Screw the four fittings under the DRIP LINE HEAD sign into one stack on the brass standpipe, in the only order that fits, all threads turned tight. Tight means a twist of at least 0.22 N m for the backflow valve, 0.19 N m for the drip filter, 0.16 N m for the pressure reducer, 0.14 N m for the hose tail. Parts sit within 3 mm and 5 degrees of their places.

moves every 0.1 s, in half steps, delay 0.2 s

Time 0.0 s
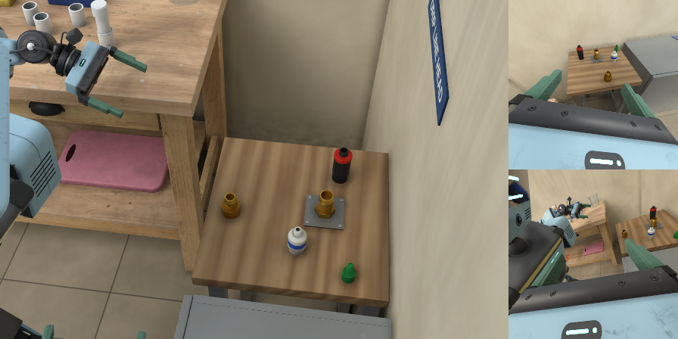C549 R446694341498522598599517498110e402743276 L438722492590534473463527411110e313711493

hold
B505498498
B517494491
B531488483
B543483478
B548481476
B546481476
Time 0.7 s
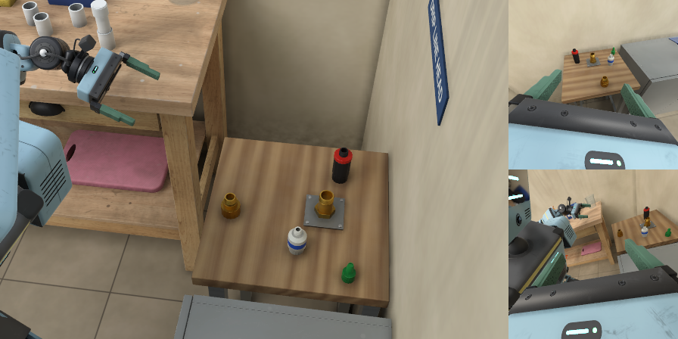C549 R452693331502522598598517495110e404743270 L449722483589534470460527412110e321711489

B537485480
B523491488
hold
hold
hold
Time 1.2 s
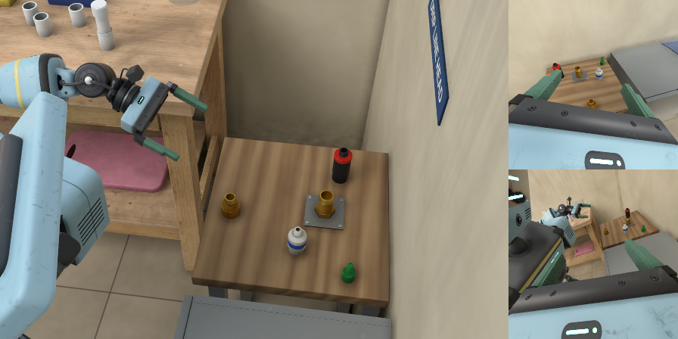C549 R464694308508521597598517488110e412743249 L472722460587535464454527415110e346711475

hold
hold
hold
hold
hold
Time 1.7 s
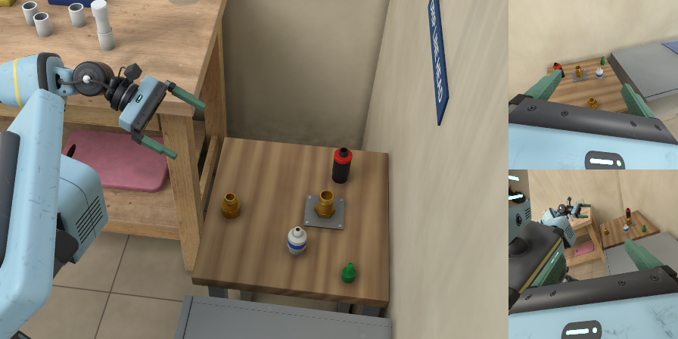C549 R463694310508521597598517488110e412743250 L470722461587534464454527415110e345711475

hold
L512520503500498509465e516484512
L523544507498494519500e533470525
L530570503496492527500e542466533
L531590500497490534500e550480544
L530606497498488537500e564500551
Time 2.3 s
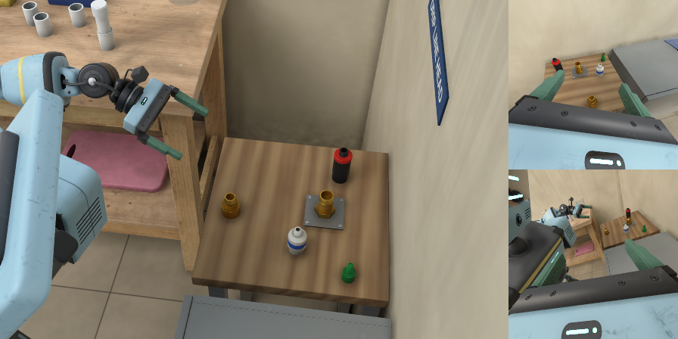C549 R463694310508521597598517488110e412743250 L473727462585540465454523414093e349708477

L530614497499486535500e572510553
L526604497499484535500e572510548
L520586496500484533500e571512541
L514566498500486529500e558520532
L510546498500488522500e544524523
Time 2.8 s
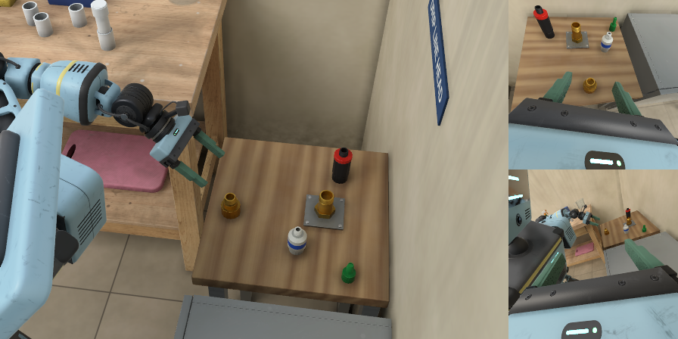C549 R463694310508522597598517488110e412743250 L481756461570566473460505409075e370709493

L504522500501492512500e523514511
Le505504503
hold
hold
L522508491e528530511
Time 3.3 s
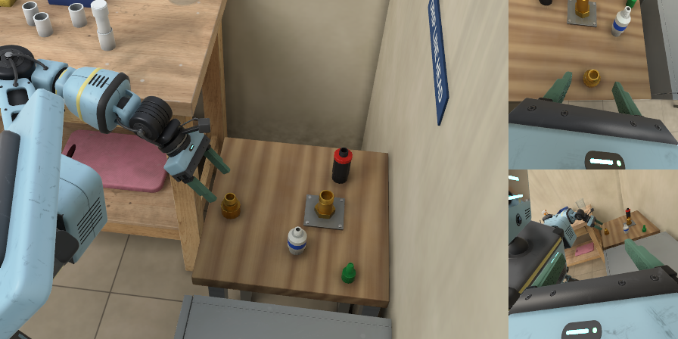C549 R463694310508522597598517488110e412743250 L483765461562575478466500406075e375712496

L544520483e557560521
L540536486e546574515
L521550493e527574504
Re498498499 L506558496e509574495
L501556498e502554492
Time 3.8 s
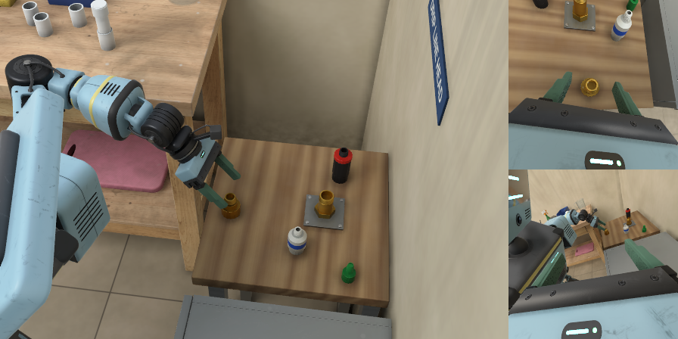C549 R463694310508522597598517488110e412743250 L490771458562575477466500406075e384727499

L498546499499500502500e500528496
L500530500
L499516502
hold
hold
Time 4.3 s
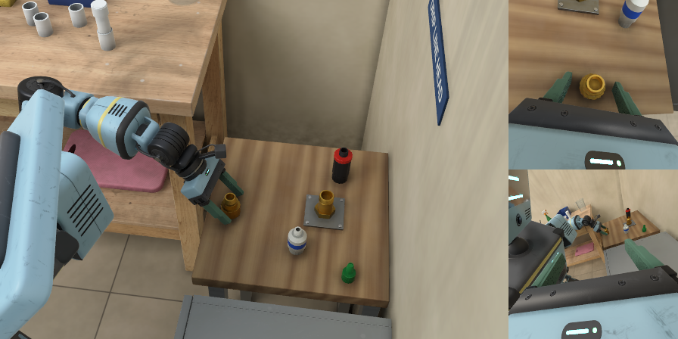C549 R463694310508522597598517488110e412743250 L490782458562575477466500406075e384734498

L500498500500500500463
hold
hold
hold
hold
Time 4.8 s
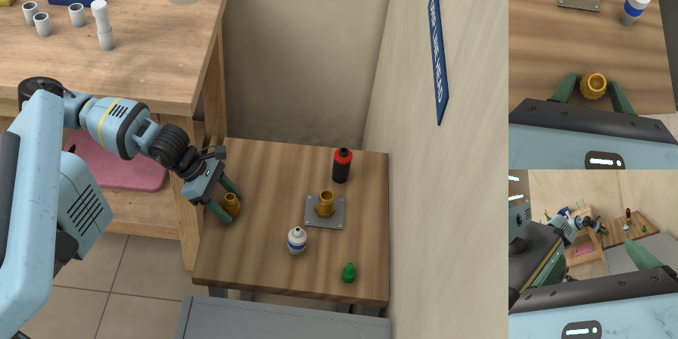C549 R463694310508521597598517488110e412743250 L490782458562575477466500406054e384734498

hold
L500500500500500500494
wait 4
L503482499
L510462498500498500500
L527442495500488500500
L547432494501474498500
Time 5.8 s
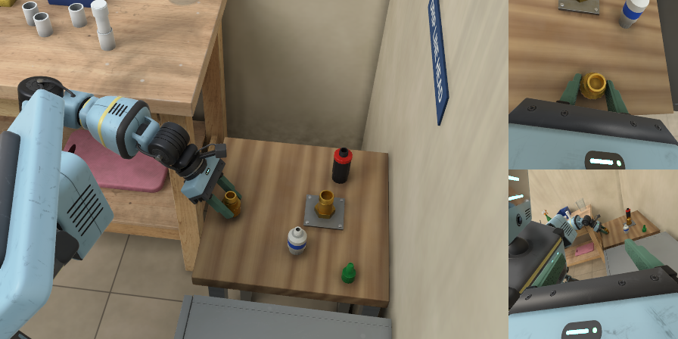C549 R463694310508522597598517488110e412743250 L491780458562575477466500406044e384734498

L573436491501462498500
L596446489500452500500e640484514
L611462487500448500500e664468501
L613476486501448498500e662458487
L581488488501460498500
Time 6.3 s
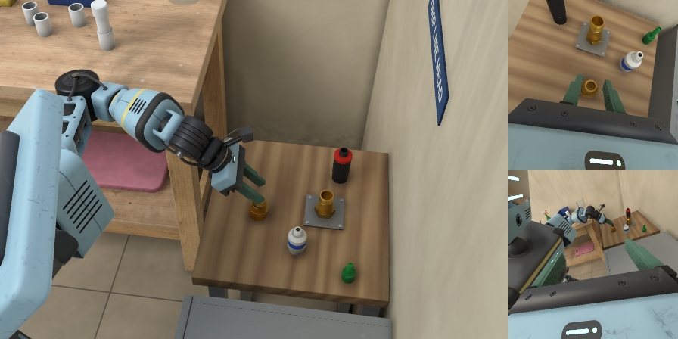C549 R463694310508522597598517488110e411743250 L509764456566575497497500400038e406733502

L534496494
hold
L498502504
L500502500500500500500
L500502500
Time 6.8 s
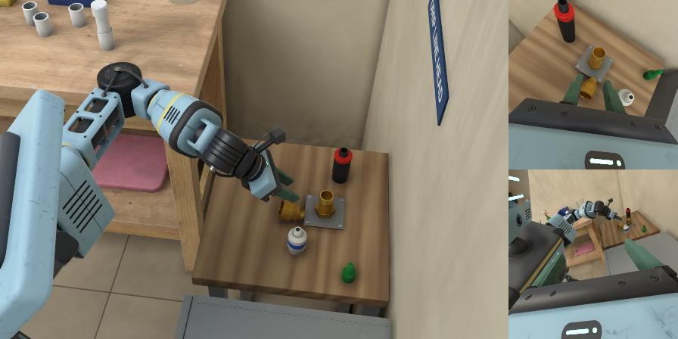C549 R463694310508522597598517488110e412743249 L523762454565575513519500402038e430726499

hold
L500500500500500500537
L503502499500502509500
L507506499503502521500
L507508499504504533500
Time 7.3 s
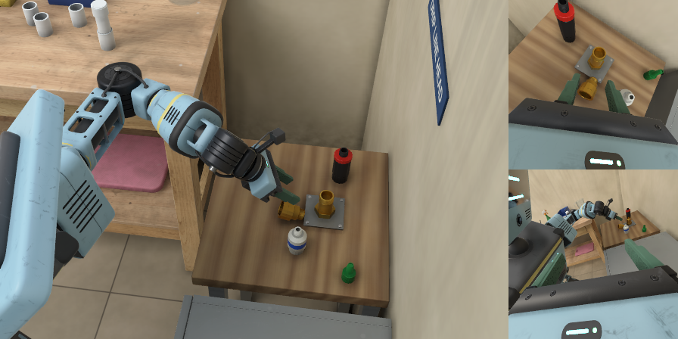C549 R463694310508521597598517488110e412743249 L523762454564575513519500402055e430726499

L505510498504506542500
L504510497502508546500
L504508497501508545500
L503508499501508545500
L503508499500510547500
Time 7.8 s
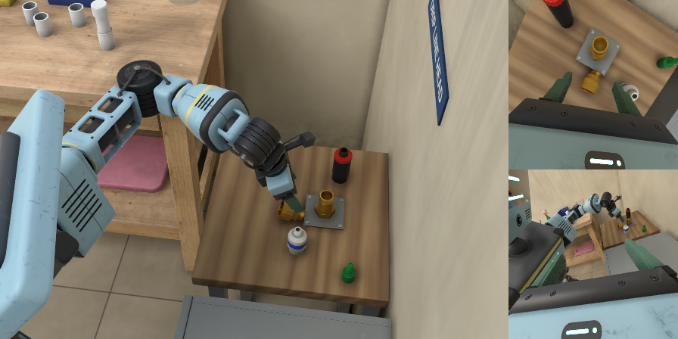C549 R463694310508522597598517488110e412743250 L524765454532594512511509401075e445721494

L504508497498510546500
L504508497498508546500
L501508498498508546500
L501508498496510545500
L500510500494510544500
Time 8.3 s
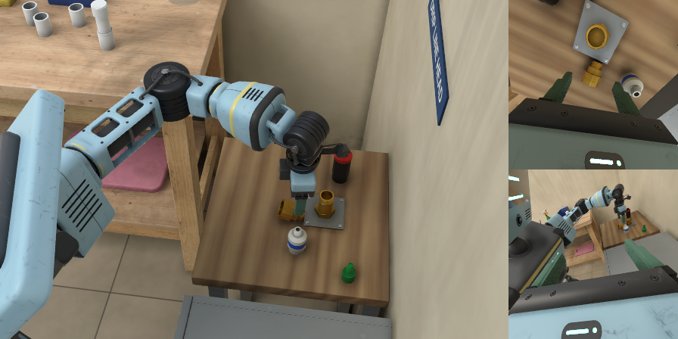C549 R463694310508522597598517488110e412743250 L525767454494599510500510400075e458716485

L498512499493508543500
L498510499493506539500
L498508499494506531500e539496452
L498506499498504517500e524494469
hold
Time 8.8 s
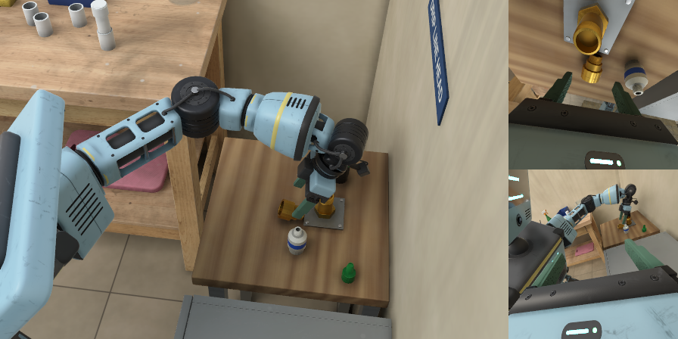C549 R463694310508522597598517488110e411743250 L525770453455589505489500401075e475713468

L499500502500500500500
hold
L500502500
L496516503
Re501500498 L491536509e497502505
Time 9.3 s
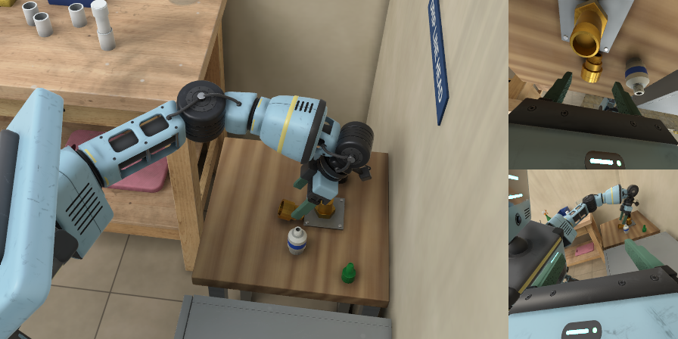C549 R463694310508522597598517488110e411743250 L525770453452588505488500401075e476712467

L486546511
L483544507
L485538504
L488530501
L493518501
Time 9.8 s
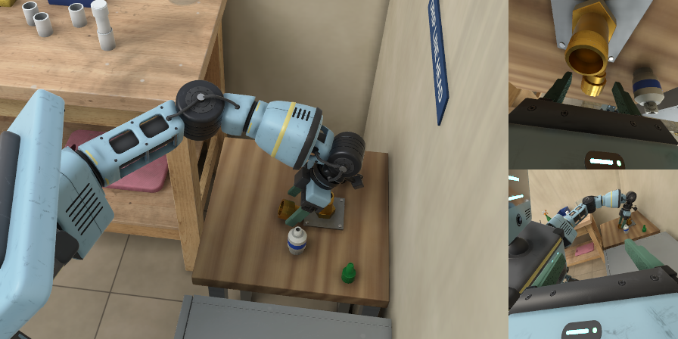C549 R463694310508522597598517488110e411743249 L521780455453588506488500401075e474714469

hold
hold
L500500500500502500463
hold
hold
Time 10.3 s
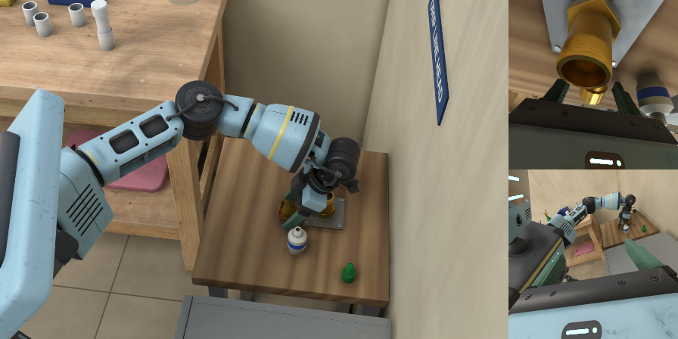C549 R463694310508521597598517488110e411743249 L520783455453588506488500401075e474715470

hold
hold
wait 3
L502484501
L503468499501500498500
L504462500498502486500
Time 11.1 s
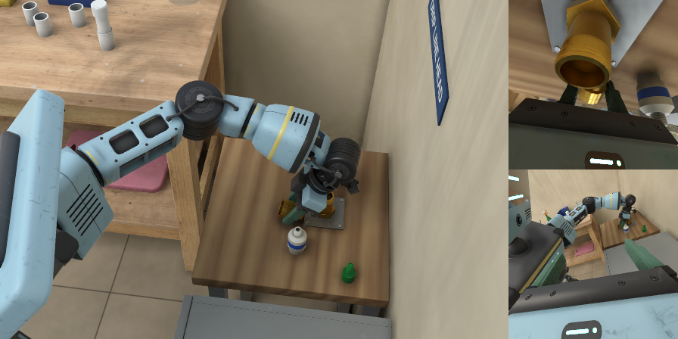C549 R463694310508521597598517488110e411743249 L520783455453588506487500401044e474715470

L506464501495506469500
L508466502491510454500
L513466502488512446500
L515464501487512443500
L517466502486512442500
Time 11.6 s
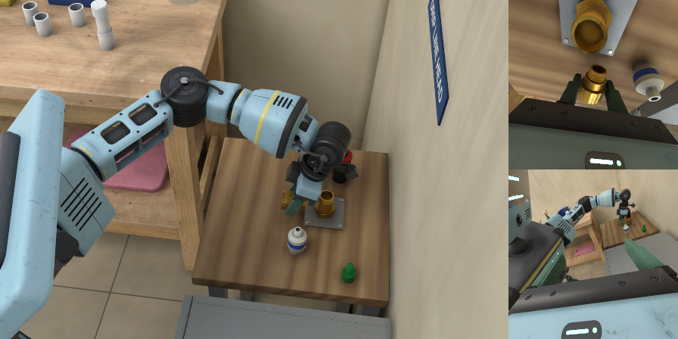C549 R463694310508521597598517488110e411743249 L522774455473596505483500401044e465713480

L521466501484512441500
L523466502484512441500
L527468504481512442500
L530472503479512441500e427548527
L534476503479512443500
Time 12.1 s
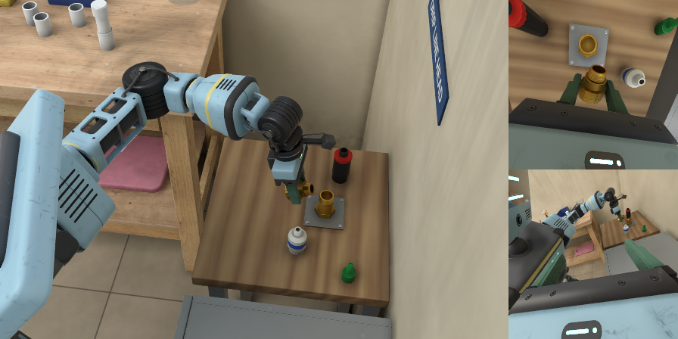C549 R463694310508521597598517488110e411743249 L528764456532594490470500405044e440726496

L537482507479512443500
L539488506476514444500
L538494505475514446500
L536498504474512448500
L534502503475512450500
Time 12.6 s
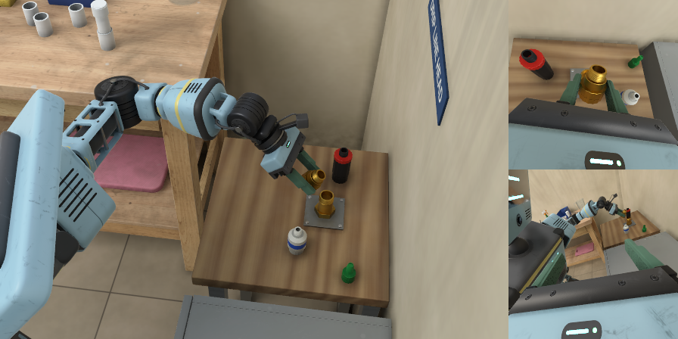C549 R463694310508521597598517488110e411743249 L536759457570565469460500408044e426736499

L535506506476510457500
L533508509480508464500
L524506505487506476500
hold
L501500498
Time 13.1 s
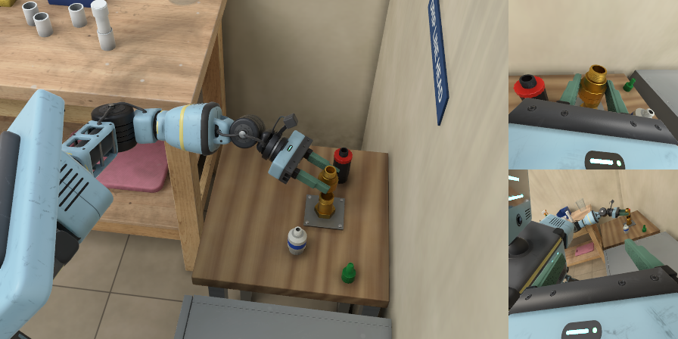C549 R463694310508522597598517488110e411743249 L546759459585522452451500413044e422754494

L498500499500500500500
hold
hold
L496500494
L491502487
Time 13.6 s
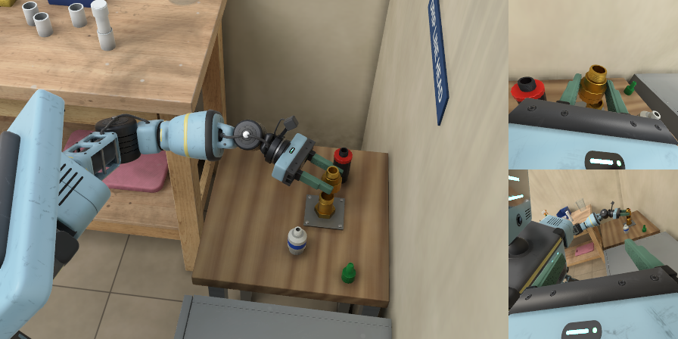C549 R463694310508522597598517488110e411743249 L547760459585518451450500413044e423758492

L490508484
L493514488
L495518493
L497518496
L500516500
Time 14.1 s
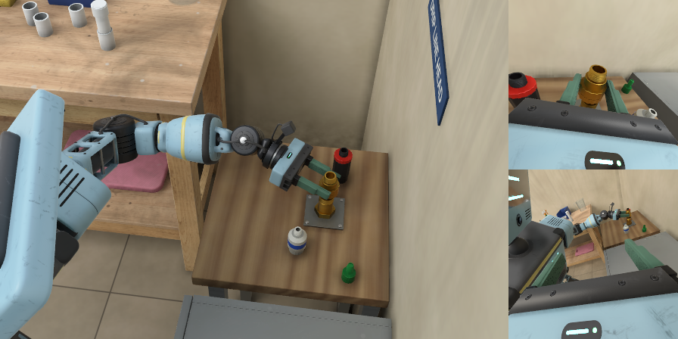C549 R463694310508521597598517488110e411743249 L545762456585518451450500413044e422759492

L500516500
L499512497500516500500
L498510495500540500500
L497508492500554500500
L495508491500556500500
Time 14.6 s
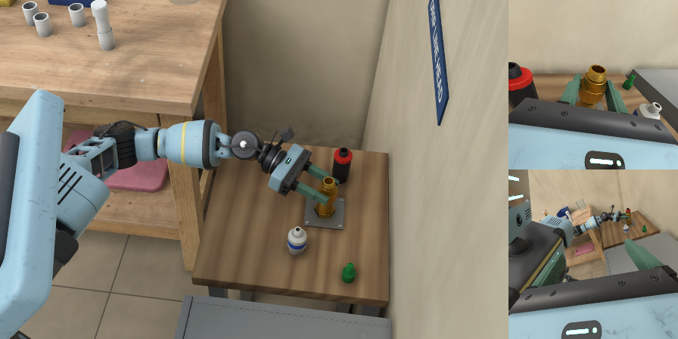C549 R463694310508521597598517488110e411743249 L545765455583518447446500416044e422762489

L496506494500540500500
L498506495
hold
hold
L499504497512502508521
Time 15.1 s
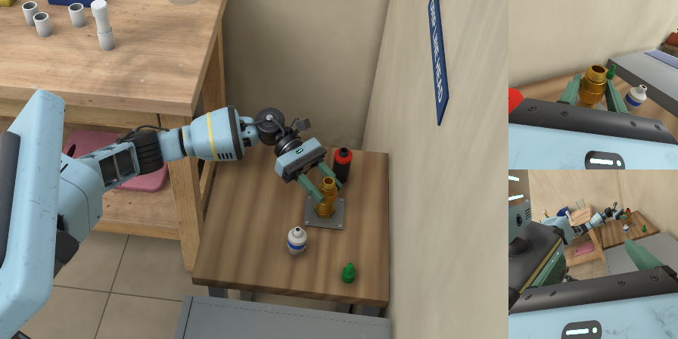C549 R463694310508522597598517488110e411743249 L544765455558517421419500441044e436762485

L499504502523498518500
L502506505532480526500e483454532
L502504510536460531500e470444539
L502502510534452532500e476428540
L502500505526454533500e495426529
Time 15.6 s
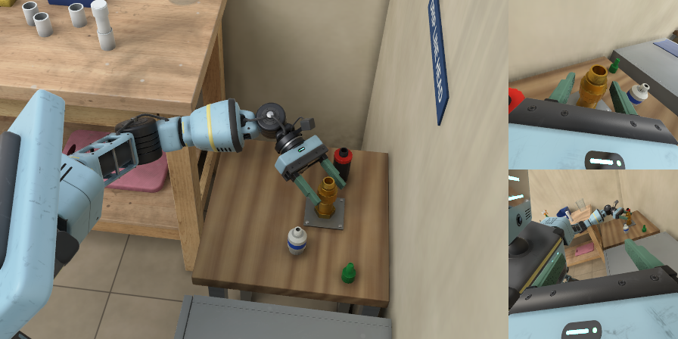C549 R463694310508521597598517488110e411743249 L544766455561540432426499433065e433752492

L503502504522454533500
L502504505519450534500e527450504
L499504506517448535500e538464494
L499500506511440536500e553460486
L499500506508430539500
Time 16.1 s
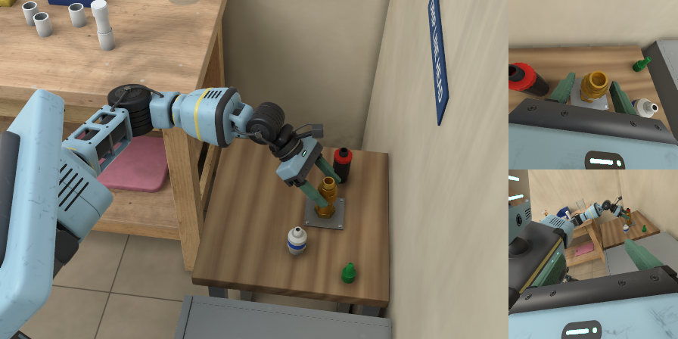C549 R463694310508521597598517488110e411743249 L544767456566568468457500410065e435738496

L497500507503420544500
L493500505495412547500
L492500503486406547500
L493500501478402545500
L493498497472400540500
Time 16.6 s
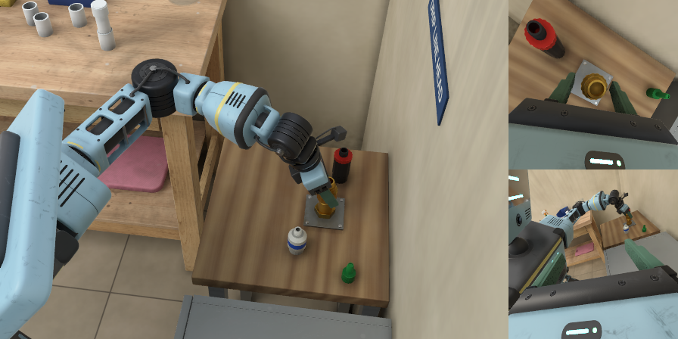C549 R463694310508522597598517488110e411743249 L543768458536593511532499405065e457708485

L495498493470400530500
L496500494473402518500
L499500497483408507500
L500500500495416502500
L500498500500418500500e500500500
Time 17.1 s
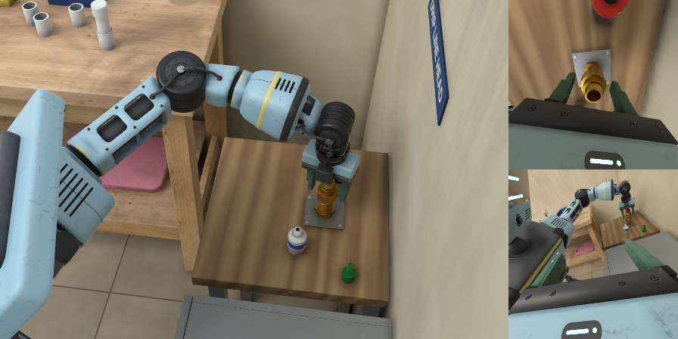C549 R463694310508522597598517488110e411743249 L542768457501600502592500461065e467700474

L500500500500418500492
L500502500500418500500
L500500500500426500478
L500498500500452500500
L500500500500478500500
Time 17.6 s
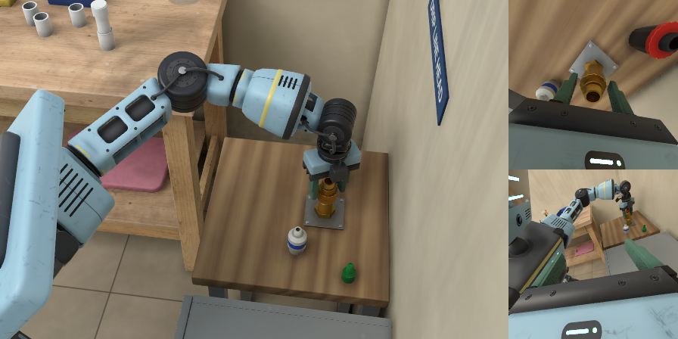C549 R463694310508522597598517488110e411743249 L542768457500600500593500538057e468699473

L500500500500496500500
L500500500500514500493
L500500500500554500504
L500502500500592500500
L500502500500610500500e500512504
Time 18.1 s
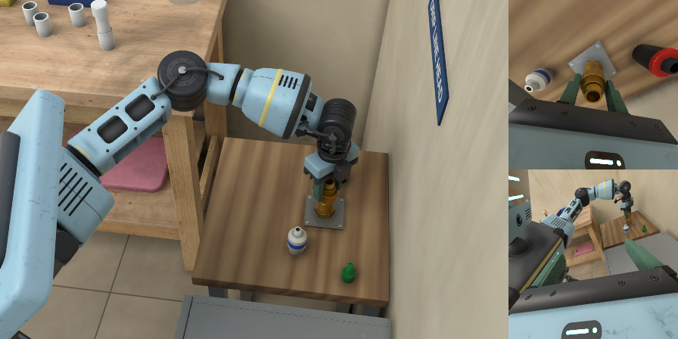C549 R463694310508521597598517488110e411743249 L542768457500600500587500550044e468699473

L500502500500612500500
L500502500500610500500
L500502500500610500500
L500502500500612500500
L500502500498612499500e497512507
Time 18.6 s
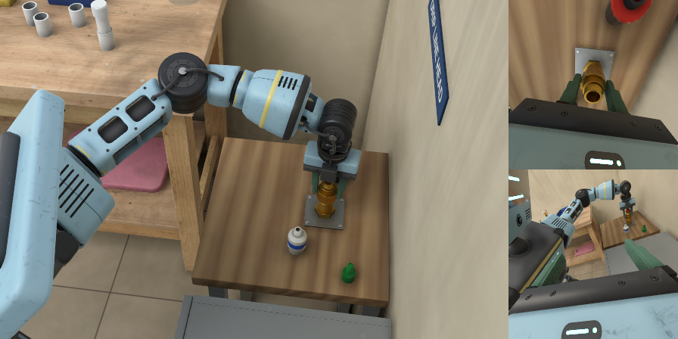C549 R463694310508521597598517488110e411743249 L542768457500600500593500462044e468700474

L500502500498612499500
L499502502498612499500
L499502502498612499500
L499502502498610499500
L499502502498612499500e499514506
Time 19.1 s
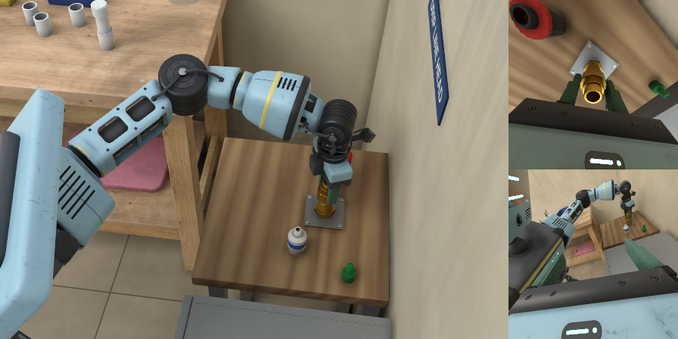C549 R463694310508521597598517488110e411743249 L542768457500600500514500401044e468702474

L499502502498612499500
L499502502500610500500
L499502502499610502500
L499502502499612502500
L499502502500612500500
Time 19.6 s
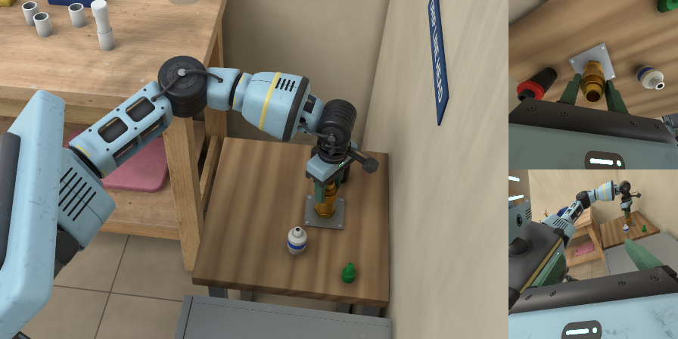C549 R463694310508521597598517488110e411743249 L542768457501600500422501438044e467704475

L499502502500612500500
L499502502500610500500e501508503
L499502502500610500500
L499502502500612500500
L501502503500612500500
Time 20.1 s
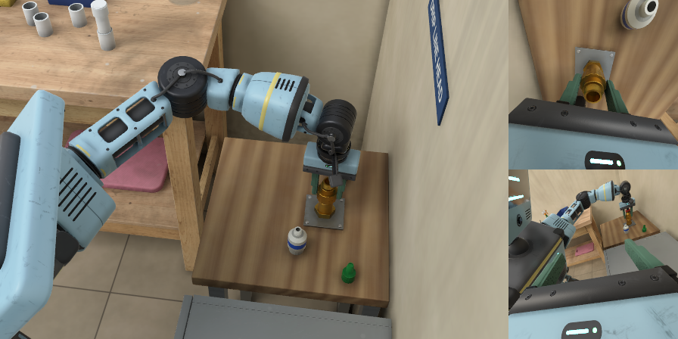C549 R463694310508521597598517488110e411743249 L542768457501600500407501536044e467705476

L501502503500600500500
L501502503500560500500
L501502503500522500500e499506502
hold
hold
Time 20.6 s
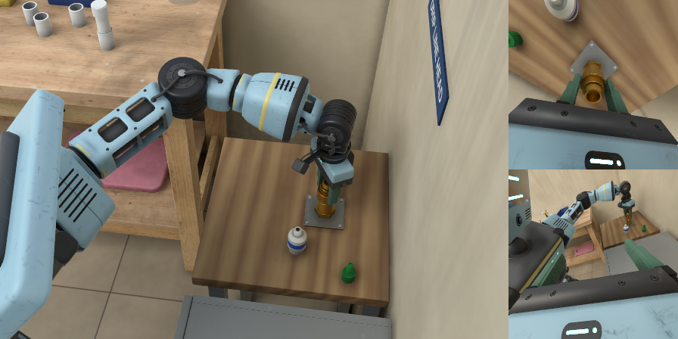C549 R463694310508521597598517488110e411743249 L542768457500600500469500595044e467705476

L501502503500488500512
L502500501500472500500
L501498498500440500500
L501498498500412500500
L501498498500400500500
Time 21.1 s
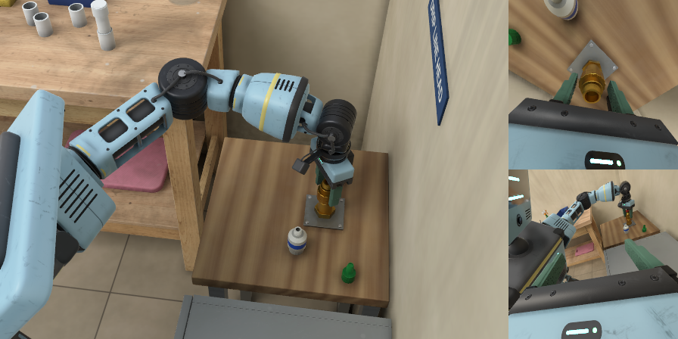C549 R463694310508522597598517488110e412743249 L542768458500600500462500592056e467706476

L500500500500398500500e502504501
L500500500500396500500
L499502502500396500500
L501498498500398500500
L500500500500398500500
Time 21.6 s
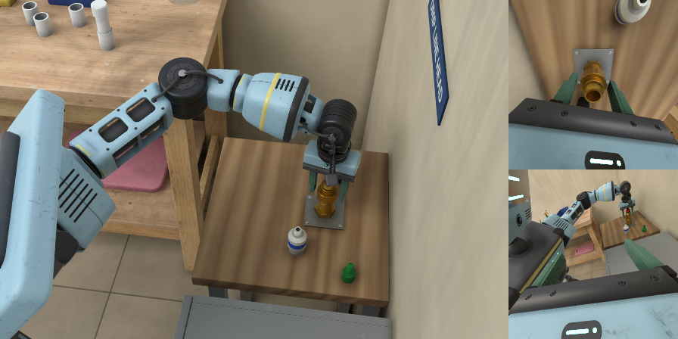C549 R463694310508521597598517488110e411743249 L542768457500600500404500528056e467705476

L500500500500398500500
L500500500500396500500
L501500498500398500500e503502499
L500500500500398500500
L499500502500398500500
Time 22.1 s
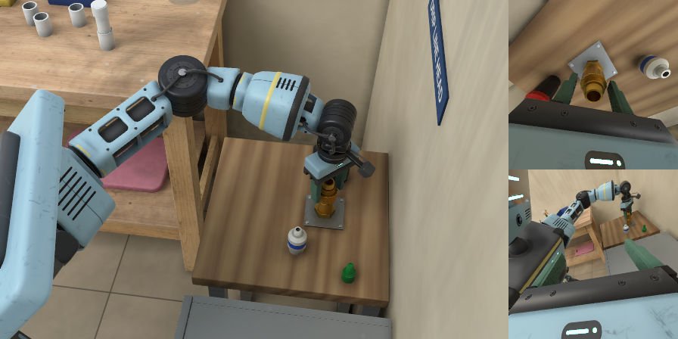C549 R463694310508521597598517488110e411743249 L542768457500600500422500437056e467703475

L500498500500398500500
L501500498500396500500
L501500498500396500500
L500500500500398500500e503500499
L500500500500398500500
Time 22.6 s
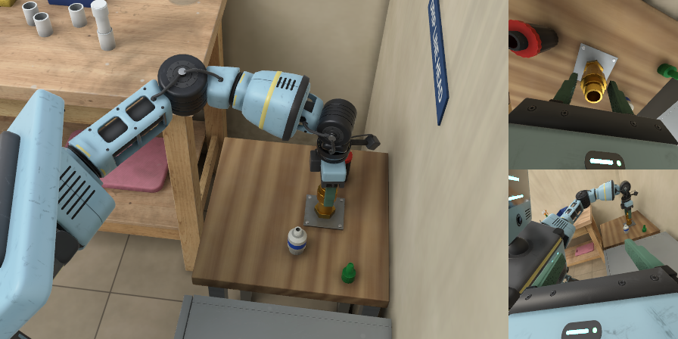C549 R463694310508521597598517488110e411743249 L542768457500600500507500400056e467702475

L499502502499396502500
L500500500500396500500
L500500500500398500500
L500498500500398500500
L500498500500396500500e504496497
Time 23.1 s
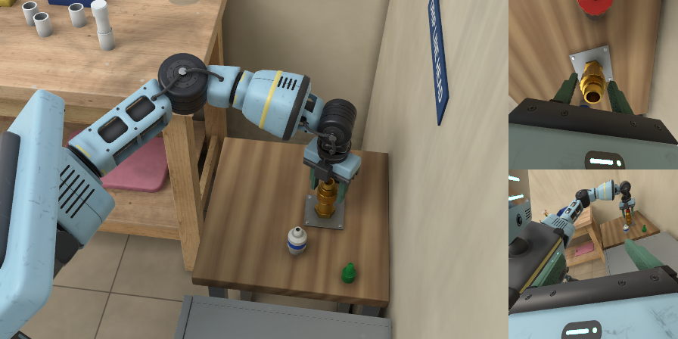C549 R463694310508521597598517488110e411743249 L542768457500600500586500449056e467701474

L500500500499398502500
L500502500499398502500
L500500500500404500482
L498500499500436500500
L500500500500470500500
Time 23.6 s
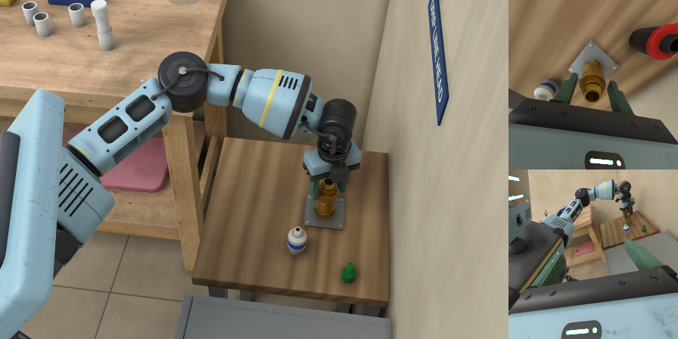C549 R463694310508522597598517488110e411743249 L542768457500600500591500541056e468699473

L502500501500494500500
L500500500500512500500e501506503
L500500500500552500493
L500500500500590500504
L500500500500608500500
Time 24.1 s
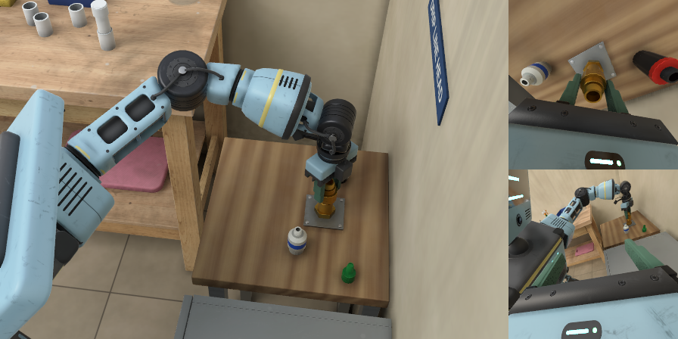C549 R463694310508521597598517488110e411743249 L542768457500600500577500564044e468698473

L500500500500612500500e500512504
L500500500500610500500
L500500500500612500500
L500500500500612500500
L500500500500612500500
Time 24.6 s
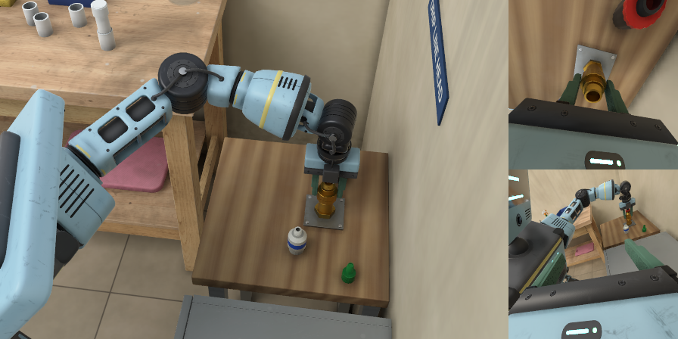C549 R463694310508521597598517488110e411743249 L542768457500600500597500475044e468701474

L500500500500612500500e497512505
L500500500498612499500
L500500500498610499500
L500500500498612499500
L500500500498612499500
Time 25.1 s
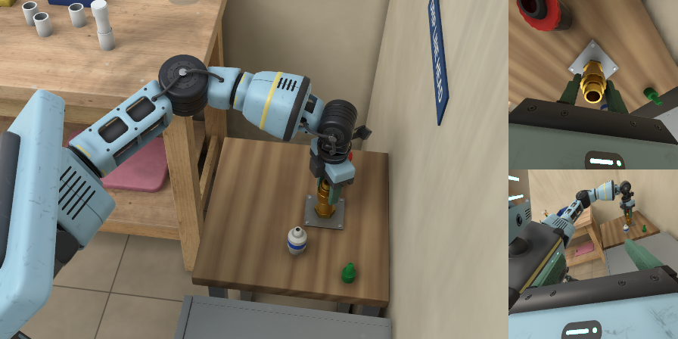C549 R463694310508521597598517488110e411743249 L542768457500600500517500401044e468703475

L500500500498610499500
L500500500498610499500
L500500500498612499500e500510504
L500500500498612499500
L500500500499612502500
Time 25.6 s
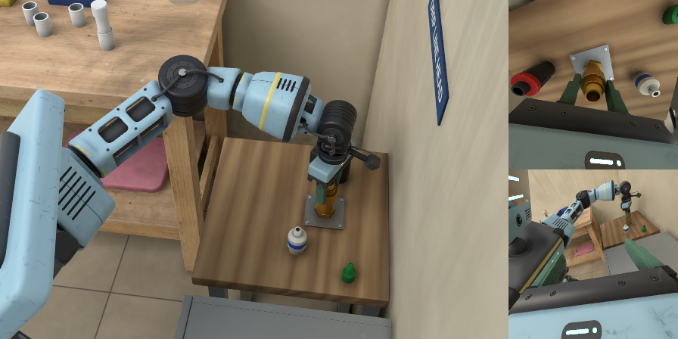C549 R463694310508521597598517488110e411743249 L542768457500600501431501428044e467703475

L500500500499612502500
L500500500500612500500
L499500502500610500500e500512504
L499500502499612502500
L500500500500612500500
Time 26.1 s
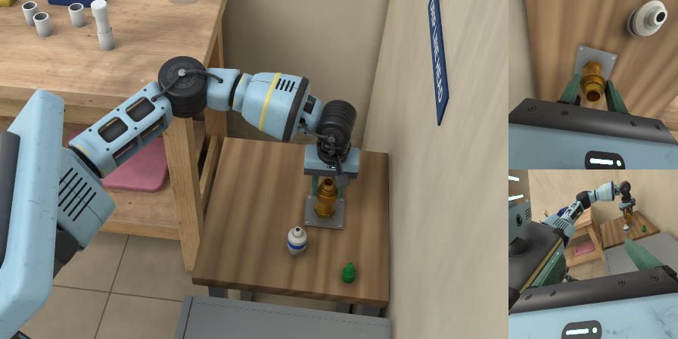C549 R463694310508521597598517488110e411743249 L542768457501600500403501524044e467704475

L502500501500604500500
L502500501500566500500
L502500501500524500500
hold
hold
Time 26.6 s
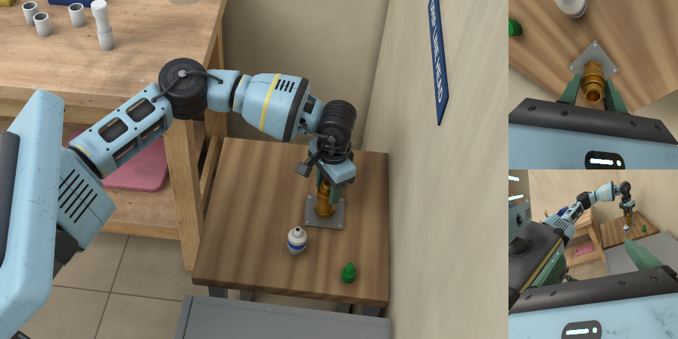C549 R463694310508521597598517488110e411743249 L542769457500600500458500591044e467706476

L500500500500488500512
L500500500500472500500
L500500500500438500500
L500500500500408500500
L500500500500394500500e500500500
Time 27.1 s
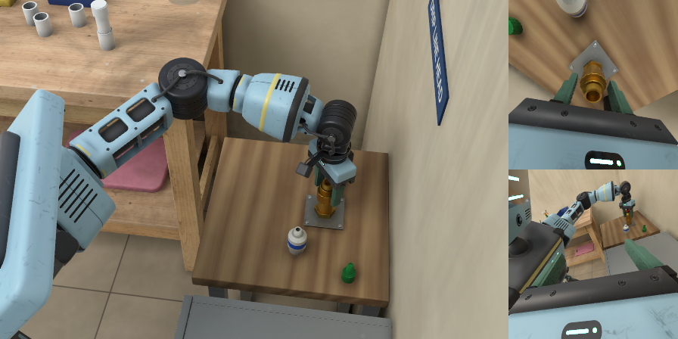C549 R463694310508521597598517488110e411743249 L542769457500600500452500588056e467705476

L500500500500392500500
L499500502500392500500
L500500500500392500500
L501500498500392500500
L500500500500392500500e503500499
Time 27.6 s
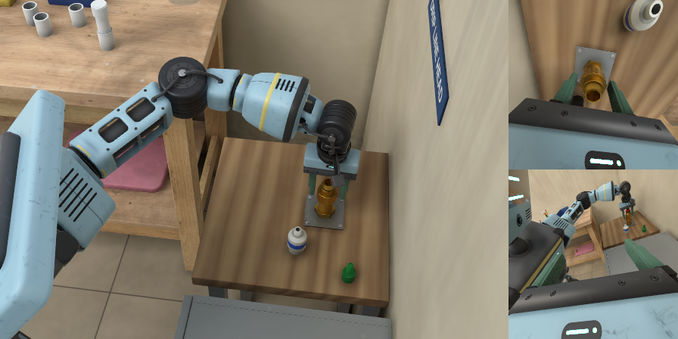C549 R463694310508521597598517488110e411743249 L542769457500600500400500502056e467704475

L500500500500390500500
L500500500500390500500
L501498498500392500500
L500500500500392500500e503500499
L500500500500392500500
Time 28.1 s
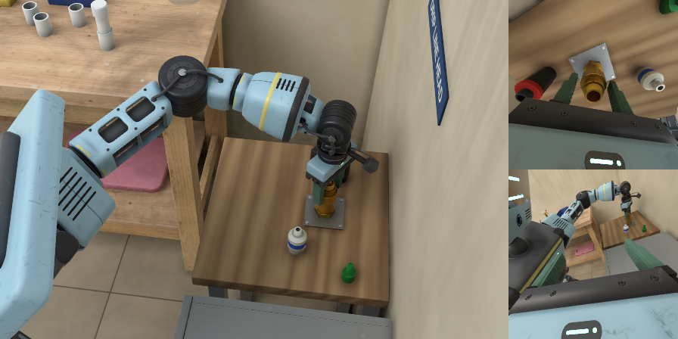C549 R463694310508522597598517488110e411743249 L542769457500600500438500422056e467703475

L499502502500392500500
L500498500500392500500
L500500500500392500500
L500500500500390500500e501496498
L500500500500390500500
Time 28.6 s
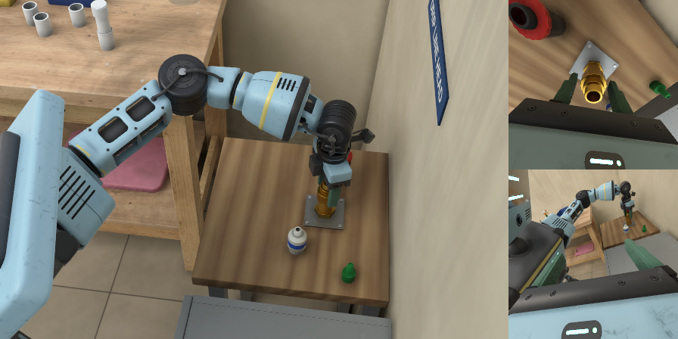C549 R463694310508521597598517488110e411743249 L542769457500600500533500406056e467702475

L500500500499392502500
L501500498500392500500
L500500500500392500500e500498500
L500500500500398500482
L499502502500432500500
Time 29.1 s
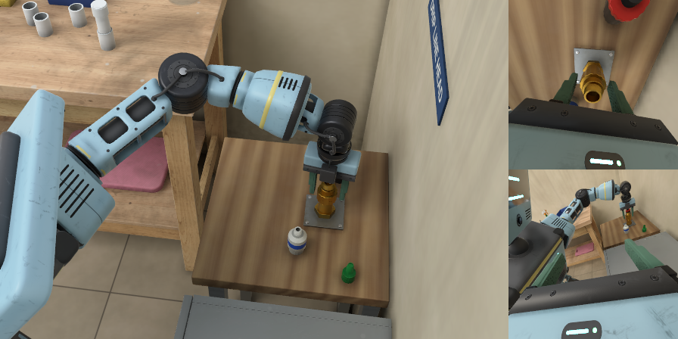C549 R463694310508521597598517488110e411743249 L542769457500600500598500479056e468700474

L501498498500470500500
L500500500500494500500
L500500500500512500500
L500500500500550500494
L500500500500590500500
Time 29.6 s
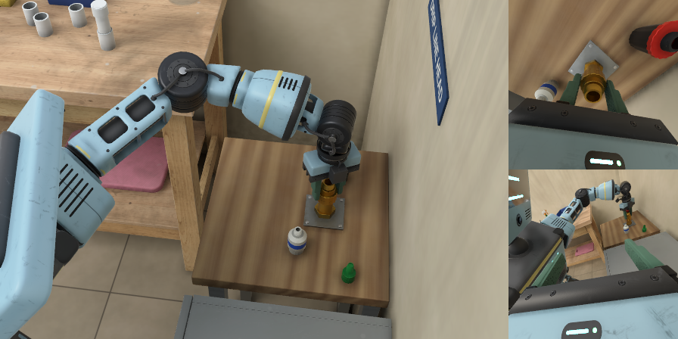C549 R463694310508521597598517488110e411743249 L542769457500600500595500530044e468700474

L500500500500608500500
L500500500500612500500e500512504
L500500500500612500500
L500500500500612500500
L500500500500612500500
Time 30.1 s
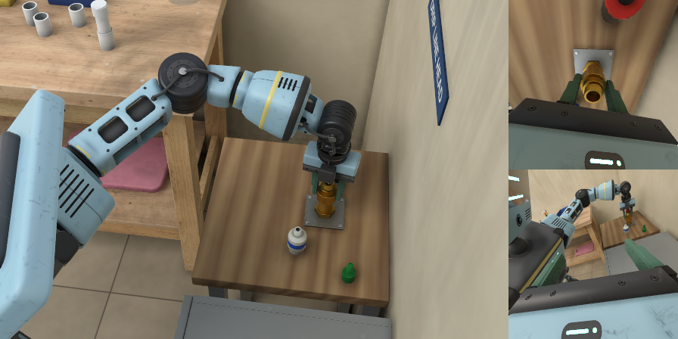C549 R463694310508521597598517488110e411743249 L542769457500600500584500446044e468702474

L500500500500612500500
L500500500500610500500
L500500500500610500500e498508504
L500500500500612500500
L500500500500612500500
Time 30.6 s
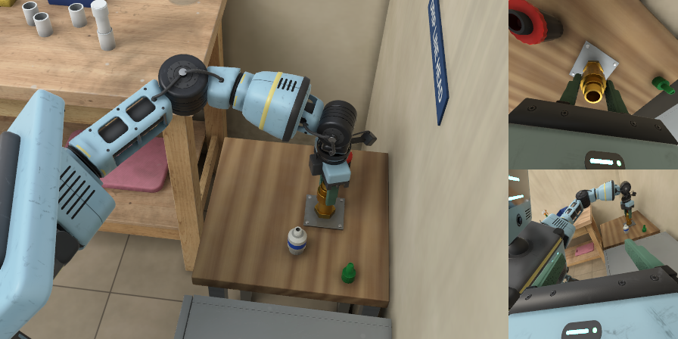C549 R463694310508521597598517488110e411743249 L542769457500600500506500400044e468702474

L500500500500612500500
L500500500500612500500e498508504
L500500500500612500500
L500500500500612500500
L500500500500610500500
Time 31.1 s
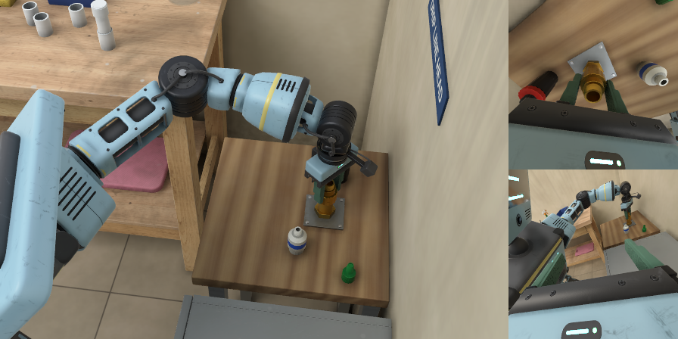C549 R463694310508521597598517488110e411743249 L542769457500600500417500444044e467704475

L500500500500610500500
L500500500500612500500e501510503
L500500500500612500500
L502500501500612500500
L502500501500604500500
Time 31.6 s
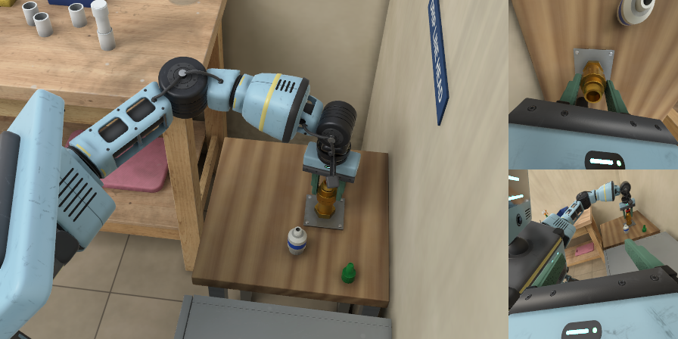C549 R463694310508521597598517488110e411743249 L542769457500600500410500544044e467705476

L502500501500564500500
L500500500500524500500
hold
hold
L500500500500488500512
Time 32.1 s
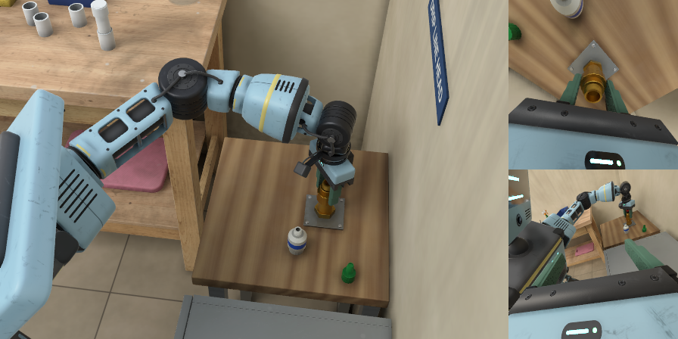C549 R463694310508521597598517488110e411743249 L542769457501600500460500592044e467706476

L500500500500470500500
L500500500500440500500
L500500500500410500500e500500500
L500500500500394500500
L499500502499392502500
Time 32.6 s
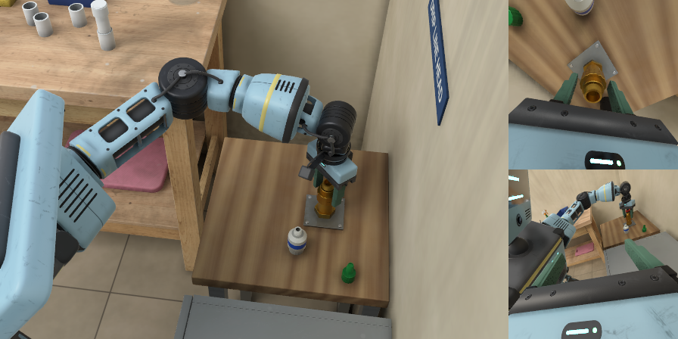C549 R463694310508521597598517488110e411743249 L542769457500600500440500580056e467705476

L500498500500392500500
L500500500500394500500e496502503
L501500498500394500500
L500502500500392500500
L500500500500392500500
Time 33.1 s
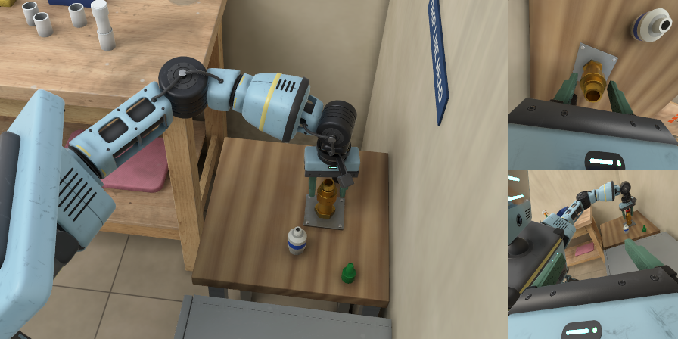C549 R463694310508521597598517488110e411743249 L542769457500600500400500494056e467705475

L500500500500392500500
L500500500500392500500
L500500500500392500500e503500499
L501498498500394500500
L500500500500392500500
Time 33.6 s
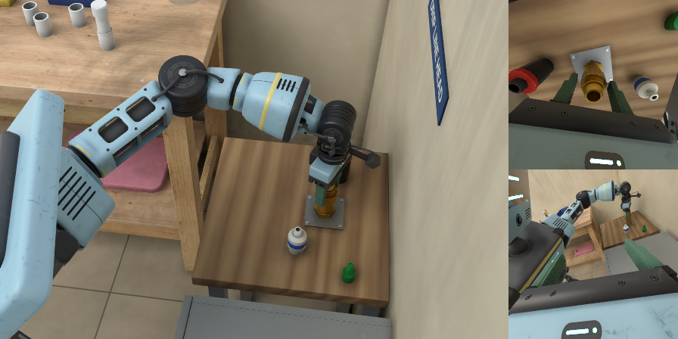C549 R463694310508521597598517488110e411743249 L542769457500600500461500408056e467703475

L500500500500392500500
L500500500502392501500e498498499
L500500500502392501500
L500500500500392500500
L500500500500392500500
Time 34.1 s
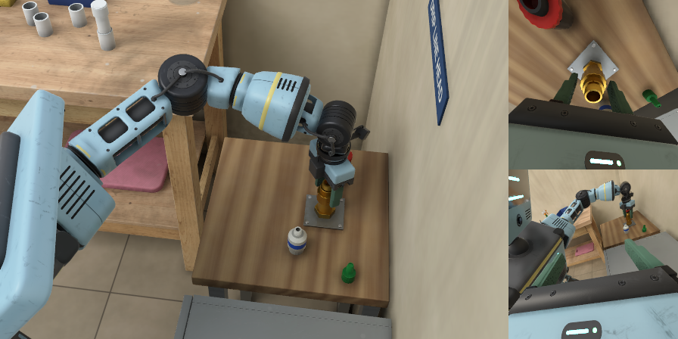C549 R463694310508521597598517488110e411743249 L542769457500600500549500413056e467702475

L500500500500394500500
L500500500500392500500
L500500500500400500483e500500500
L500500500500432500500
L499502502500470500500
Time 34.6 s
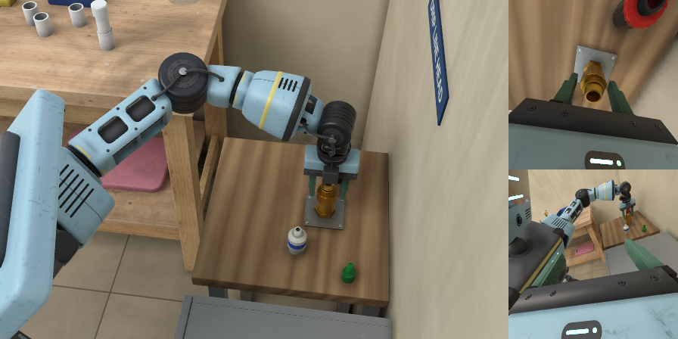C549 R463694310508521597598517488110e411743249 L542769457500600500600500495056e468700474

L500500500500494500500
L500500500500512500500
L500500500500548500493
L500500500500586500504
L500500500500604500500
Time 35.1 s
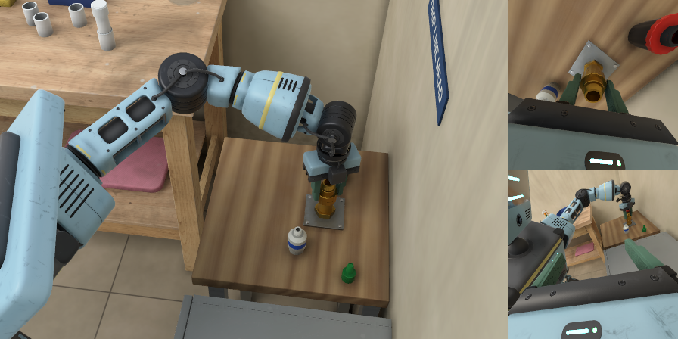C549 R463694310508521597598517488110e411743249 L542769457500600500597500522044e468700474

L500500500500606500500
L500500500500606500500
L500500500500606500500e500512504
L500500500500606500500
L500500500500606500500
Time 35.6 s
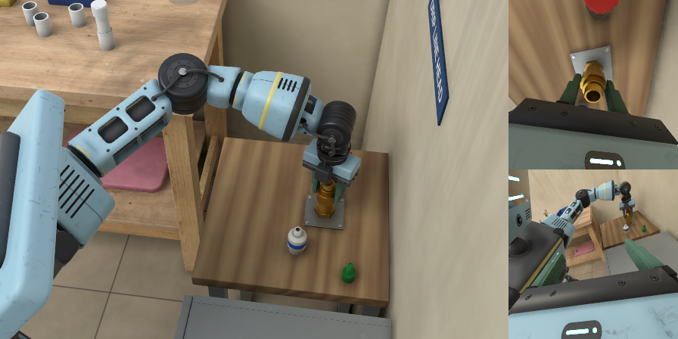C549 R463694310508521597598517488110e411743249 L542769457500600500578500437044e468701474

L500500500500606500500
L500500500500606500500
L500500500500606500500
L500500500500606500500
L500500500500606500500e501510503
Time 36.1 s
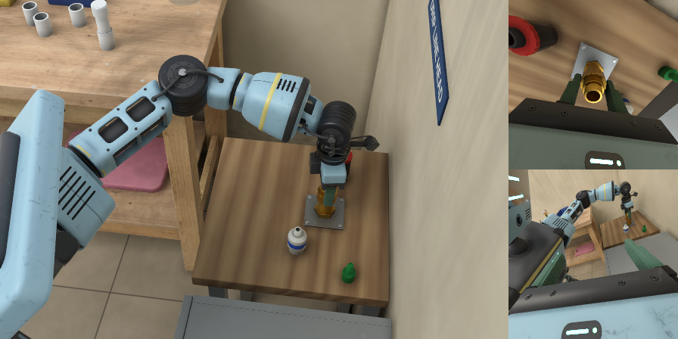C549 R463694310508521597598517488110e411743249 L542769457500600500490500400044e467703475

L500500500500606500500
L500500500500606500500
L500500500500606500500
L500500500500606500500
L500500500500606500500
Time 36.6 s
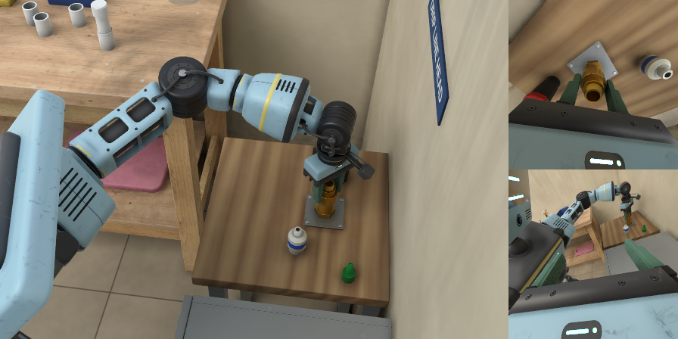C549 R463694310508522597598517488110e411743249 L542769457500600500411500454044e467704475

L500500500500606500500e501510503
L500500500500606500500
L500500500500600500500
L500500500500590500500
L500500500500580500500
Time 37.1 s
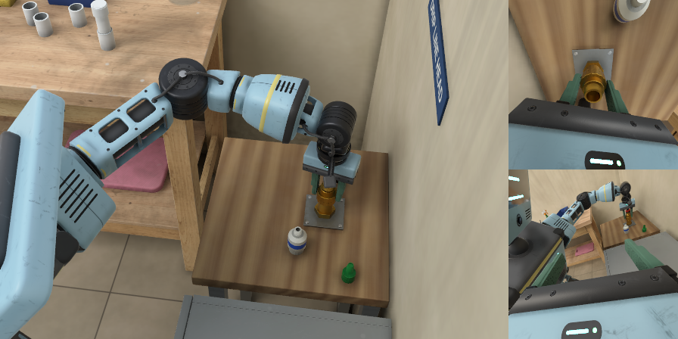C549 R463694310508521597598517488110e411743249 L542769457500600500413500549044e467706476

L500500500500568500500
L500500500500544500500
hold
hold
hold
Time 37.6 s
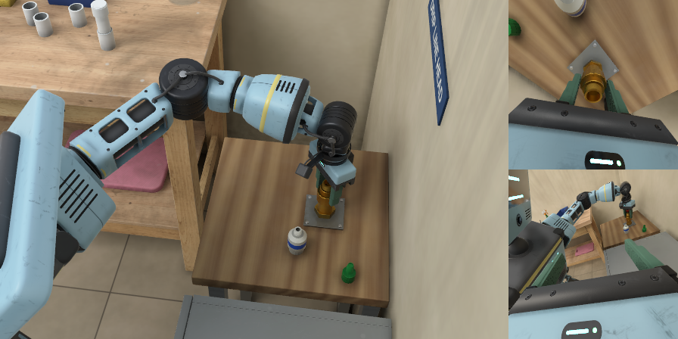C549 R463694310508521597598517488110e411743249 L542769457500600500459500591045e467706476

L498484499500504500531
L497470501
L498456499
L499462502500496500500
L503466504499474493500
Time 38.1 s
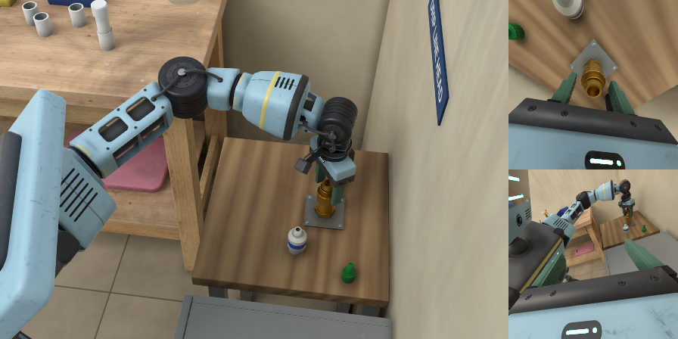C549 R463694310508521597598517488110e411743249 L542765457501600500460500592067e467705476

L503470508497450483500e475512530
L503474517494424475500
L506478525488408470500
L506486529480402468500
L506492534475400468500
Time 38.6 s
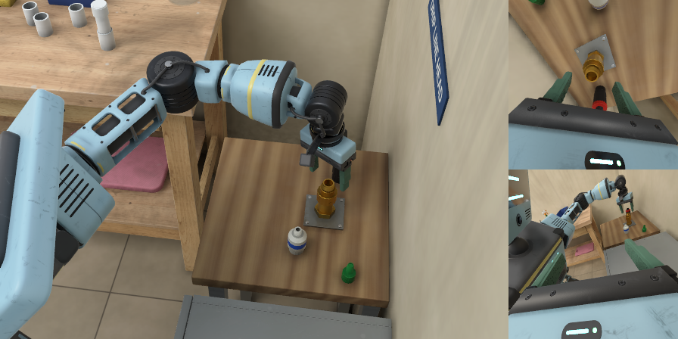C549 R463694310508521597598517488110e411743249 L543757460515599500426511566075e462706481

L506496534468402469500
L508496535463406467500
L507500537458408467500
L505500536453410469500
L506502534444414469500
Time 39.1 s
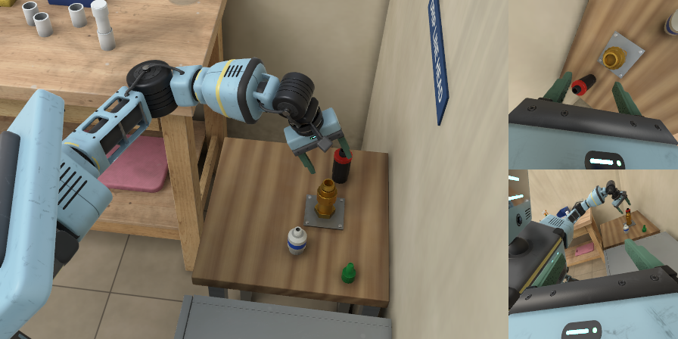C549 R463694310508521597598517488110e411743249 L544754469545589500413544477075e449719492

L506502534440418467500e454560513
L505504536436420467500e454560509
L505504536433426468500e457566502
L505508531440442473500
L503514526452458479500
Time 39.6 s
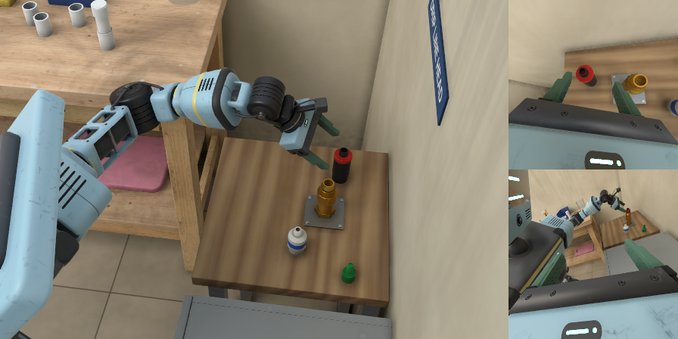C549 R463694310508521597598517488110e411743249 L546755478570571501474527407075e436737496

L502510514472476489500
hold
L500500500
hold
L504504502500500500497
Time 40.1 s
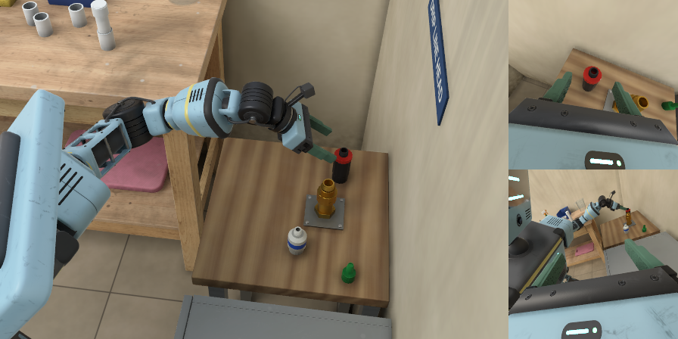C549 R463694310508521597598517488110e411743249 L546756483579561501501500400075e431748494

L520520501
L536536499
L542544500
L539544501
L529534499
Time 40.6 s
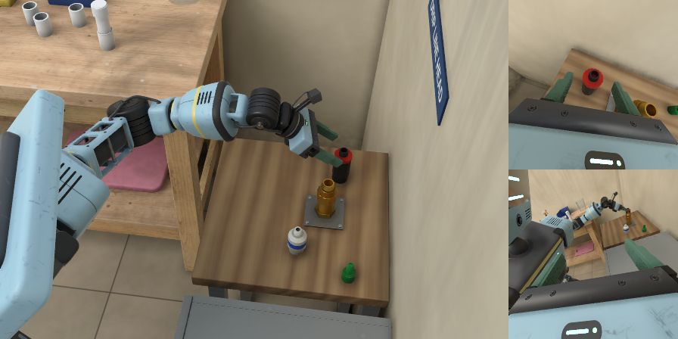C549 R463694310508522597598517488110e411743249 L551762483579562501501500400072e433746494

L521522499
L509512500
hold
hold
L500498500503500499464
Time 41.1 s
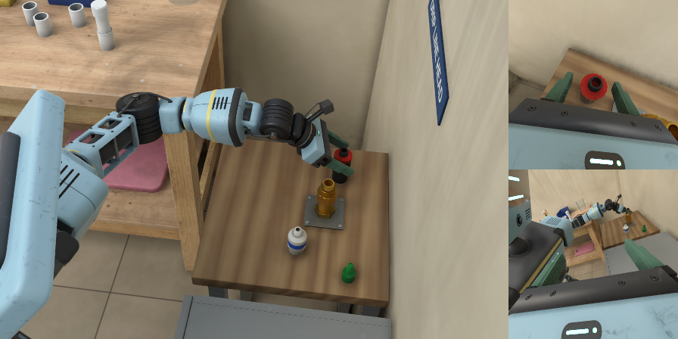C549 R463694310508522597598517488110e411743249 L557769483579562501501500400072e438742494

hold
L500500500500500500500
hold
hold
hold
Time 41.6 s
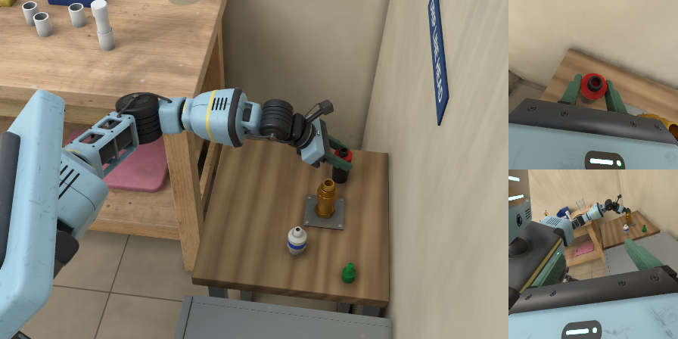C549 R463694310508521597598517488110e411743249 L557769483579561501501500400042e438742494

L500500500500500500494
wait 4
L500482500
L498460499500498500500
L495434496500488500500
L492420494500474500500
L486412487500462500500
L477412478500452500500
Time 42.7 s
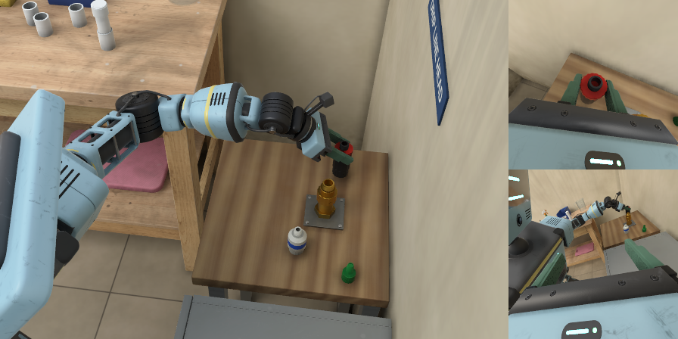C549 R463694310508522597598517488110e411743249 L557758483579561506508500400042e439739494

L465420466500448500500
L454436453500450500500
L446458445500450500500
L446478445500450500500
L455494456502456501500
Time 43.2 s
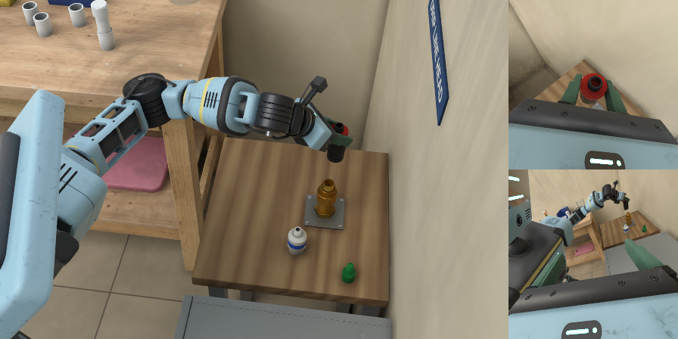C549 R463694310508521597598517488110e412743249 L548738474569561539549499413042e448722492

L466502468501466503500
L482504482499482502500
L494502495
hold
hold
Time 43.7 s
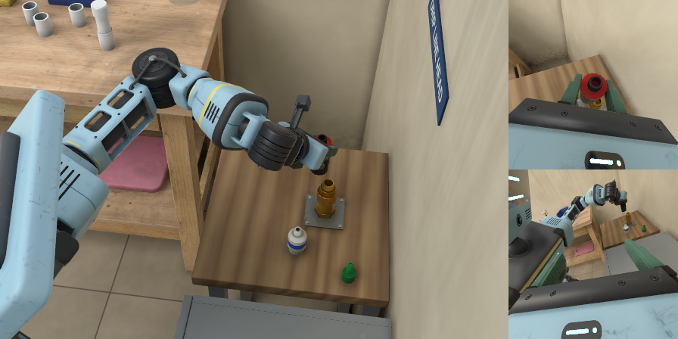C549 R463694310508521597598517488110e412743249 L539737465554561558573500431042e454708488

L514502485
L526506473
L526512473
L520516481
L511516492
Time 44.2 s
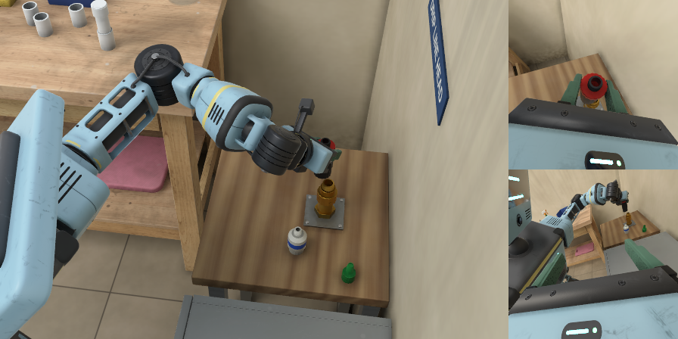C549 R463694310508522597598517488110e411743249 L542738462554561557573500431042e457704485

L504516497
L500518500e501512503
L500516500500502500500
L501508498500518500500
L503502499500538500500
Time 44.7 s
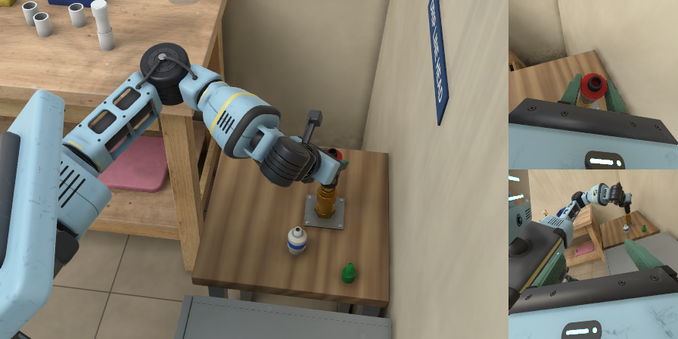C549 R463694310508522597598517488110e411743249 L544743460554562557573500431042e459702482

L504502497500556500500
L503504495500568500500
L503504495499574502500e434634535
L501506494499574502500
L500506496500564500500
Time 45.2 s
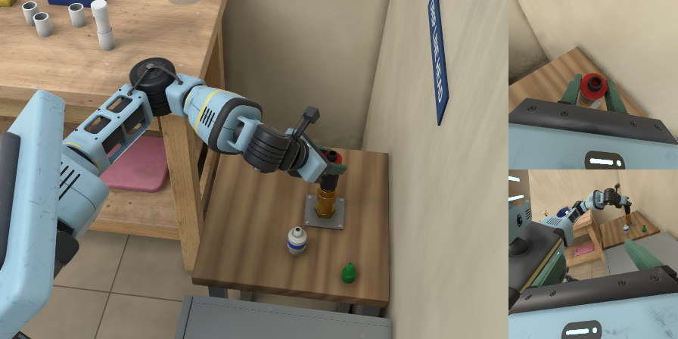C549 R463694310508521597598517488110e412743249 L545743458572561533541500409042e449721492

L499506497500550500500
L500506500498528499500
L499506502
hold
hold
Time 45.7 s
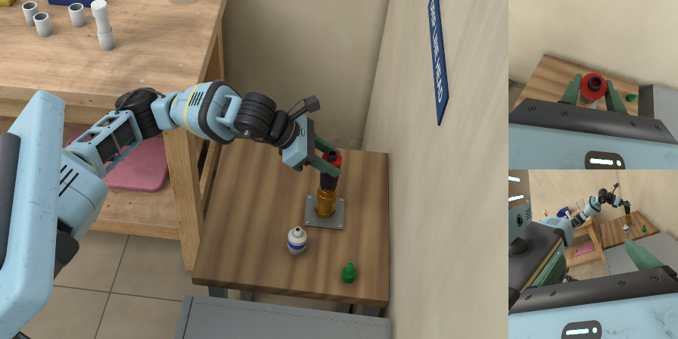C549 R463694310508521597598517488110e412743249 L545743457579561494492500400042e439740494

L499504502500500513521
L497504501500494527500
L496500503498468537500
L494500504497438543500
L494500504492416545500
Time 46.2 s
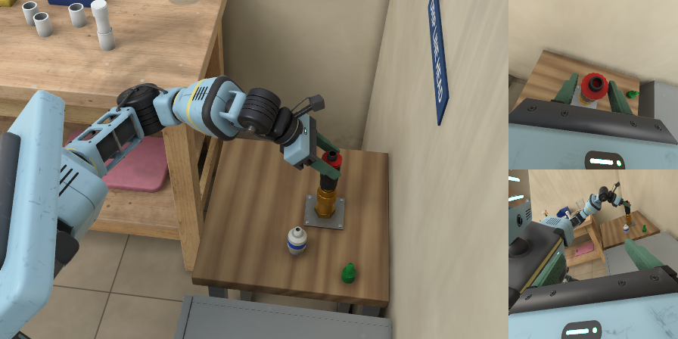C549 R463694310508522597598517488110e412743249 L545744457573568495493500400062e442735494

L491500505485404544500
L489500504477398542500
L492500498469398536500e557426428
L493502497463400527500e547468445
L494502495459402520500e531490464
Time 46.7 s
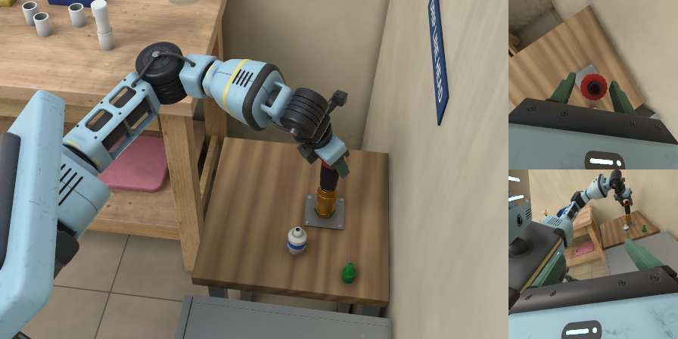C549 R463694310508521597598517488110e412743249 L543744458530592525565499424063e459699482

L495500496464400511500e518500480
L499498497471402504500
L498500499482416500500
L500500500494428499492
L500500500500434500500
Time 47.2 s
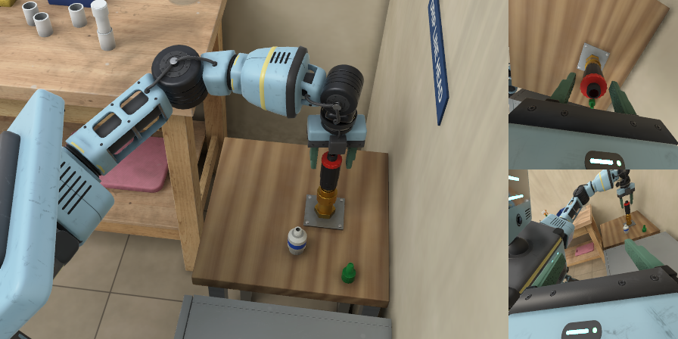C549 R463694310508522597598517488110e411743249 L542744457500600503600500507063e467695473

L501500498500440500479
L500500500500460500500
L499500502500480500500
L499500502500496500500
L500500500502512501494
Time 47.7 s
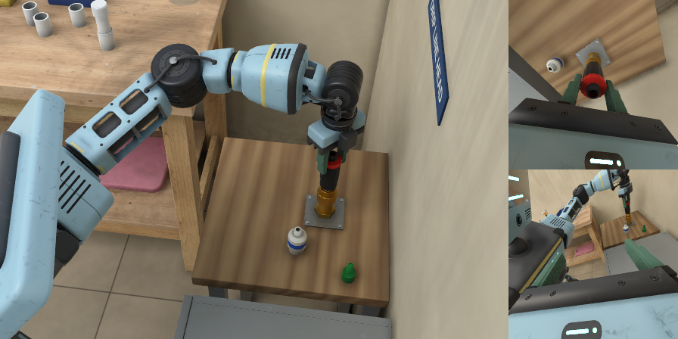C549 R463694310508521597598517488110e411743249 L542744457500600500579500561042e466695473

L498502499500552500500
L497502501500590500500e500510504
L499502502500608500500
L499504502500612500500
L499504502500612500500
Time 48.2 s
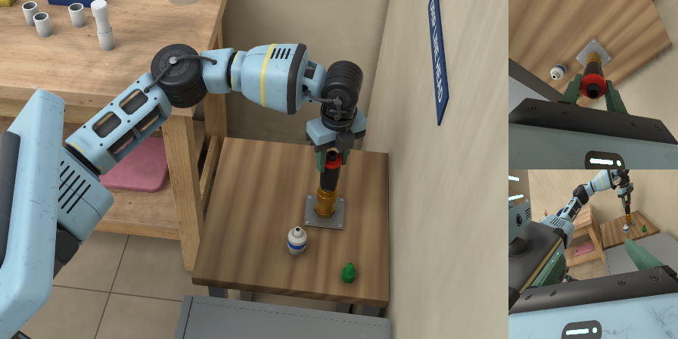C549 R463694310508521597598517488110e411743249 L542744457500600500595500530042e467695473

L499504502500610500500e500510504
L500504500500612500500
L500504500498612499500
L500504500498612499500
L500504500498612499500
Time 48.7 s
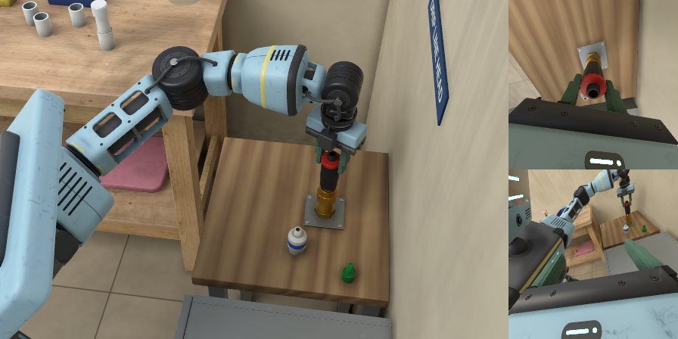C549 R463694310508521597598517488110e411743249 L542745457500600501575501433042e467697473

L500504500498612499500e500510504
L500504500498612499500
L500504500497612501500
L500504500497612501500
L500504500497610501500e501510503
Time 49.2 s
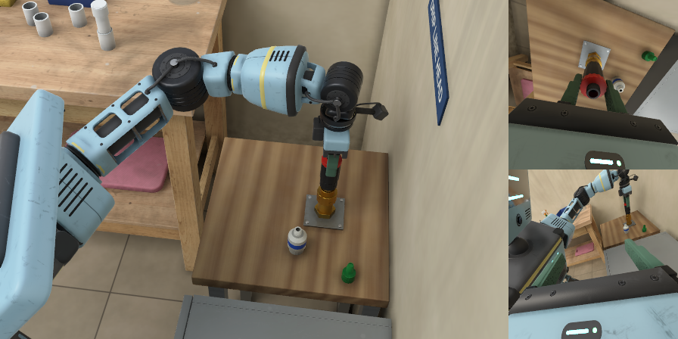C549 R463694310508521597598517488110e411743249 L542745457500600501480501402042e467698474

L500504500497612501500
L498504499497612501500
L498504499499612502500
L498504499499612502500
L498504499499612502500e502508501
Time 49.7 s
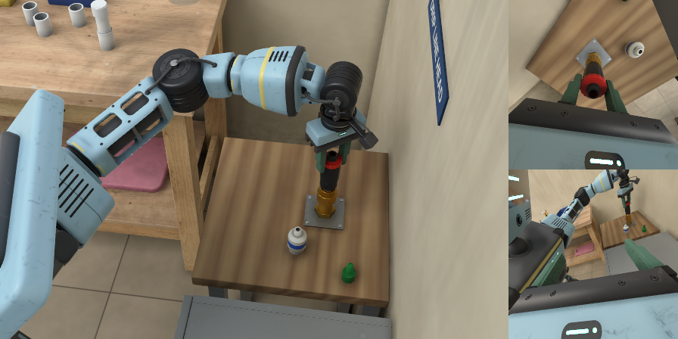C549 R463694310508521597598517488110e411743249 L542745457501600501405501468042e467699474

L498504499499612502500
L498504499499612502500
L498504499499612502500
L498504499499604502500
L498504499499564502500
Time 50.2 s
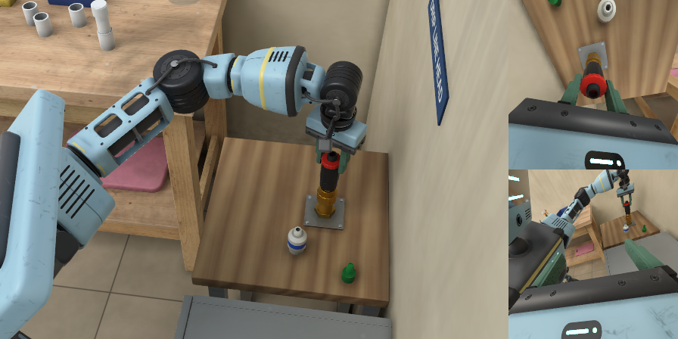C549 R463694310508521597598517488110e411743249 L542745457501600500425501566042e467700474

L497504501499524502500
hold
hold
L498502499502488501512
L500500500502470501500e503506499
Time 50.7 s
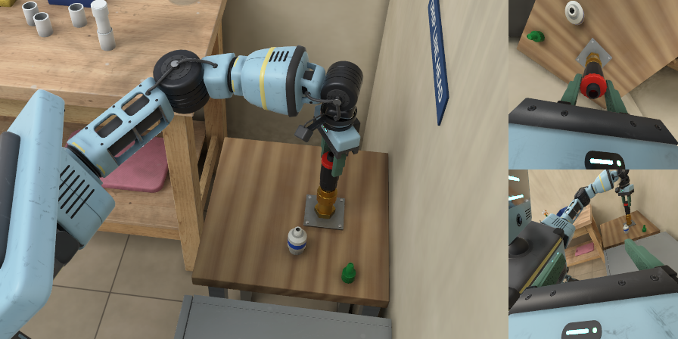C549 R463694310508521597598517488110e411743249 L542745457501600500466500594042e467699474

L502498501500436500500
L502500501499406502500
L500500500500392500500
L500500500500390500500
L498500499500388500500
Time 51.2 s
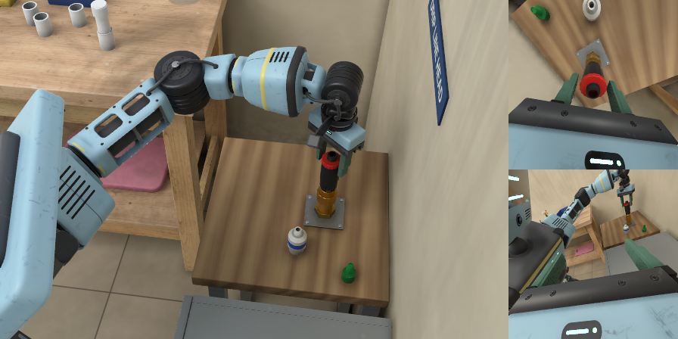C549 R463694310508522597598517488110e411743249 L542745457500600500429500570054e468700474

L500500500500390500500e500500500
L501500498500390500500
L500500500500390500500
L500498500500388500500e499502502
L500500500500388500500
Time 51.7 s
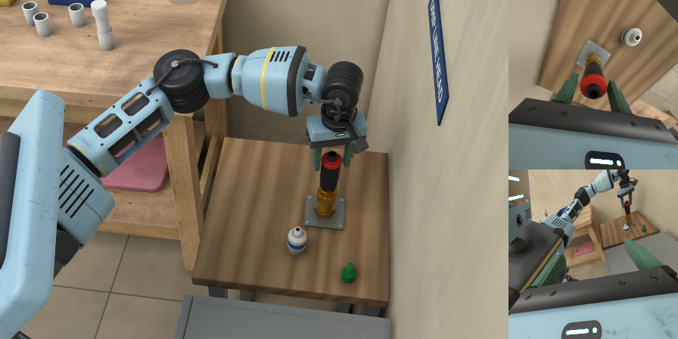C549 R463694310508522597598517488110e411743249 L542745457500600500403500475054e467699474

L500502500502390501500
L500500500502390501500
L500498500500390500500
L500500500500390500500
L500500500500388500500e500500500
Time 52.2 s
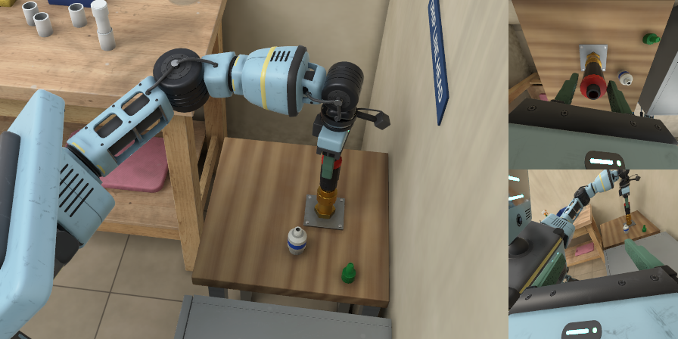C549 R463694310508521597598517488110e411743249 L542745457500600500482500402054e467697473

L500500500500388500500
L500502500500390500500
L500500500500390500500
L500498500500388500500e503498499
L500500500502390501500
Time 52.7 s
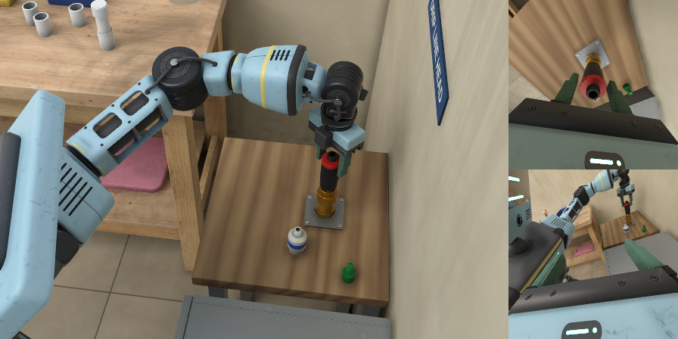C549 R463694310508521597598517488110e412743249 L542745457500600500568500427054e467697473

L500502500501390503500
L500500500500390500500
L500498500500390500500e497498501
L500500500500396500482
L500502500500430500500
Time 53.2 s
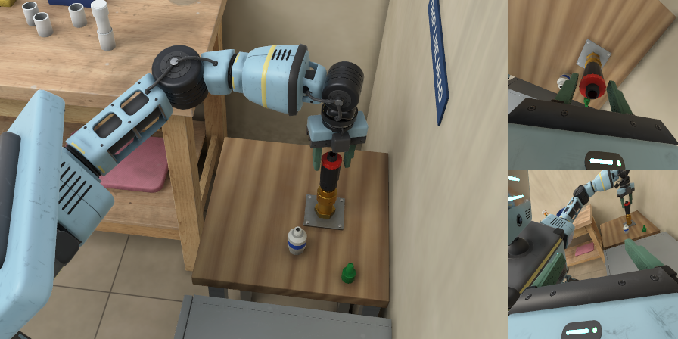C549 R463694310508521597598517488110e412743249 L542745457500600500598500522054e467695473

L501500498500468500500
L502498501500494500500
L502498501500512500500
L500498500500552500500
L500500500500590500500
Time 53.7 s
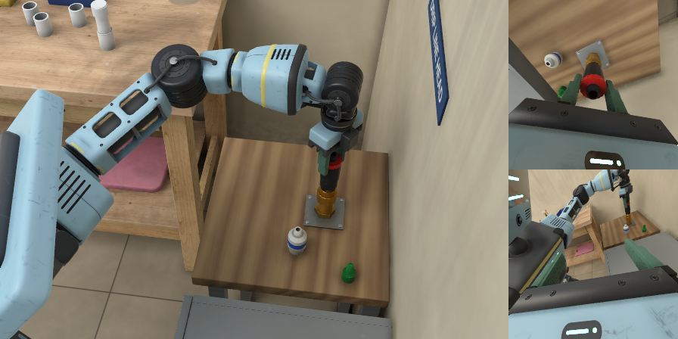C549 R463694310508521597598517488110e411743249 L542745457500600500573500568042e467695473

L502500501500608500500e502508501
L502500501500612500500
L500500500498612499500
L500500500498612499500
L500500500500610500500
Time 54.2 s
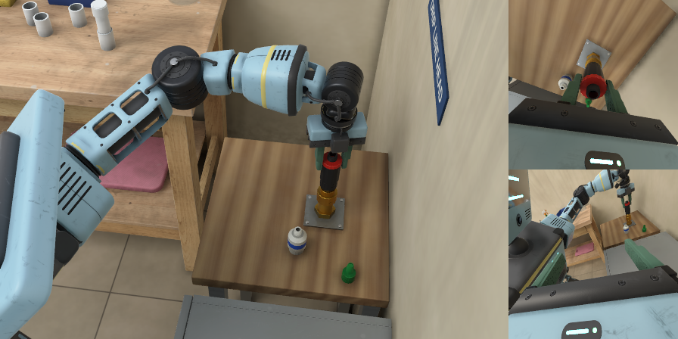C549 R463694310508521597598517488110e411743249 L542745457500600500600500498042e467696473

L500500500500612500500e501510503
L500500500498612499500
L500500500498612499500
L500500500498612499500
L500500500498612499500
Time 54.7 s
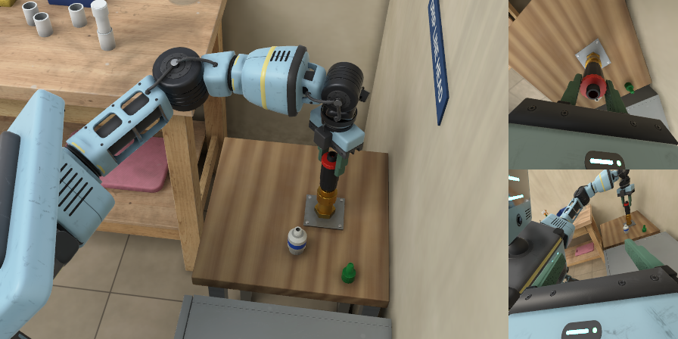C549 R463694310508522597598517488110e411743249 L542745457500600501539500408042e467697473

L500500500498612499500e504508502
L500500500497612501500
L500500500497610501500
L500500500497612501500
L500500500499612502500
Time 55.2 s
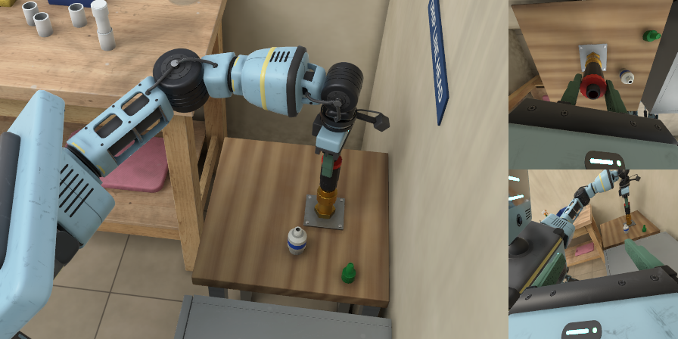C549 R463694310508521597598517488110e412743249 L542745457500600501440501420042e467698474

L500500500499612502500e503506499
L500500500499612502500
L500500500499610502500
L500500500499612502500
L500500500499612502500
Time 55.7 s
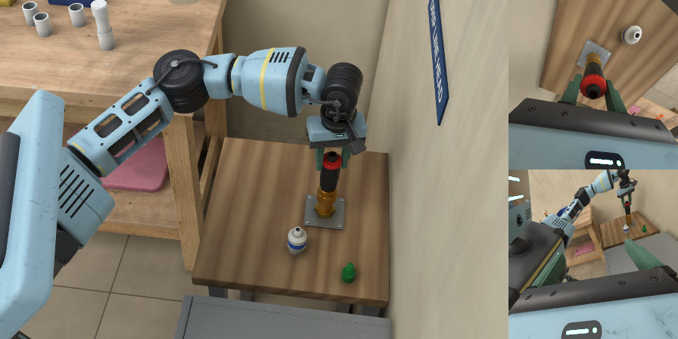C549 R463694310508521597598517488110e412743249 L542745457501600501400501501042e467699474

L500500500499610502500e503508499
L500500500499604502500
L502500501500566500500
L502500501500524500500
hold
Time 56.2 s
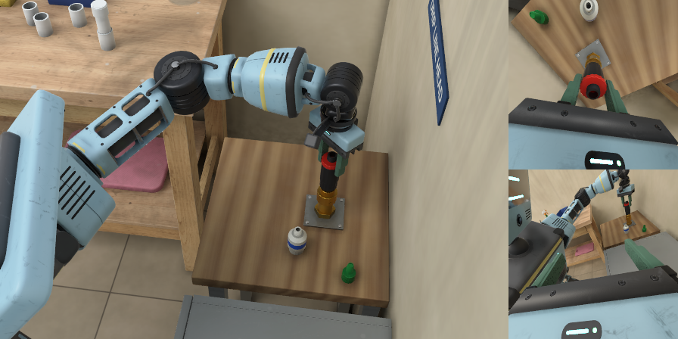C549 R463694310508521597598517488110e412743249 L542745457500600500448500586042e467700474

hold
L502500501500488500512
L500500500500472500500
L500500500500438500500
L500500500500408500500
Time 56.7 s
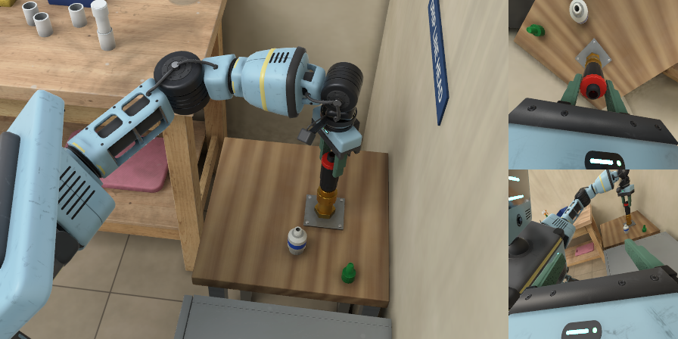C549 R463694310508521597598517488110e412743249 L542745457500600500455500589046e467700474

L500500500502394501500
L500500500502392501500e503504499
L500500500500390500500
L500502500500390500500
L500500500500392500500
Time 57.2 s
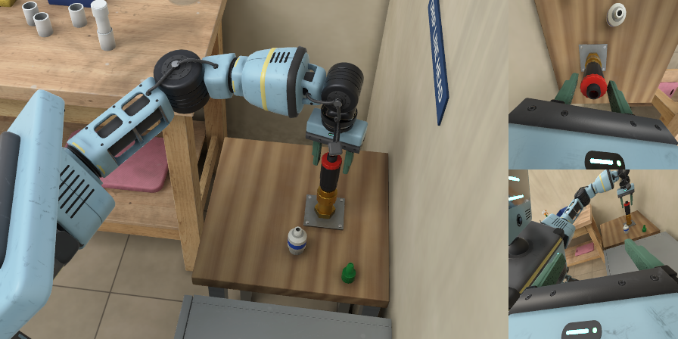C549 R463694310508521597598517488110e411743249 L542745457500600501405500530054e467699474

L500500500500392500500
L500500500500392500500
L500500500500392500500
L500500500500390500500e500500500
L500500500500390500500
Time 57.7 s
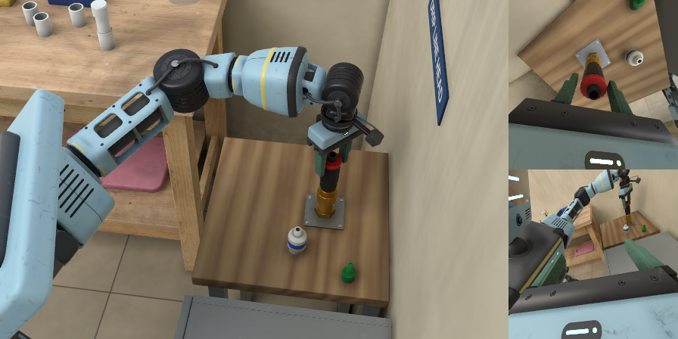C549 R463694310508521597598517488110e411743249 L542745457500600500425500434054e467698474

L500500500500390500500
L501498498500392500500
L500500500502392501500e501498498
L500500500502392501500
L500502500500390500500
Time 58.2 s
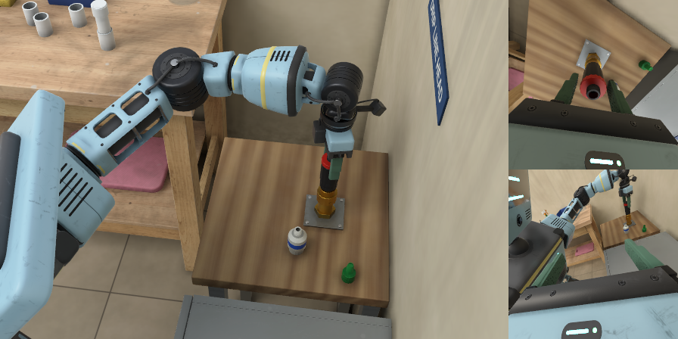C549 R463694310508521597598517488110e412743249 L542745457500600500516500401054e467697473

L500500500500392500500
L500500500500392500500e500500500
L500498500500390500500
L500500500500390500500
L500500500500392500500
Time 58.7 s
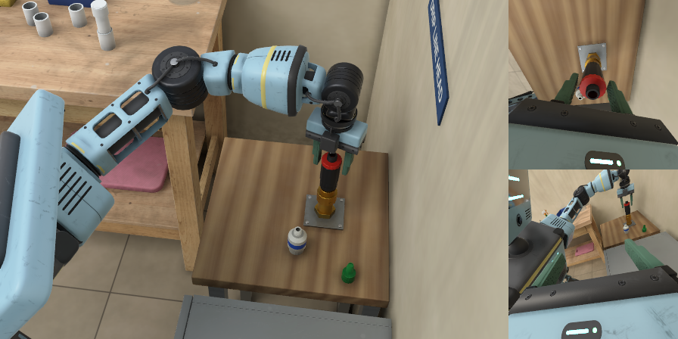C549 R463694310508521597598517488110e411743249 L542745457500600500593500462054e467696473

L500500500500392500500e503500499
L500500500499398502482
L500500500499432502500
L500500500500470500500
L500500500501494498500
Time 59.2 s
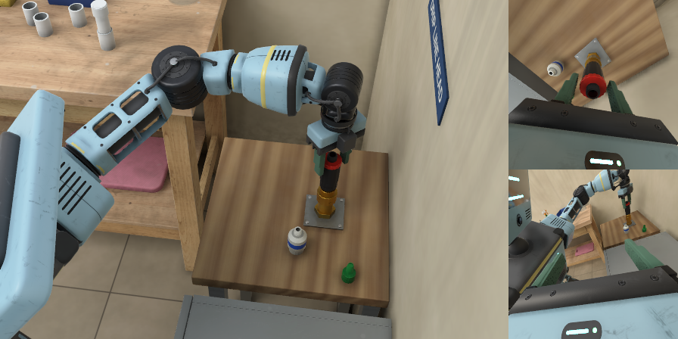C549 R463694310508521597598517488110e411743249 L542745457500600500582500558050e467696473

L502500501500512500500
L502500501500552500494
L500500500501590498500
L502500501501608498500
L502500501500610500500
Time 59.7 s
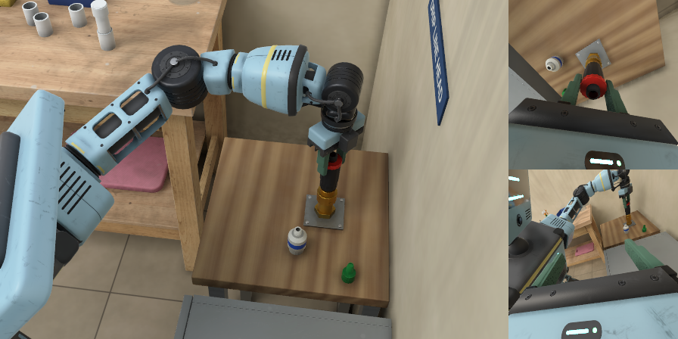C549 R463694310508521597598517488110e411743249 L542745457500600500584500555042e467695473

L502500501499612497500e503508504
L502500501499612497500
L502500501498612499500
L502500501498612499500e501508503
L502500501499610497500
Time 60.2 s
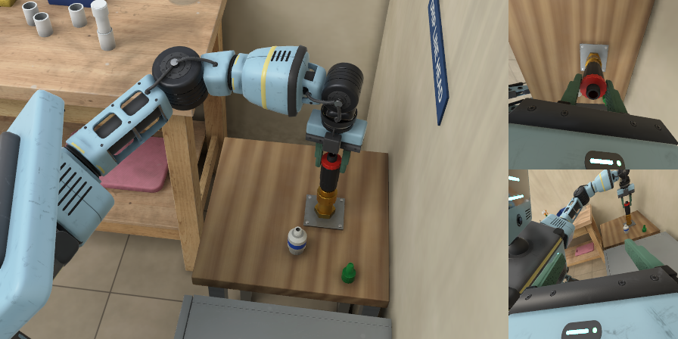C549 R463694310508521597598517488110e411743249 L542746457499600500590501457042e467696473

L502500501498612499500
L502500501498612499500
L502500501498612499500
L503500499498610499500e501510503
L501500498496612498500
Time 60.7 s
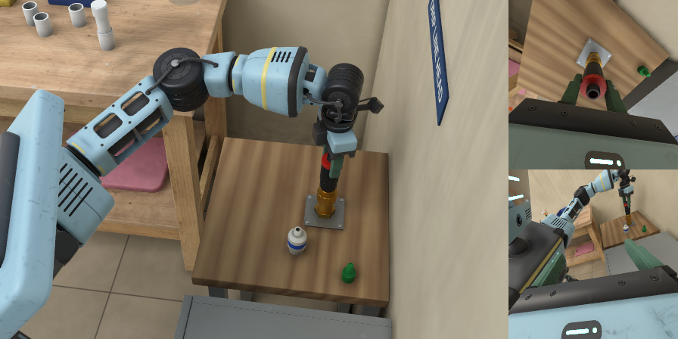C549 R463694310508521597598517488110e411743249 L542746457499600501508501400042e467697473

L500500500496612498500
L500500500497612501500
L500500500497612501500
L500500500497610501500
L500500500499610502500e503506499
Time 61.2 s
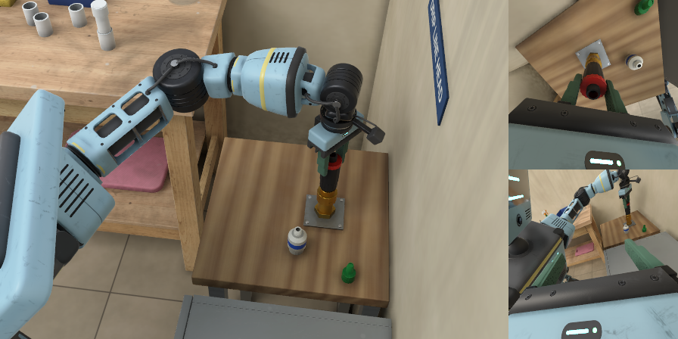C549 R463694310508521597598517488110e411743249 L542746457501600501412501452042e467699474

L500500500499612502500
L500500500499612502500
L500500500499612502500
L500500500499612502500e503508499
L500500500499604502500
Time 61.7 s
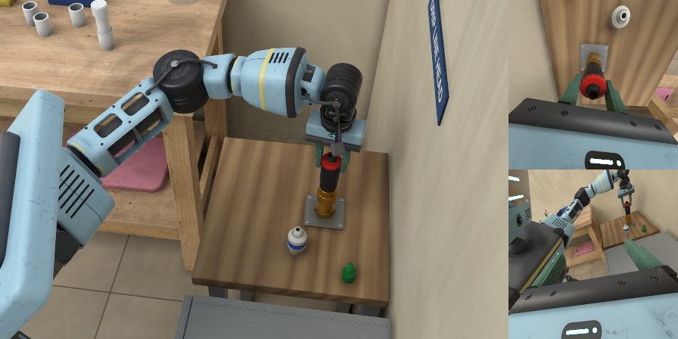C549 R463694310508521597598517488110e411743249 L542746457501600500409501542042e467700474

L500500500500566500500
hold
hold
L500500500502500501500
hold
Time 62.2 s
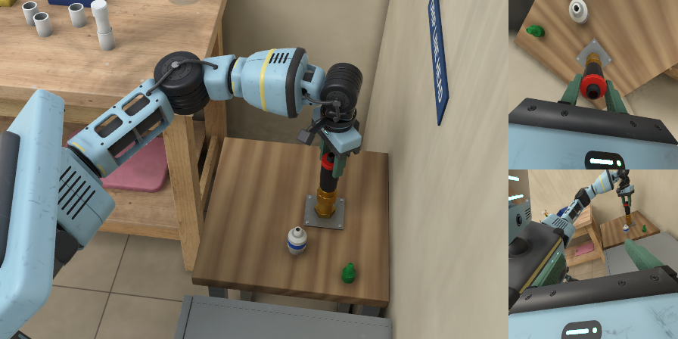C549 R463694310508521597598517488110e411743249 L542746457500600500458501591042e467701474

L500500500500498500512
L500500500502488501500
L500500500502474501500
L500500500500440500500
L500500500500408500500
L500500500500396500500
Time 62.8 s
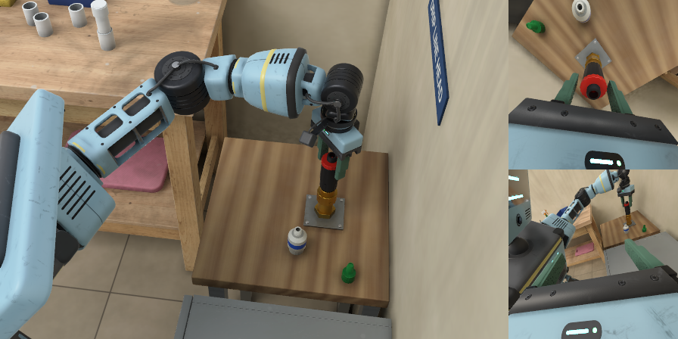C549 R463694310508521597598517488110e411743249 L542746457500600500450500586054e467700474

L500500500500392500500e500500500
L500500500500390500500
L499500502499390502500
L500498500500392500500
L500500500502392501500e500502500
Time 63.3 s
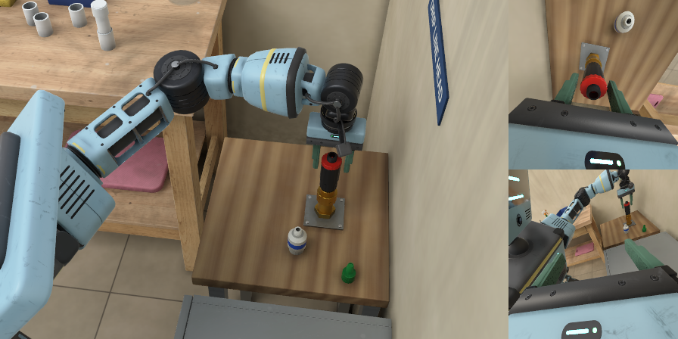C549 R463694310508521597598517488110e411743249 L542746457500600500400500510054e467700474

L500500500500392500500
L500502500500390500500
L500500500500392500500
L501498498500392500500
L500500500500390500500
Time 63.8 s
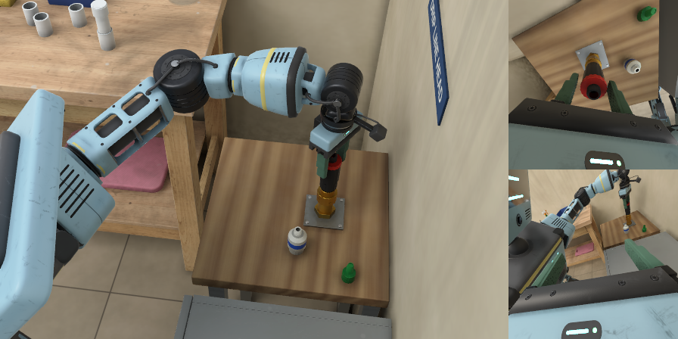C549 R463694310508521597598517488110e411743249 L542746457500600500439500421054e467699474

L500500500502390501500e501500498
L500500500502392501500
L500500500500392500500
L500498500500390500500
L500500500500392500500
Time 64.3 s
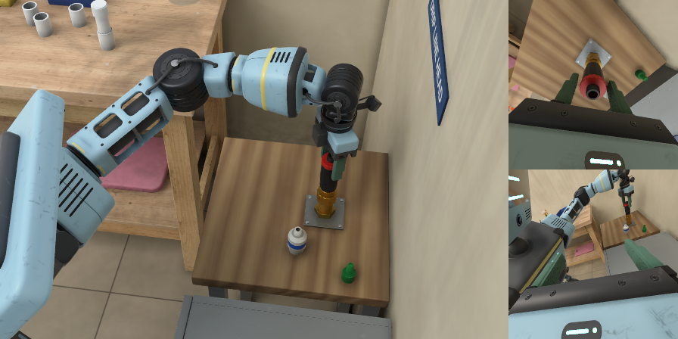C549 R463694310508522597598517488110e411743249 L542746457500600501535501406054e467698473

L500500500500392500500e499502502
L500500500500392500500
L500502500500390500500
L500500500500392500500
L500498500500392500500
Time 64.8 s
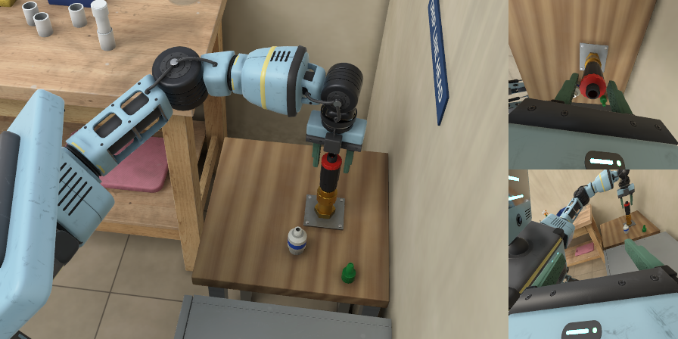C549 R463694310508521597598517488110e411743249 L542746457500600500598500481054e467697473

L500500500499398502483e499496497
L500500500499432502500
L500500500500470500500
hold
L500500500500510500500
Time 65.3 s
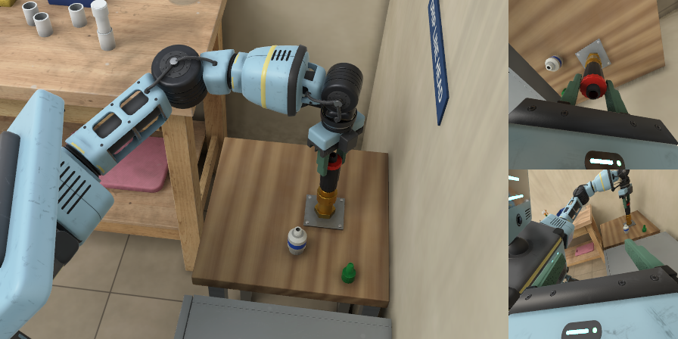C549 R463694310508521597598517488110e411743249 L542746457500600500575500566042e466695473

L500500500500552500493
L500500500500592500504
L500500500500608500500e504512502
L500500500500610500500
L500500500500610500500
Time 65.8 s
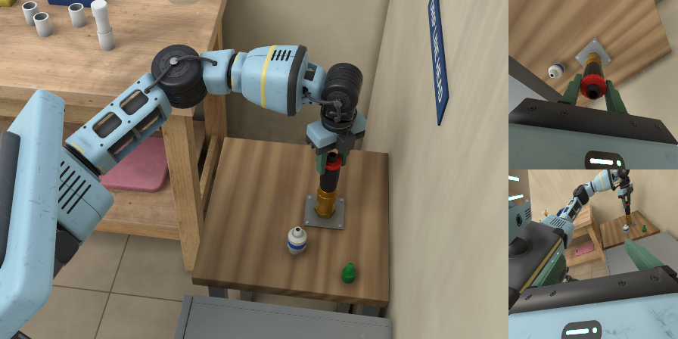C549 R463694310508521597598517488110e411743249 L542746457500600500593500537042e467695473

L500500500500610500500
L500500500498612499500
L502500501498612499500
L500500500498610499500e501508503
L500500500498612499500
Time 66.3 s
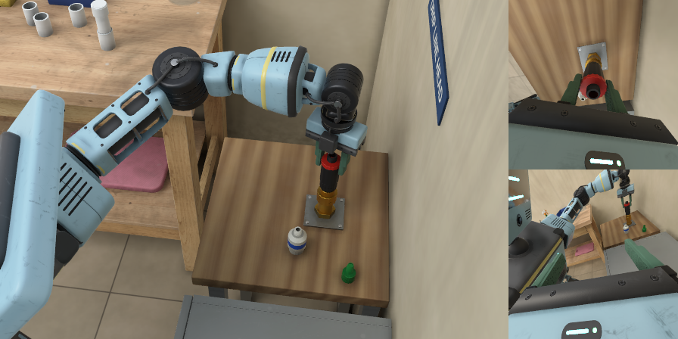C549 R463694310508521597598517488110e412743249 L542746457500600500579500438042e467697473

L500500500498612499500
L501500498498612499500
L501500498498612499500
L500500500497612501500e501510503
L500500500497612501500
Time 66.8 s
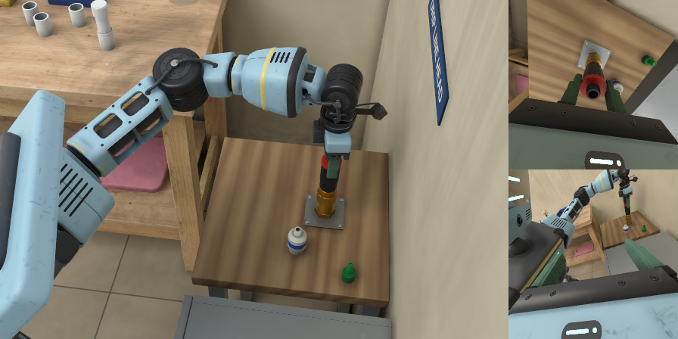C549 R463694310508521597598517488110e412743249 L542746457500600501487501401042e467698473

L500500500497612501500
L500500500497612501500
L500500500497612501500
L500500500499612502500e503508499
L500500500499612502500
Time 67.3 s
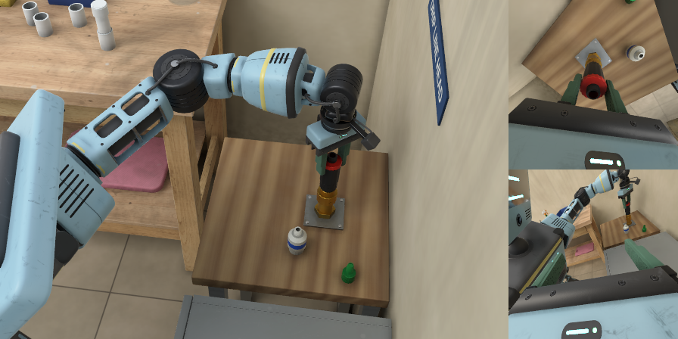C549 R463694310508521597598517488110e411743249 L542746457501600501408501462042e467699474

L500500500499610502500
L500500500499610502500
L500500500499612502500
L500500500500604500500
L500500500500566500500
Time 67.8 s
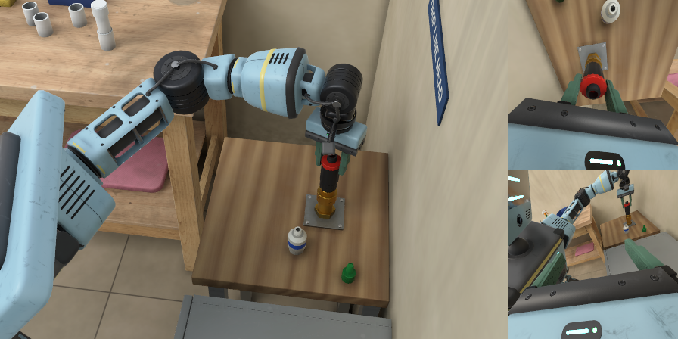C549 R463694310508521597598517488110e412743249 L542746457501600500420500560042e467700474

hold
hold
hold
L500500500500490500512
L500500500500472500500e504504500
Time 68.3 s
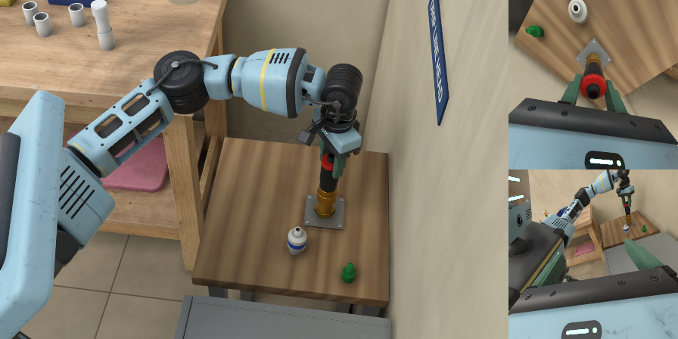C549 R463694310508521597598517488110e412743249 L542746457500600500459500591042e467700474

L500500500502438501500
L500500500502408501500
L500500500500394500500
L500500500500392500500e500502500
L500500500500392500500
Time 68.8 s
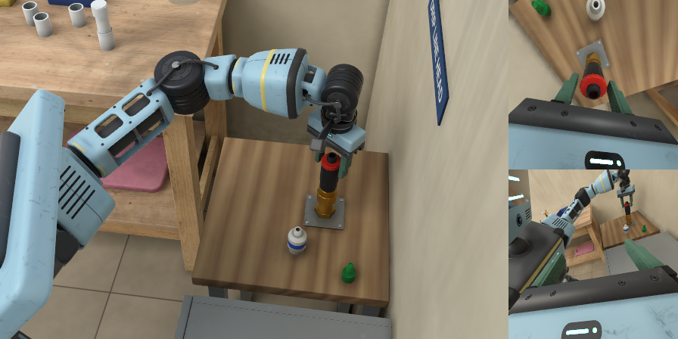C549 R463694310508521597598517488110e411743249 L542746457500600501424500565054e467700474

L500502500500390500500
L500498500500390500500
L500500500500392500500
L500500500500392500500e499502502
L500500500500390500500
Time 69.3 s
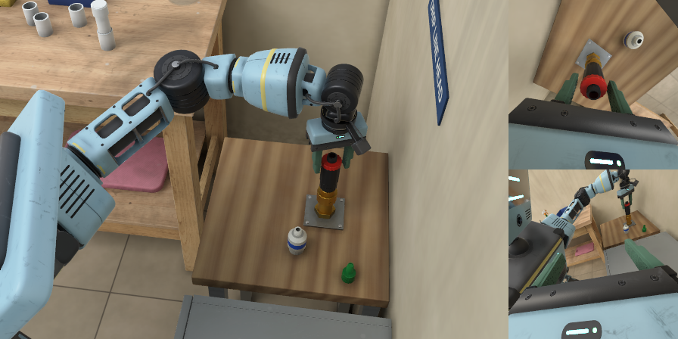C549 R463694310508521597598517488110e412743249 L542746457500600500405500470054e467699474

L500500500500390500500
L500500500502390501500
L500500500502390501500
L500500500500390500500e500498500
L500500500500390500500
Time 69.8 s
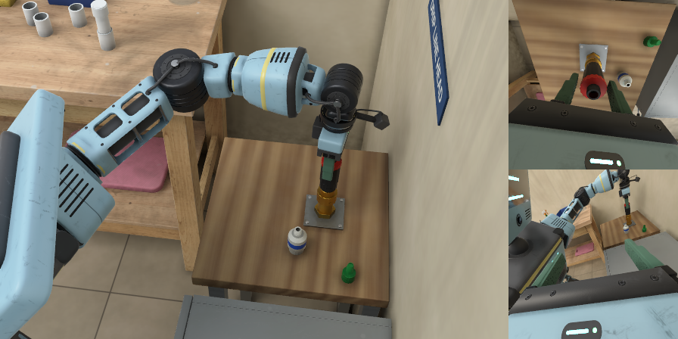C549 R463694310508521597598517488110e411743249 L542746457500600500486500401054e467698473

L500500500500392500500
L501498498500392500500e500500500
L500500500500390500500
L499502502502390501500
L500500500502390501500
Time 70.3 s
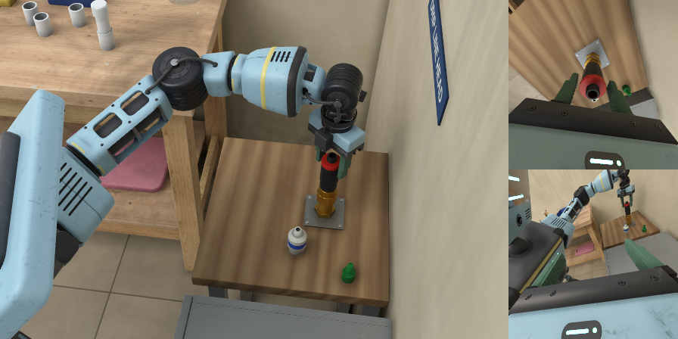C549 R463694310508521597598517488110e411743249 L542746457500600500570500429054e467697473

L501500498500392500500
L500498500500392500500e500500500
L500500500500390500500
L500502500500398500482
L500500500500432500500
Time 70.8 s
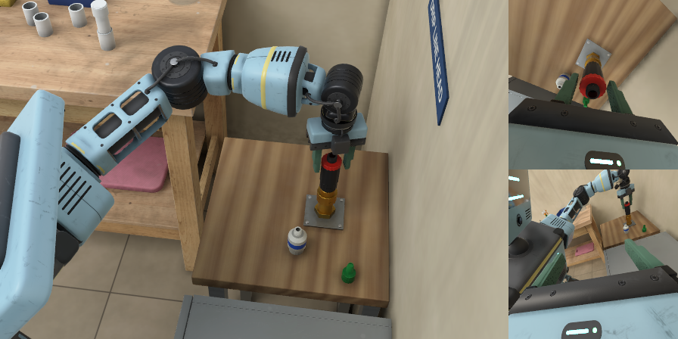C549 R463694310508521597598517488110e411743249 L542746457500600500597500523054e467696473

L500498500500470500500
L500500500500494500500
L500500500500510500500
L500500500500550500493
L500500500500588500504
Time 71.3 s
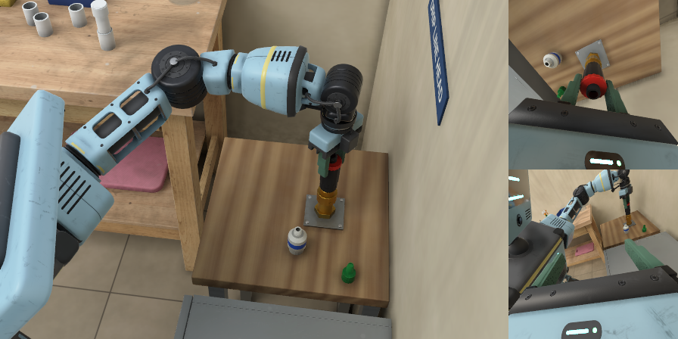C549 R463694310508521597598517488110e412743249 L542746457500600500573500568042e467695473

L500500500500604500500e501508503
L500500500500608500500
L502500501500608500500
L502500501500608500500
L502500501500608500500e502508501
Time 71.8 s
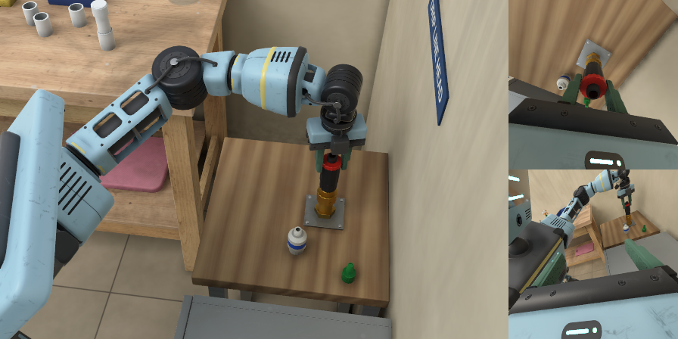C549 R463694310508521597598517488110e411743249 L542746457500600500600500501042e467696473

L502500501500608500500
L502500501500610500500
L502500501500608500500
L502500501500608500500
L502500501500608500500e502508501
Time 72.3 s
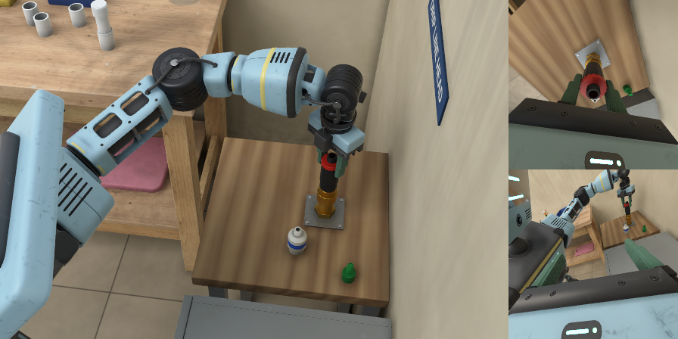C549 R463694310508521597598517488110e411743249 L542746457500600500545500410042e467698474

L502500501500608500500
L502500501500608500500
L503500499500608500500
L503500499500610500500
L503500499498610499500e502506501
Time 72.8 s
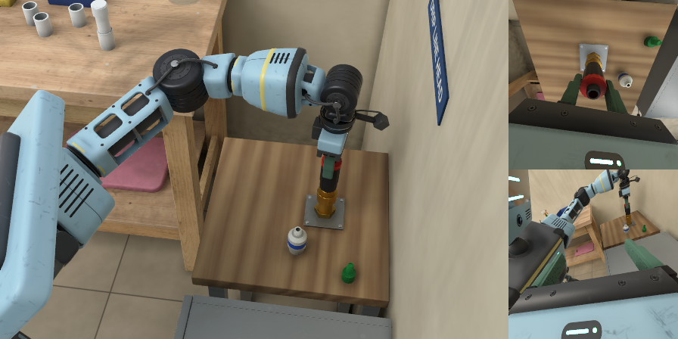C549 R463694310508521597598517488110e412743249 L542746457500600500457501410042e467699474

L501500498500608500500
L501500498500608500500
L500500500499608502500
L500500500499608502500e503506499
L500500500499606502500
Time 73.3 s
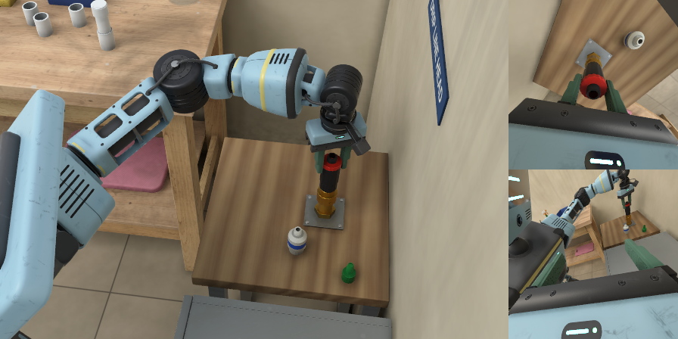C549 R463694310508522597598517488110e412743249 L542746457500600501401500488042e467699474

L500500500499602502500
L500500500500594500500
L500500500500580500500
L500500500500568500500
L498500499500544500500
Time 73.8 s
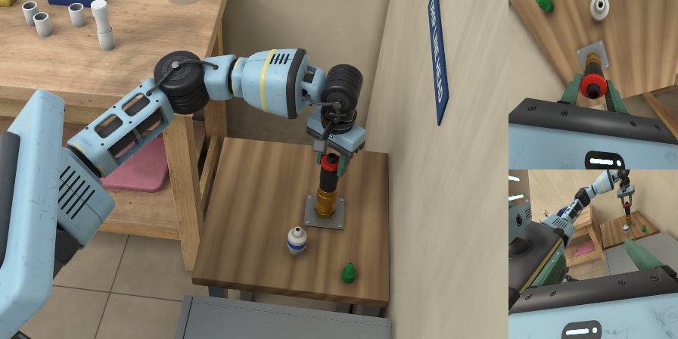C549 R463694310508521597598517488110e411743249 L542746457500600500432500573042e467700474

L498500499500520500500
hold
L500500500
L500498500499502502531
L500484500
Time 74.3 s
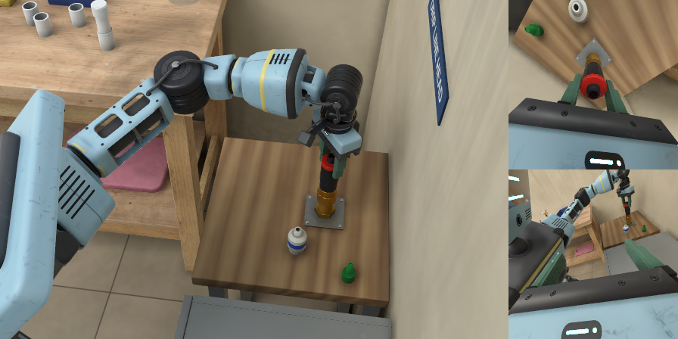C549 R463694310508521597598517488110e411743249 L542746457500600500458500591042e467700474

L498466499
L497454496e501490494
L493452492501498498500
L481464480501476494500
L471480468503452488500
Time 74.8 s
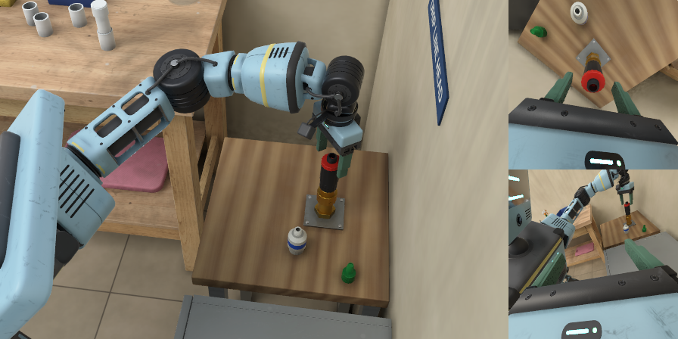C549 R463694310508521597598517488110e411743249 L542739457500600500458500591073e467698473

L467498467502434483500
L469506467499424479500
L471512468496418476500
L471512468492416474500
L471514468488416474500
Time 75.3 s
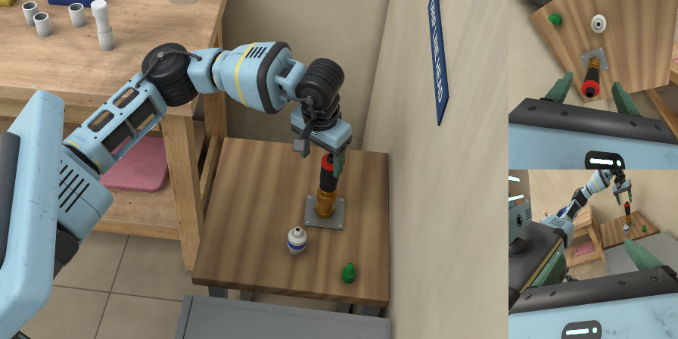C549 R463694310508521597598517488110e412743249 L535736449512599504423507563073e461700480

L469516467486416473500e483532521
L471518468483416472500e488532516
L472522471478418472500
L474524472474420470500
L475528473473422469500
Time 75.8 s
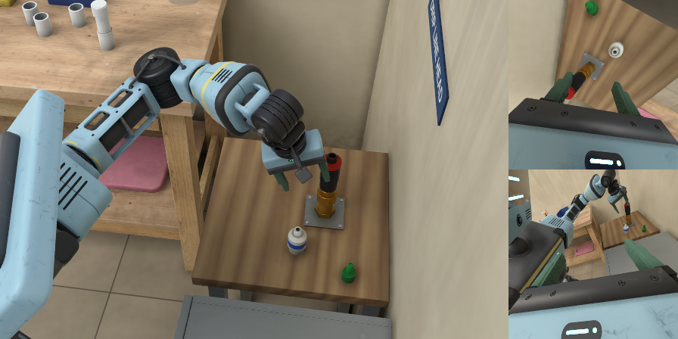C549 R463694310508521597598517488110e411743249 L526740440534593511408535482073e455709487

L478532476469422467500
L481536480465424466500
L486540482464426465500
L489542486461430466500
L492544489457432464500
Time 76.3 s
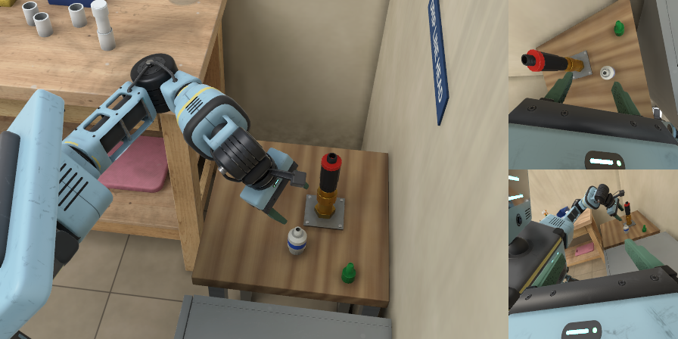C549 R463694310508521597598517488110e411743249 L520748433550585516452543424073e452714489

L495546493456434463500
L495544496457442466500
L498538499463452471500
L500524500476470482500
L501510498
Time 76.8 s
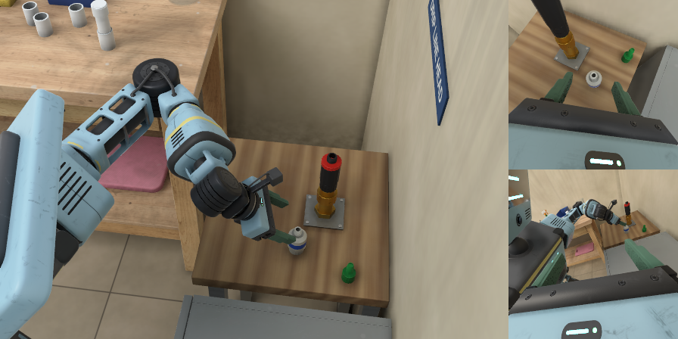C549 R463694310508522597598517488110e411743249 L518760431565573521517513402073e452717490

L500502500498498499500
hold
L500500500500500500497
L508512502
L515528505
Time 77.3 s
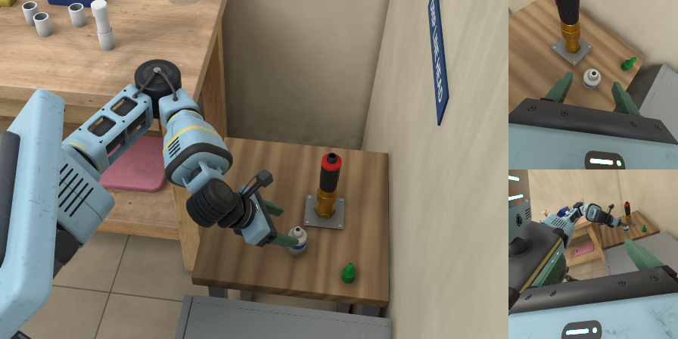C549 R463694310508522597598517488110e411743249 L518763431568570522531500405073e452718490

L521536508
L522536506
L522536506
L522536506
L517530506
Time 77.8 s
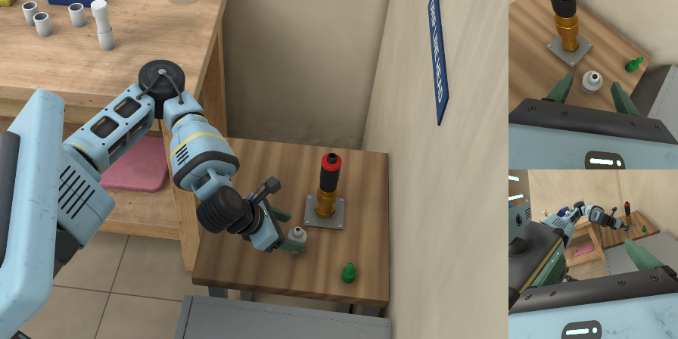C549 R463694310508522597598517488110e411743249 L523771432568570522531500405070e453717489

L513524504
L510514503
L504506502e503504499
Le501506503
L500500500500500500464
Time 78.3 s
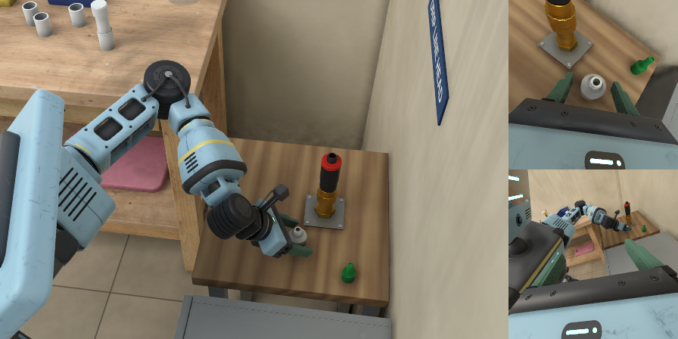C549 R463694310508522597598517488110e411743249 L527777433568570522531500405070e456716487

hold
hold
hold
hold
hold
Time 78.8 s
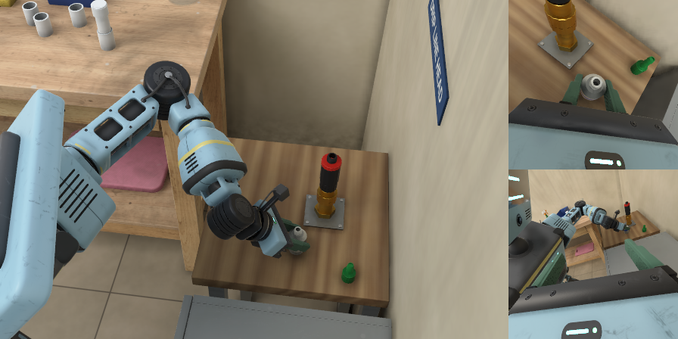C549 R463694310508521597598517488110e411743249 L527777433568570522531500405039e456717487

L500498500500500500494
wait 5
L500482500
L500460500
L499436502
L500420504
L503410508
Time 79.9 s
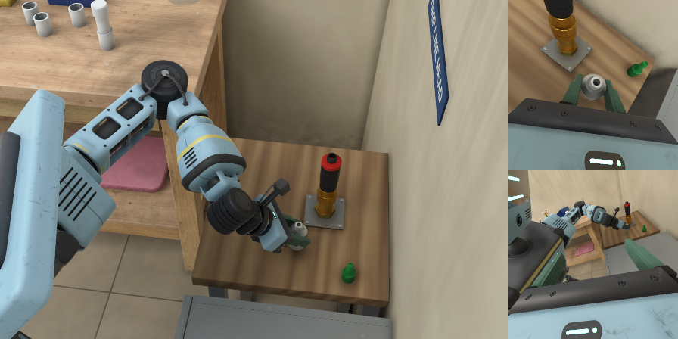C549 R463694310508521597598517488110e411743249 L527771433568570522531500405039e455717488

L504408511
L507406512
L508406515
L510408520
L511410528500496500500
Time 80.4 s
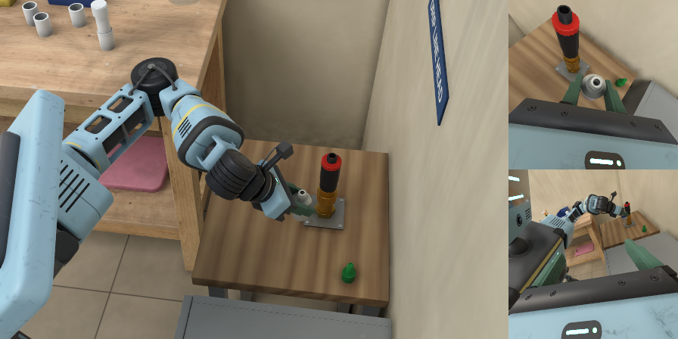C549 R463694310508521597598517488110e411743249 L528747436568570522531500405039e451717490

L516420536500478500500
L519434544500458500500e527452475
L517456544500448500500
L514480536500450500500
L507492521501468498500
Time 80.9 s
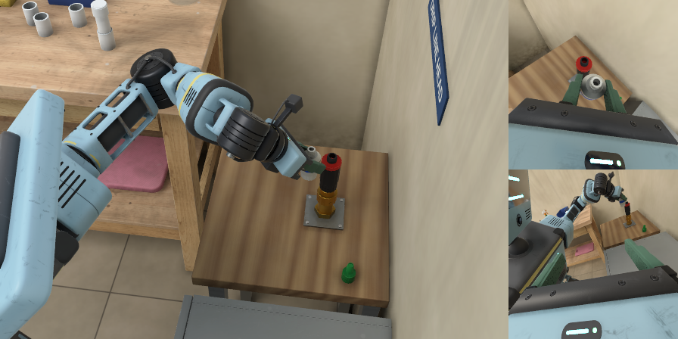C549 R463694310508521597598517488110e411743249 L532725445562570536550500413039e454709488

hold
hold
hold
L515500514
L533502529
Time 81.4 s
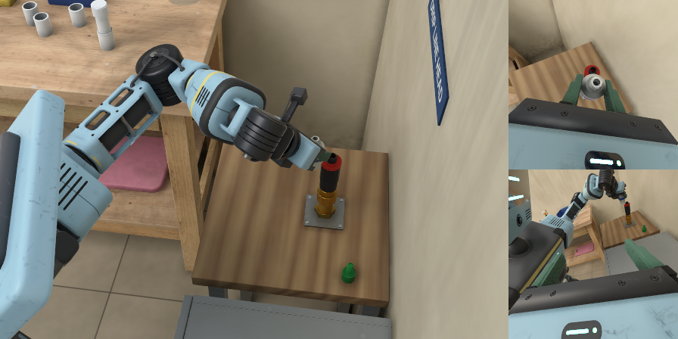C549 R463694310508522597598517488110e412743249 L533724449554569547565500424039e458703484

L544504539
L545506540
L534510530
L522514519
L510516507
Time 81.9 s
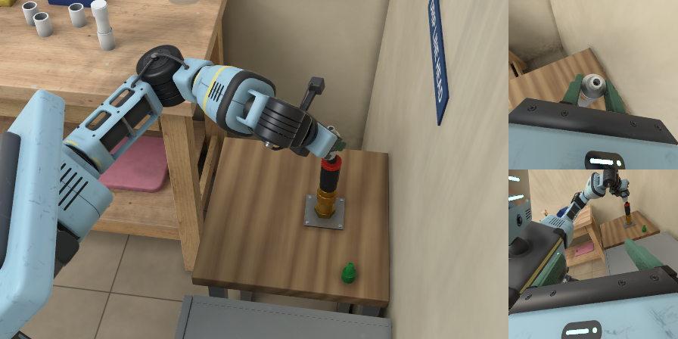C549 R463694310508522597598517488110e412743249 L543725458554570547565500424039e458704484

L504518502
L500518500
L500514500500502500500
L500510500500518500500
L503508499499538502500
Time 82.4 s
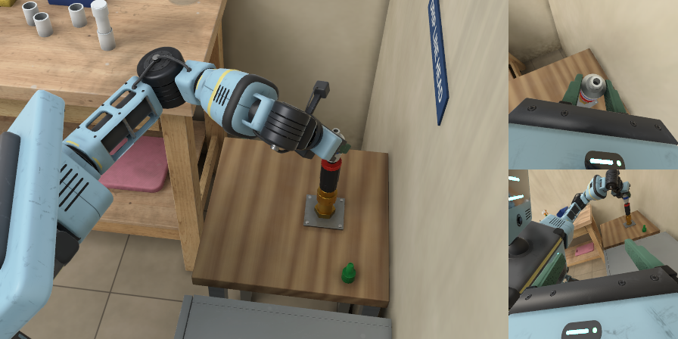C549 R463694310508521597598517488110e411743249 L545729459555569547565500424039e458705484

L504508497499556502500
L504508497499570502500
L502510496499576502500
L502510496501574503500
L502510496501562503500
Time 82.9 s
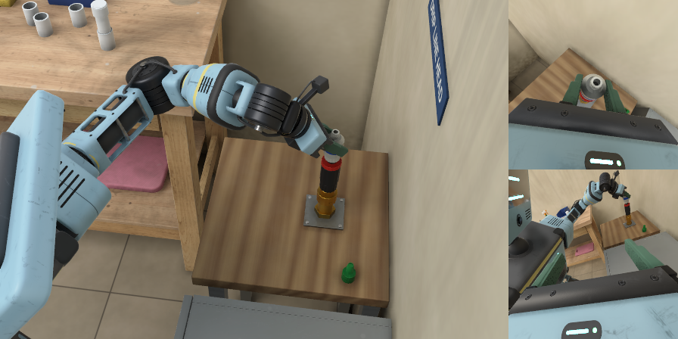C549 R463694310508521597598517488110e411743249 L545729458570569517524500403039e450716491

L499510497499548502500
L500510500499528502500e488508506
hold
hold
hold
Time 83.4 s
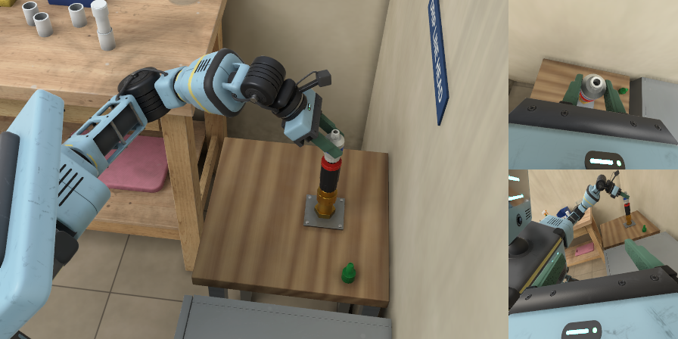C549 R463694310508521597598517488110e411743249 L545729456571569487482500402039e444726494

L499506502504500515521
L497504501504494529500
L496502503502462541500
L494500504499426548500
L492500503494406550500
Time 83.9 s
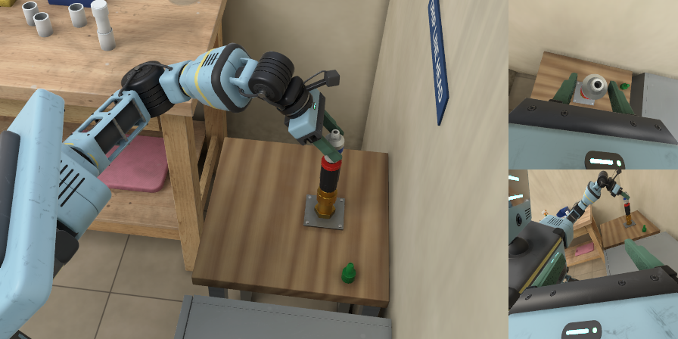C549 R463694310508522597598517488110e411743249 L545730457561578491487499401060e446721493

L490502502487402549500e565414429
L490502502478400545500e559436428
L492502498470398539500e552458434
L495498497469400527500e537478451
L497500496472400517500
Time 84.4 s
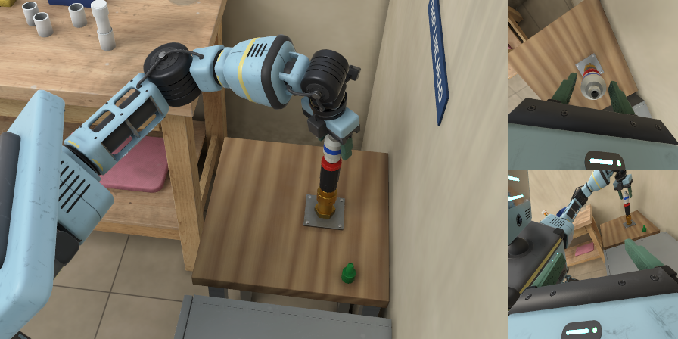C549 R463694310508522597598517488110e411743249 L543731458515598513569499427060e463698478

L498500499483408507500
L499500502495414502500
L500500500500418500500
L502500501500420500493
L502500501502420501500e498502499
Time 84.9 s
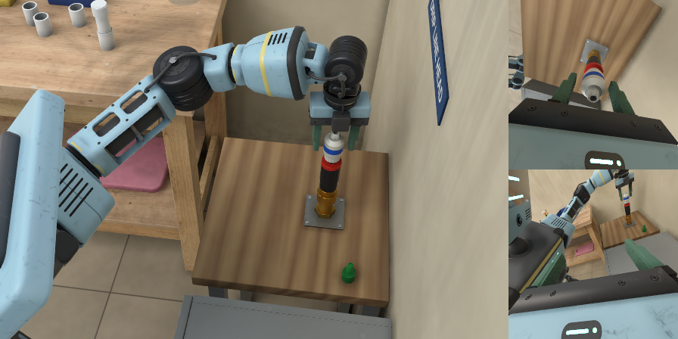C549 R463694310508522597598517488110e411743249 L542731457499600500600501507060e468694470

L500500500502424501480
L500500500500448500500
L500498500500476500500
hold
L500500500501510498500
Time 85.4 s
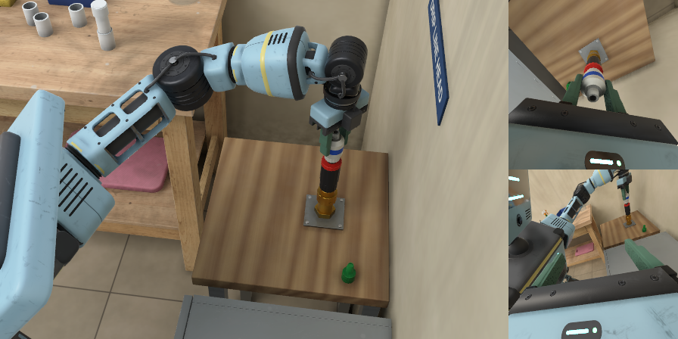C549 R463694310508521597598517488110e411743249 L542731457500600500578501563039e468694470

L500500500501552498500
L500500500500590500500
L500502500498608499500e501508503
L500502500498612499500
L500502500498612499500
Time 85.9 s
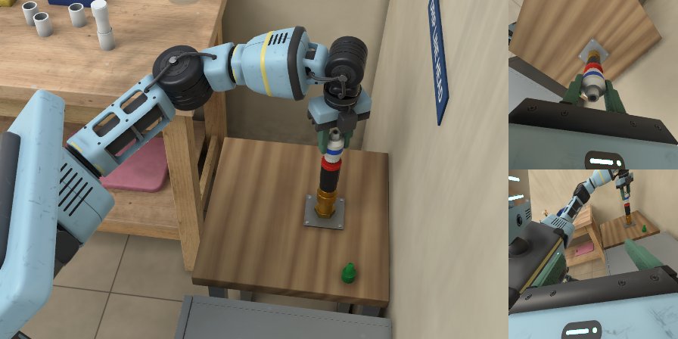C549 R463694310508521597598517488110e412743249 L542731457500600500599500513039e468694470

L500502500498610499500
L500502500498612499500e498506504
L500502500498612499500
L500502500497612501500
L500502500497612501500e499506502
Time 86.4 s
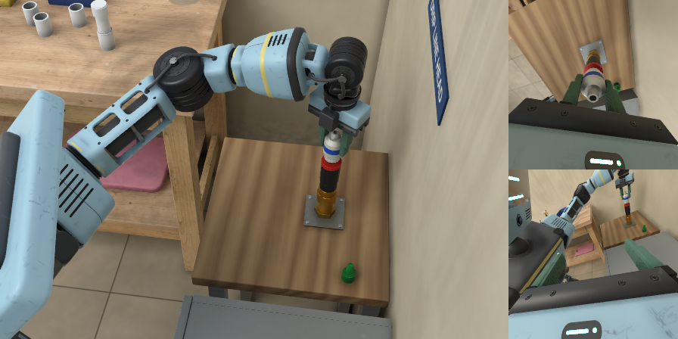C549 R463694310508521597598517488110e411743249 L542731457500600501569501427039e469695470

L500502500497612501500
L500502500497612501500
L500502500497610501500
L500502500497612501500e501512503
L500502500497612501500
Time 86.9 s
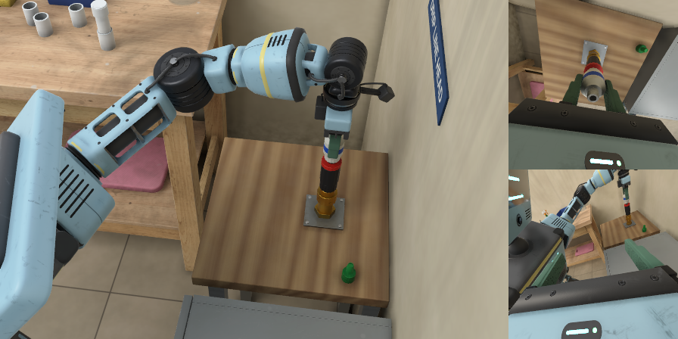C549 R463694310508521597598517488110e411743249 L542731457500600501472501404039e469695470

L500502500497612501500
L498502499497612501500
L500502500497610501500
L500502500498612504500
L500502500499612502500e504506497
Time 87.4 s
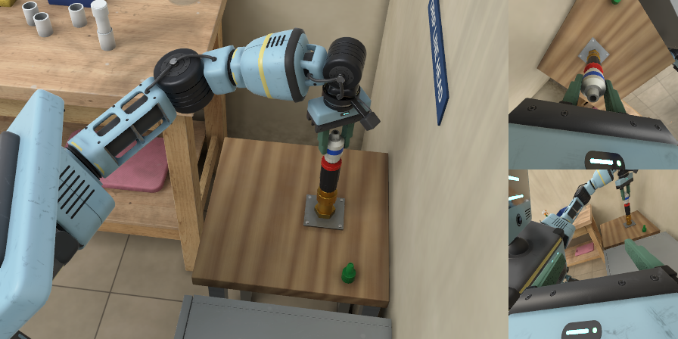C549 R463694310508521597598517488110e411743249 L542731457501600501403501476039e469696471

L500502500499612502500
L500502500499612502500
L500502500499610502500
L499502502499604502500
L499502502499566502500
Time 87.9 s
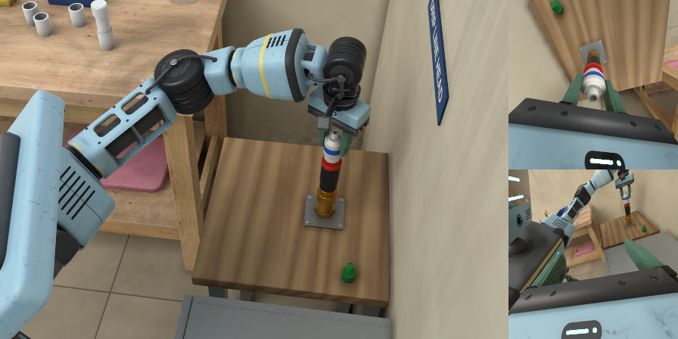C549 R463694310508521597598517488110e412743249 L542731457501600500438500579039e469697471

hold
L500502500
hold
L500502500499498502513
L500502500499490502500e503508499
L500500500501474503500
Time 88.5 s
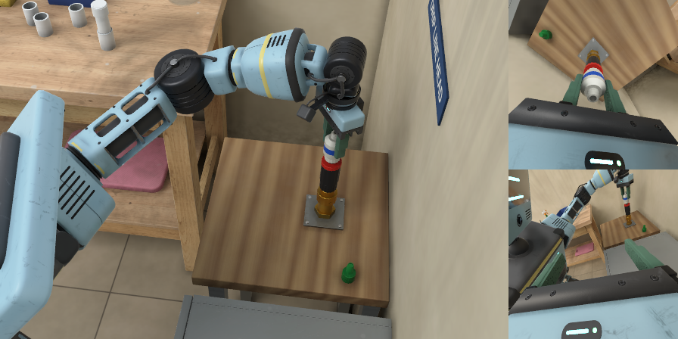C549 R463694310508521597598517488110e412743249 L542731457500600500463500593039e469697471

L500498500502438501500
L498498499500406500500
L498500499500392500500
L500500500500390500500e499500502
L501500498500390500500
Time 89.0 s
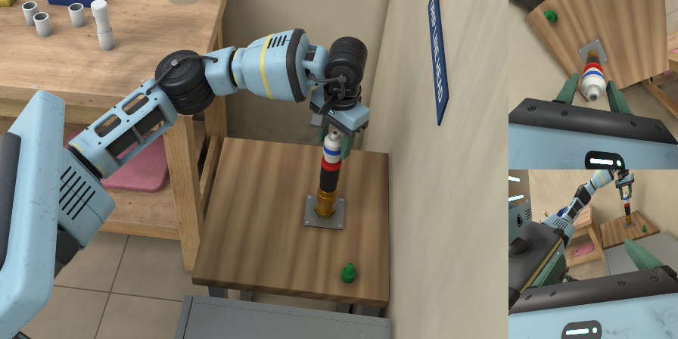C549 R463694310508521597598517488110e412743249 L542731457500600500428500569052e469697471

L500500500502388501500
L500500500502388501500
L500500500500390500500e499504502
L500500500500390500500
L499500502500388500500
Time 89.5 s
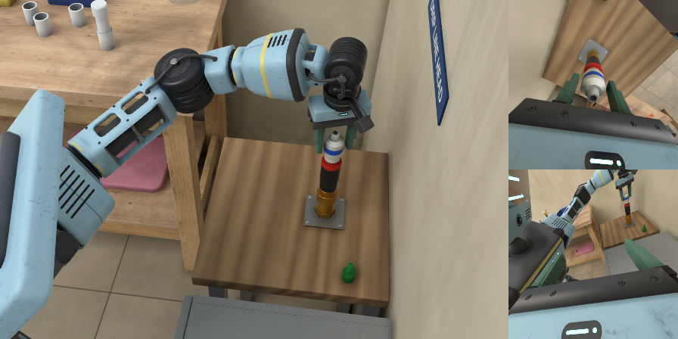C549 R463694310508521597598517488110e411743249 L542731457500600500404500473052e469696471

L500498500500388500500
L500500500502390501500e501500498
L501500498502390501500
L500502500500390500500
L500500500500388500500
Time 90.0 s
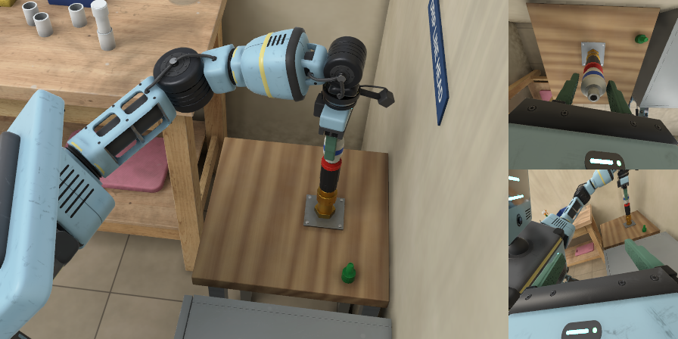C549 R463694310508521597598517488110e411743249 L542731457500600500475500403052e469696471

L500500500500388500500e503498499
L500500500500388500500
L499502502500388500500
L500500500500390500500e500498500
L500498500501390503500
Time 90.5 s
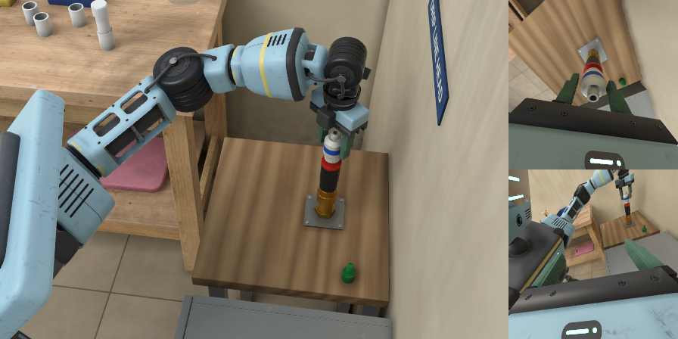C549 R463694310508521597598517488110e411743249 L542731457500600500570500429052e468695471

L500500500501388503500
L500500500500388500500e499500502
L500500500500390500500
L500500500502398501482
L500500500502430501500
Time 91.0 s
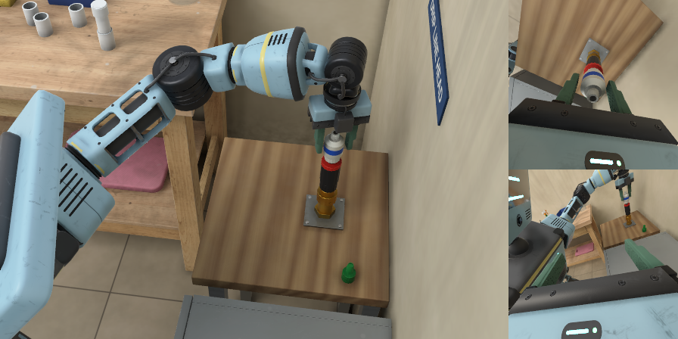C549 R463694310508521597598517488110e412743249 L542731457500600500597500525052e468694471

L500500500500470500500
L500500500
L500500500500512500500
L501500498500552500494e504508500
L500500500500590500500
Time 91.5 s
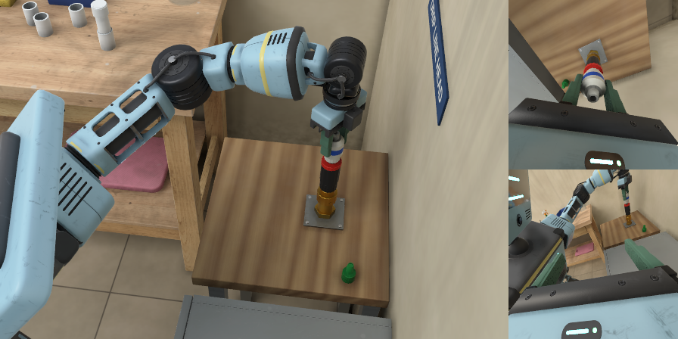C549 R463694310508521597598517488110e411743249 L542731457500600500571500570039e468694470

L500500500498608499500
L500500500498610499500
L500500500500612500500
L500500500498612499500e502504501
L500500500497610501500
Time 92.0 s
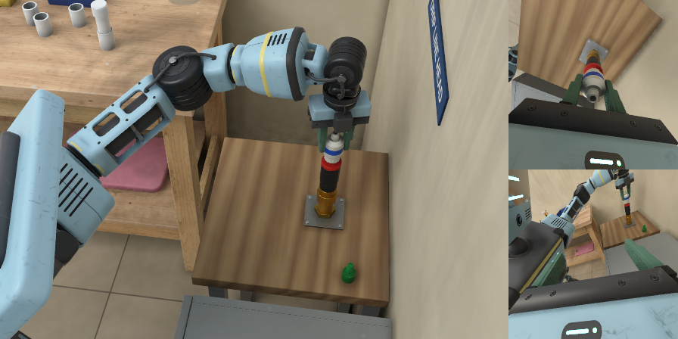C549 R463694310508521597598517488110e411743249 L542731457500600500600500501039e468694471

L500500500497612501500
L498500499498612499500e500508504
L498500499498612499500
L500500500497612501500
L500500500497612501500
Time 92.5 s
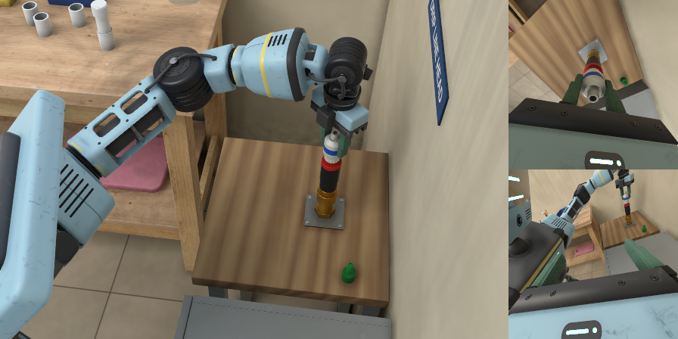C549 R463694310508521597598517488110e411743249 L542731457500600501551500414039e468695471

L498500499498610499500
L498500499497612501500e502508501
L500500500497612501500
L498500499497612501500
L499500502497610501500
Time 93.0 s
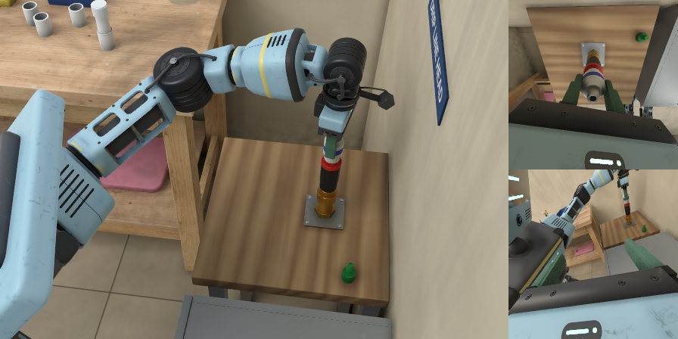C549 R463694310508521597598517488110e411743249 L542731457500600501451501413039e469696471

L499500502497612501500
L499500502499610502500e501504498
L499500502499610502500
L499500502499612502500
L499500502499612502500e503508499
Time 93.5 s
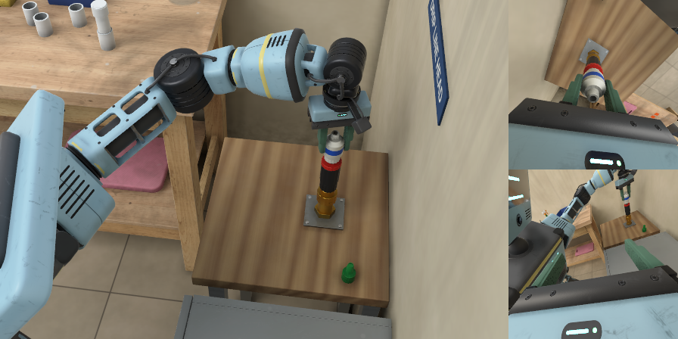C549 R463694310508521597598517488110e411743249 L542731457501600500400501498039e469696471

L500500500499612502500
L500500500499604502500
L499500502499566502500
L499500502499524502500
hold
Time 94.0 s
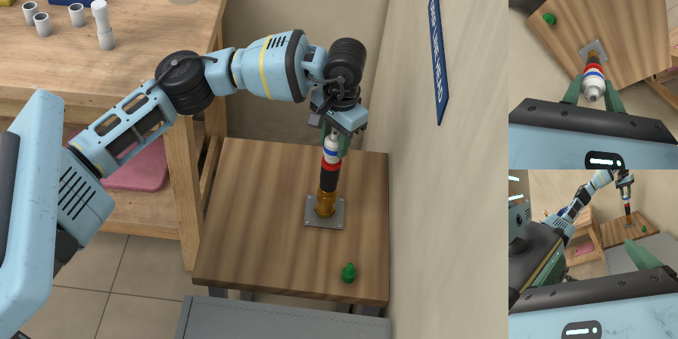C549 R463694310508521597598517488110e411743249 L542731457500600500446500584039e469697471

hold
L500500500499488502512
L500500500499472502500
L500500500499440502500
L498500499502408501500
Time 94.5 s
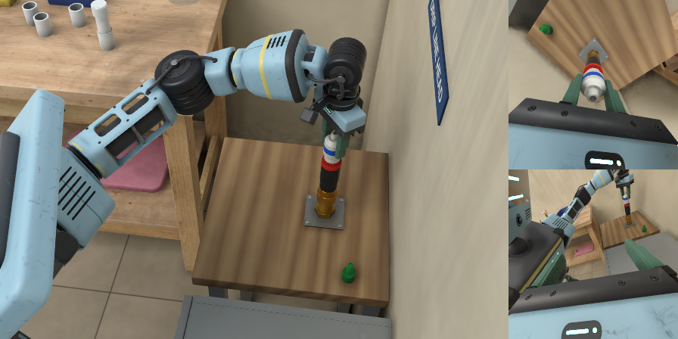C549 R463694310508521597598517488110e411743249 L542731457500600500452500588040e469697471

L498500499502394501500e500500500
L500500500500392500500
L500500500500392500500
L500500500500392500500
L500500500500392500500e504502500
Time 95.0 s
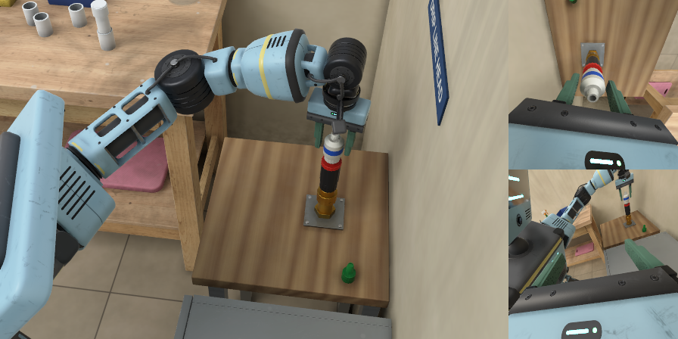C549 R463694310508521597598517488110e411743249 L542732457500600500404500527051e469697471

L500500500500390500500
L500502500502392501500
L500500500502392501500
L500498500500390500500
L500500500500392500500e500500500
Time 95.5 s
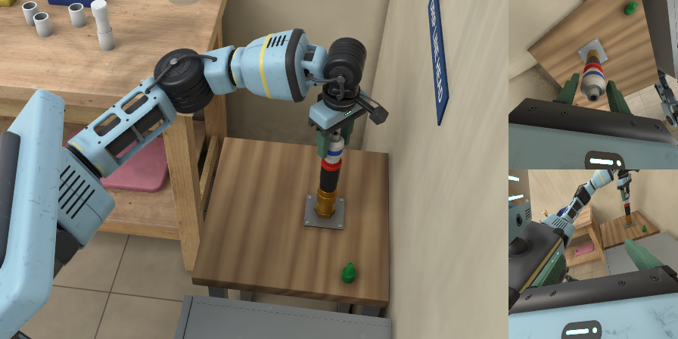C549 R463694310508522597598517488110e411743249 L542732457500600500426500432051e469696471

L500500500500392500500
L500500500500392500500
L500500500500392500500e499504502
L500500500500392500500
L500502500501392503500
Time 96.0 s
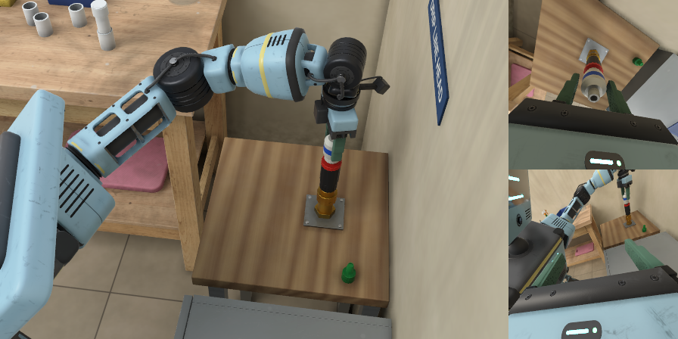C549 R463694310508521597598517488110e411743249 L542732457500600500519500402051e468695471

L501498498501392503500
L500498500500392500500
L500500500500390500500e499500502
L500502500502390501500
L500502500502392501500
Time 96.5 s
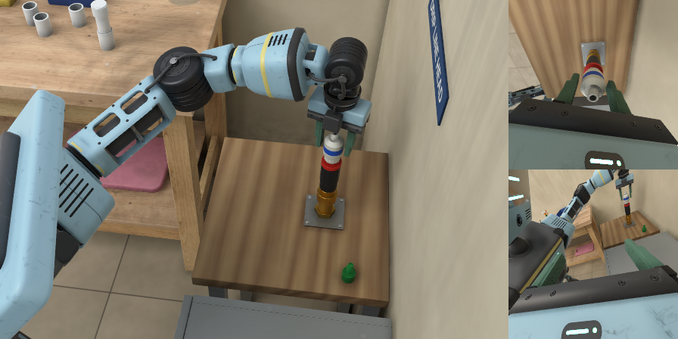C549 R463694310508521597598517488110e411743249 L542731457500600500593500464051e468695471

L498500499500392500500e501502503
L500498500500398500483
L499500502500432500500
L500500500500470500500
hold
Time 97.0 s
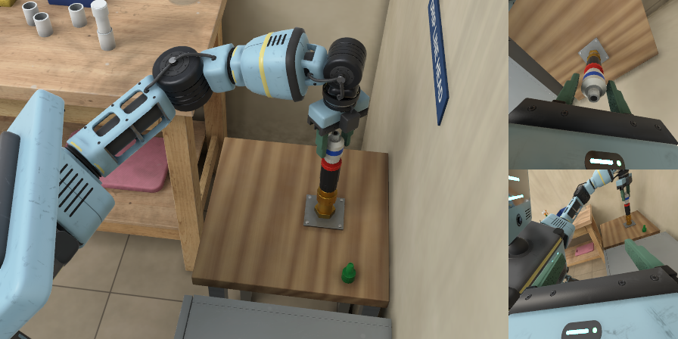C549 R463694310508521597598517488110e411743249 L542732457500600500580500559047e468695471

L500500500500512500500
L500500500500552500494
L500500500500590500500
L500500500500608500500
L498500499500610500500e504510502
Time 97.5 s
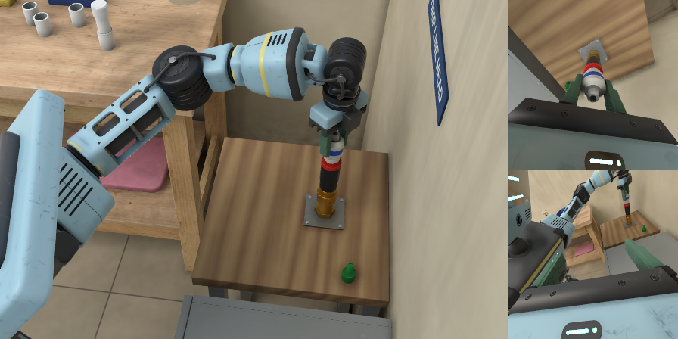C549 R463694310508521597598517488110e411743249 L542731457500600500582500557039e468694471

L498500499500610500500
L500500500498612499500
L500500500498612499500
L498500499498612499500
L498500499498612499500
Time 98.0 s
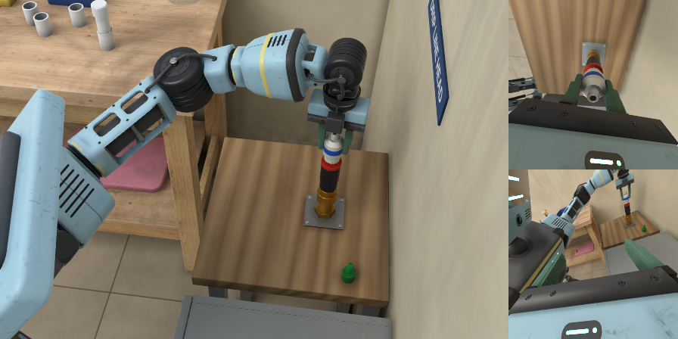C549 R463694310508522597598517488110e411743249 L542732457500600500591500459039e468695471

L498500499497612501500e502508501
L498500499497612501500
L498500499497610501500
L498500499497610501500
L498500499497612501500
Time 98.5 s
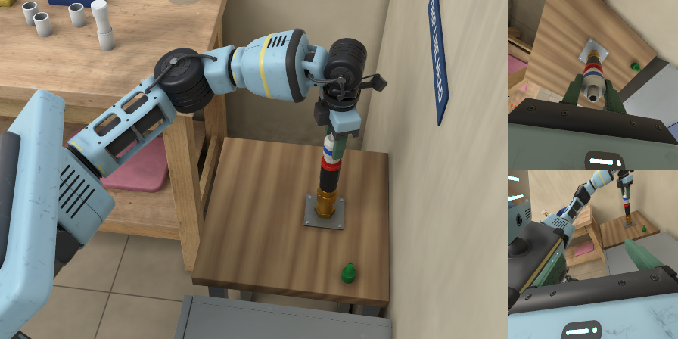C549 R463694310508522597598517488110e411743249 L542732457500600501510501401039e469696471

L498500499497612501500e504508500
L498500499497612501500
L498500499497612501500
L498500499499612502500
L498500499499612502500
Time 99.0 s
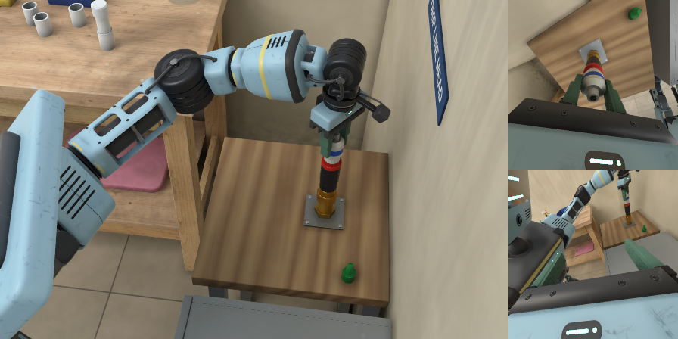C549 R463694310508521597598517488110e411743249 L542732457501600501420501441039e469697471

L498500499499610502500e503506499
L497500501499612502500
L497500501499612502500
L498500499499612502500
L498500499499604502500
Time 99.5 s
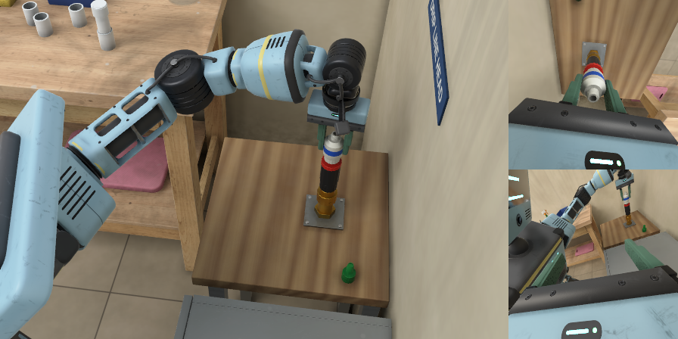C549 R463694310508522597598517488110e411743249 L542732457501600500408501539039e469697472

L498500499499566502500
hold
hold
hold
L500500500499488502512
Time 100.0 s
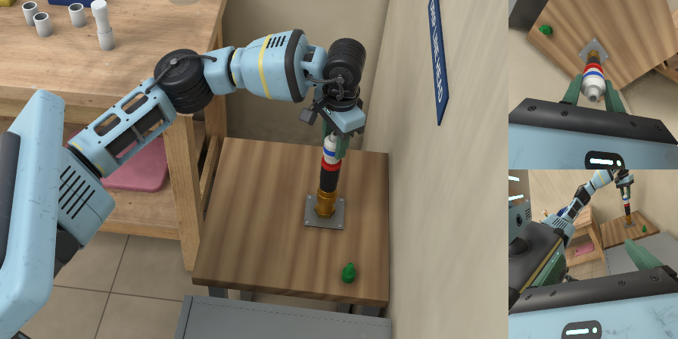C549 R463694310508522597598517488110e411743249 L542732457501600500456500590039e468697471

L500500500499472502500e506504496
L500500500501440503500
L499502502501408503500
L500500500500394500500
L500500500500392500500e499504502
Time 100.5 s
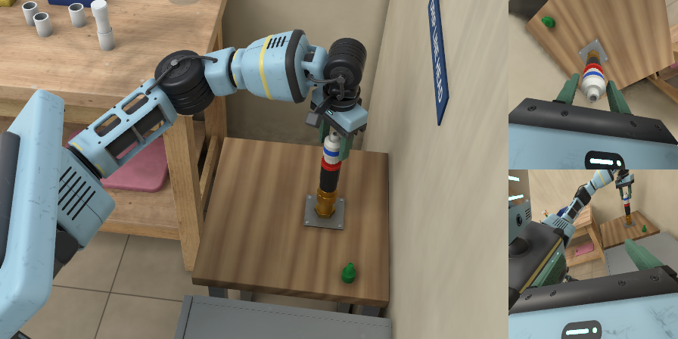C549 R463694310508521597598517488110e411743249 L542732457500600500436500577051e469697471

L500500500500392500500
L500500500502392501500
L500498500502392501500
L500500500500392500500
L500500500500392500500e499504502
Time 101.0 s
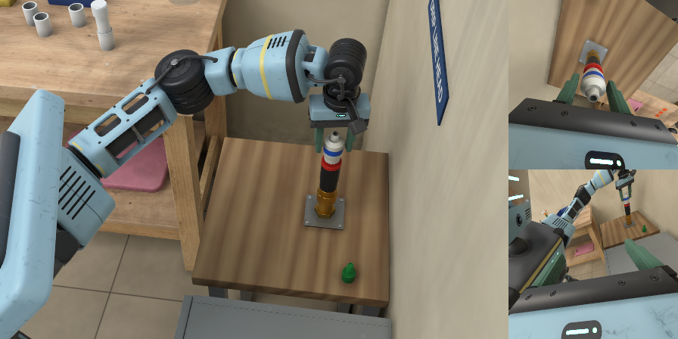C549 R463694310508522597598517488110e411743249 L542732457500600500401500487051e469697471

L500500500500392500500
L500502500502392501500
L500500500502390501500
L500498500500390500500
L500500500500392500500e500500500
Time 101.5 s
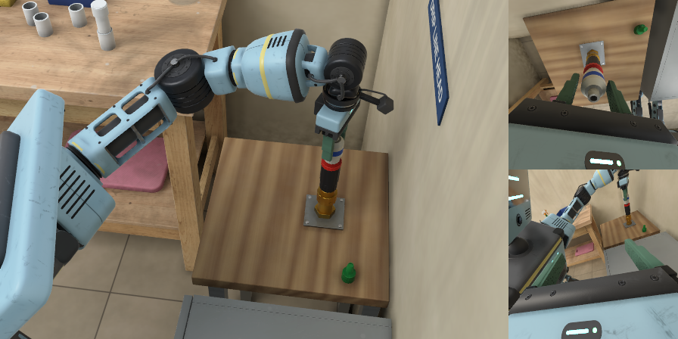C549 R463694310508522597598517488110e411743249 L542732457500600500458500409051e469696471

L500500500500392500500
L500500500502390501500
L500500500502392501500e500500500
L500500500500390500500
L500502500500390500500
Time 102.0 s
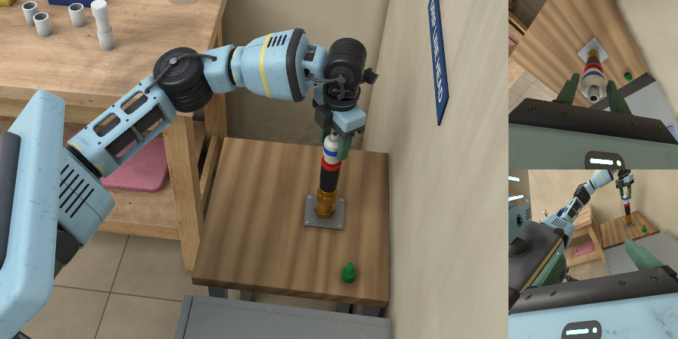C549 R463694310508522597598517488110e412743249 L542732457500600500556500417051e468695471

L500500500500390500500
L500498500502392501500e501500498
L500500500501392503500
L500502500499392502500
L500500500500398500483
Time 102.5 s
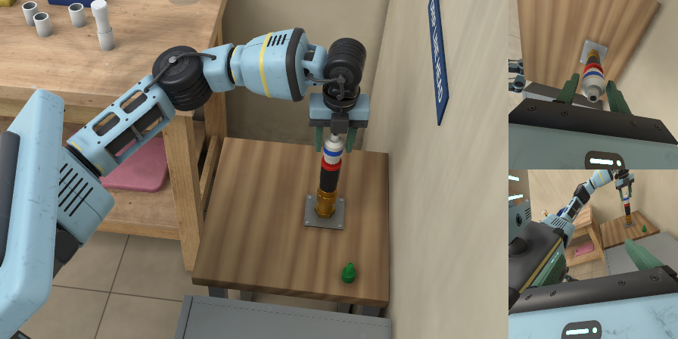C549 R463694310508521597598517488110e411743249 L542732457500600500600500504051e468695471

L500500500500432500500
L500500500500470500500
L500500500500494500500
L500500500500512500500
L500500500500550500494
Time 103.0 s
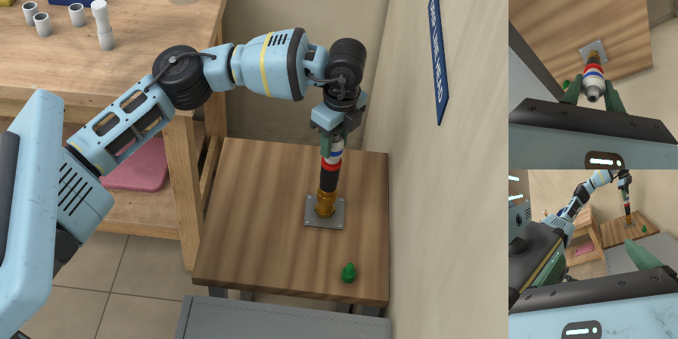C549 R463694310508521597598517488110e411743249 L542732457500600500572500569039e468694471

L500500500500590500500e500506500
L500500500500608500500
L500500500498610499500
L500500500498612499500e501506503
L500500500498612499500
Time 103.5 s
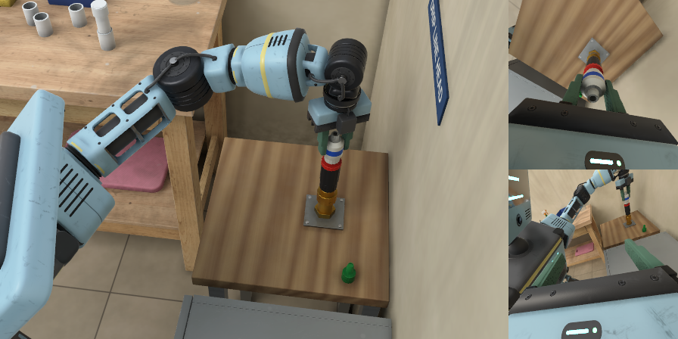C549 R463694310508522597598517488110e411743249 L542732457499600500598500520039e468695470

L500500500498612499500
L500500500498612499500
L500500500498612499500e501508503
L498500499498610499500
L498500499497610501500
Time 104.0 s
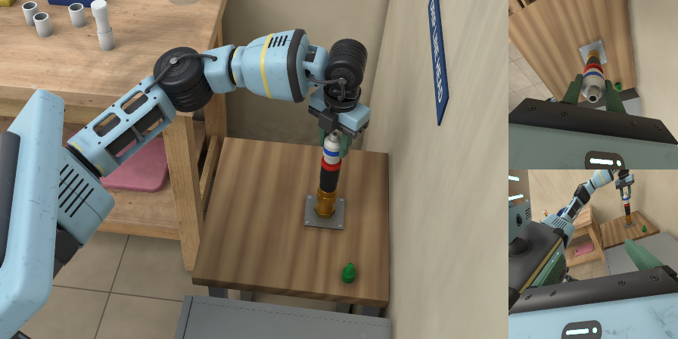C549 R463694310508521597598517488110e411743249 L542732457500600501566501425039e468695471

L500500500497612501500
L498500499497612501500
L498500499497612501500e502508501
L498500499497612501500
L498500499497612501500
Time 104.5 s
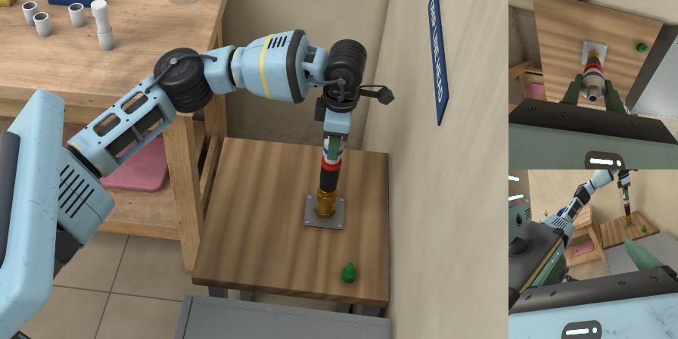C549 R463694310508521597598517488110e411743249 L542732457500600501470501405039e468696471

L498500499497612501500
L500500500497612501500
L500500500499612502500e505508498
L498500499499612502500
L497500501499612502500
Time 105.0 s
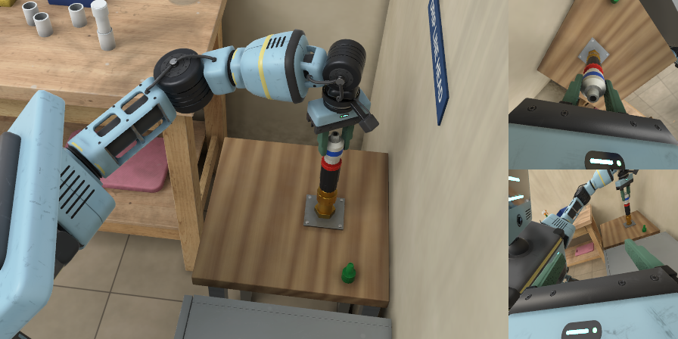C549 R463694310508521597598517488110e412743249 L542732457501600501402501478039e468697471

L499500502499612502500
L500500500499612502500
L500500500499604502500
L500500500499564502500
L500500500499524502500
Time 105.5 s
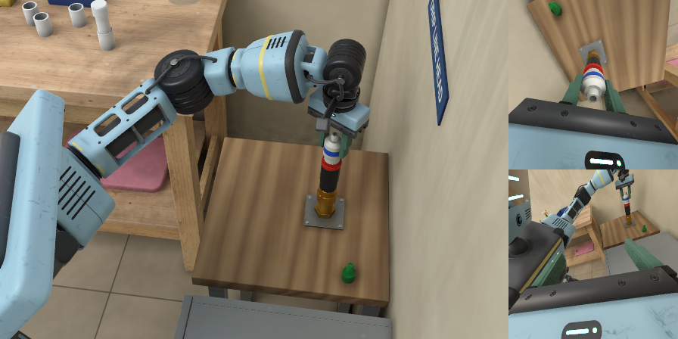C549 R463694310508521597598517488110e411743249 L542732457501600500432500574039e469697471

hold
hold
L500500500499488502512
L500500500501472503500e502506496
L500500500501440503500
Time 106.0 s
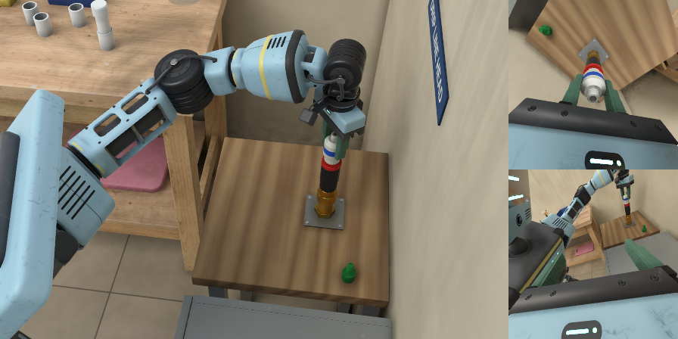C549 R463694310508521597598517488110e411743249 L542732457500600500456500590039e469697471

L500502500500408500500
L500498500500394500500
L498500499500392500500
L500500500502390501500e500502500
L500500500500390500500
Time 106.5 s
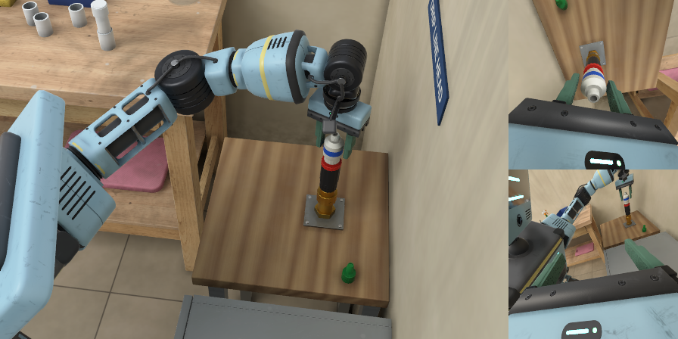C549 R463694310508521597598517488110e412743249 L542732457500600500407500537051e469697471

L500500500500390500500
L500500500500390500500
L500500500500390500500e500498500
L500500500500392500500
L500500500502392501500
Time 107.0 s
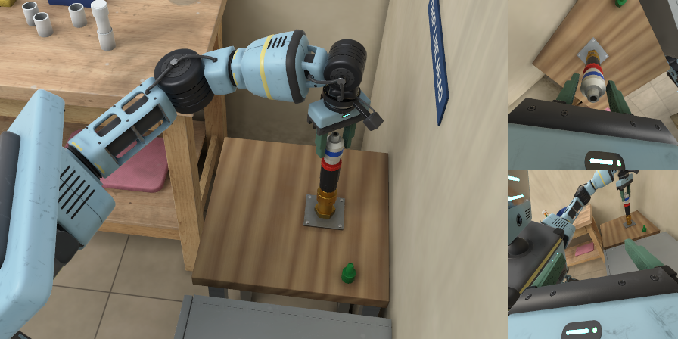C549 R463694310508521597598517488110e411743249 L542732457500600500414500448051e469696471

L500500500502392501500e503502499
L500500500500390500500
L500502500500390500500
L500500500500390500500
L500498500500392500500
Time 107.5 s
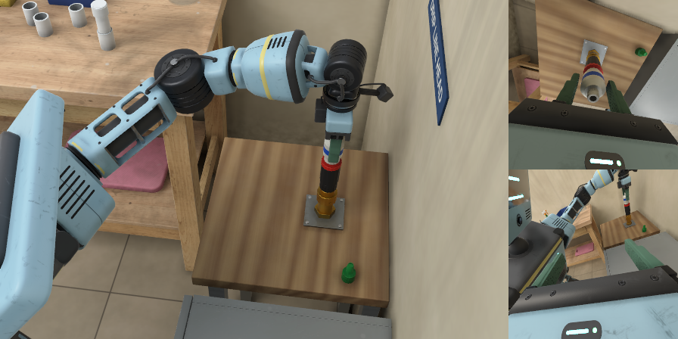C549 R463694310508521597598517488110e411743249 L542732457500600500499500400051e469696471

L500498500500390500500e500500500
L500500500501390503500
L500502500501392503500
L500500500500390500500
L500500500500392500500e499502502
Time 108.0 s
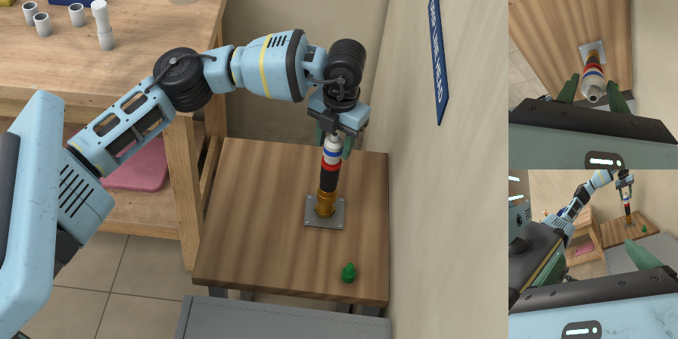C549 R463694310508522597598517488110e412743249 L542732457500600500585500447051e468696471

L500500500502390501500
L500500500502390501500
L500500500500398500483
L500500500500432500500
L500500500500470500500
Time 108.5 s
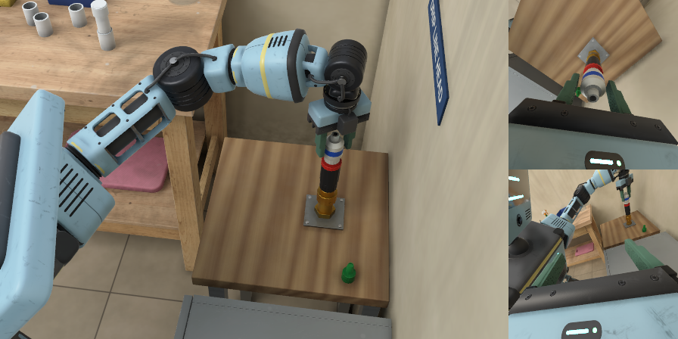C549 R463694310508521597598517488110e412743249 L542732457500600500589500545051e468695471

hold
L500500500500512500500e504510502
L500500500500550500494
L500500500500588500500
L500500500498604499500
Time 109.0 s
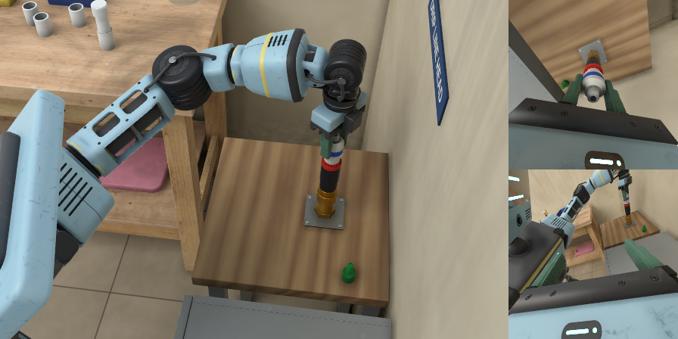C549 R463694310508521597598517488110e411743249 L542732457500600500573500568039e468695471

L500500500498606499500
L500500500500608500500
L500500500498610499500e502504501
L500500500498608499500
L500500500498608499500
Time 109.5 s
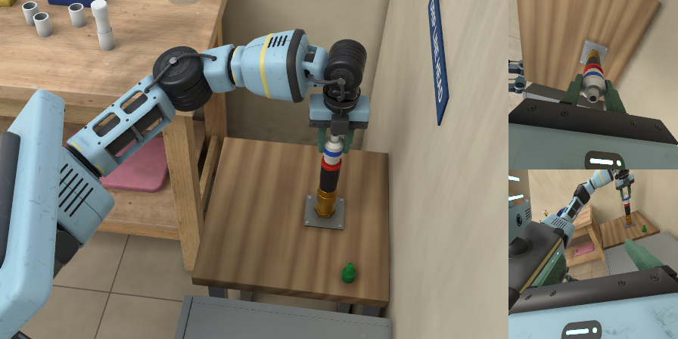C549 R463694310508521597598517488110e411743249 L542732457500600501599500483039e468695471

L500500500498608499500e504508502
L500500500498608499500
L500500500497608501500
L500500500497608501500
L500500500497608501500
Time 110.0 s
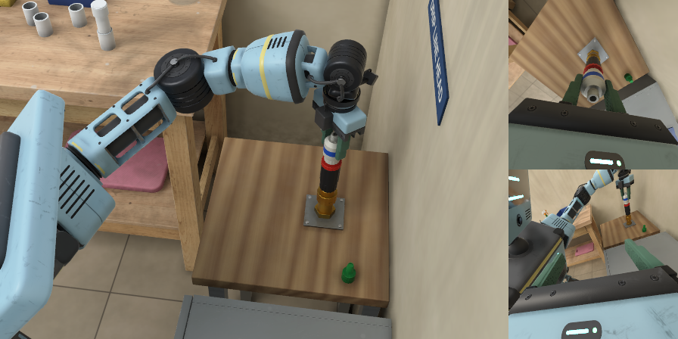C549 R463694310508521597598517488110e411743249 L542732457500600501539500408039e468696471

L500500500497610501500e503504499
L500500500497608501500
L500500500497608501500
L500500500497608501500
L500500500499608502500e501504498
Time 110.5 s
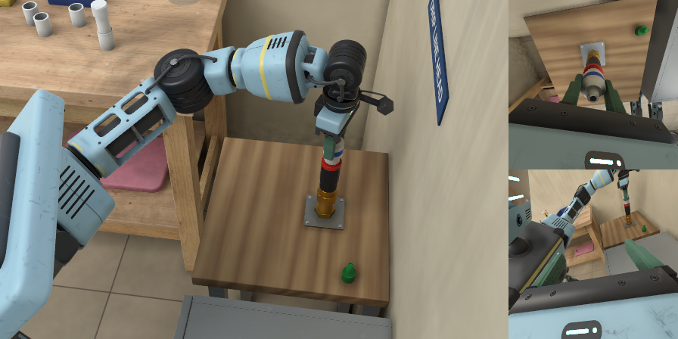C549 R463694310508521597598517488110e411743249 L542733457500600501442501418039e469697471

L500500500499610502500
L500500500499608502500
L500500500499608502500
L500500500499608502500e501504498
L500500500499600502500
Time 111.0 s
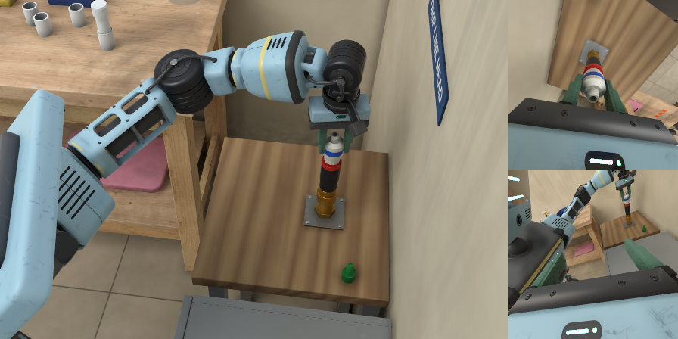C549 R463694310508521597598517488110e411743249 L542733457501600500400501506039e469697471

L500500500499592502500
L500500500499580502500
L500500500500566500500
L500500500500542500500
L498500499500520500500
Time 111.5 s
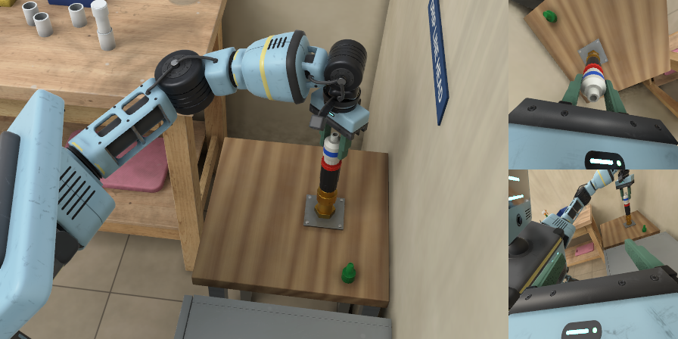C549 R463694310508521597598517488110e411743249 L542733457500600500440500580039e469697471

hold
hold
L498484499500504500531e504498495
L498464499e505490489
L498436499e508476479
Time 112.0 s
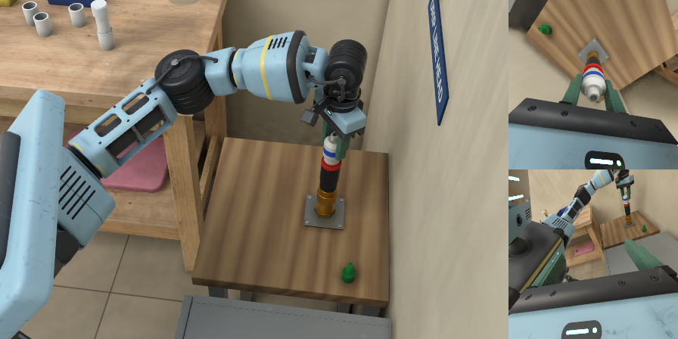C549 R463694310508522597598517488110e411743249 L542733457500600500455500589039e469697471

L499428493501498498500e509464473
L501444465499476493500e497464483
L500472436496452485488
L500502422494434480500e476488522
L501524423492426476500e473484525
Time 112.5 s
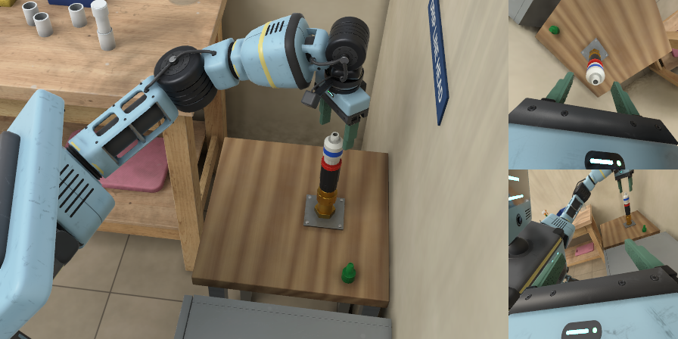C549 R463694310508521597598517488110e411743249 L542719454502600500450501586070e470691467

L501534425487422476500e472482522
L500536427481422475500e480492519
L501538429478424476500
L502548436475426477500
L502554445472428475500
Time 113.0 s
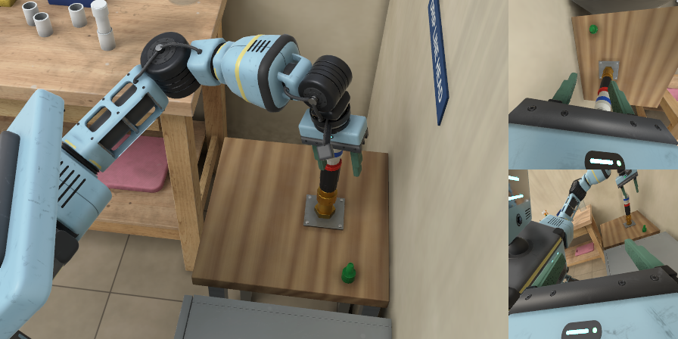C549 R463694310508521597598517488110e411743249 L542724433524597499409523536058e464687472

L502560454469430476500
L502564463467434477500
L503568470464434478500e502532514
L502568477462436477500e501536516
L502570483458438477500e504546515
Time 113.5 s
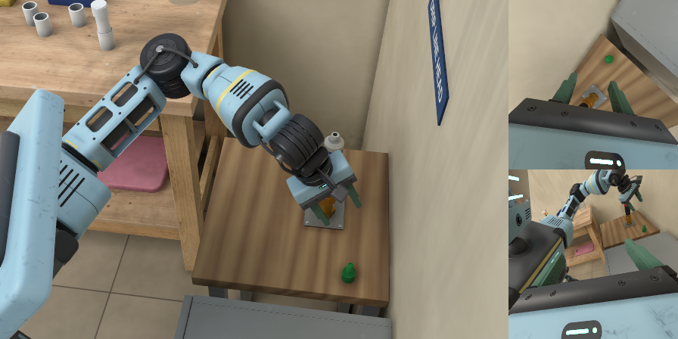C549 R463694310508522597598517488110e411743249 L543739419546589498416543466058e463691475

L502570487455440478500e505548513
L503568493453442477500
L504562495453446477500
L504556497450448478500
L503548499451454481500
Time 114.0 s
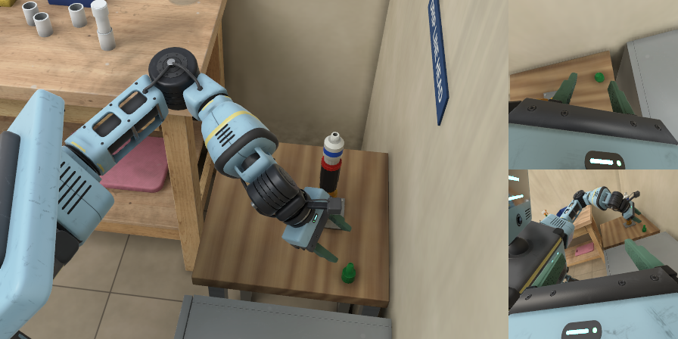C549 R463694310508522597598517488110e411743249 L543758415565576497460531414058e464702478

L502534501460464485500
L502516501478482491500
L500504500493494497500
hold
hold
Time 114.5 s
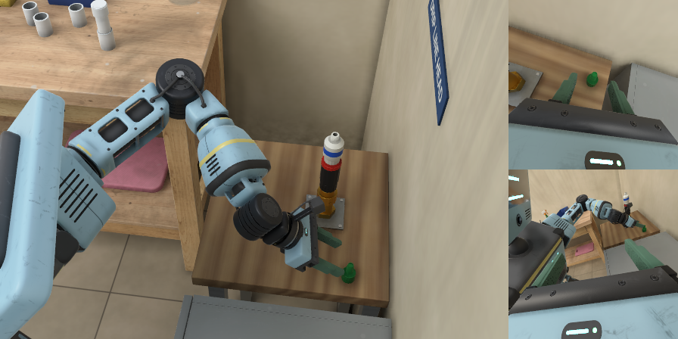C549 R463694310508522597598517488110e411743249 L544769414576565497496500400058e464709479

L514522498
L529544496
L535554497
L532548498
L525536499
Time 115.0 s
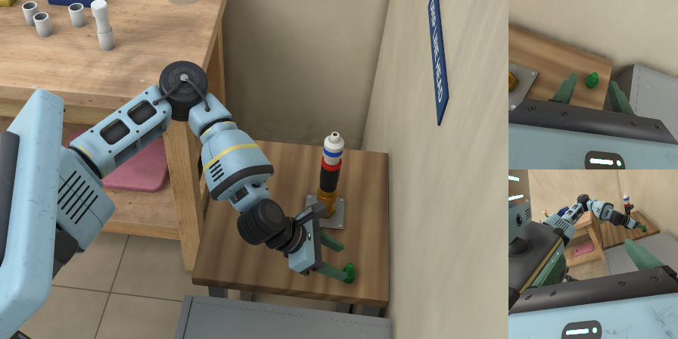C549 R463694310508522597598517488110e411743249 L548775414576565497496500400058e469709475

L516526499
L509512500501500498500
hold
L500500500
L500500500500500500461
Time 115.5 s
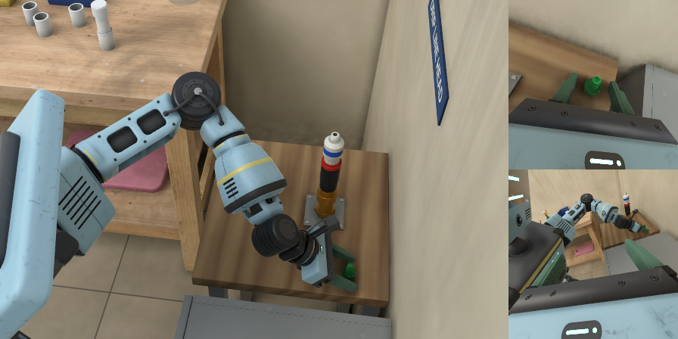C549 R463694310508522597598517488110e411743249 L553782413576564497496500400058e472710471

hold
hold
hold
hold
hold
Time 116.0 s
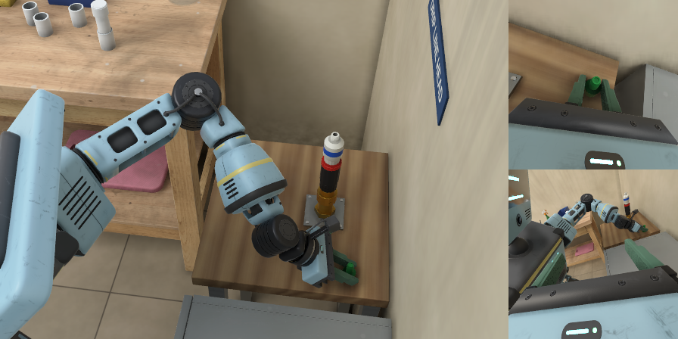C549 R463694310508521597598517488110e411743249 L553782413577564497496500400028e472710471

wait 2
L500480500
L499458502
L498436504499492502500
L497418505499484502500
L497398510500478500500
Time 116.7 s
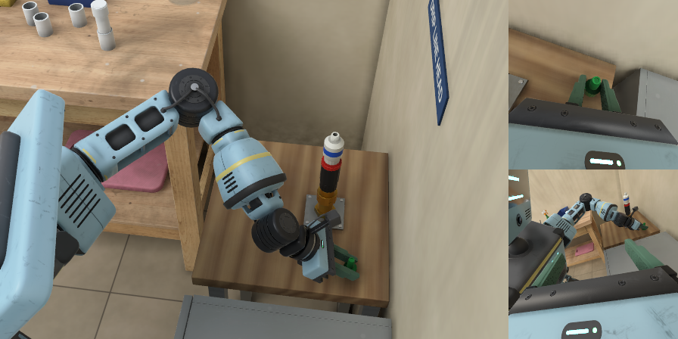C549 R463694310508521597598517488110e411743249 L553776414577564498497500400027e471708472

L497384516500474500500
L493378523502470501500e488462501
L492380531502470501500e489466499
L491384542500470500500e486466502
L489388555500470500500e484472506
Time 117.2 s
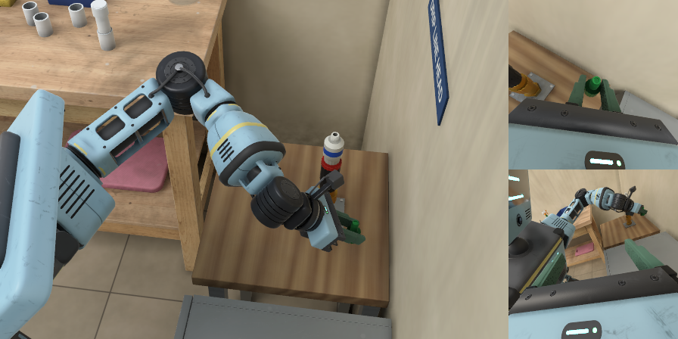C549 R463694310508521597598517488110e411743249 L551747418575564515520500402027e468700473

L486398571500470500500
L483412585500470500500
L479430599500470500500
L477448609500470500500
L479470603502470501500
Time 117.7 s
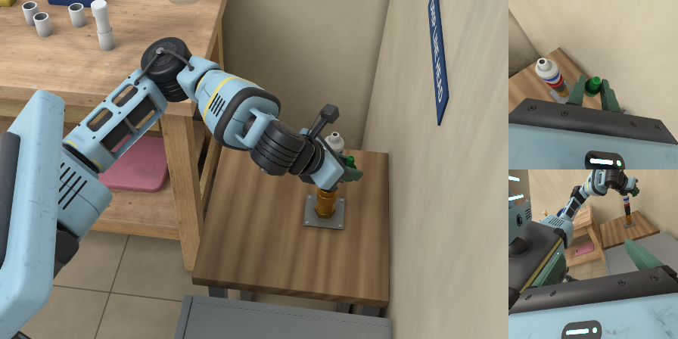C549 R463694310508521597598517488110e411743249 L548719436568564535546500411027e463694476

L482486589502470501500
L486496566502474501500
L489500546500480500500
L495500524500488500500
hold
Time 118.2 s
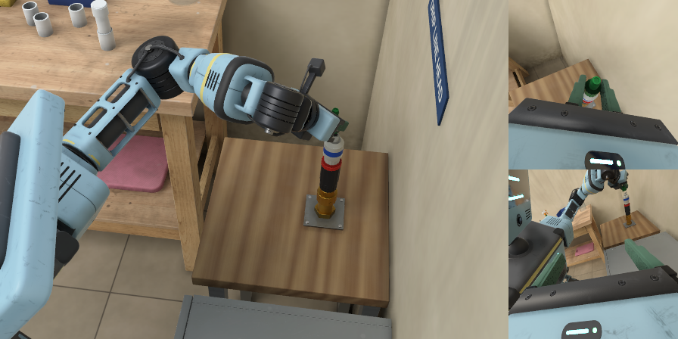C549 R463694310508521597598517488110e411743249 L542713460557565551567500426027e457698483

L500500500
hold
L501502498
L506504492
L512506488
L512512488
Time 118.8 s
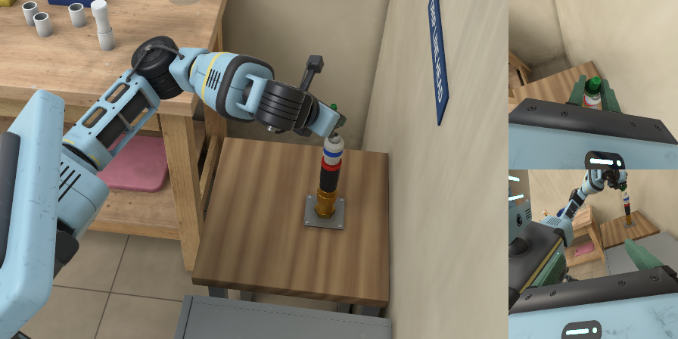C549 R463694310508522597598517488110e411743249 L542714461555565553569500428027e457697483

L509516491
L504518495
L501518498
L500518500
L500518500500504500500
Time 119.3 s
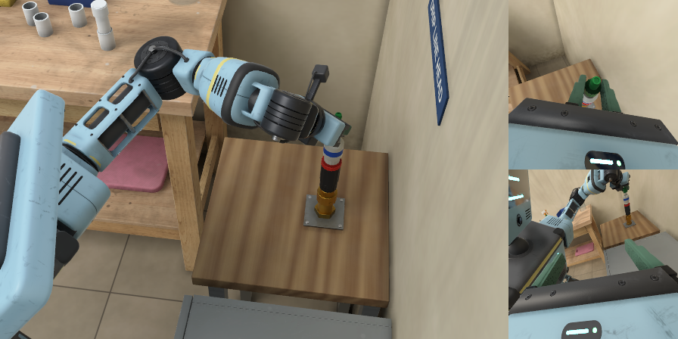C549 R463694310508522597598517488110e412743249 L544717459555565553569500428027e458697481

L503516499500520500500
L505512498500538500500
L505512498499556502500
L506514496498568504500
L504514495498576504500
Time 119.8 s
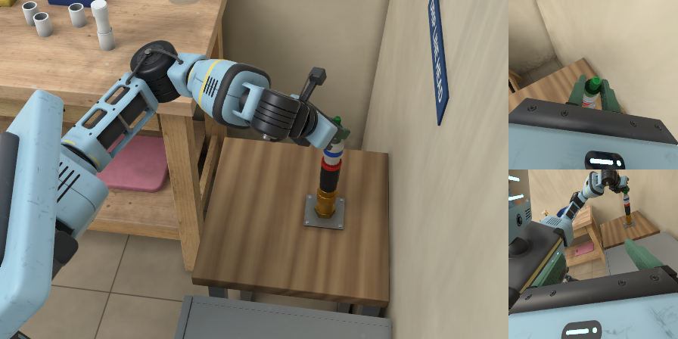C549 R463694310508521597598517488110e411743249 L545719458565563542554501416027e455702485

L503514495499576502500
L503514495499564502500
L502514496499550502500
L503514499499528502500
hold
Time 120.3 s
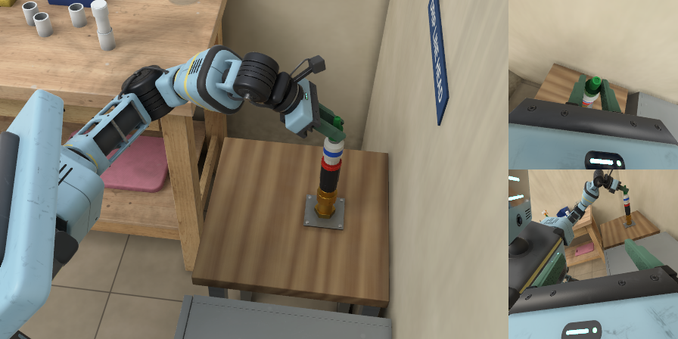C549 R463694310508521597598517488110e411743249 L545718457577563496495501400027e447723493

L502514501
hold
L502514501500500504521
L500508500501500516500
L498492499502496523500
L495490502501468534500
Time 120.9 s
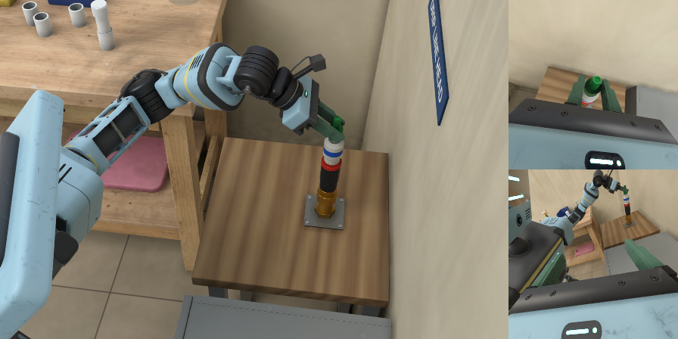C549 R463694310508522597598517488110e412743249 L545720457575565490487500401044e446724493

L496498505500436542500e541390464
L496500505494414544500
L493504501488404543500
L492500503479400539500
L491500500472400535500
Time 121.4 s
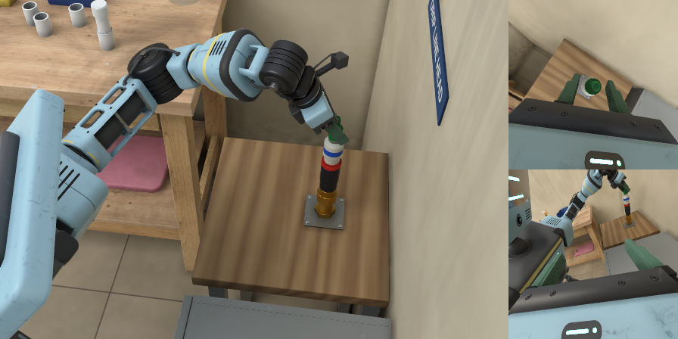C549 R463694310508522597598517488110e411743249 L544720457550585514528499404048e455702486

L494500499466400528500
L495500497464400520500
L496500498465398512500
L499500497471400506500
L501500498484408501500e506506496
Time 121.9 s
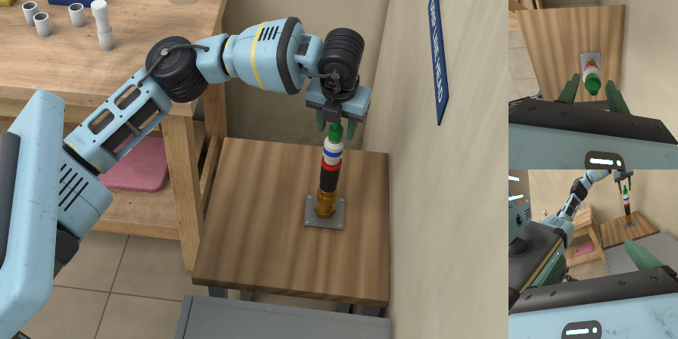C549 R463694310508521597598517488110e411743249 L543720457505599513594499466048e467687468

L500500500496414500492
L499500502500416500500
L500500500502422501471
L500500500502448501500
L500500500501476498500
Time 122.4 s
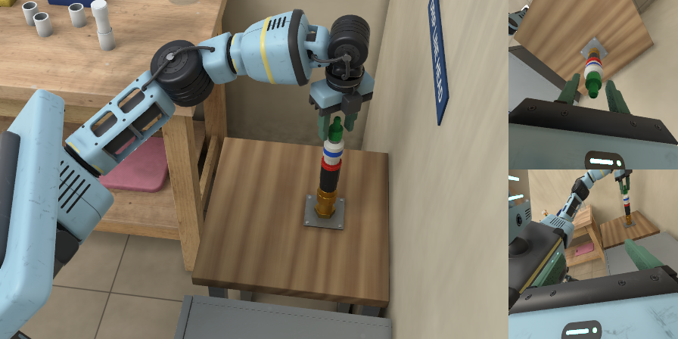C549 R463694310508521597598517488110e411743249 L542720457500600500583500556048e469687465

L500500500501496498500
L500500500500512500500
L500500500499550502500
L500502500500590500500e504510502
L500502500498608499491
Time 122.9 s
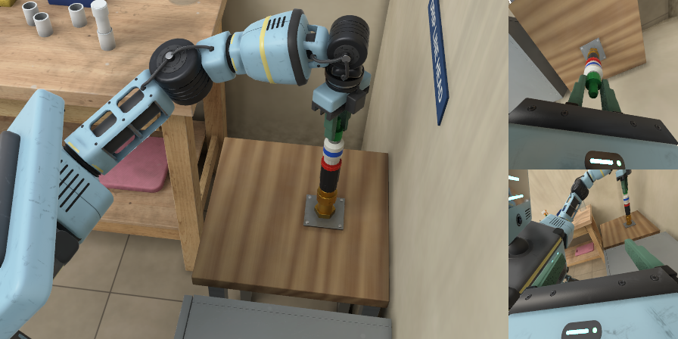C549 R463694310508522597598517488110e411743249 L542720457500600501575499567027e468686465

L500504500498610499500
L500504500500612500500
L500504500500612500500
L500504500498612499500e502508505
L500504500498612499500
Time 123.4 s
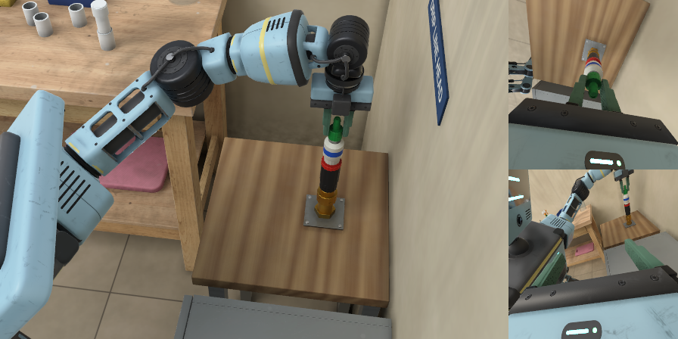C549 R463694310508521597598517488110e412743249 L542720457500600501598500478027e469688466

L500504500500612500500
L500504500500610500500
L502504501497612501500e504508500
L502504501497612501500
L501504498498612499500
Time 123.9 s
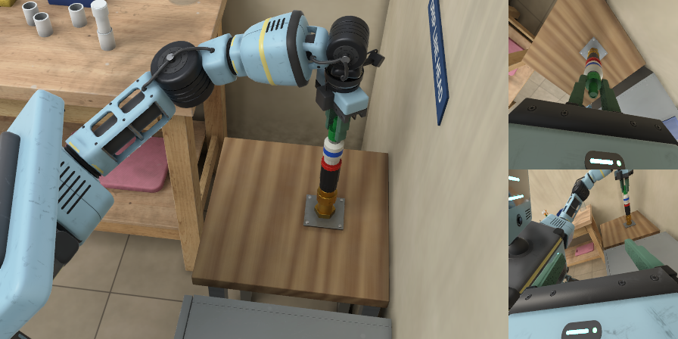C549 R463694310508521597598517488110e412743249 L542720457500600501531501405027e469688466

L501504498498612499500
L501504498497612501500e502508501
L501504498497612501500
L500504500497610501500
L501504498497612501500
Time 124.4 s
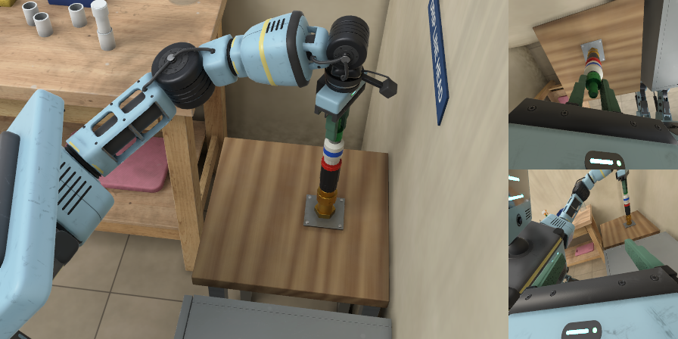C549 R463694310508521597598517488110e411743249 L542720457500600501433501426027e469689466

L501504498497612501500
L499504497497612501500e504510502
L499504497497612501500
L500504500499612502500
L500504500499612502500
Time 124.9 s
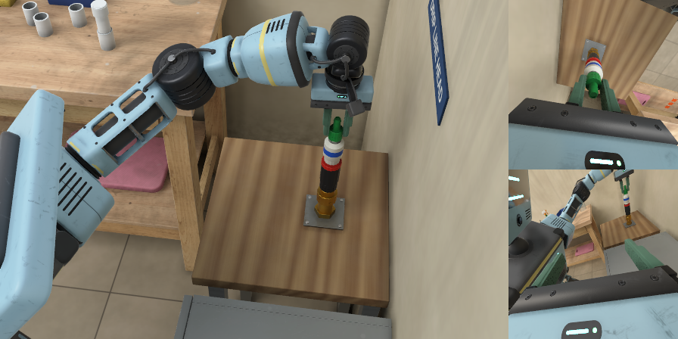C549 R463694310508521597598517488110e412743249 L542720457501600501402500520027e470690466

L498504499499604502500
L498504499499566502500
hold
hold
L500504500499500502500
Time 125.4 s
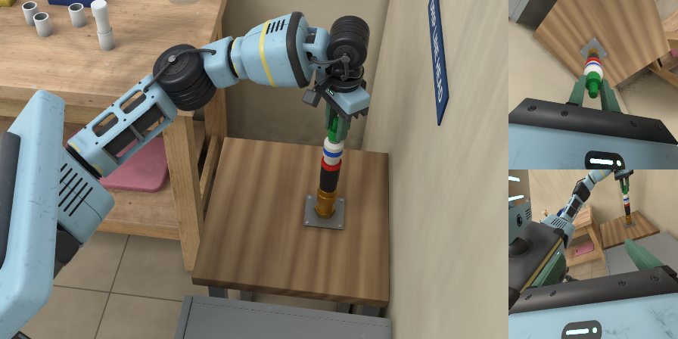C549 R463694310508522597598517488110e412743249 L542720457500600500455500589027e470690466

hold
hold
L500502500500488500512
L500500500500470500500
L500500500499438502500
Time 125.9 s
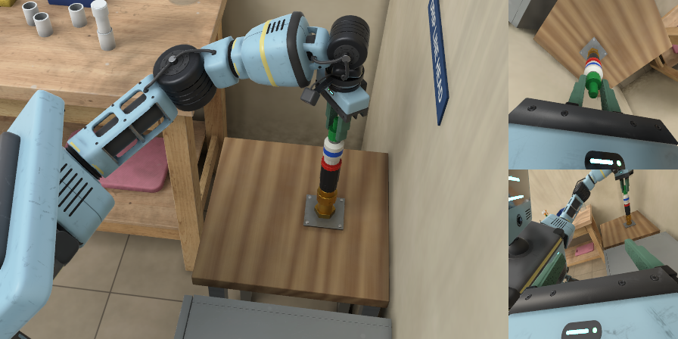C549 R463694310508521597598517488110e412743249 L543720457500600500457500590027e470690466

L500500500499406502500
L500500500500392500500
L500500500502390501500
L500498500500390500500
L501500498500388500500
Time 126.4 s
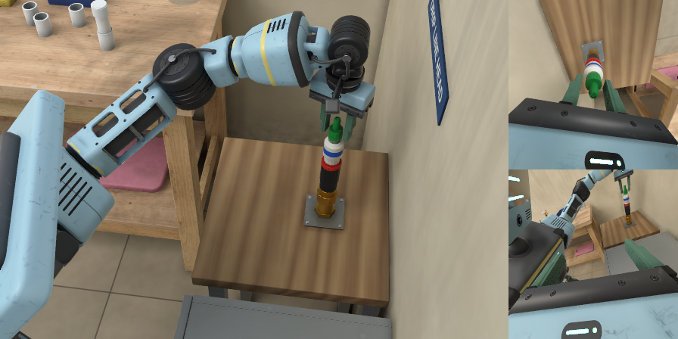C549 R463694310508521597598517488110e412743249 L543720457500600500411500546039e470689466

L500500500500388500500e499500502
L500500500500390500500
L500502500500390500500
L500500500502390501500
L500498500502390501500e501500498
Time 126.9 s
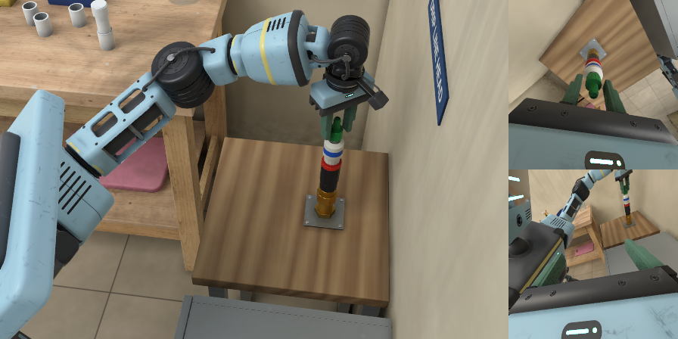C549 R463694310508521597598517488110e412743249 L543720457500600500415500447039e469688466

L500500500500388500500
L500502500500390500500
L500500500500390500500
L500498500500388500500
L500498500500390500500
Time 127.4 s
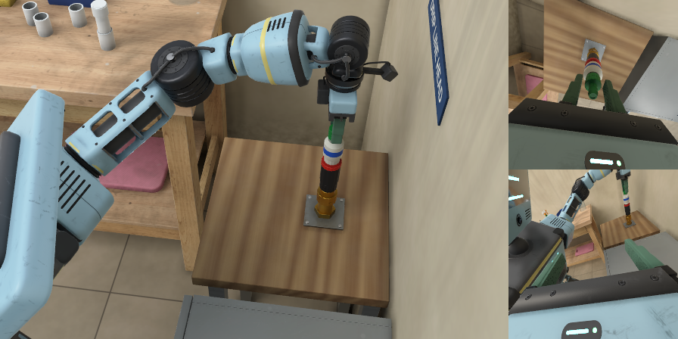C549 R463694310508522597598517488110e411743249 L543720457500600500501500400039e469687466

L500500500500390500500e500498500
L500502500499388502500
L500502500499388502500
L500498500502390501500
L500498500502390501500e498500499
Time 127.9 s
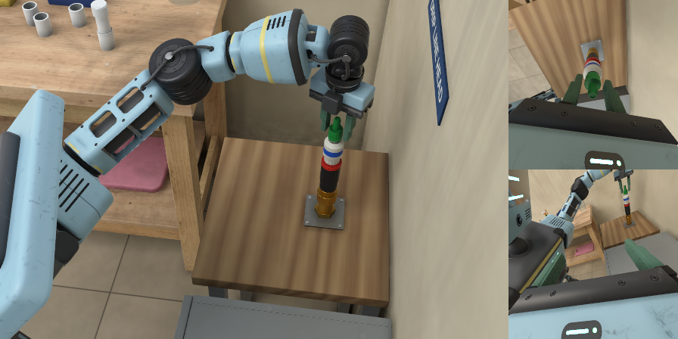C549 R463694310508521597598517488110e411743249 L543720457500600500587500451039e468686465

L500500500500390500500
L500502500500390500500
L500500500500396500481
L500498500500430500500
L500500500500470500500
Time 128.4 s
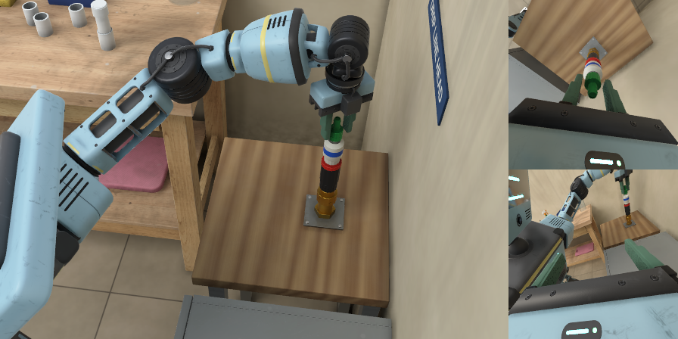C549 R463694310508522597598517488110e411743249 L543720457500600500587500550039e468685465

L500500500500494500500
L500500500500512500500
L500500500500552500491
L500500500500590500500e505510503
L500500500500606500500
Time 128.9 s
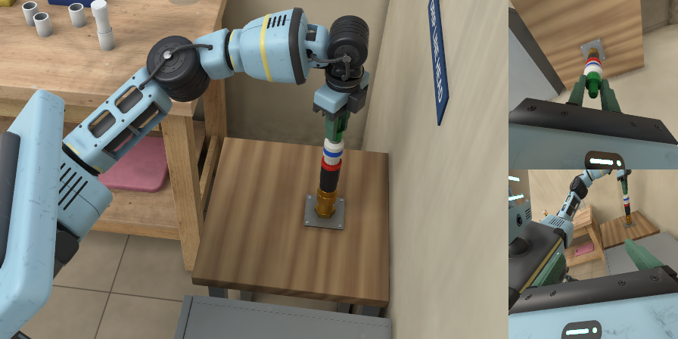C549 R463694310508521597598517488110e411743249 L542720457500600500569499572027e468684465

L500500500500610500500
L500500500500612500500
L500500500500612500500
L502500501500612500500
L502500501500612500500e504510502
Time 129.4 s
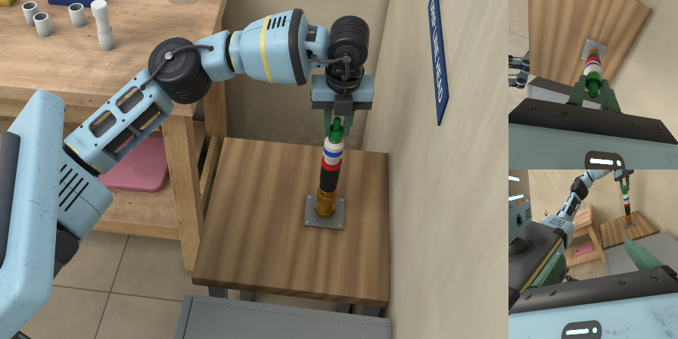C549 R463694310508521597598517488110e411743249 L542720457500600500599500486027e468685465

L500500500498610499500
L500500500498612499500
L501500498500612500500
L503500499500612500500
L502500501498612499500
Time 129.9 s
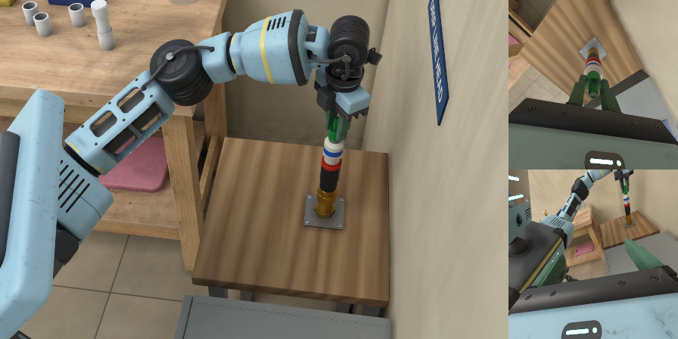C549 R463694310508522597598517488110e411743249 L542720457500600500538500408027e469687466

L500500500498612499500e503510504
L501500498498612499500
L501500498498612499500
L501500498498612499500
L501500498498610499500
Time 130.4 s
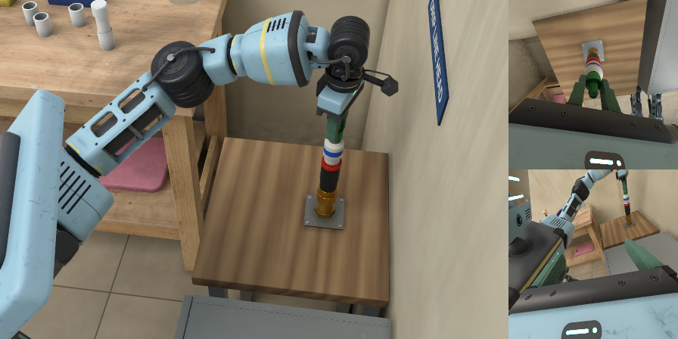C549 R463694310508522597598517488110e412743249 L542720457500600501439500421027e469688466

L501500498498612499500
L500500500497612501500e504510502
L500500500497612501500
L501500498497612501500
L501500498498612499500
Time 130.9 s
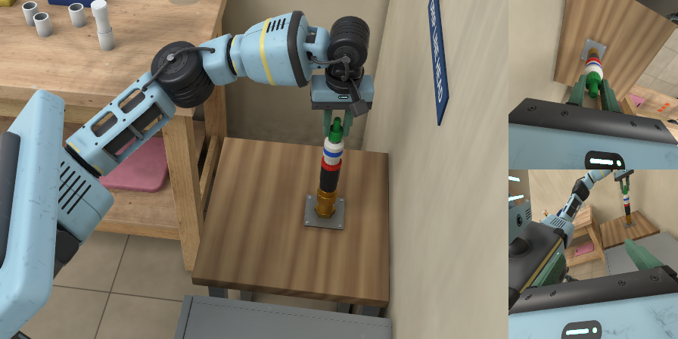C549 R463694310508521597598517488110e411743249 L542720457500600501401500512027e469689466

L501500498498604499500
L500500500499564502500
L500500500499524502500
hold
hold
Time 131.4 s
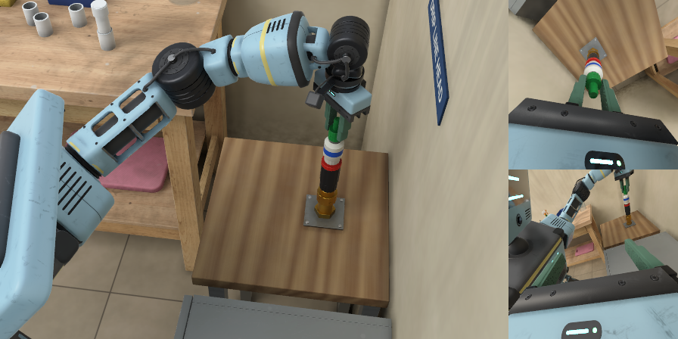C549 R463694310508522597598517488110e411743249 L543720457500600501448499585027e470689466

L500500500500488500512
L501500498500472500500
L500500500499440502500e504504497
L500500500499408502500
L500502500500394500500
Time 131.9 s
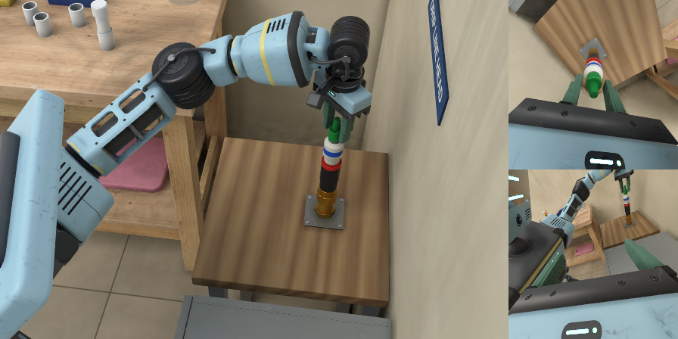C549 R463694310508521597598517488110e411743249 L543720457500600501442500581039e469689466

L500500500500392500500
L500500500500392500500
L500500500502390501500e500500500
L500500500502392501500
L500500500500392500500
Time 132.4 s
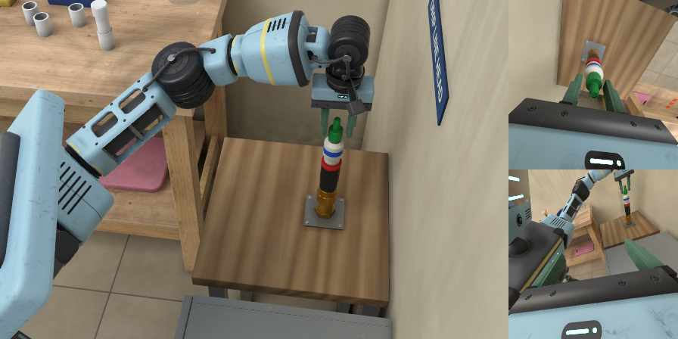C549 R463694310508521597598517488110e411743249 L543720457500600500400500500039e469688466

L500500500500390500500
L500500500500390500500
L500500500500392500500e499504502
L500500500500392500500
L500500500502390501500
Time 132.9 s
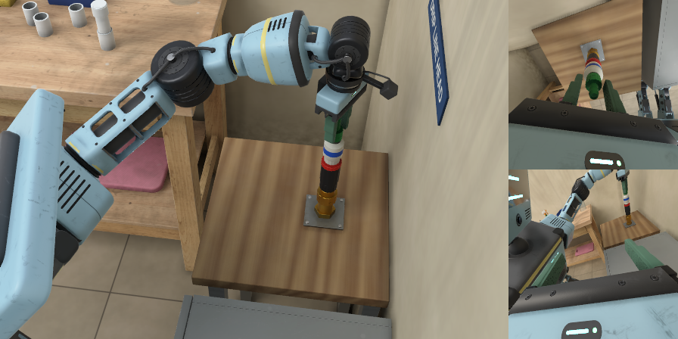C549 R463694310508521597598517488110e411743249 L543720457500600500456500410039e469688466

L500498500502390501500
L500500500500392500500
L500500500500392500500
L500500500500390500500e500500500
L500500500500390500500
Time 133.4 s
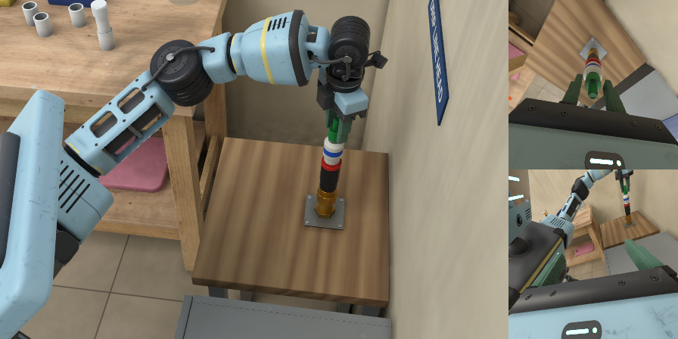C549 R463694310508521597598517488110e411743249 L543720457500600500544500410039e469687465

L500500500499392502500
L500498500500392500500
L500500500502392501500
L500500500500390500500e502498501
L500500500500390500500
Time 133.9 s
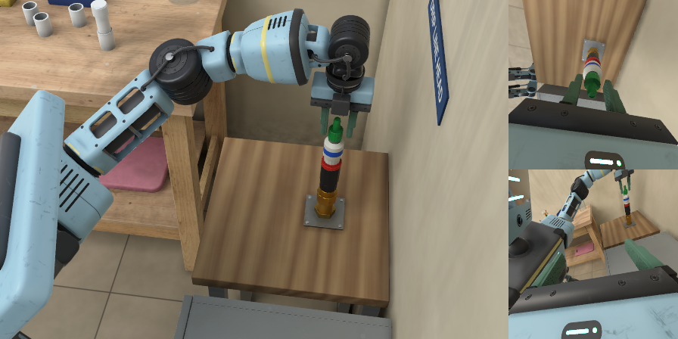C549 R463694310508521597598517488110e412743249 L543720457500600500600500491039e468685465

L500502500499398502481
L500500500499432502500
L500500500500470500500
L500500500501494498500
L500500500500512500500
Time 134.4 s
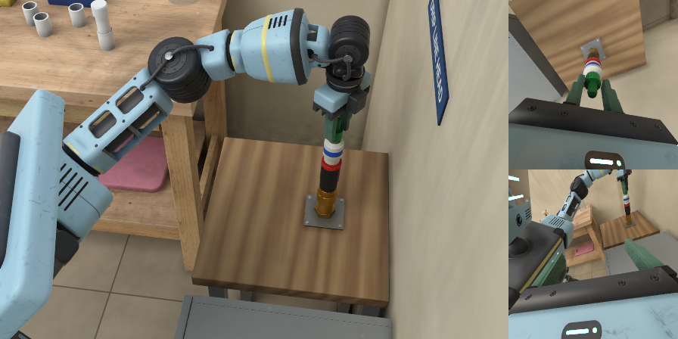C549 R463694310508521597598517488110e411743249 L543720457500600500569500572028e468684464

L500500500500552500500
L500500500500590500490
L502500501500608500500e504512502
L502500501500610500500
L502500501498610499500
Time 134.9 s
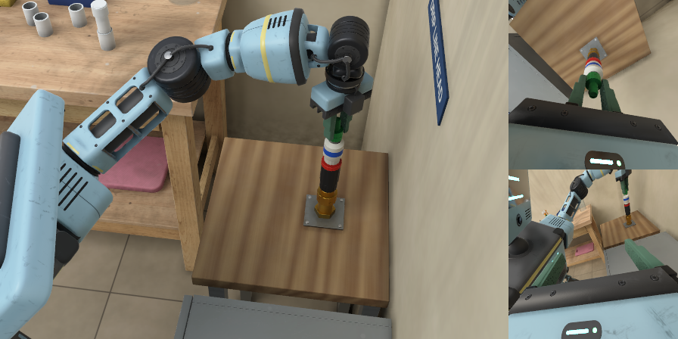C549 R463694310508521597598517488110e411743249 L542720457500600500589500546027e468684465

L502500501498612499500
L502500501499612497500
L502500501499612497500
L502500501498612499500e504508502
L503500499498610499500
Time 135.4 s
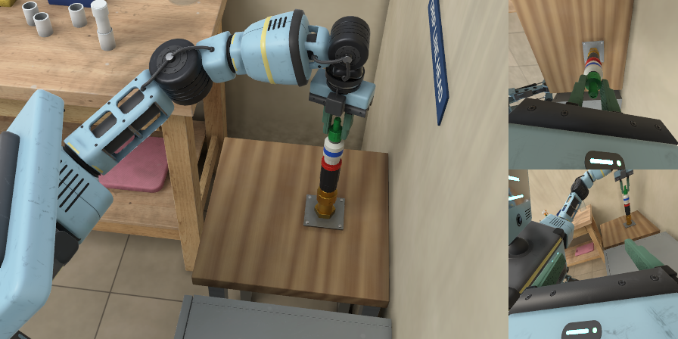C549 R463694310508521597598517488110e411743249 L542720457500600500585500447027e468686465

L503500499498612499500
L503500499498612499500
L503500499498610499500
L503500499498612499500e501510503
L503500499498612499500
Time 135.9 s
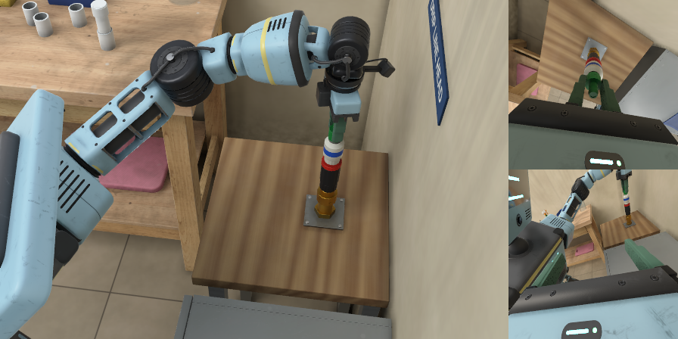C549 R463694310508521597598517488110e411743249 L542720457499600501497501400027e469687465

L503500499498612499500
L503500499498612499500
L503500499497612501500
L501500498497610501500
L501500498497610501500e502508501
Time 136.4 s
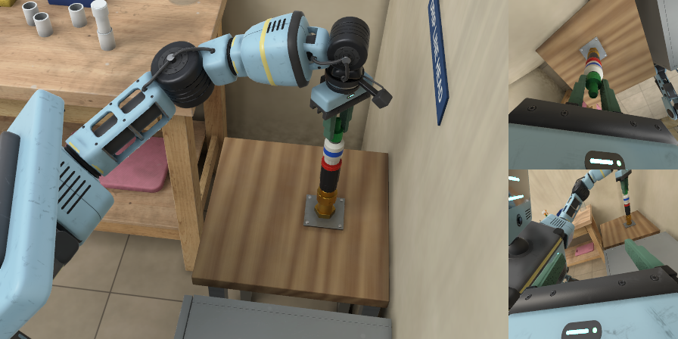C549 R463694310508522597598517488110e412743249 L542720457500600501412501453027e469688466

L501500498497612501500
L501500498497612501500
L501500498498612499500
L501500498500606500500
L500500500499566502500
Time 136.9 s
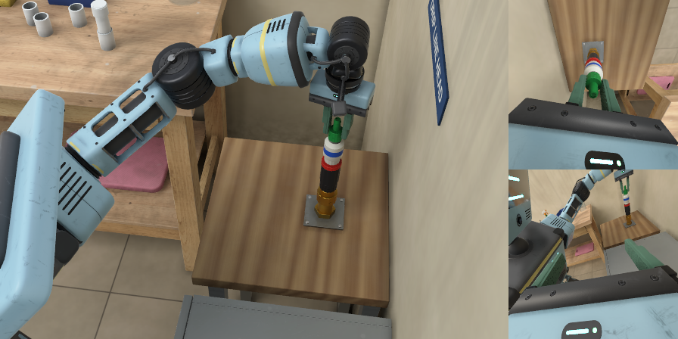C549 R463694310508522597598517488110e411743249 L543720457500600501414500551027e469689466

hold
L500500500500504500500
hold
hold
L500500500500488500512
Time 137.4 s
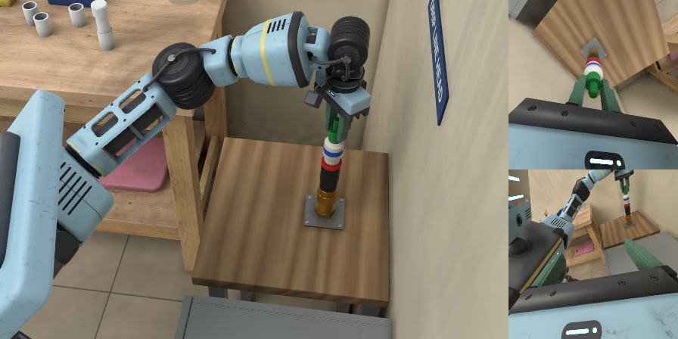C549 R463694310508521597598517488110e411743249 L543720457500600500450500587027e469689466

L500500500500472500500e504504500
L500500500500440500500
L500500500500408500500
L500500500500394500500
L500500500500392500500e503498499
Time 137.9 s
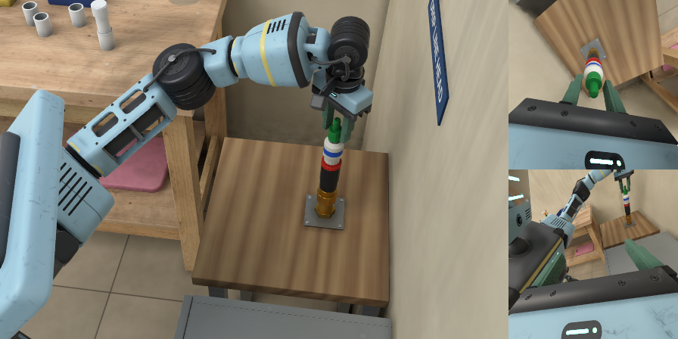C549 R463694310508521597598517488110e411743249 L543721457500600500431500572039e470690466

L500500500499390502500
L500500500499392502500
L501500498500392500500
L500500500502390501500e500502500
L500500500502390501500
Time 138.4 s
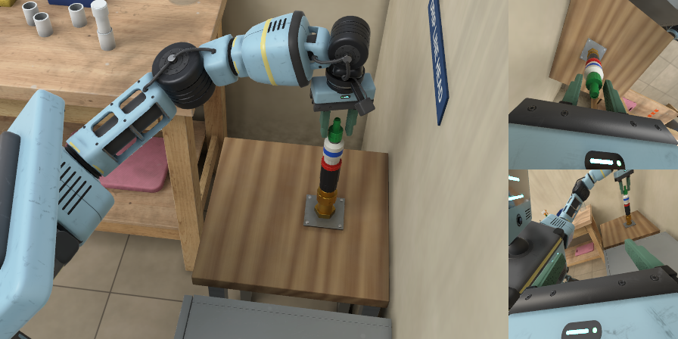C549 R463694310508522597598517488110e411743249 L543720457500600500402500481039e469688466

L500502500500392500500
L500500500500392500500
L499498502500392500500
L500498500502392501500
L501500498502392501500e501502498
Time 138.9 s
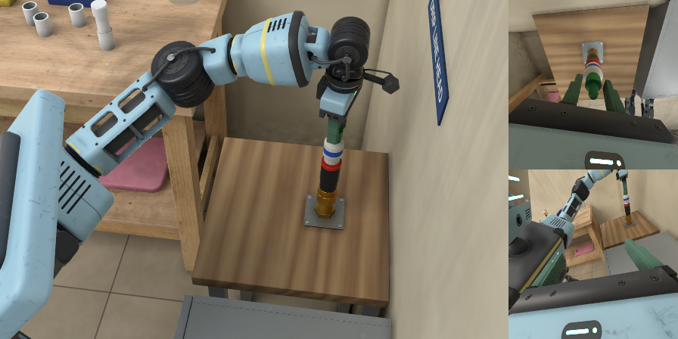C549 R463694310508521597598517488110e411743249 L543721457500600500465500406039e469688466

L501500498500390500500
L500502500500390500500
L500500500500392500500
L498500499500392500500
L500498500500390500500
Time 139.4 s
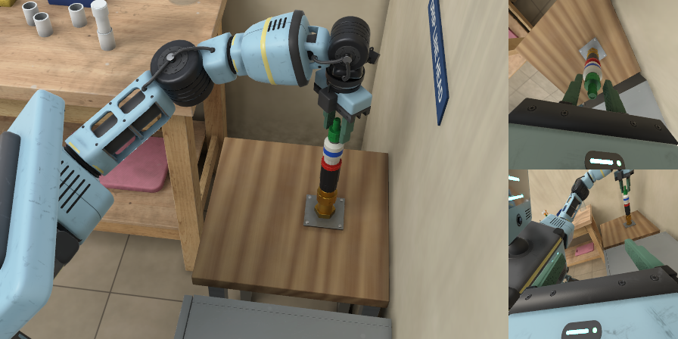C549 R463694310508521597598517488110e411743249 L543721457500600500562500422039e469687465

L500500500499392502500e501500498
L500500500501392503500
L499502502502390501500
L500500500500390500500
L500498500500398500481
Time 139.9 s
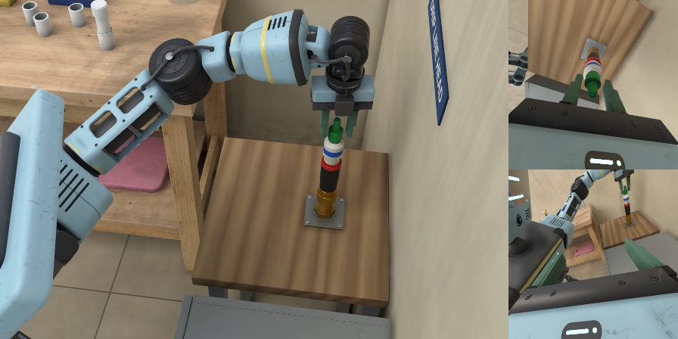C549 R463694310508522597598517488110e411743249 L543721457500600500599500511039e468686465

L500498500500432500500
L501500498500470500500e502504501
L500502500500494500500
L500502500500512500500
L500502500500550500491
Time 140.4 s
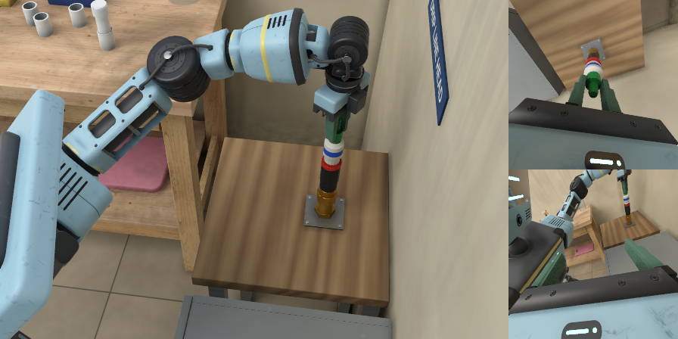C549 R463694310508521597598517488110e411743249 L543720457500600500567500574027e468684465

L502502501500590500500
L502502501500608500500
L502502501500612500500
L502502501500612500500e503510504
L502502501498612499500
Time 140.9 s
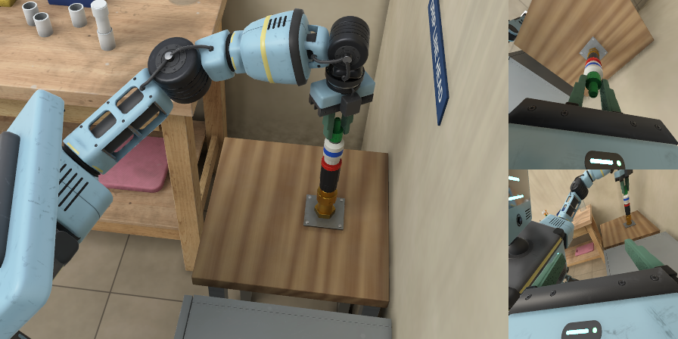C549 R463694310508521597598517488110e411743249 L542720457500600500596500527027e468685465

L502502501498610499500
L502502501500610500500
L502502501500612500500
L502502501498612499500e503510504
L502502501498610499500
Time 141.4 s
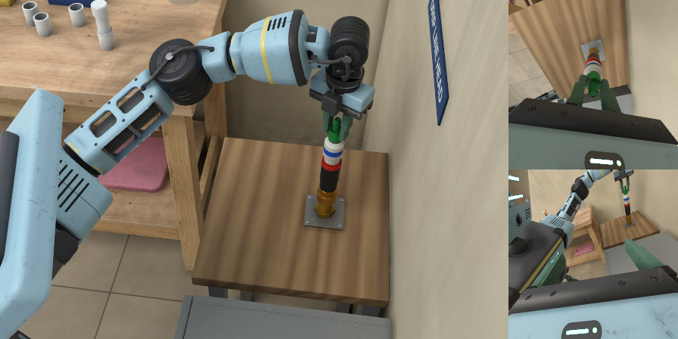C549 R463694310508521597598517488110e411743249 L542720457500600500572501431027e469686465

L503502499498610499500
L503502499498612499500
L503502499498612499500
L503502499498612499500e504508502
L503502499498612499500
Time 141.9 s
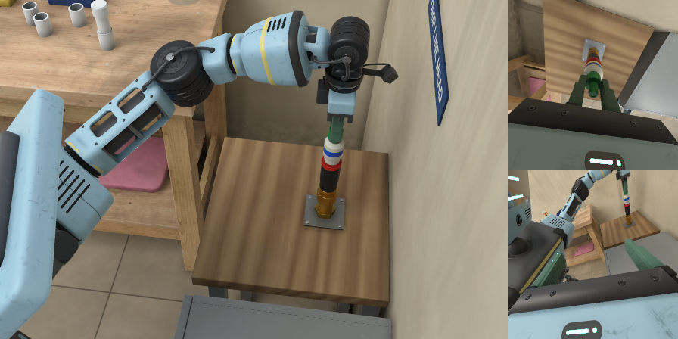C549 R463694310508521597598517488110e411743249 L542720457500600501476501403027e469687466

L503502499498612499500
L503502499498612499500
L503502499498612499500
L501502498497612501500e502508501
L501502498497612501500
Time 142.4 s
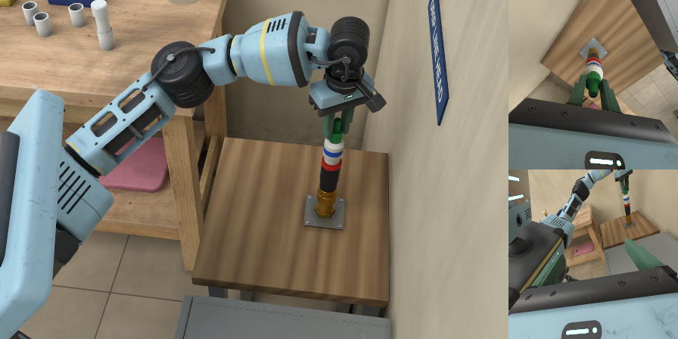C549 R463694310508521597598517488110e411743249 L542720457500600501404500472027e469688466

L501502498497612501500
L501502498498612499500
L501502498498602499500
L500502500499564502500
L501502498499524502500
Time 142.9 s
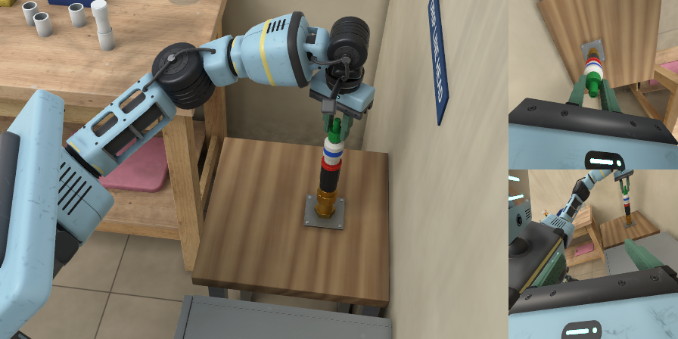C549 R463694310508521597598517488110e411743249 L543720457501600501434500575027e469689466

hold
hold
L500500500500488500512e504508502
L500500500500472500500
L500500500499440502500
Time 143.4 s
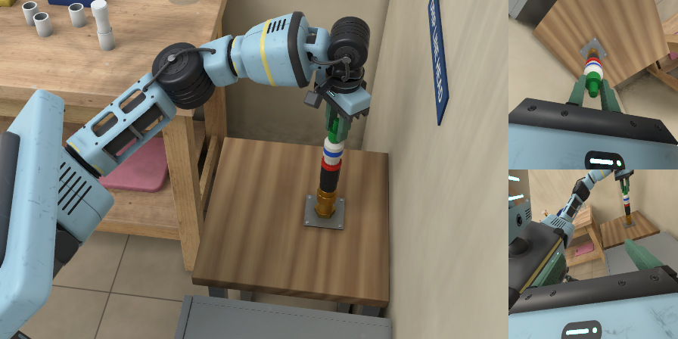C549 R463694310508521597598517488110e411743249 L543720457500600501450500587027e469689466

L500498500499408502500
L500498500500394500500
L500500500500390500500
L500500500500390500500
L500500500500390500500e499502502
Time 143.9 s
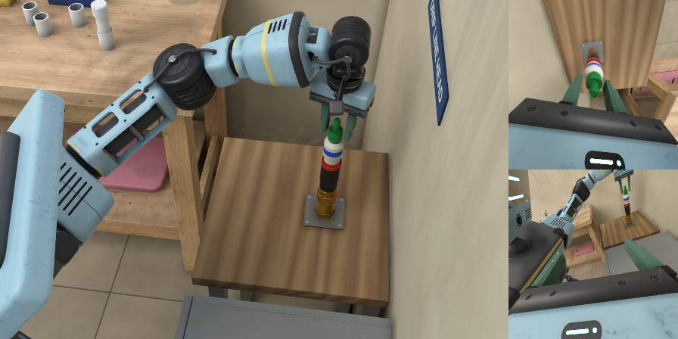C549 R463694310508521597598517488110e411743249 L543720457500600500408500540039e470689466

L500500500500392500500
L500502500502392501500
L500500500502390501500
L500500500500390500500
L500500500500392500500e499502502
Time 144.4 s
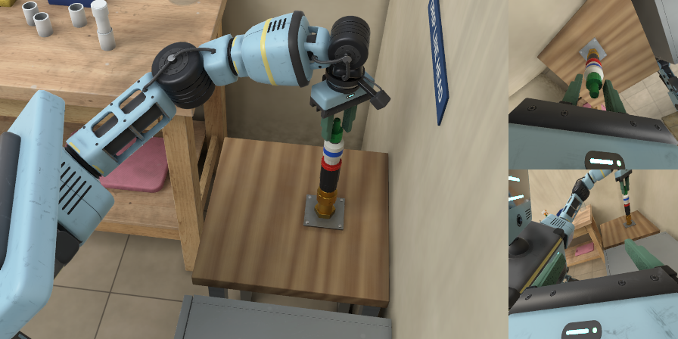C549 R463694310508522597598517488110e412743249 L543721457500600500418500443039e469688466

L500500500500392500500
L500500500502390501500
L500498500502390501500
L501500498500392500500
L500500500500390500500e499500502
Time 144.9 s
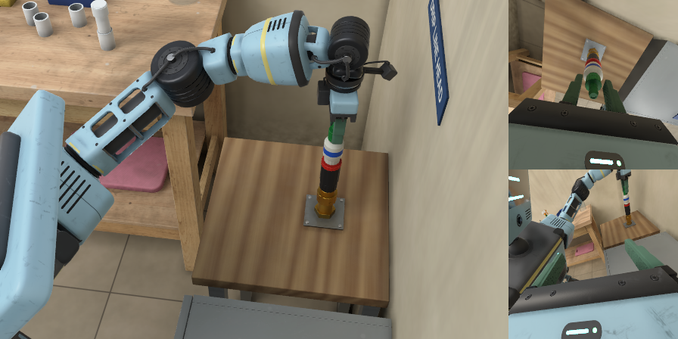C549 R463694310508522597598517488110e412743249 L543720457500600500507500400039e469687465

L500500500500390500500
L500502500500390500500
L500500500500390500500
L500498500502390501500
L500500500501392503500e503500495
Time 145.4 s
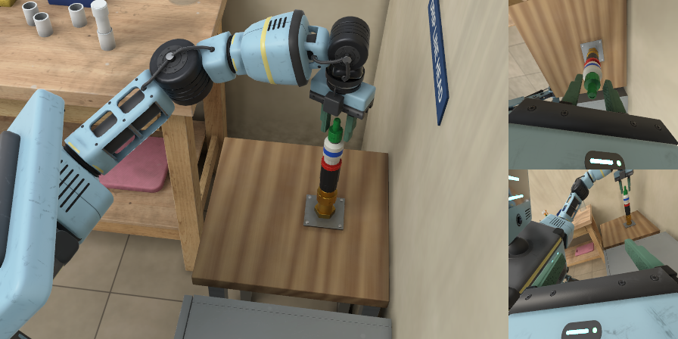C549 R463694310508521597598517488110e411743249 L543721457500600500593500463039e468686465

L500500500500390500500
L500502500500390500500
L500498500500398500481
L500498500500432500500
L500500500500470500500
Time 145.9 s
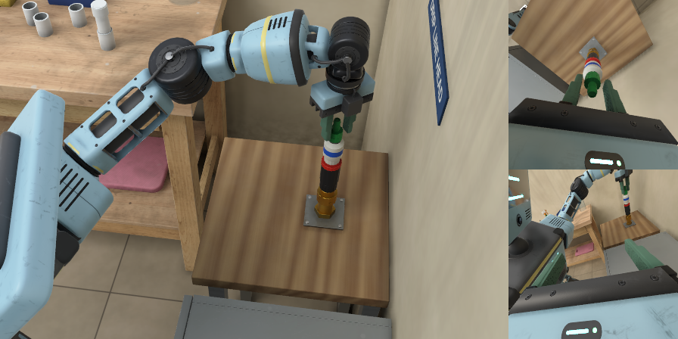C549 R463694310508522597598517488110e411743249 L543721457500600500586500552039e468685465

L502500501500494500500
L500500500500512500500
L500500500500550500500
L502500501500588500490e504510502
L502500501500604500500
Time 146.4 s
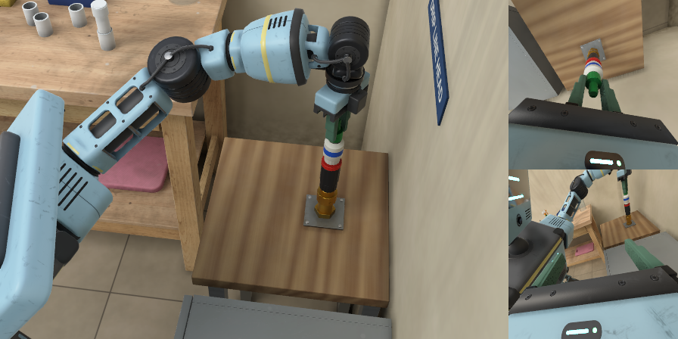C549 R463694310508521597598517488110e411743249 L543720457500600500568500574027e468684464

L502500501498608499500
L502500501498608499500
L502500501500608500500
L502500501500608500500
L502500501498610499500e503510504
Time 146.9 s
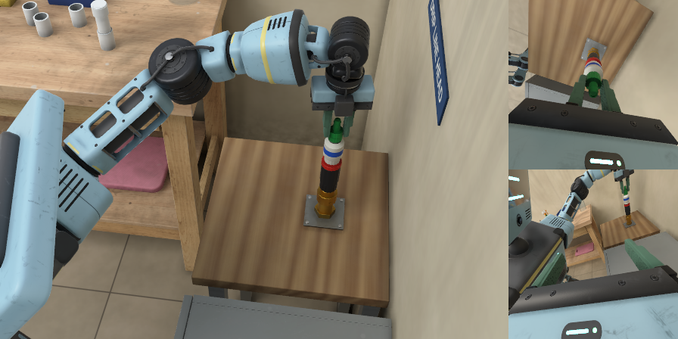C549 R463694310508521597598517488110e411743249 L542720457500600500600500491027e468686465

L502500501498608499500
L502500501498608499500
L502500501498608499500
L504500500498610499500
L503500499498608499500e502508501
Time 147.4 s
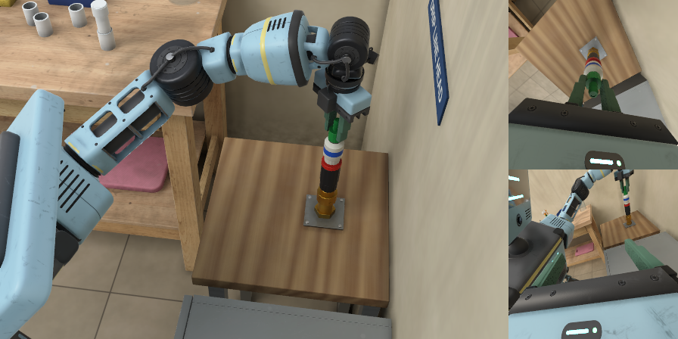C549 R463694310508521597598517488110e411743249 L542721457500600500536500407027e469687466

L503500499498608499500
L503500499498608499500
L503500499498608499500
L503500499498608499500
L503500499498610499500e504508502
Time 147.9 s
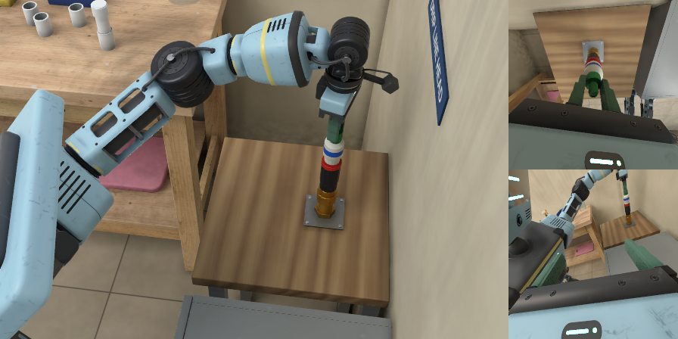C549 R463694310508521597598517488110e412743249 L542721457500600501448501414027e469688466

L503500499498610499500
L503500499498610499500
L501500498498610499500
L501500498497606501500
L501500498497600501500
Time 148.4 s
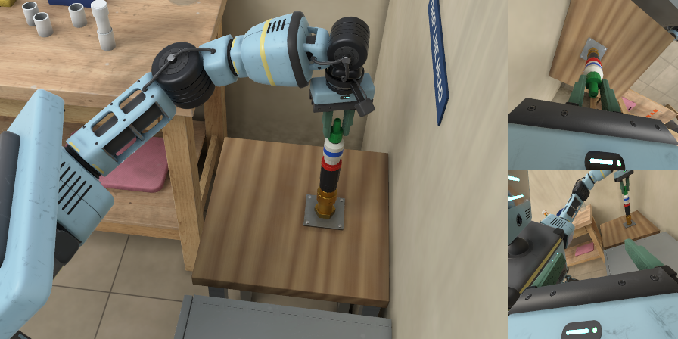C549 R463694310508522597598517488110e411743249 L543721457500600501400500499027e469689466

L501500498498592499500e506508501
L501500498500580500500
L502502501500568500500
L501502498500544500500
hold
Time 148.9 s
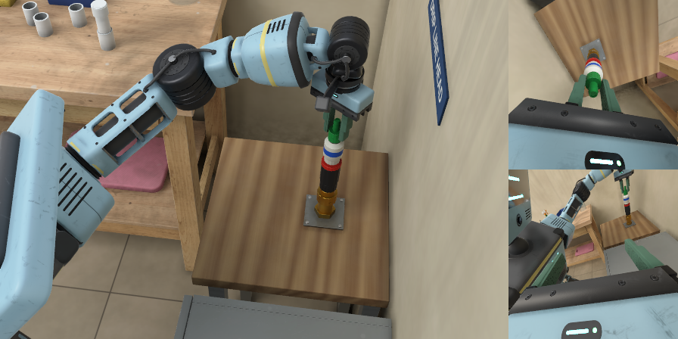C549 R463694310508522597598517488110e411743249 L543721457500600500434500575028e470690466

hold
hold
L500484500500504500540
L500466500501504498540
L495448497503502488540
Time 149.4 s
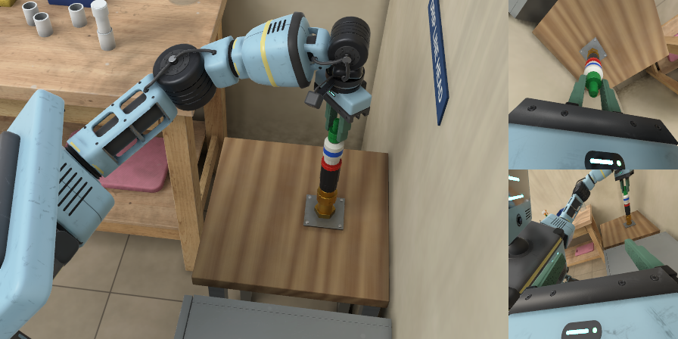C549 R463694310508522597598517488110e411743249 L543721457500600500448500586027e470690466

L486446498506500478540e467478531
L475458497507500472540
L463474493508500470533
L456486490509500467500
L451494486510500465500
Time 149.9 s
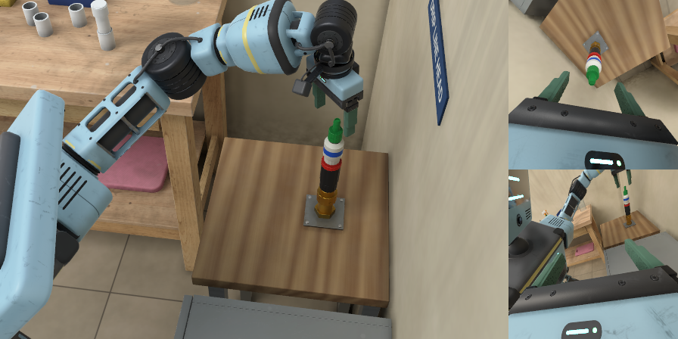C549 R463694310508521597598517488110e411743249 L540709456514599504450503587091e464686471

L448498484509500462500
L443498484511500459500
L445496485510500460500
L453498486508500469500
L465500490507500477500
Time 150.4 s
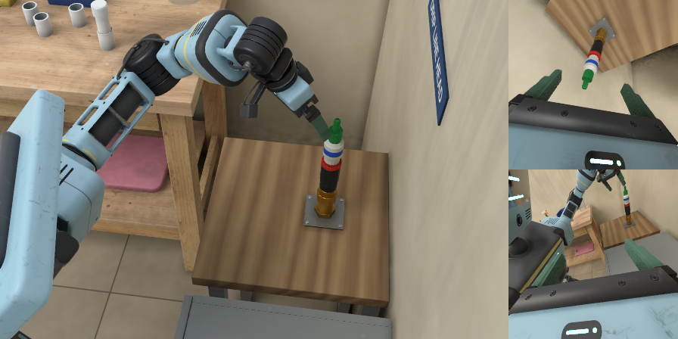C549 R463694310508521597598517488110e411743249 L526707453547587513453512587110e451701488

L483500494503500488500
L495500497
hold
hold
hold
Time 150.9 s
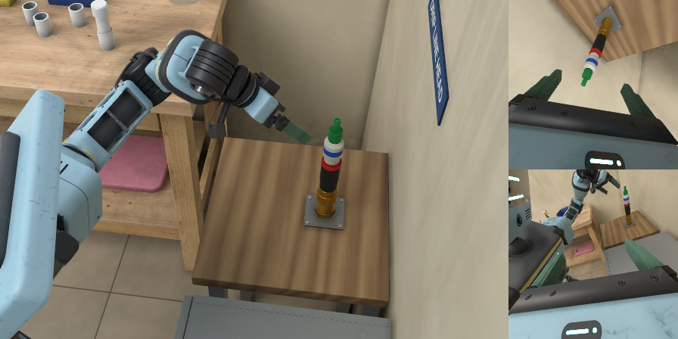C549 R463694310508521597598517488110e411743249 L519706450562576517455517588110e449711491

hold
hold
hold
hold
hold
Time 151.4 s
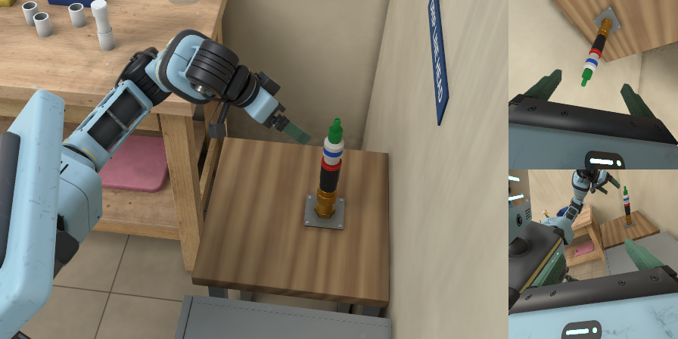C549 R463694310508521597598517488110e411743249 L518706450562577517455516588110e449711491

hold
hold
hold
hold
hold
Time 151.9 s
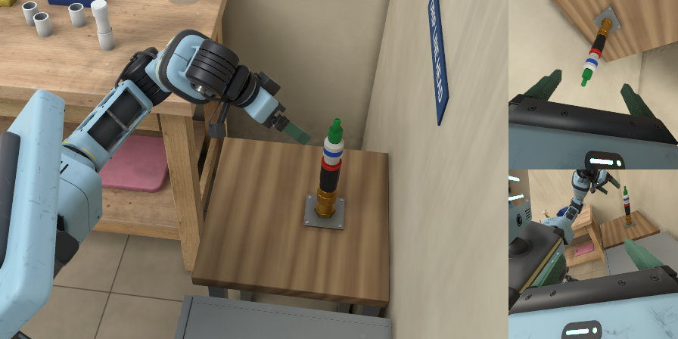C549 R463694310508521597598517488110e411743249 L518706450562577517455516588110e449711491

done
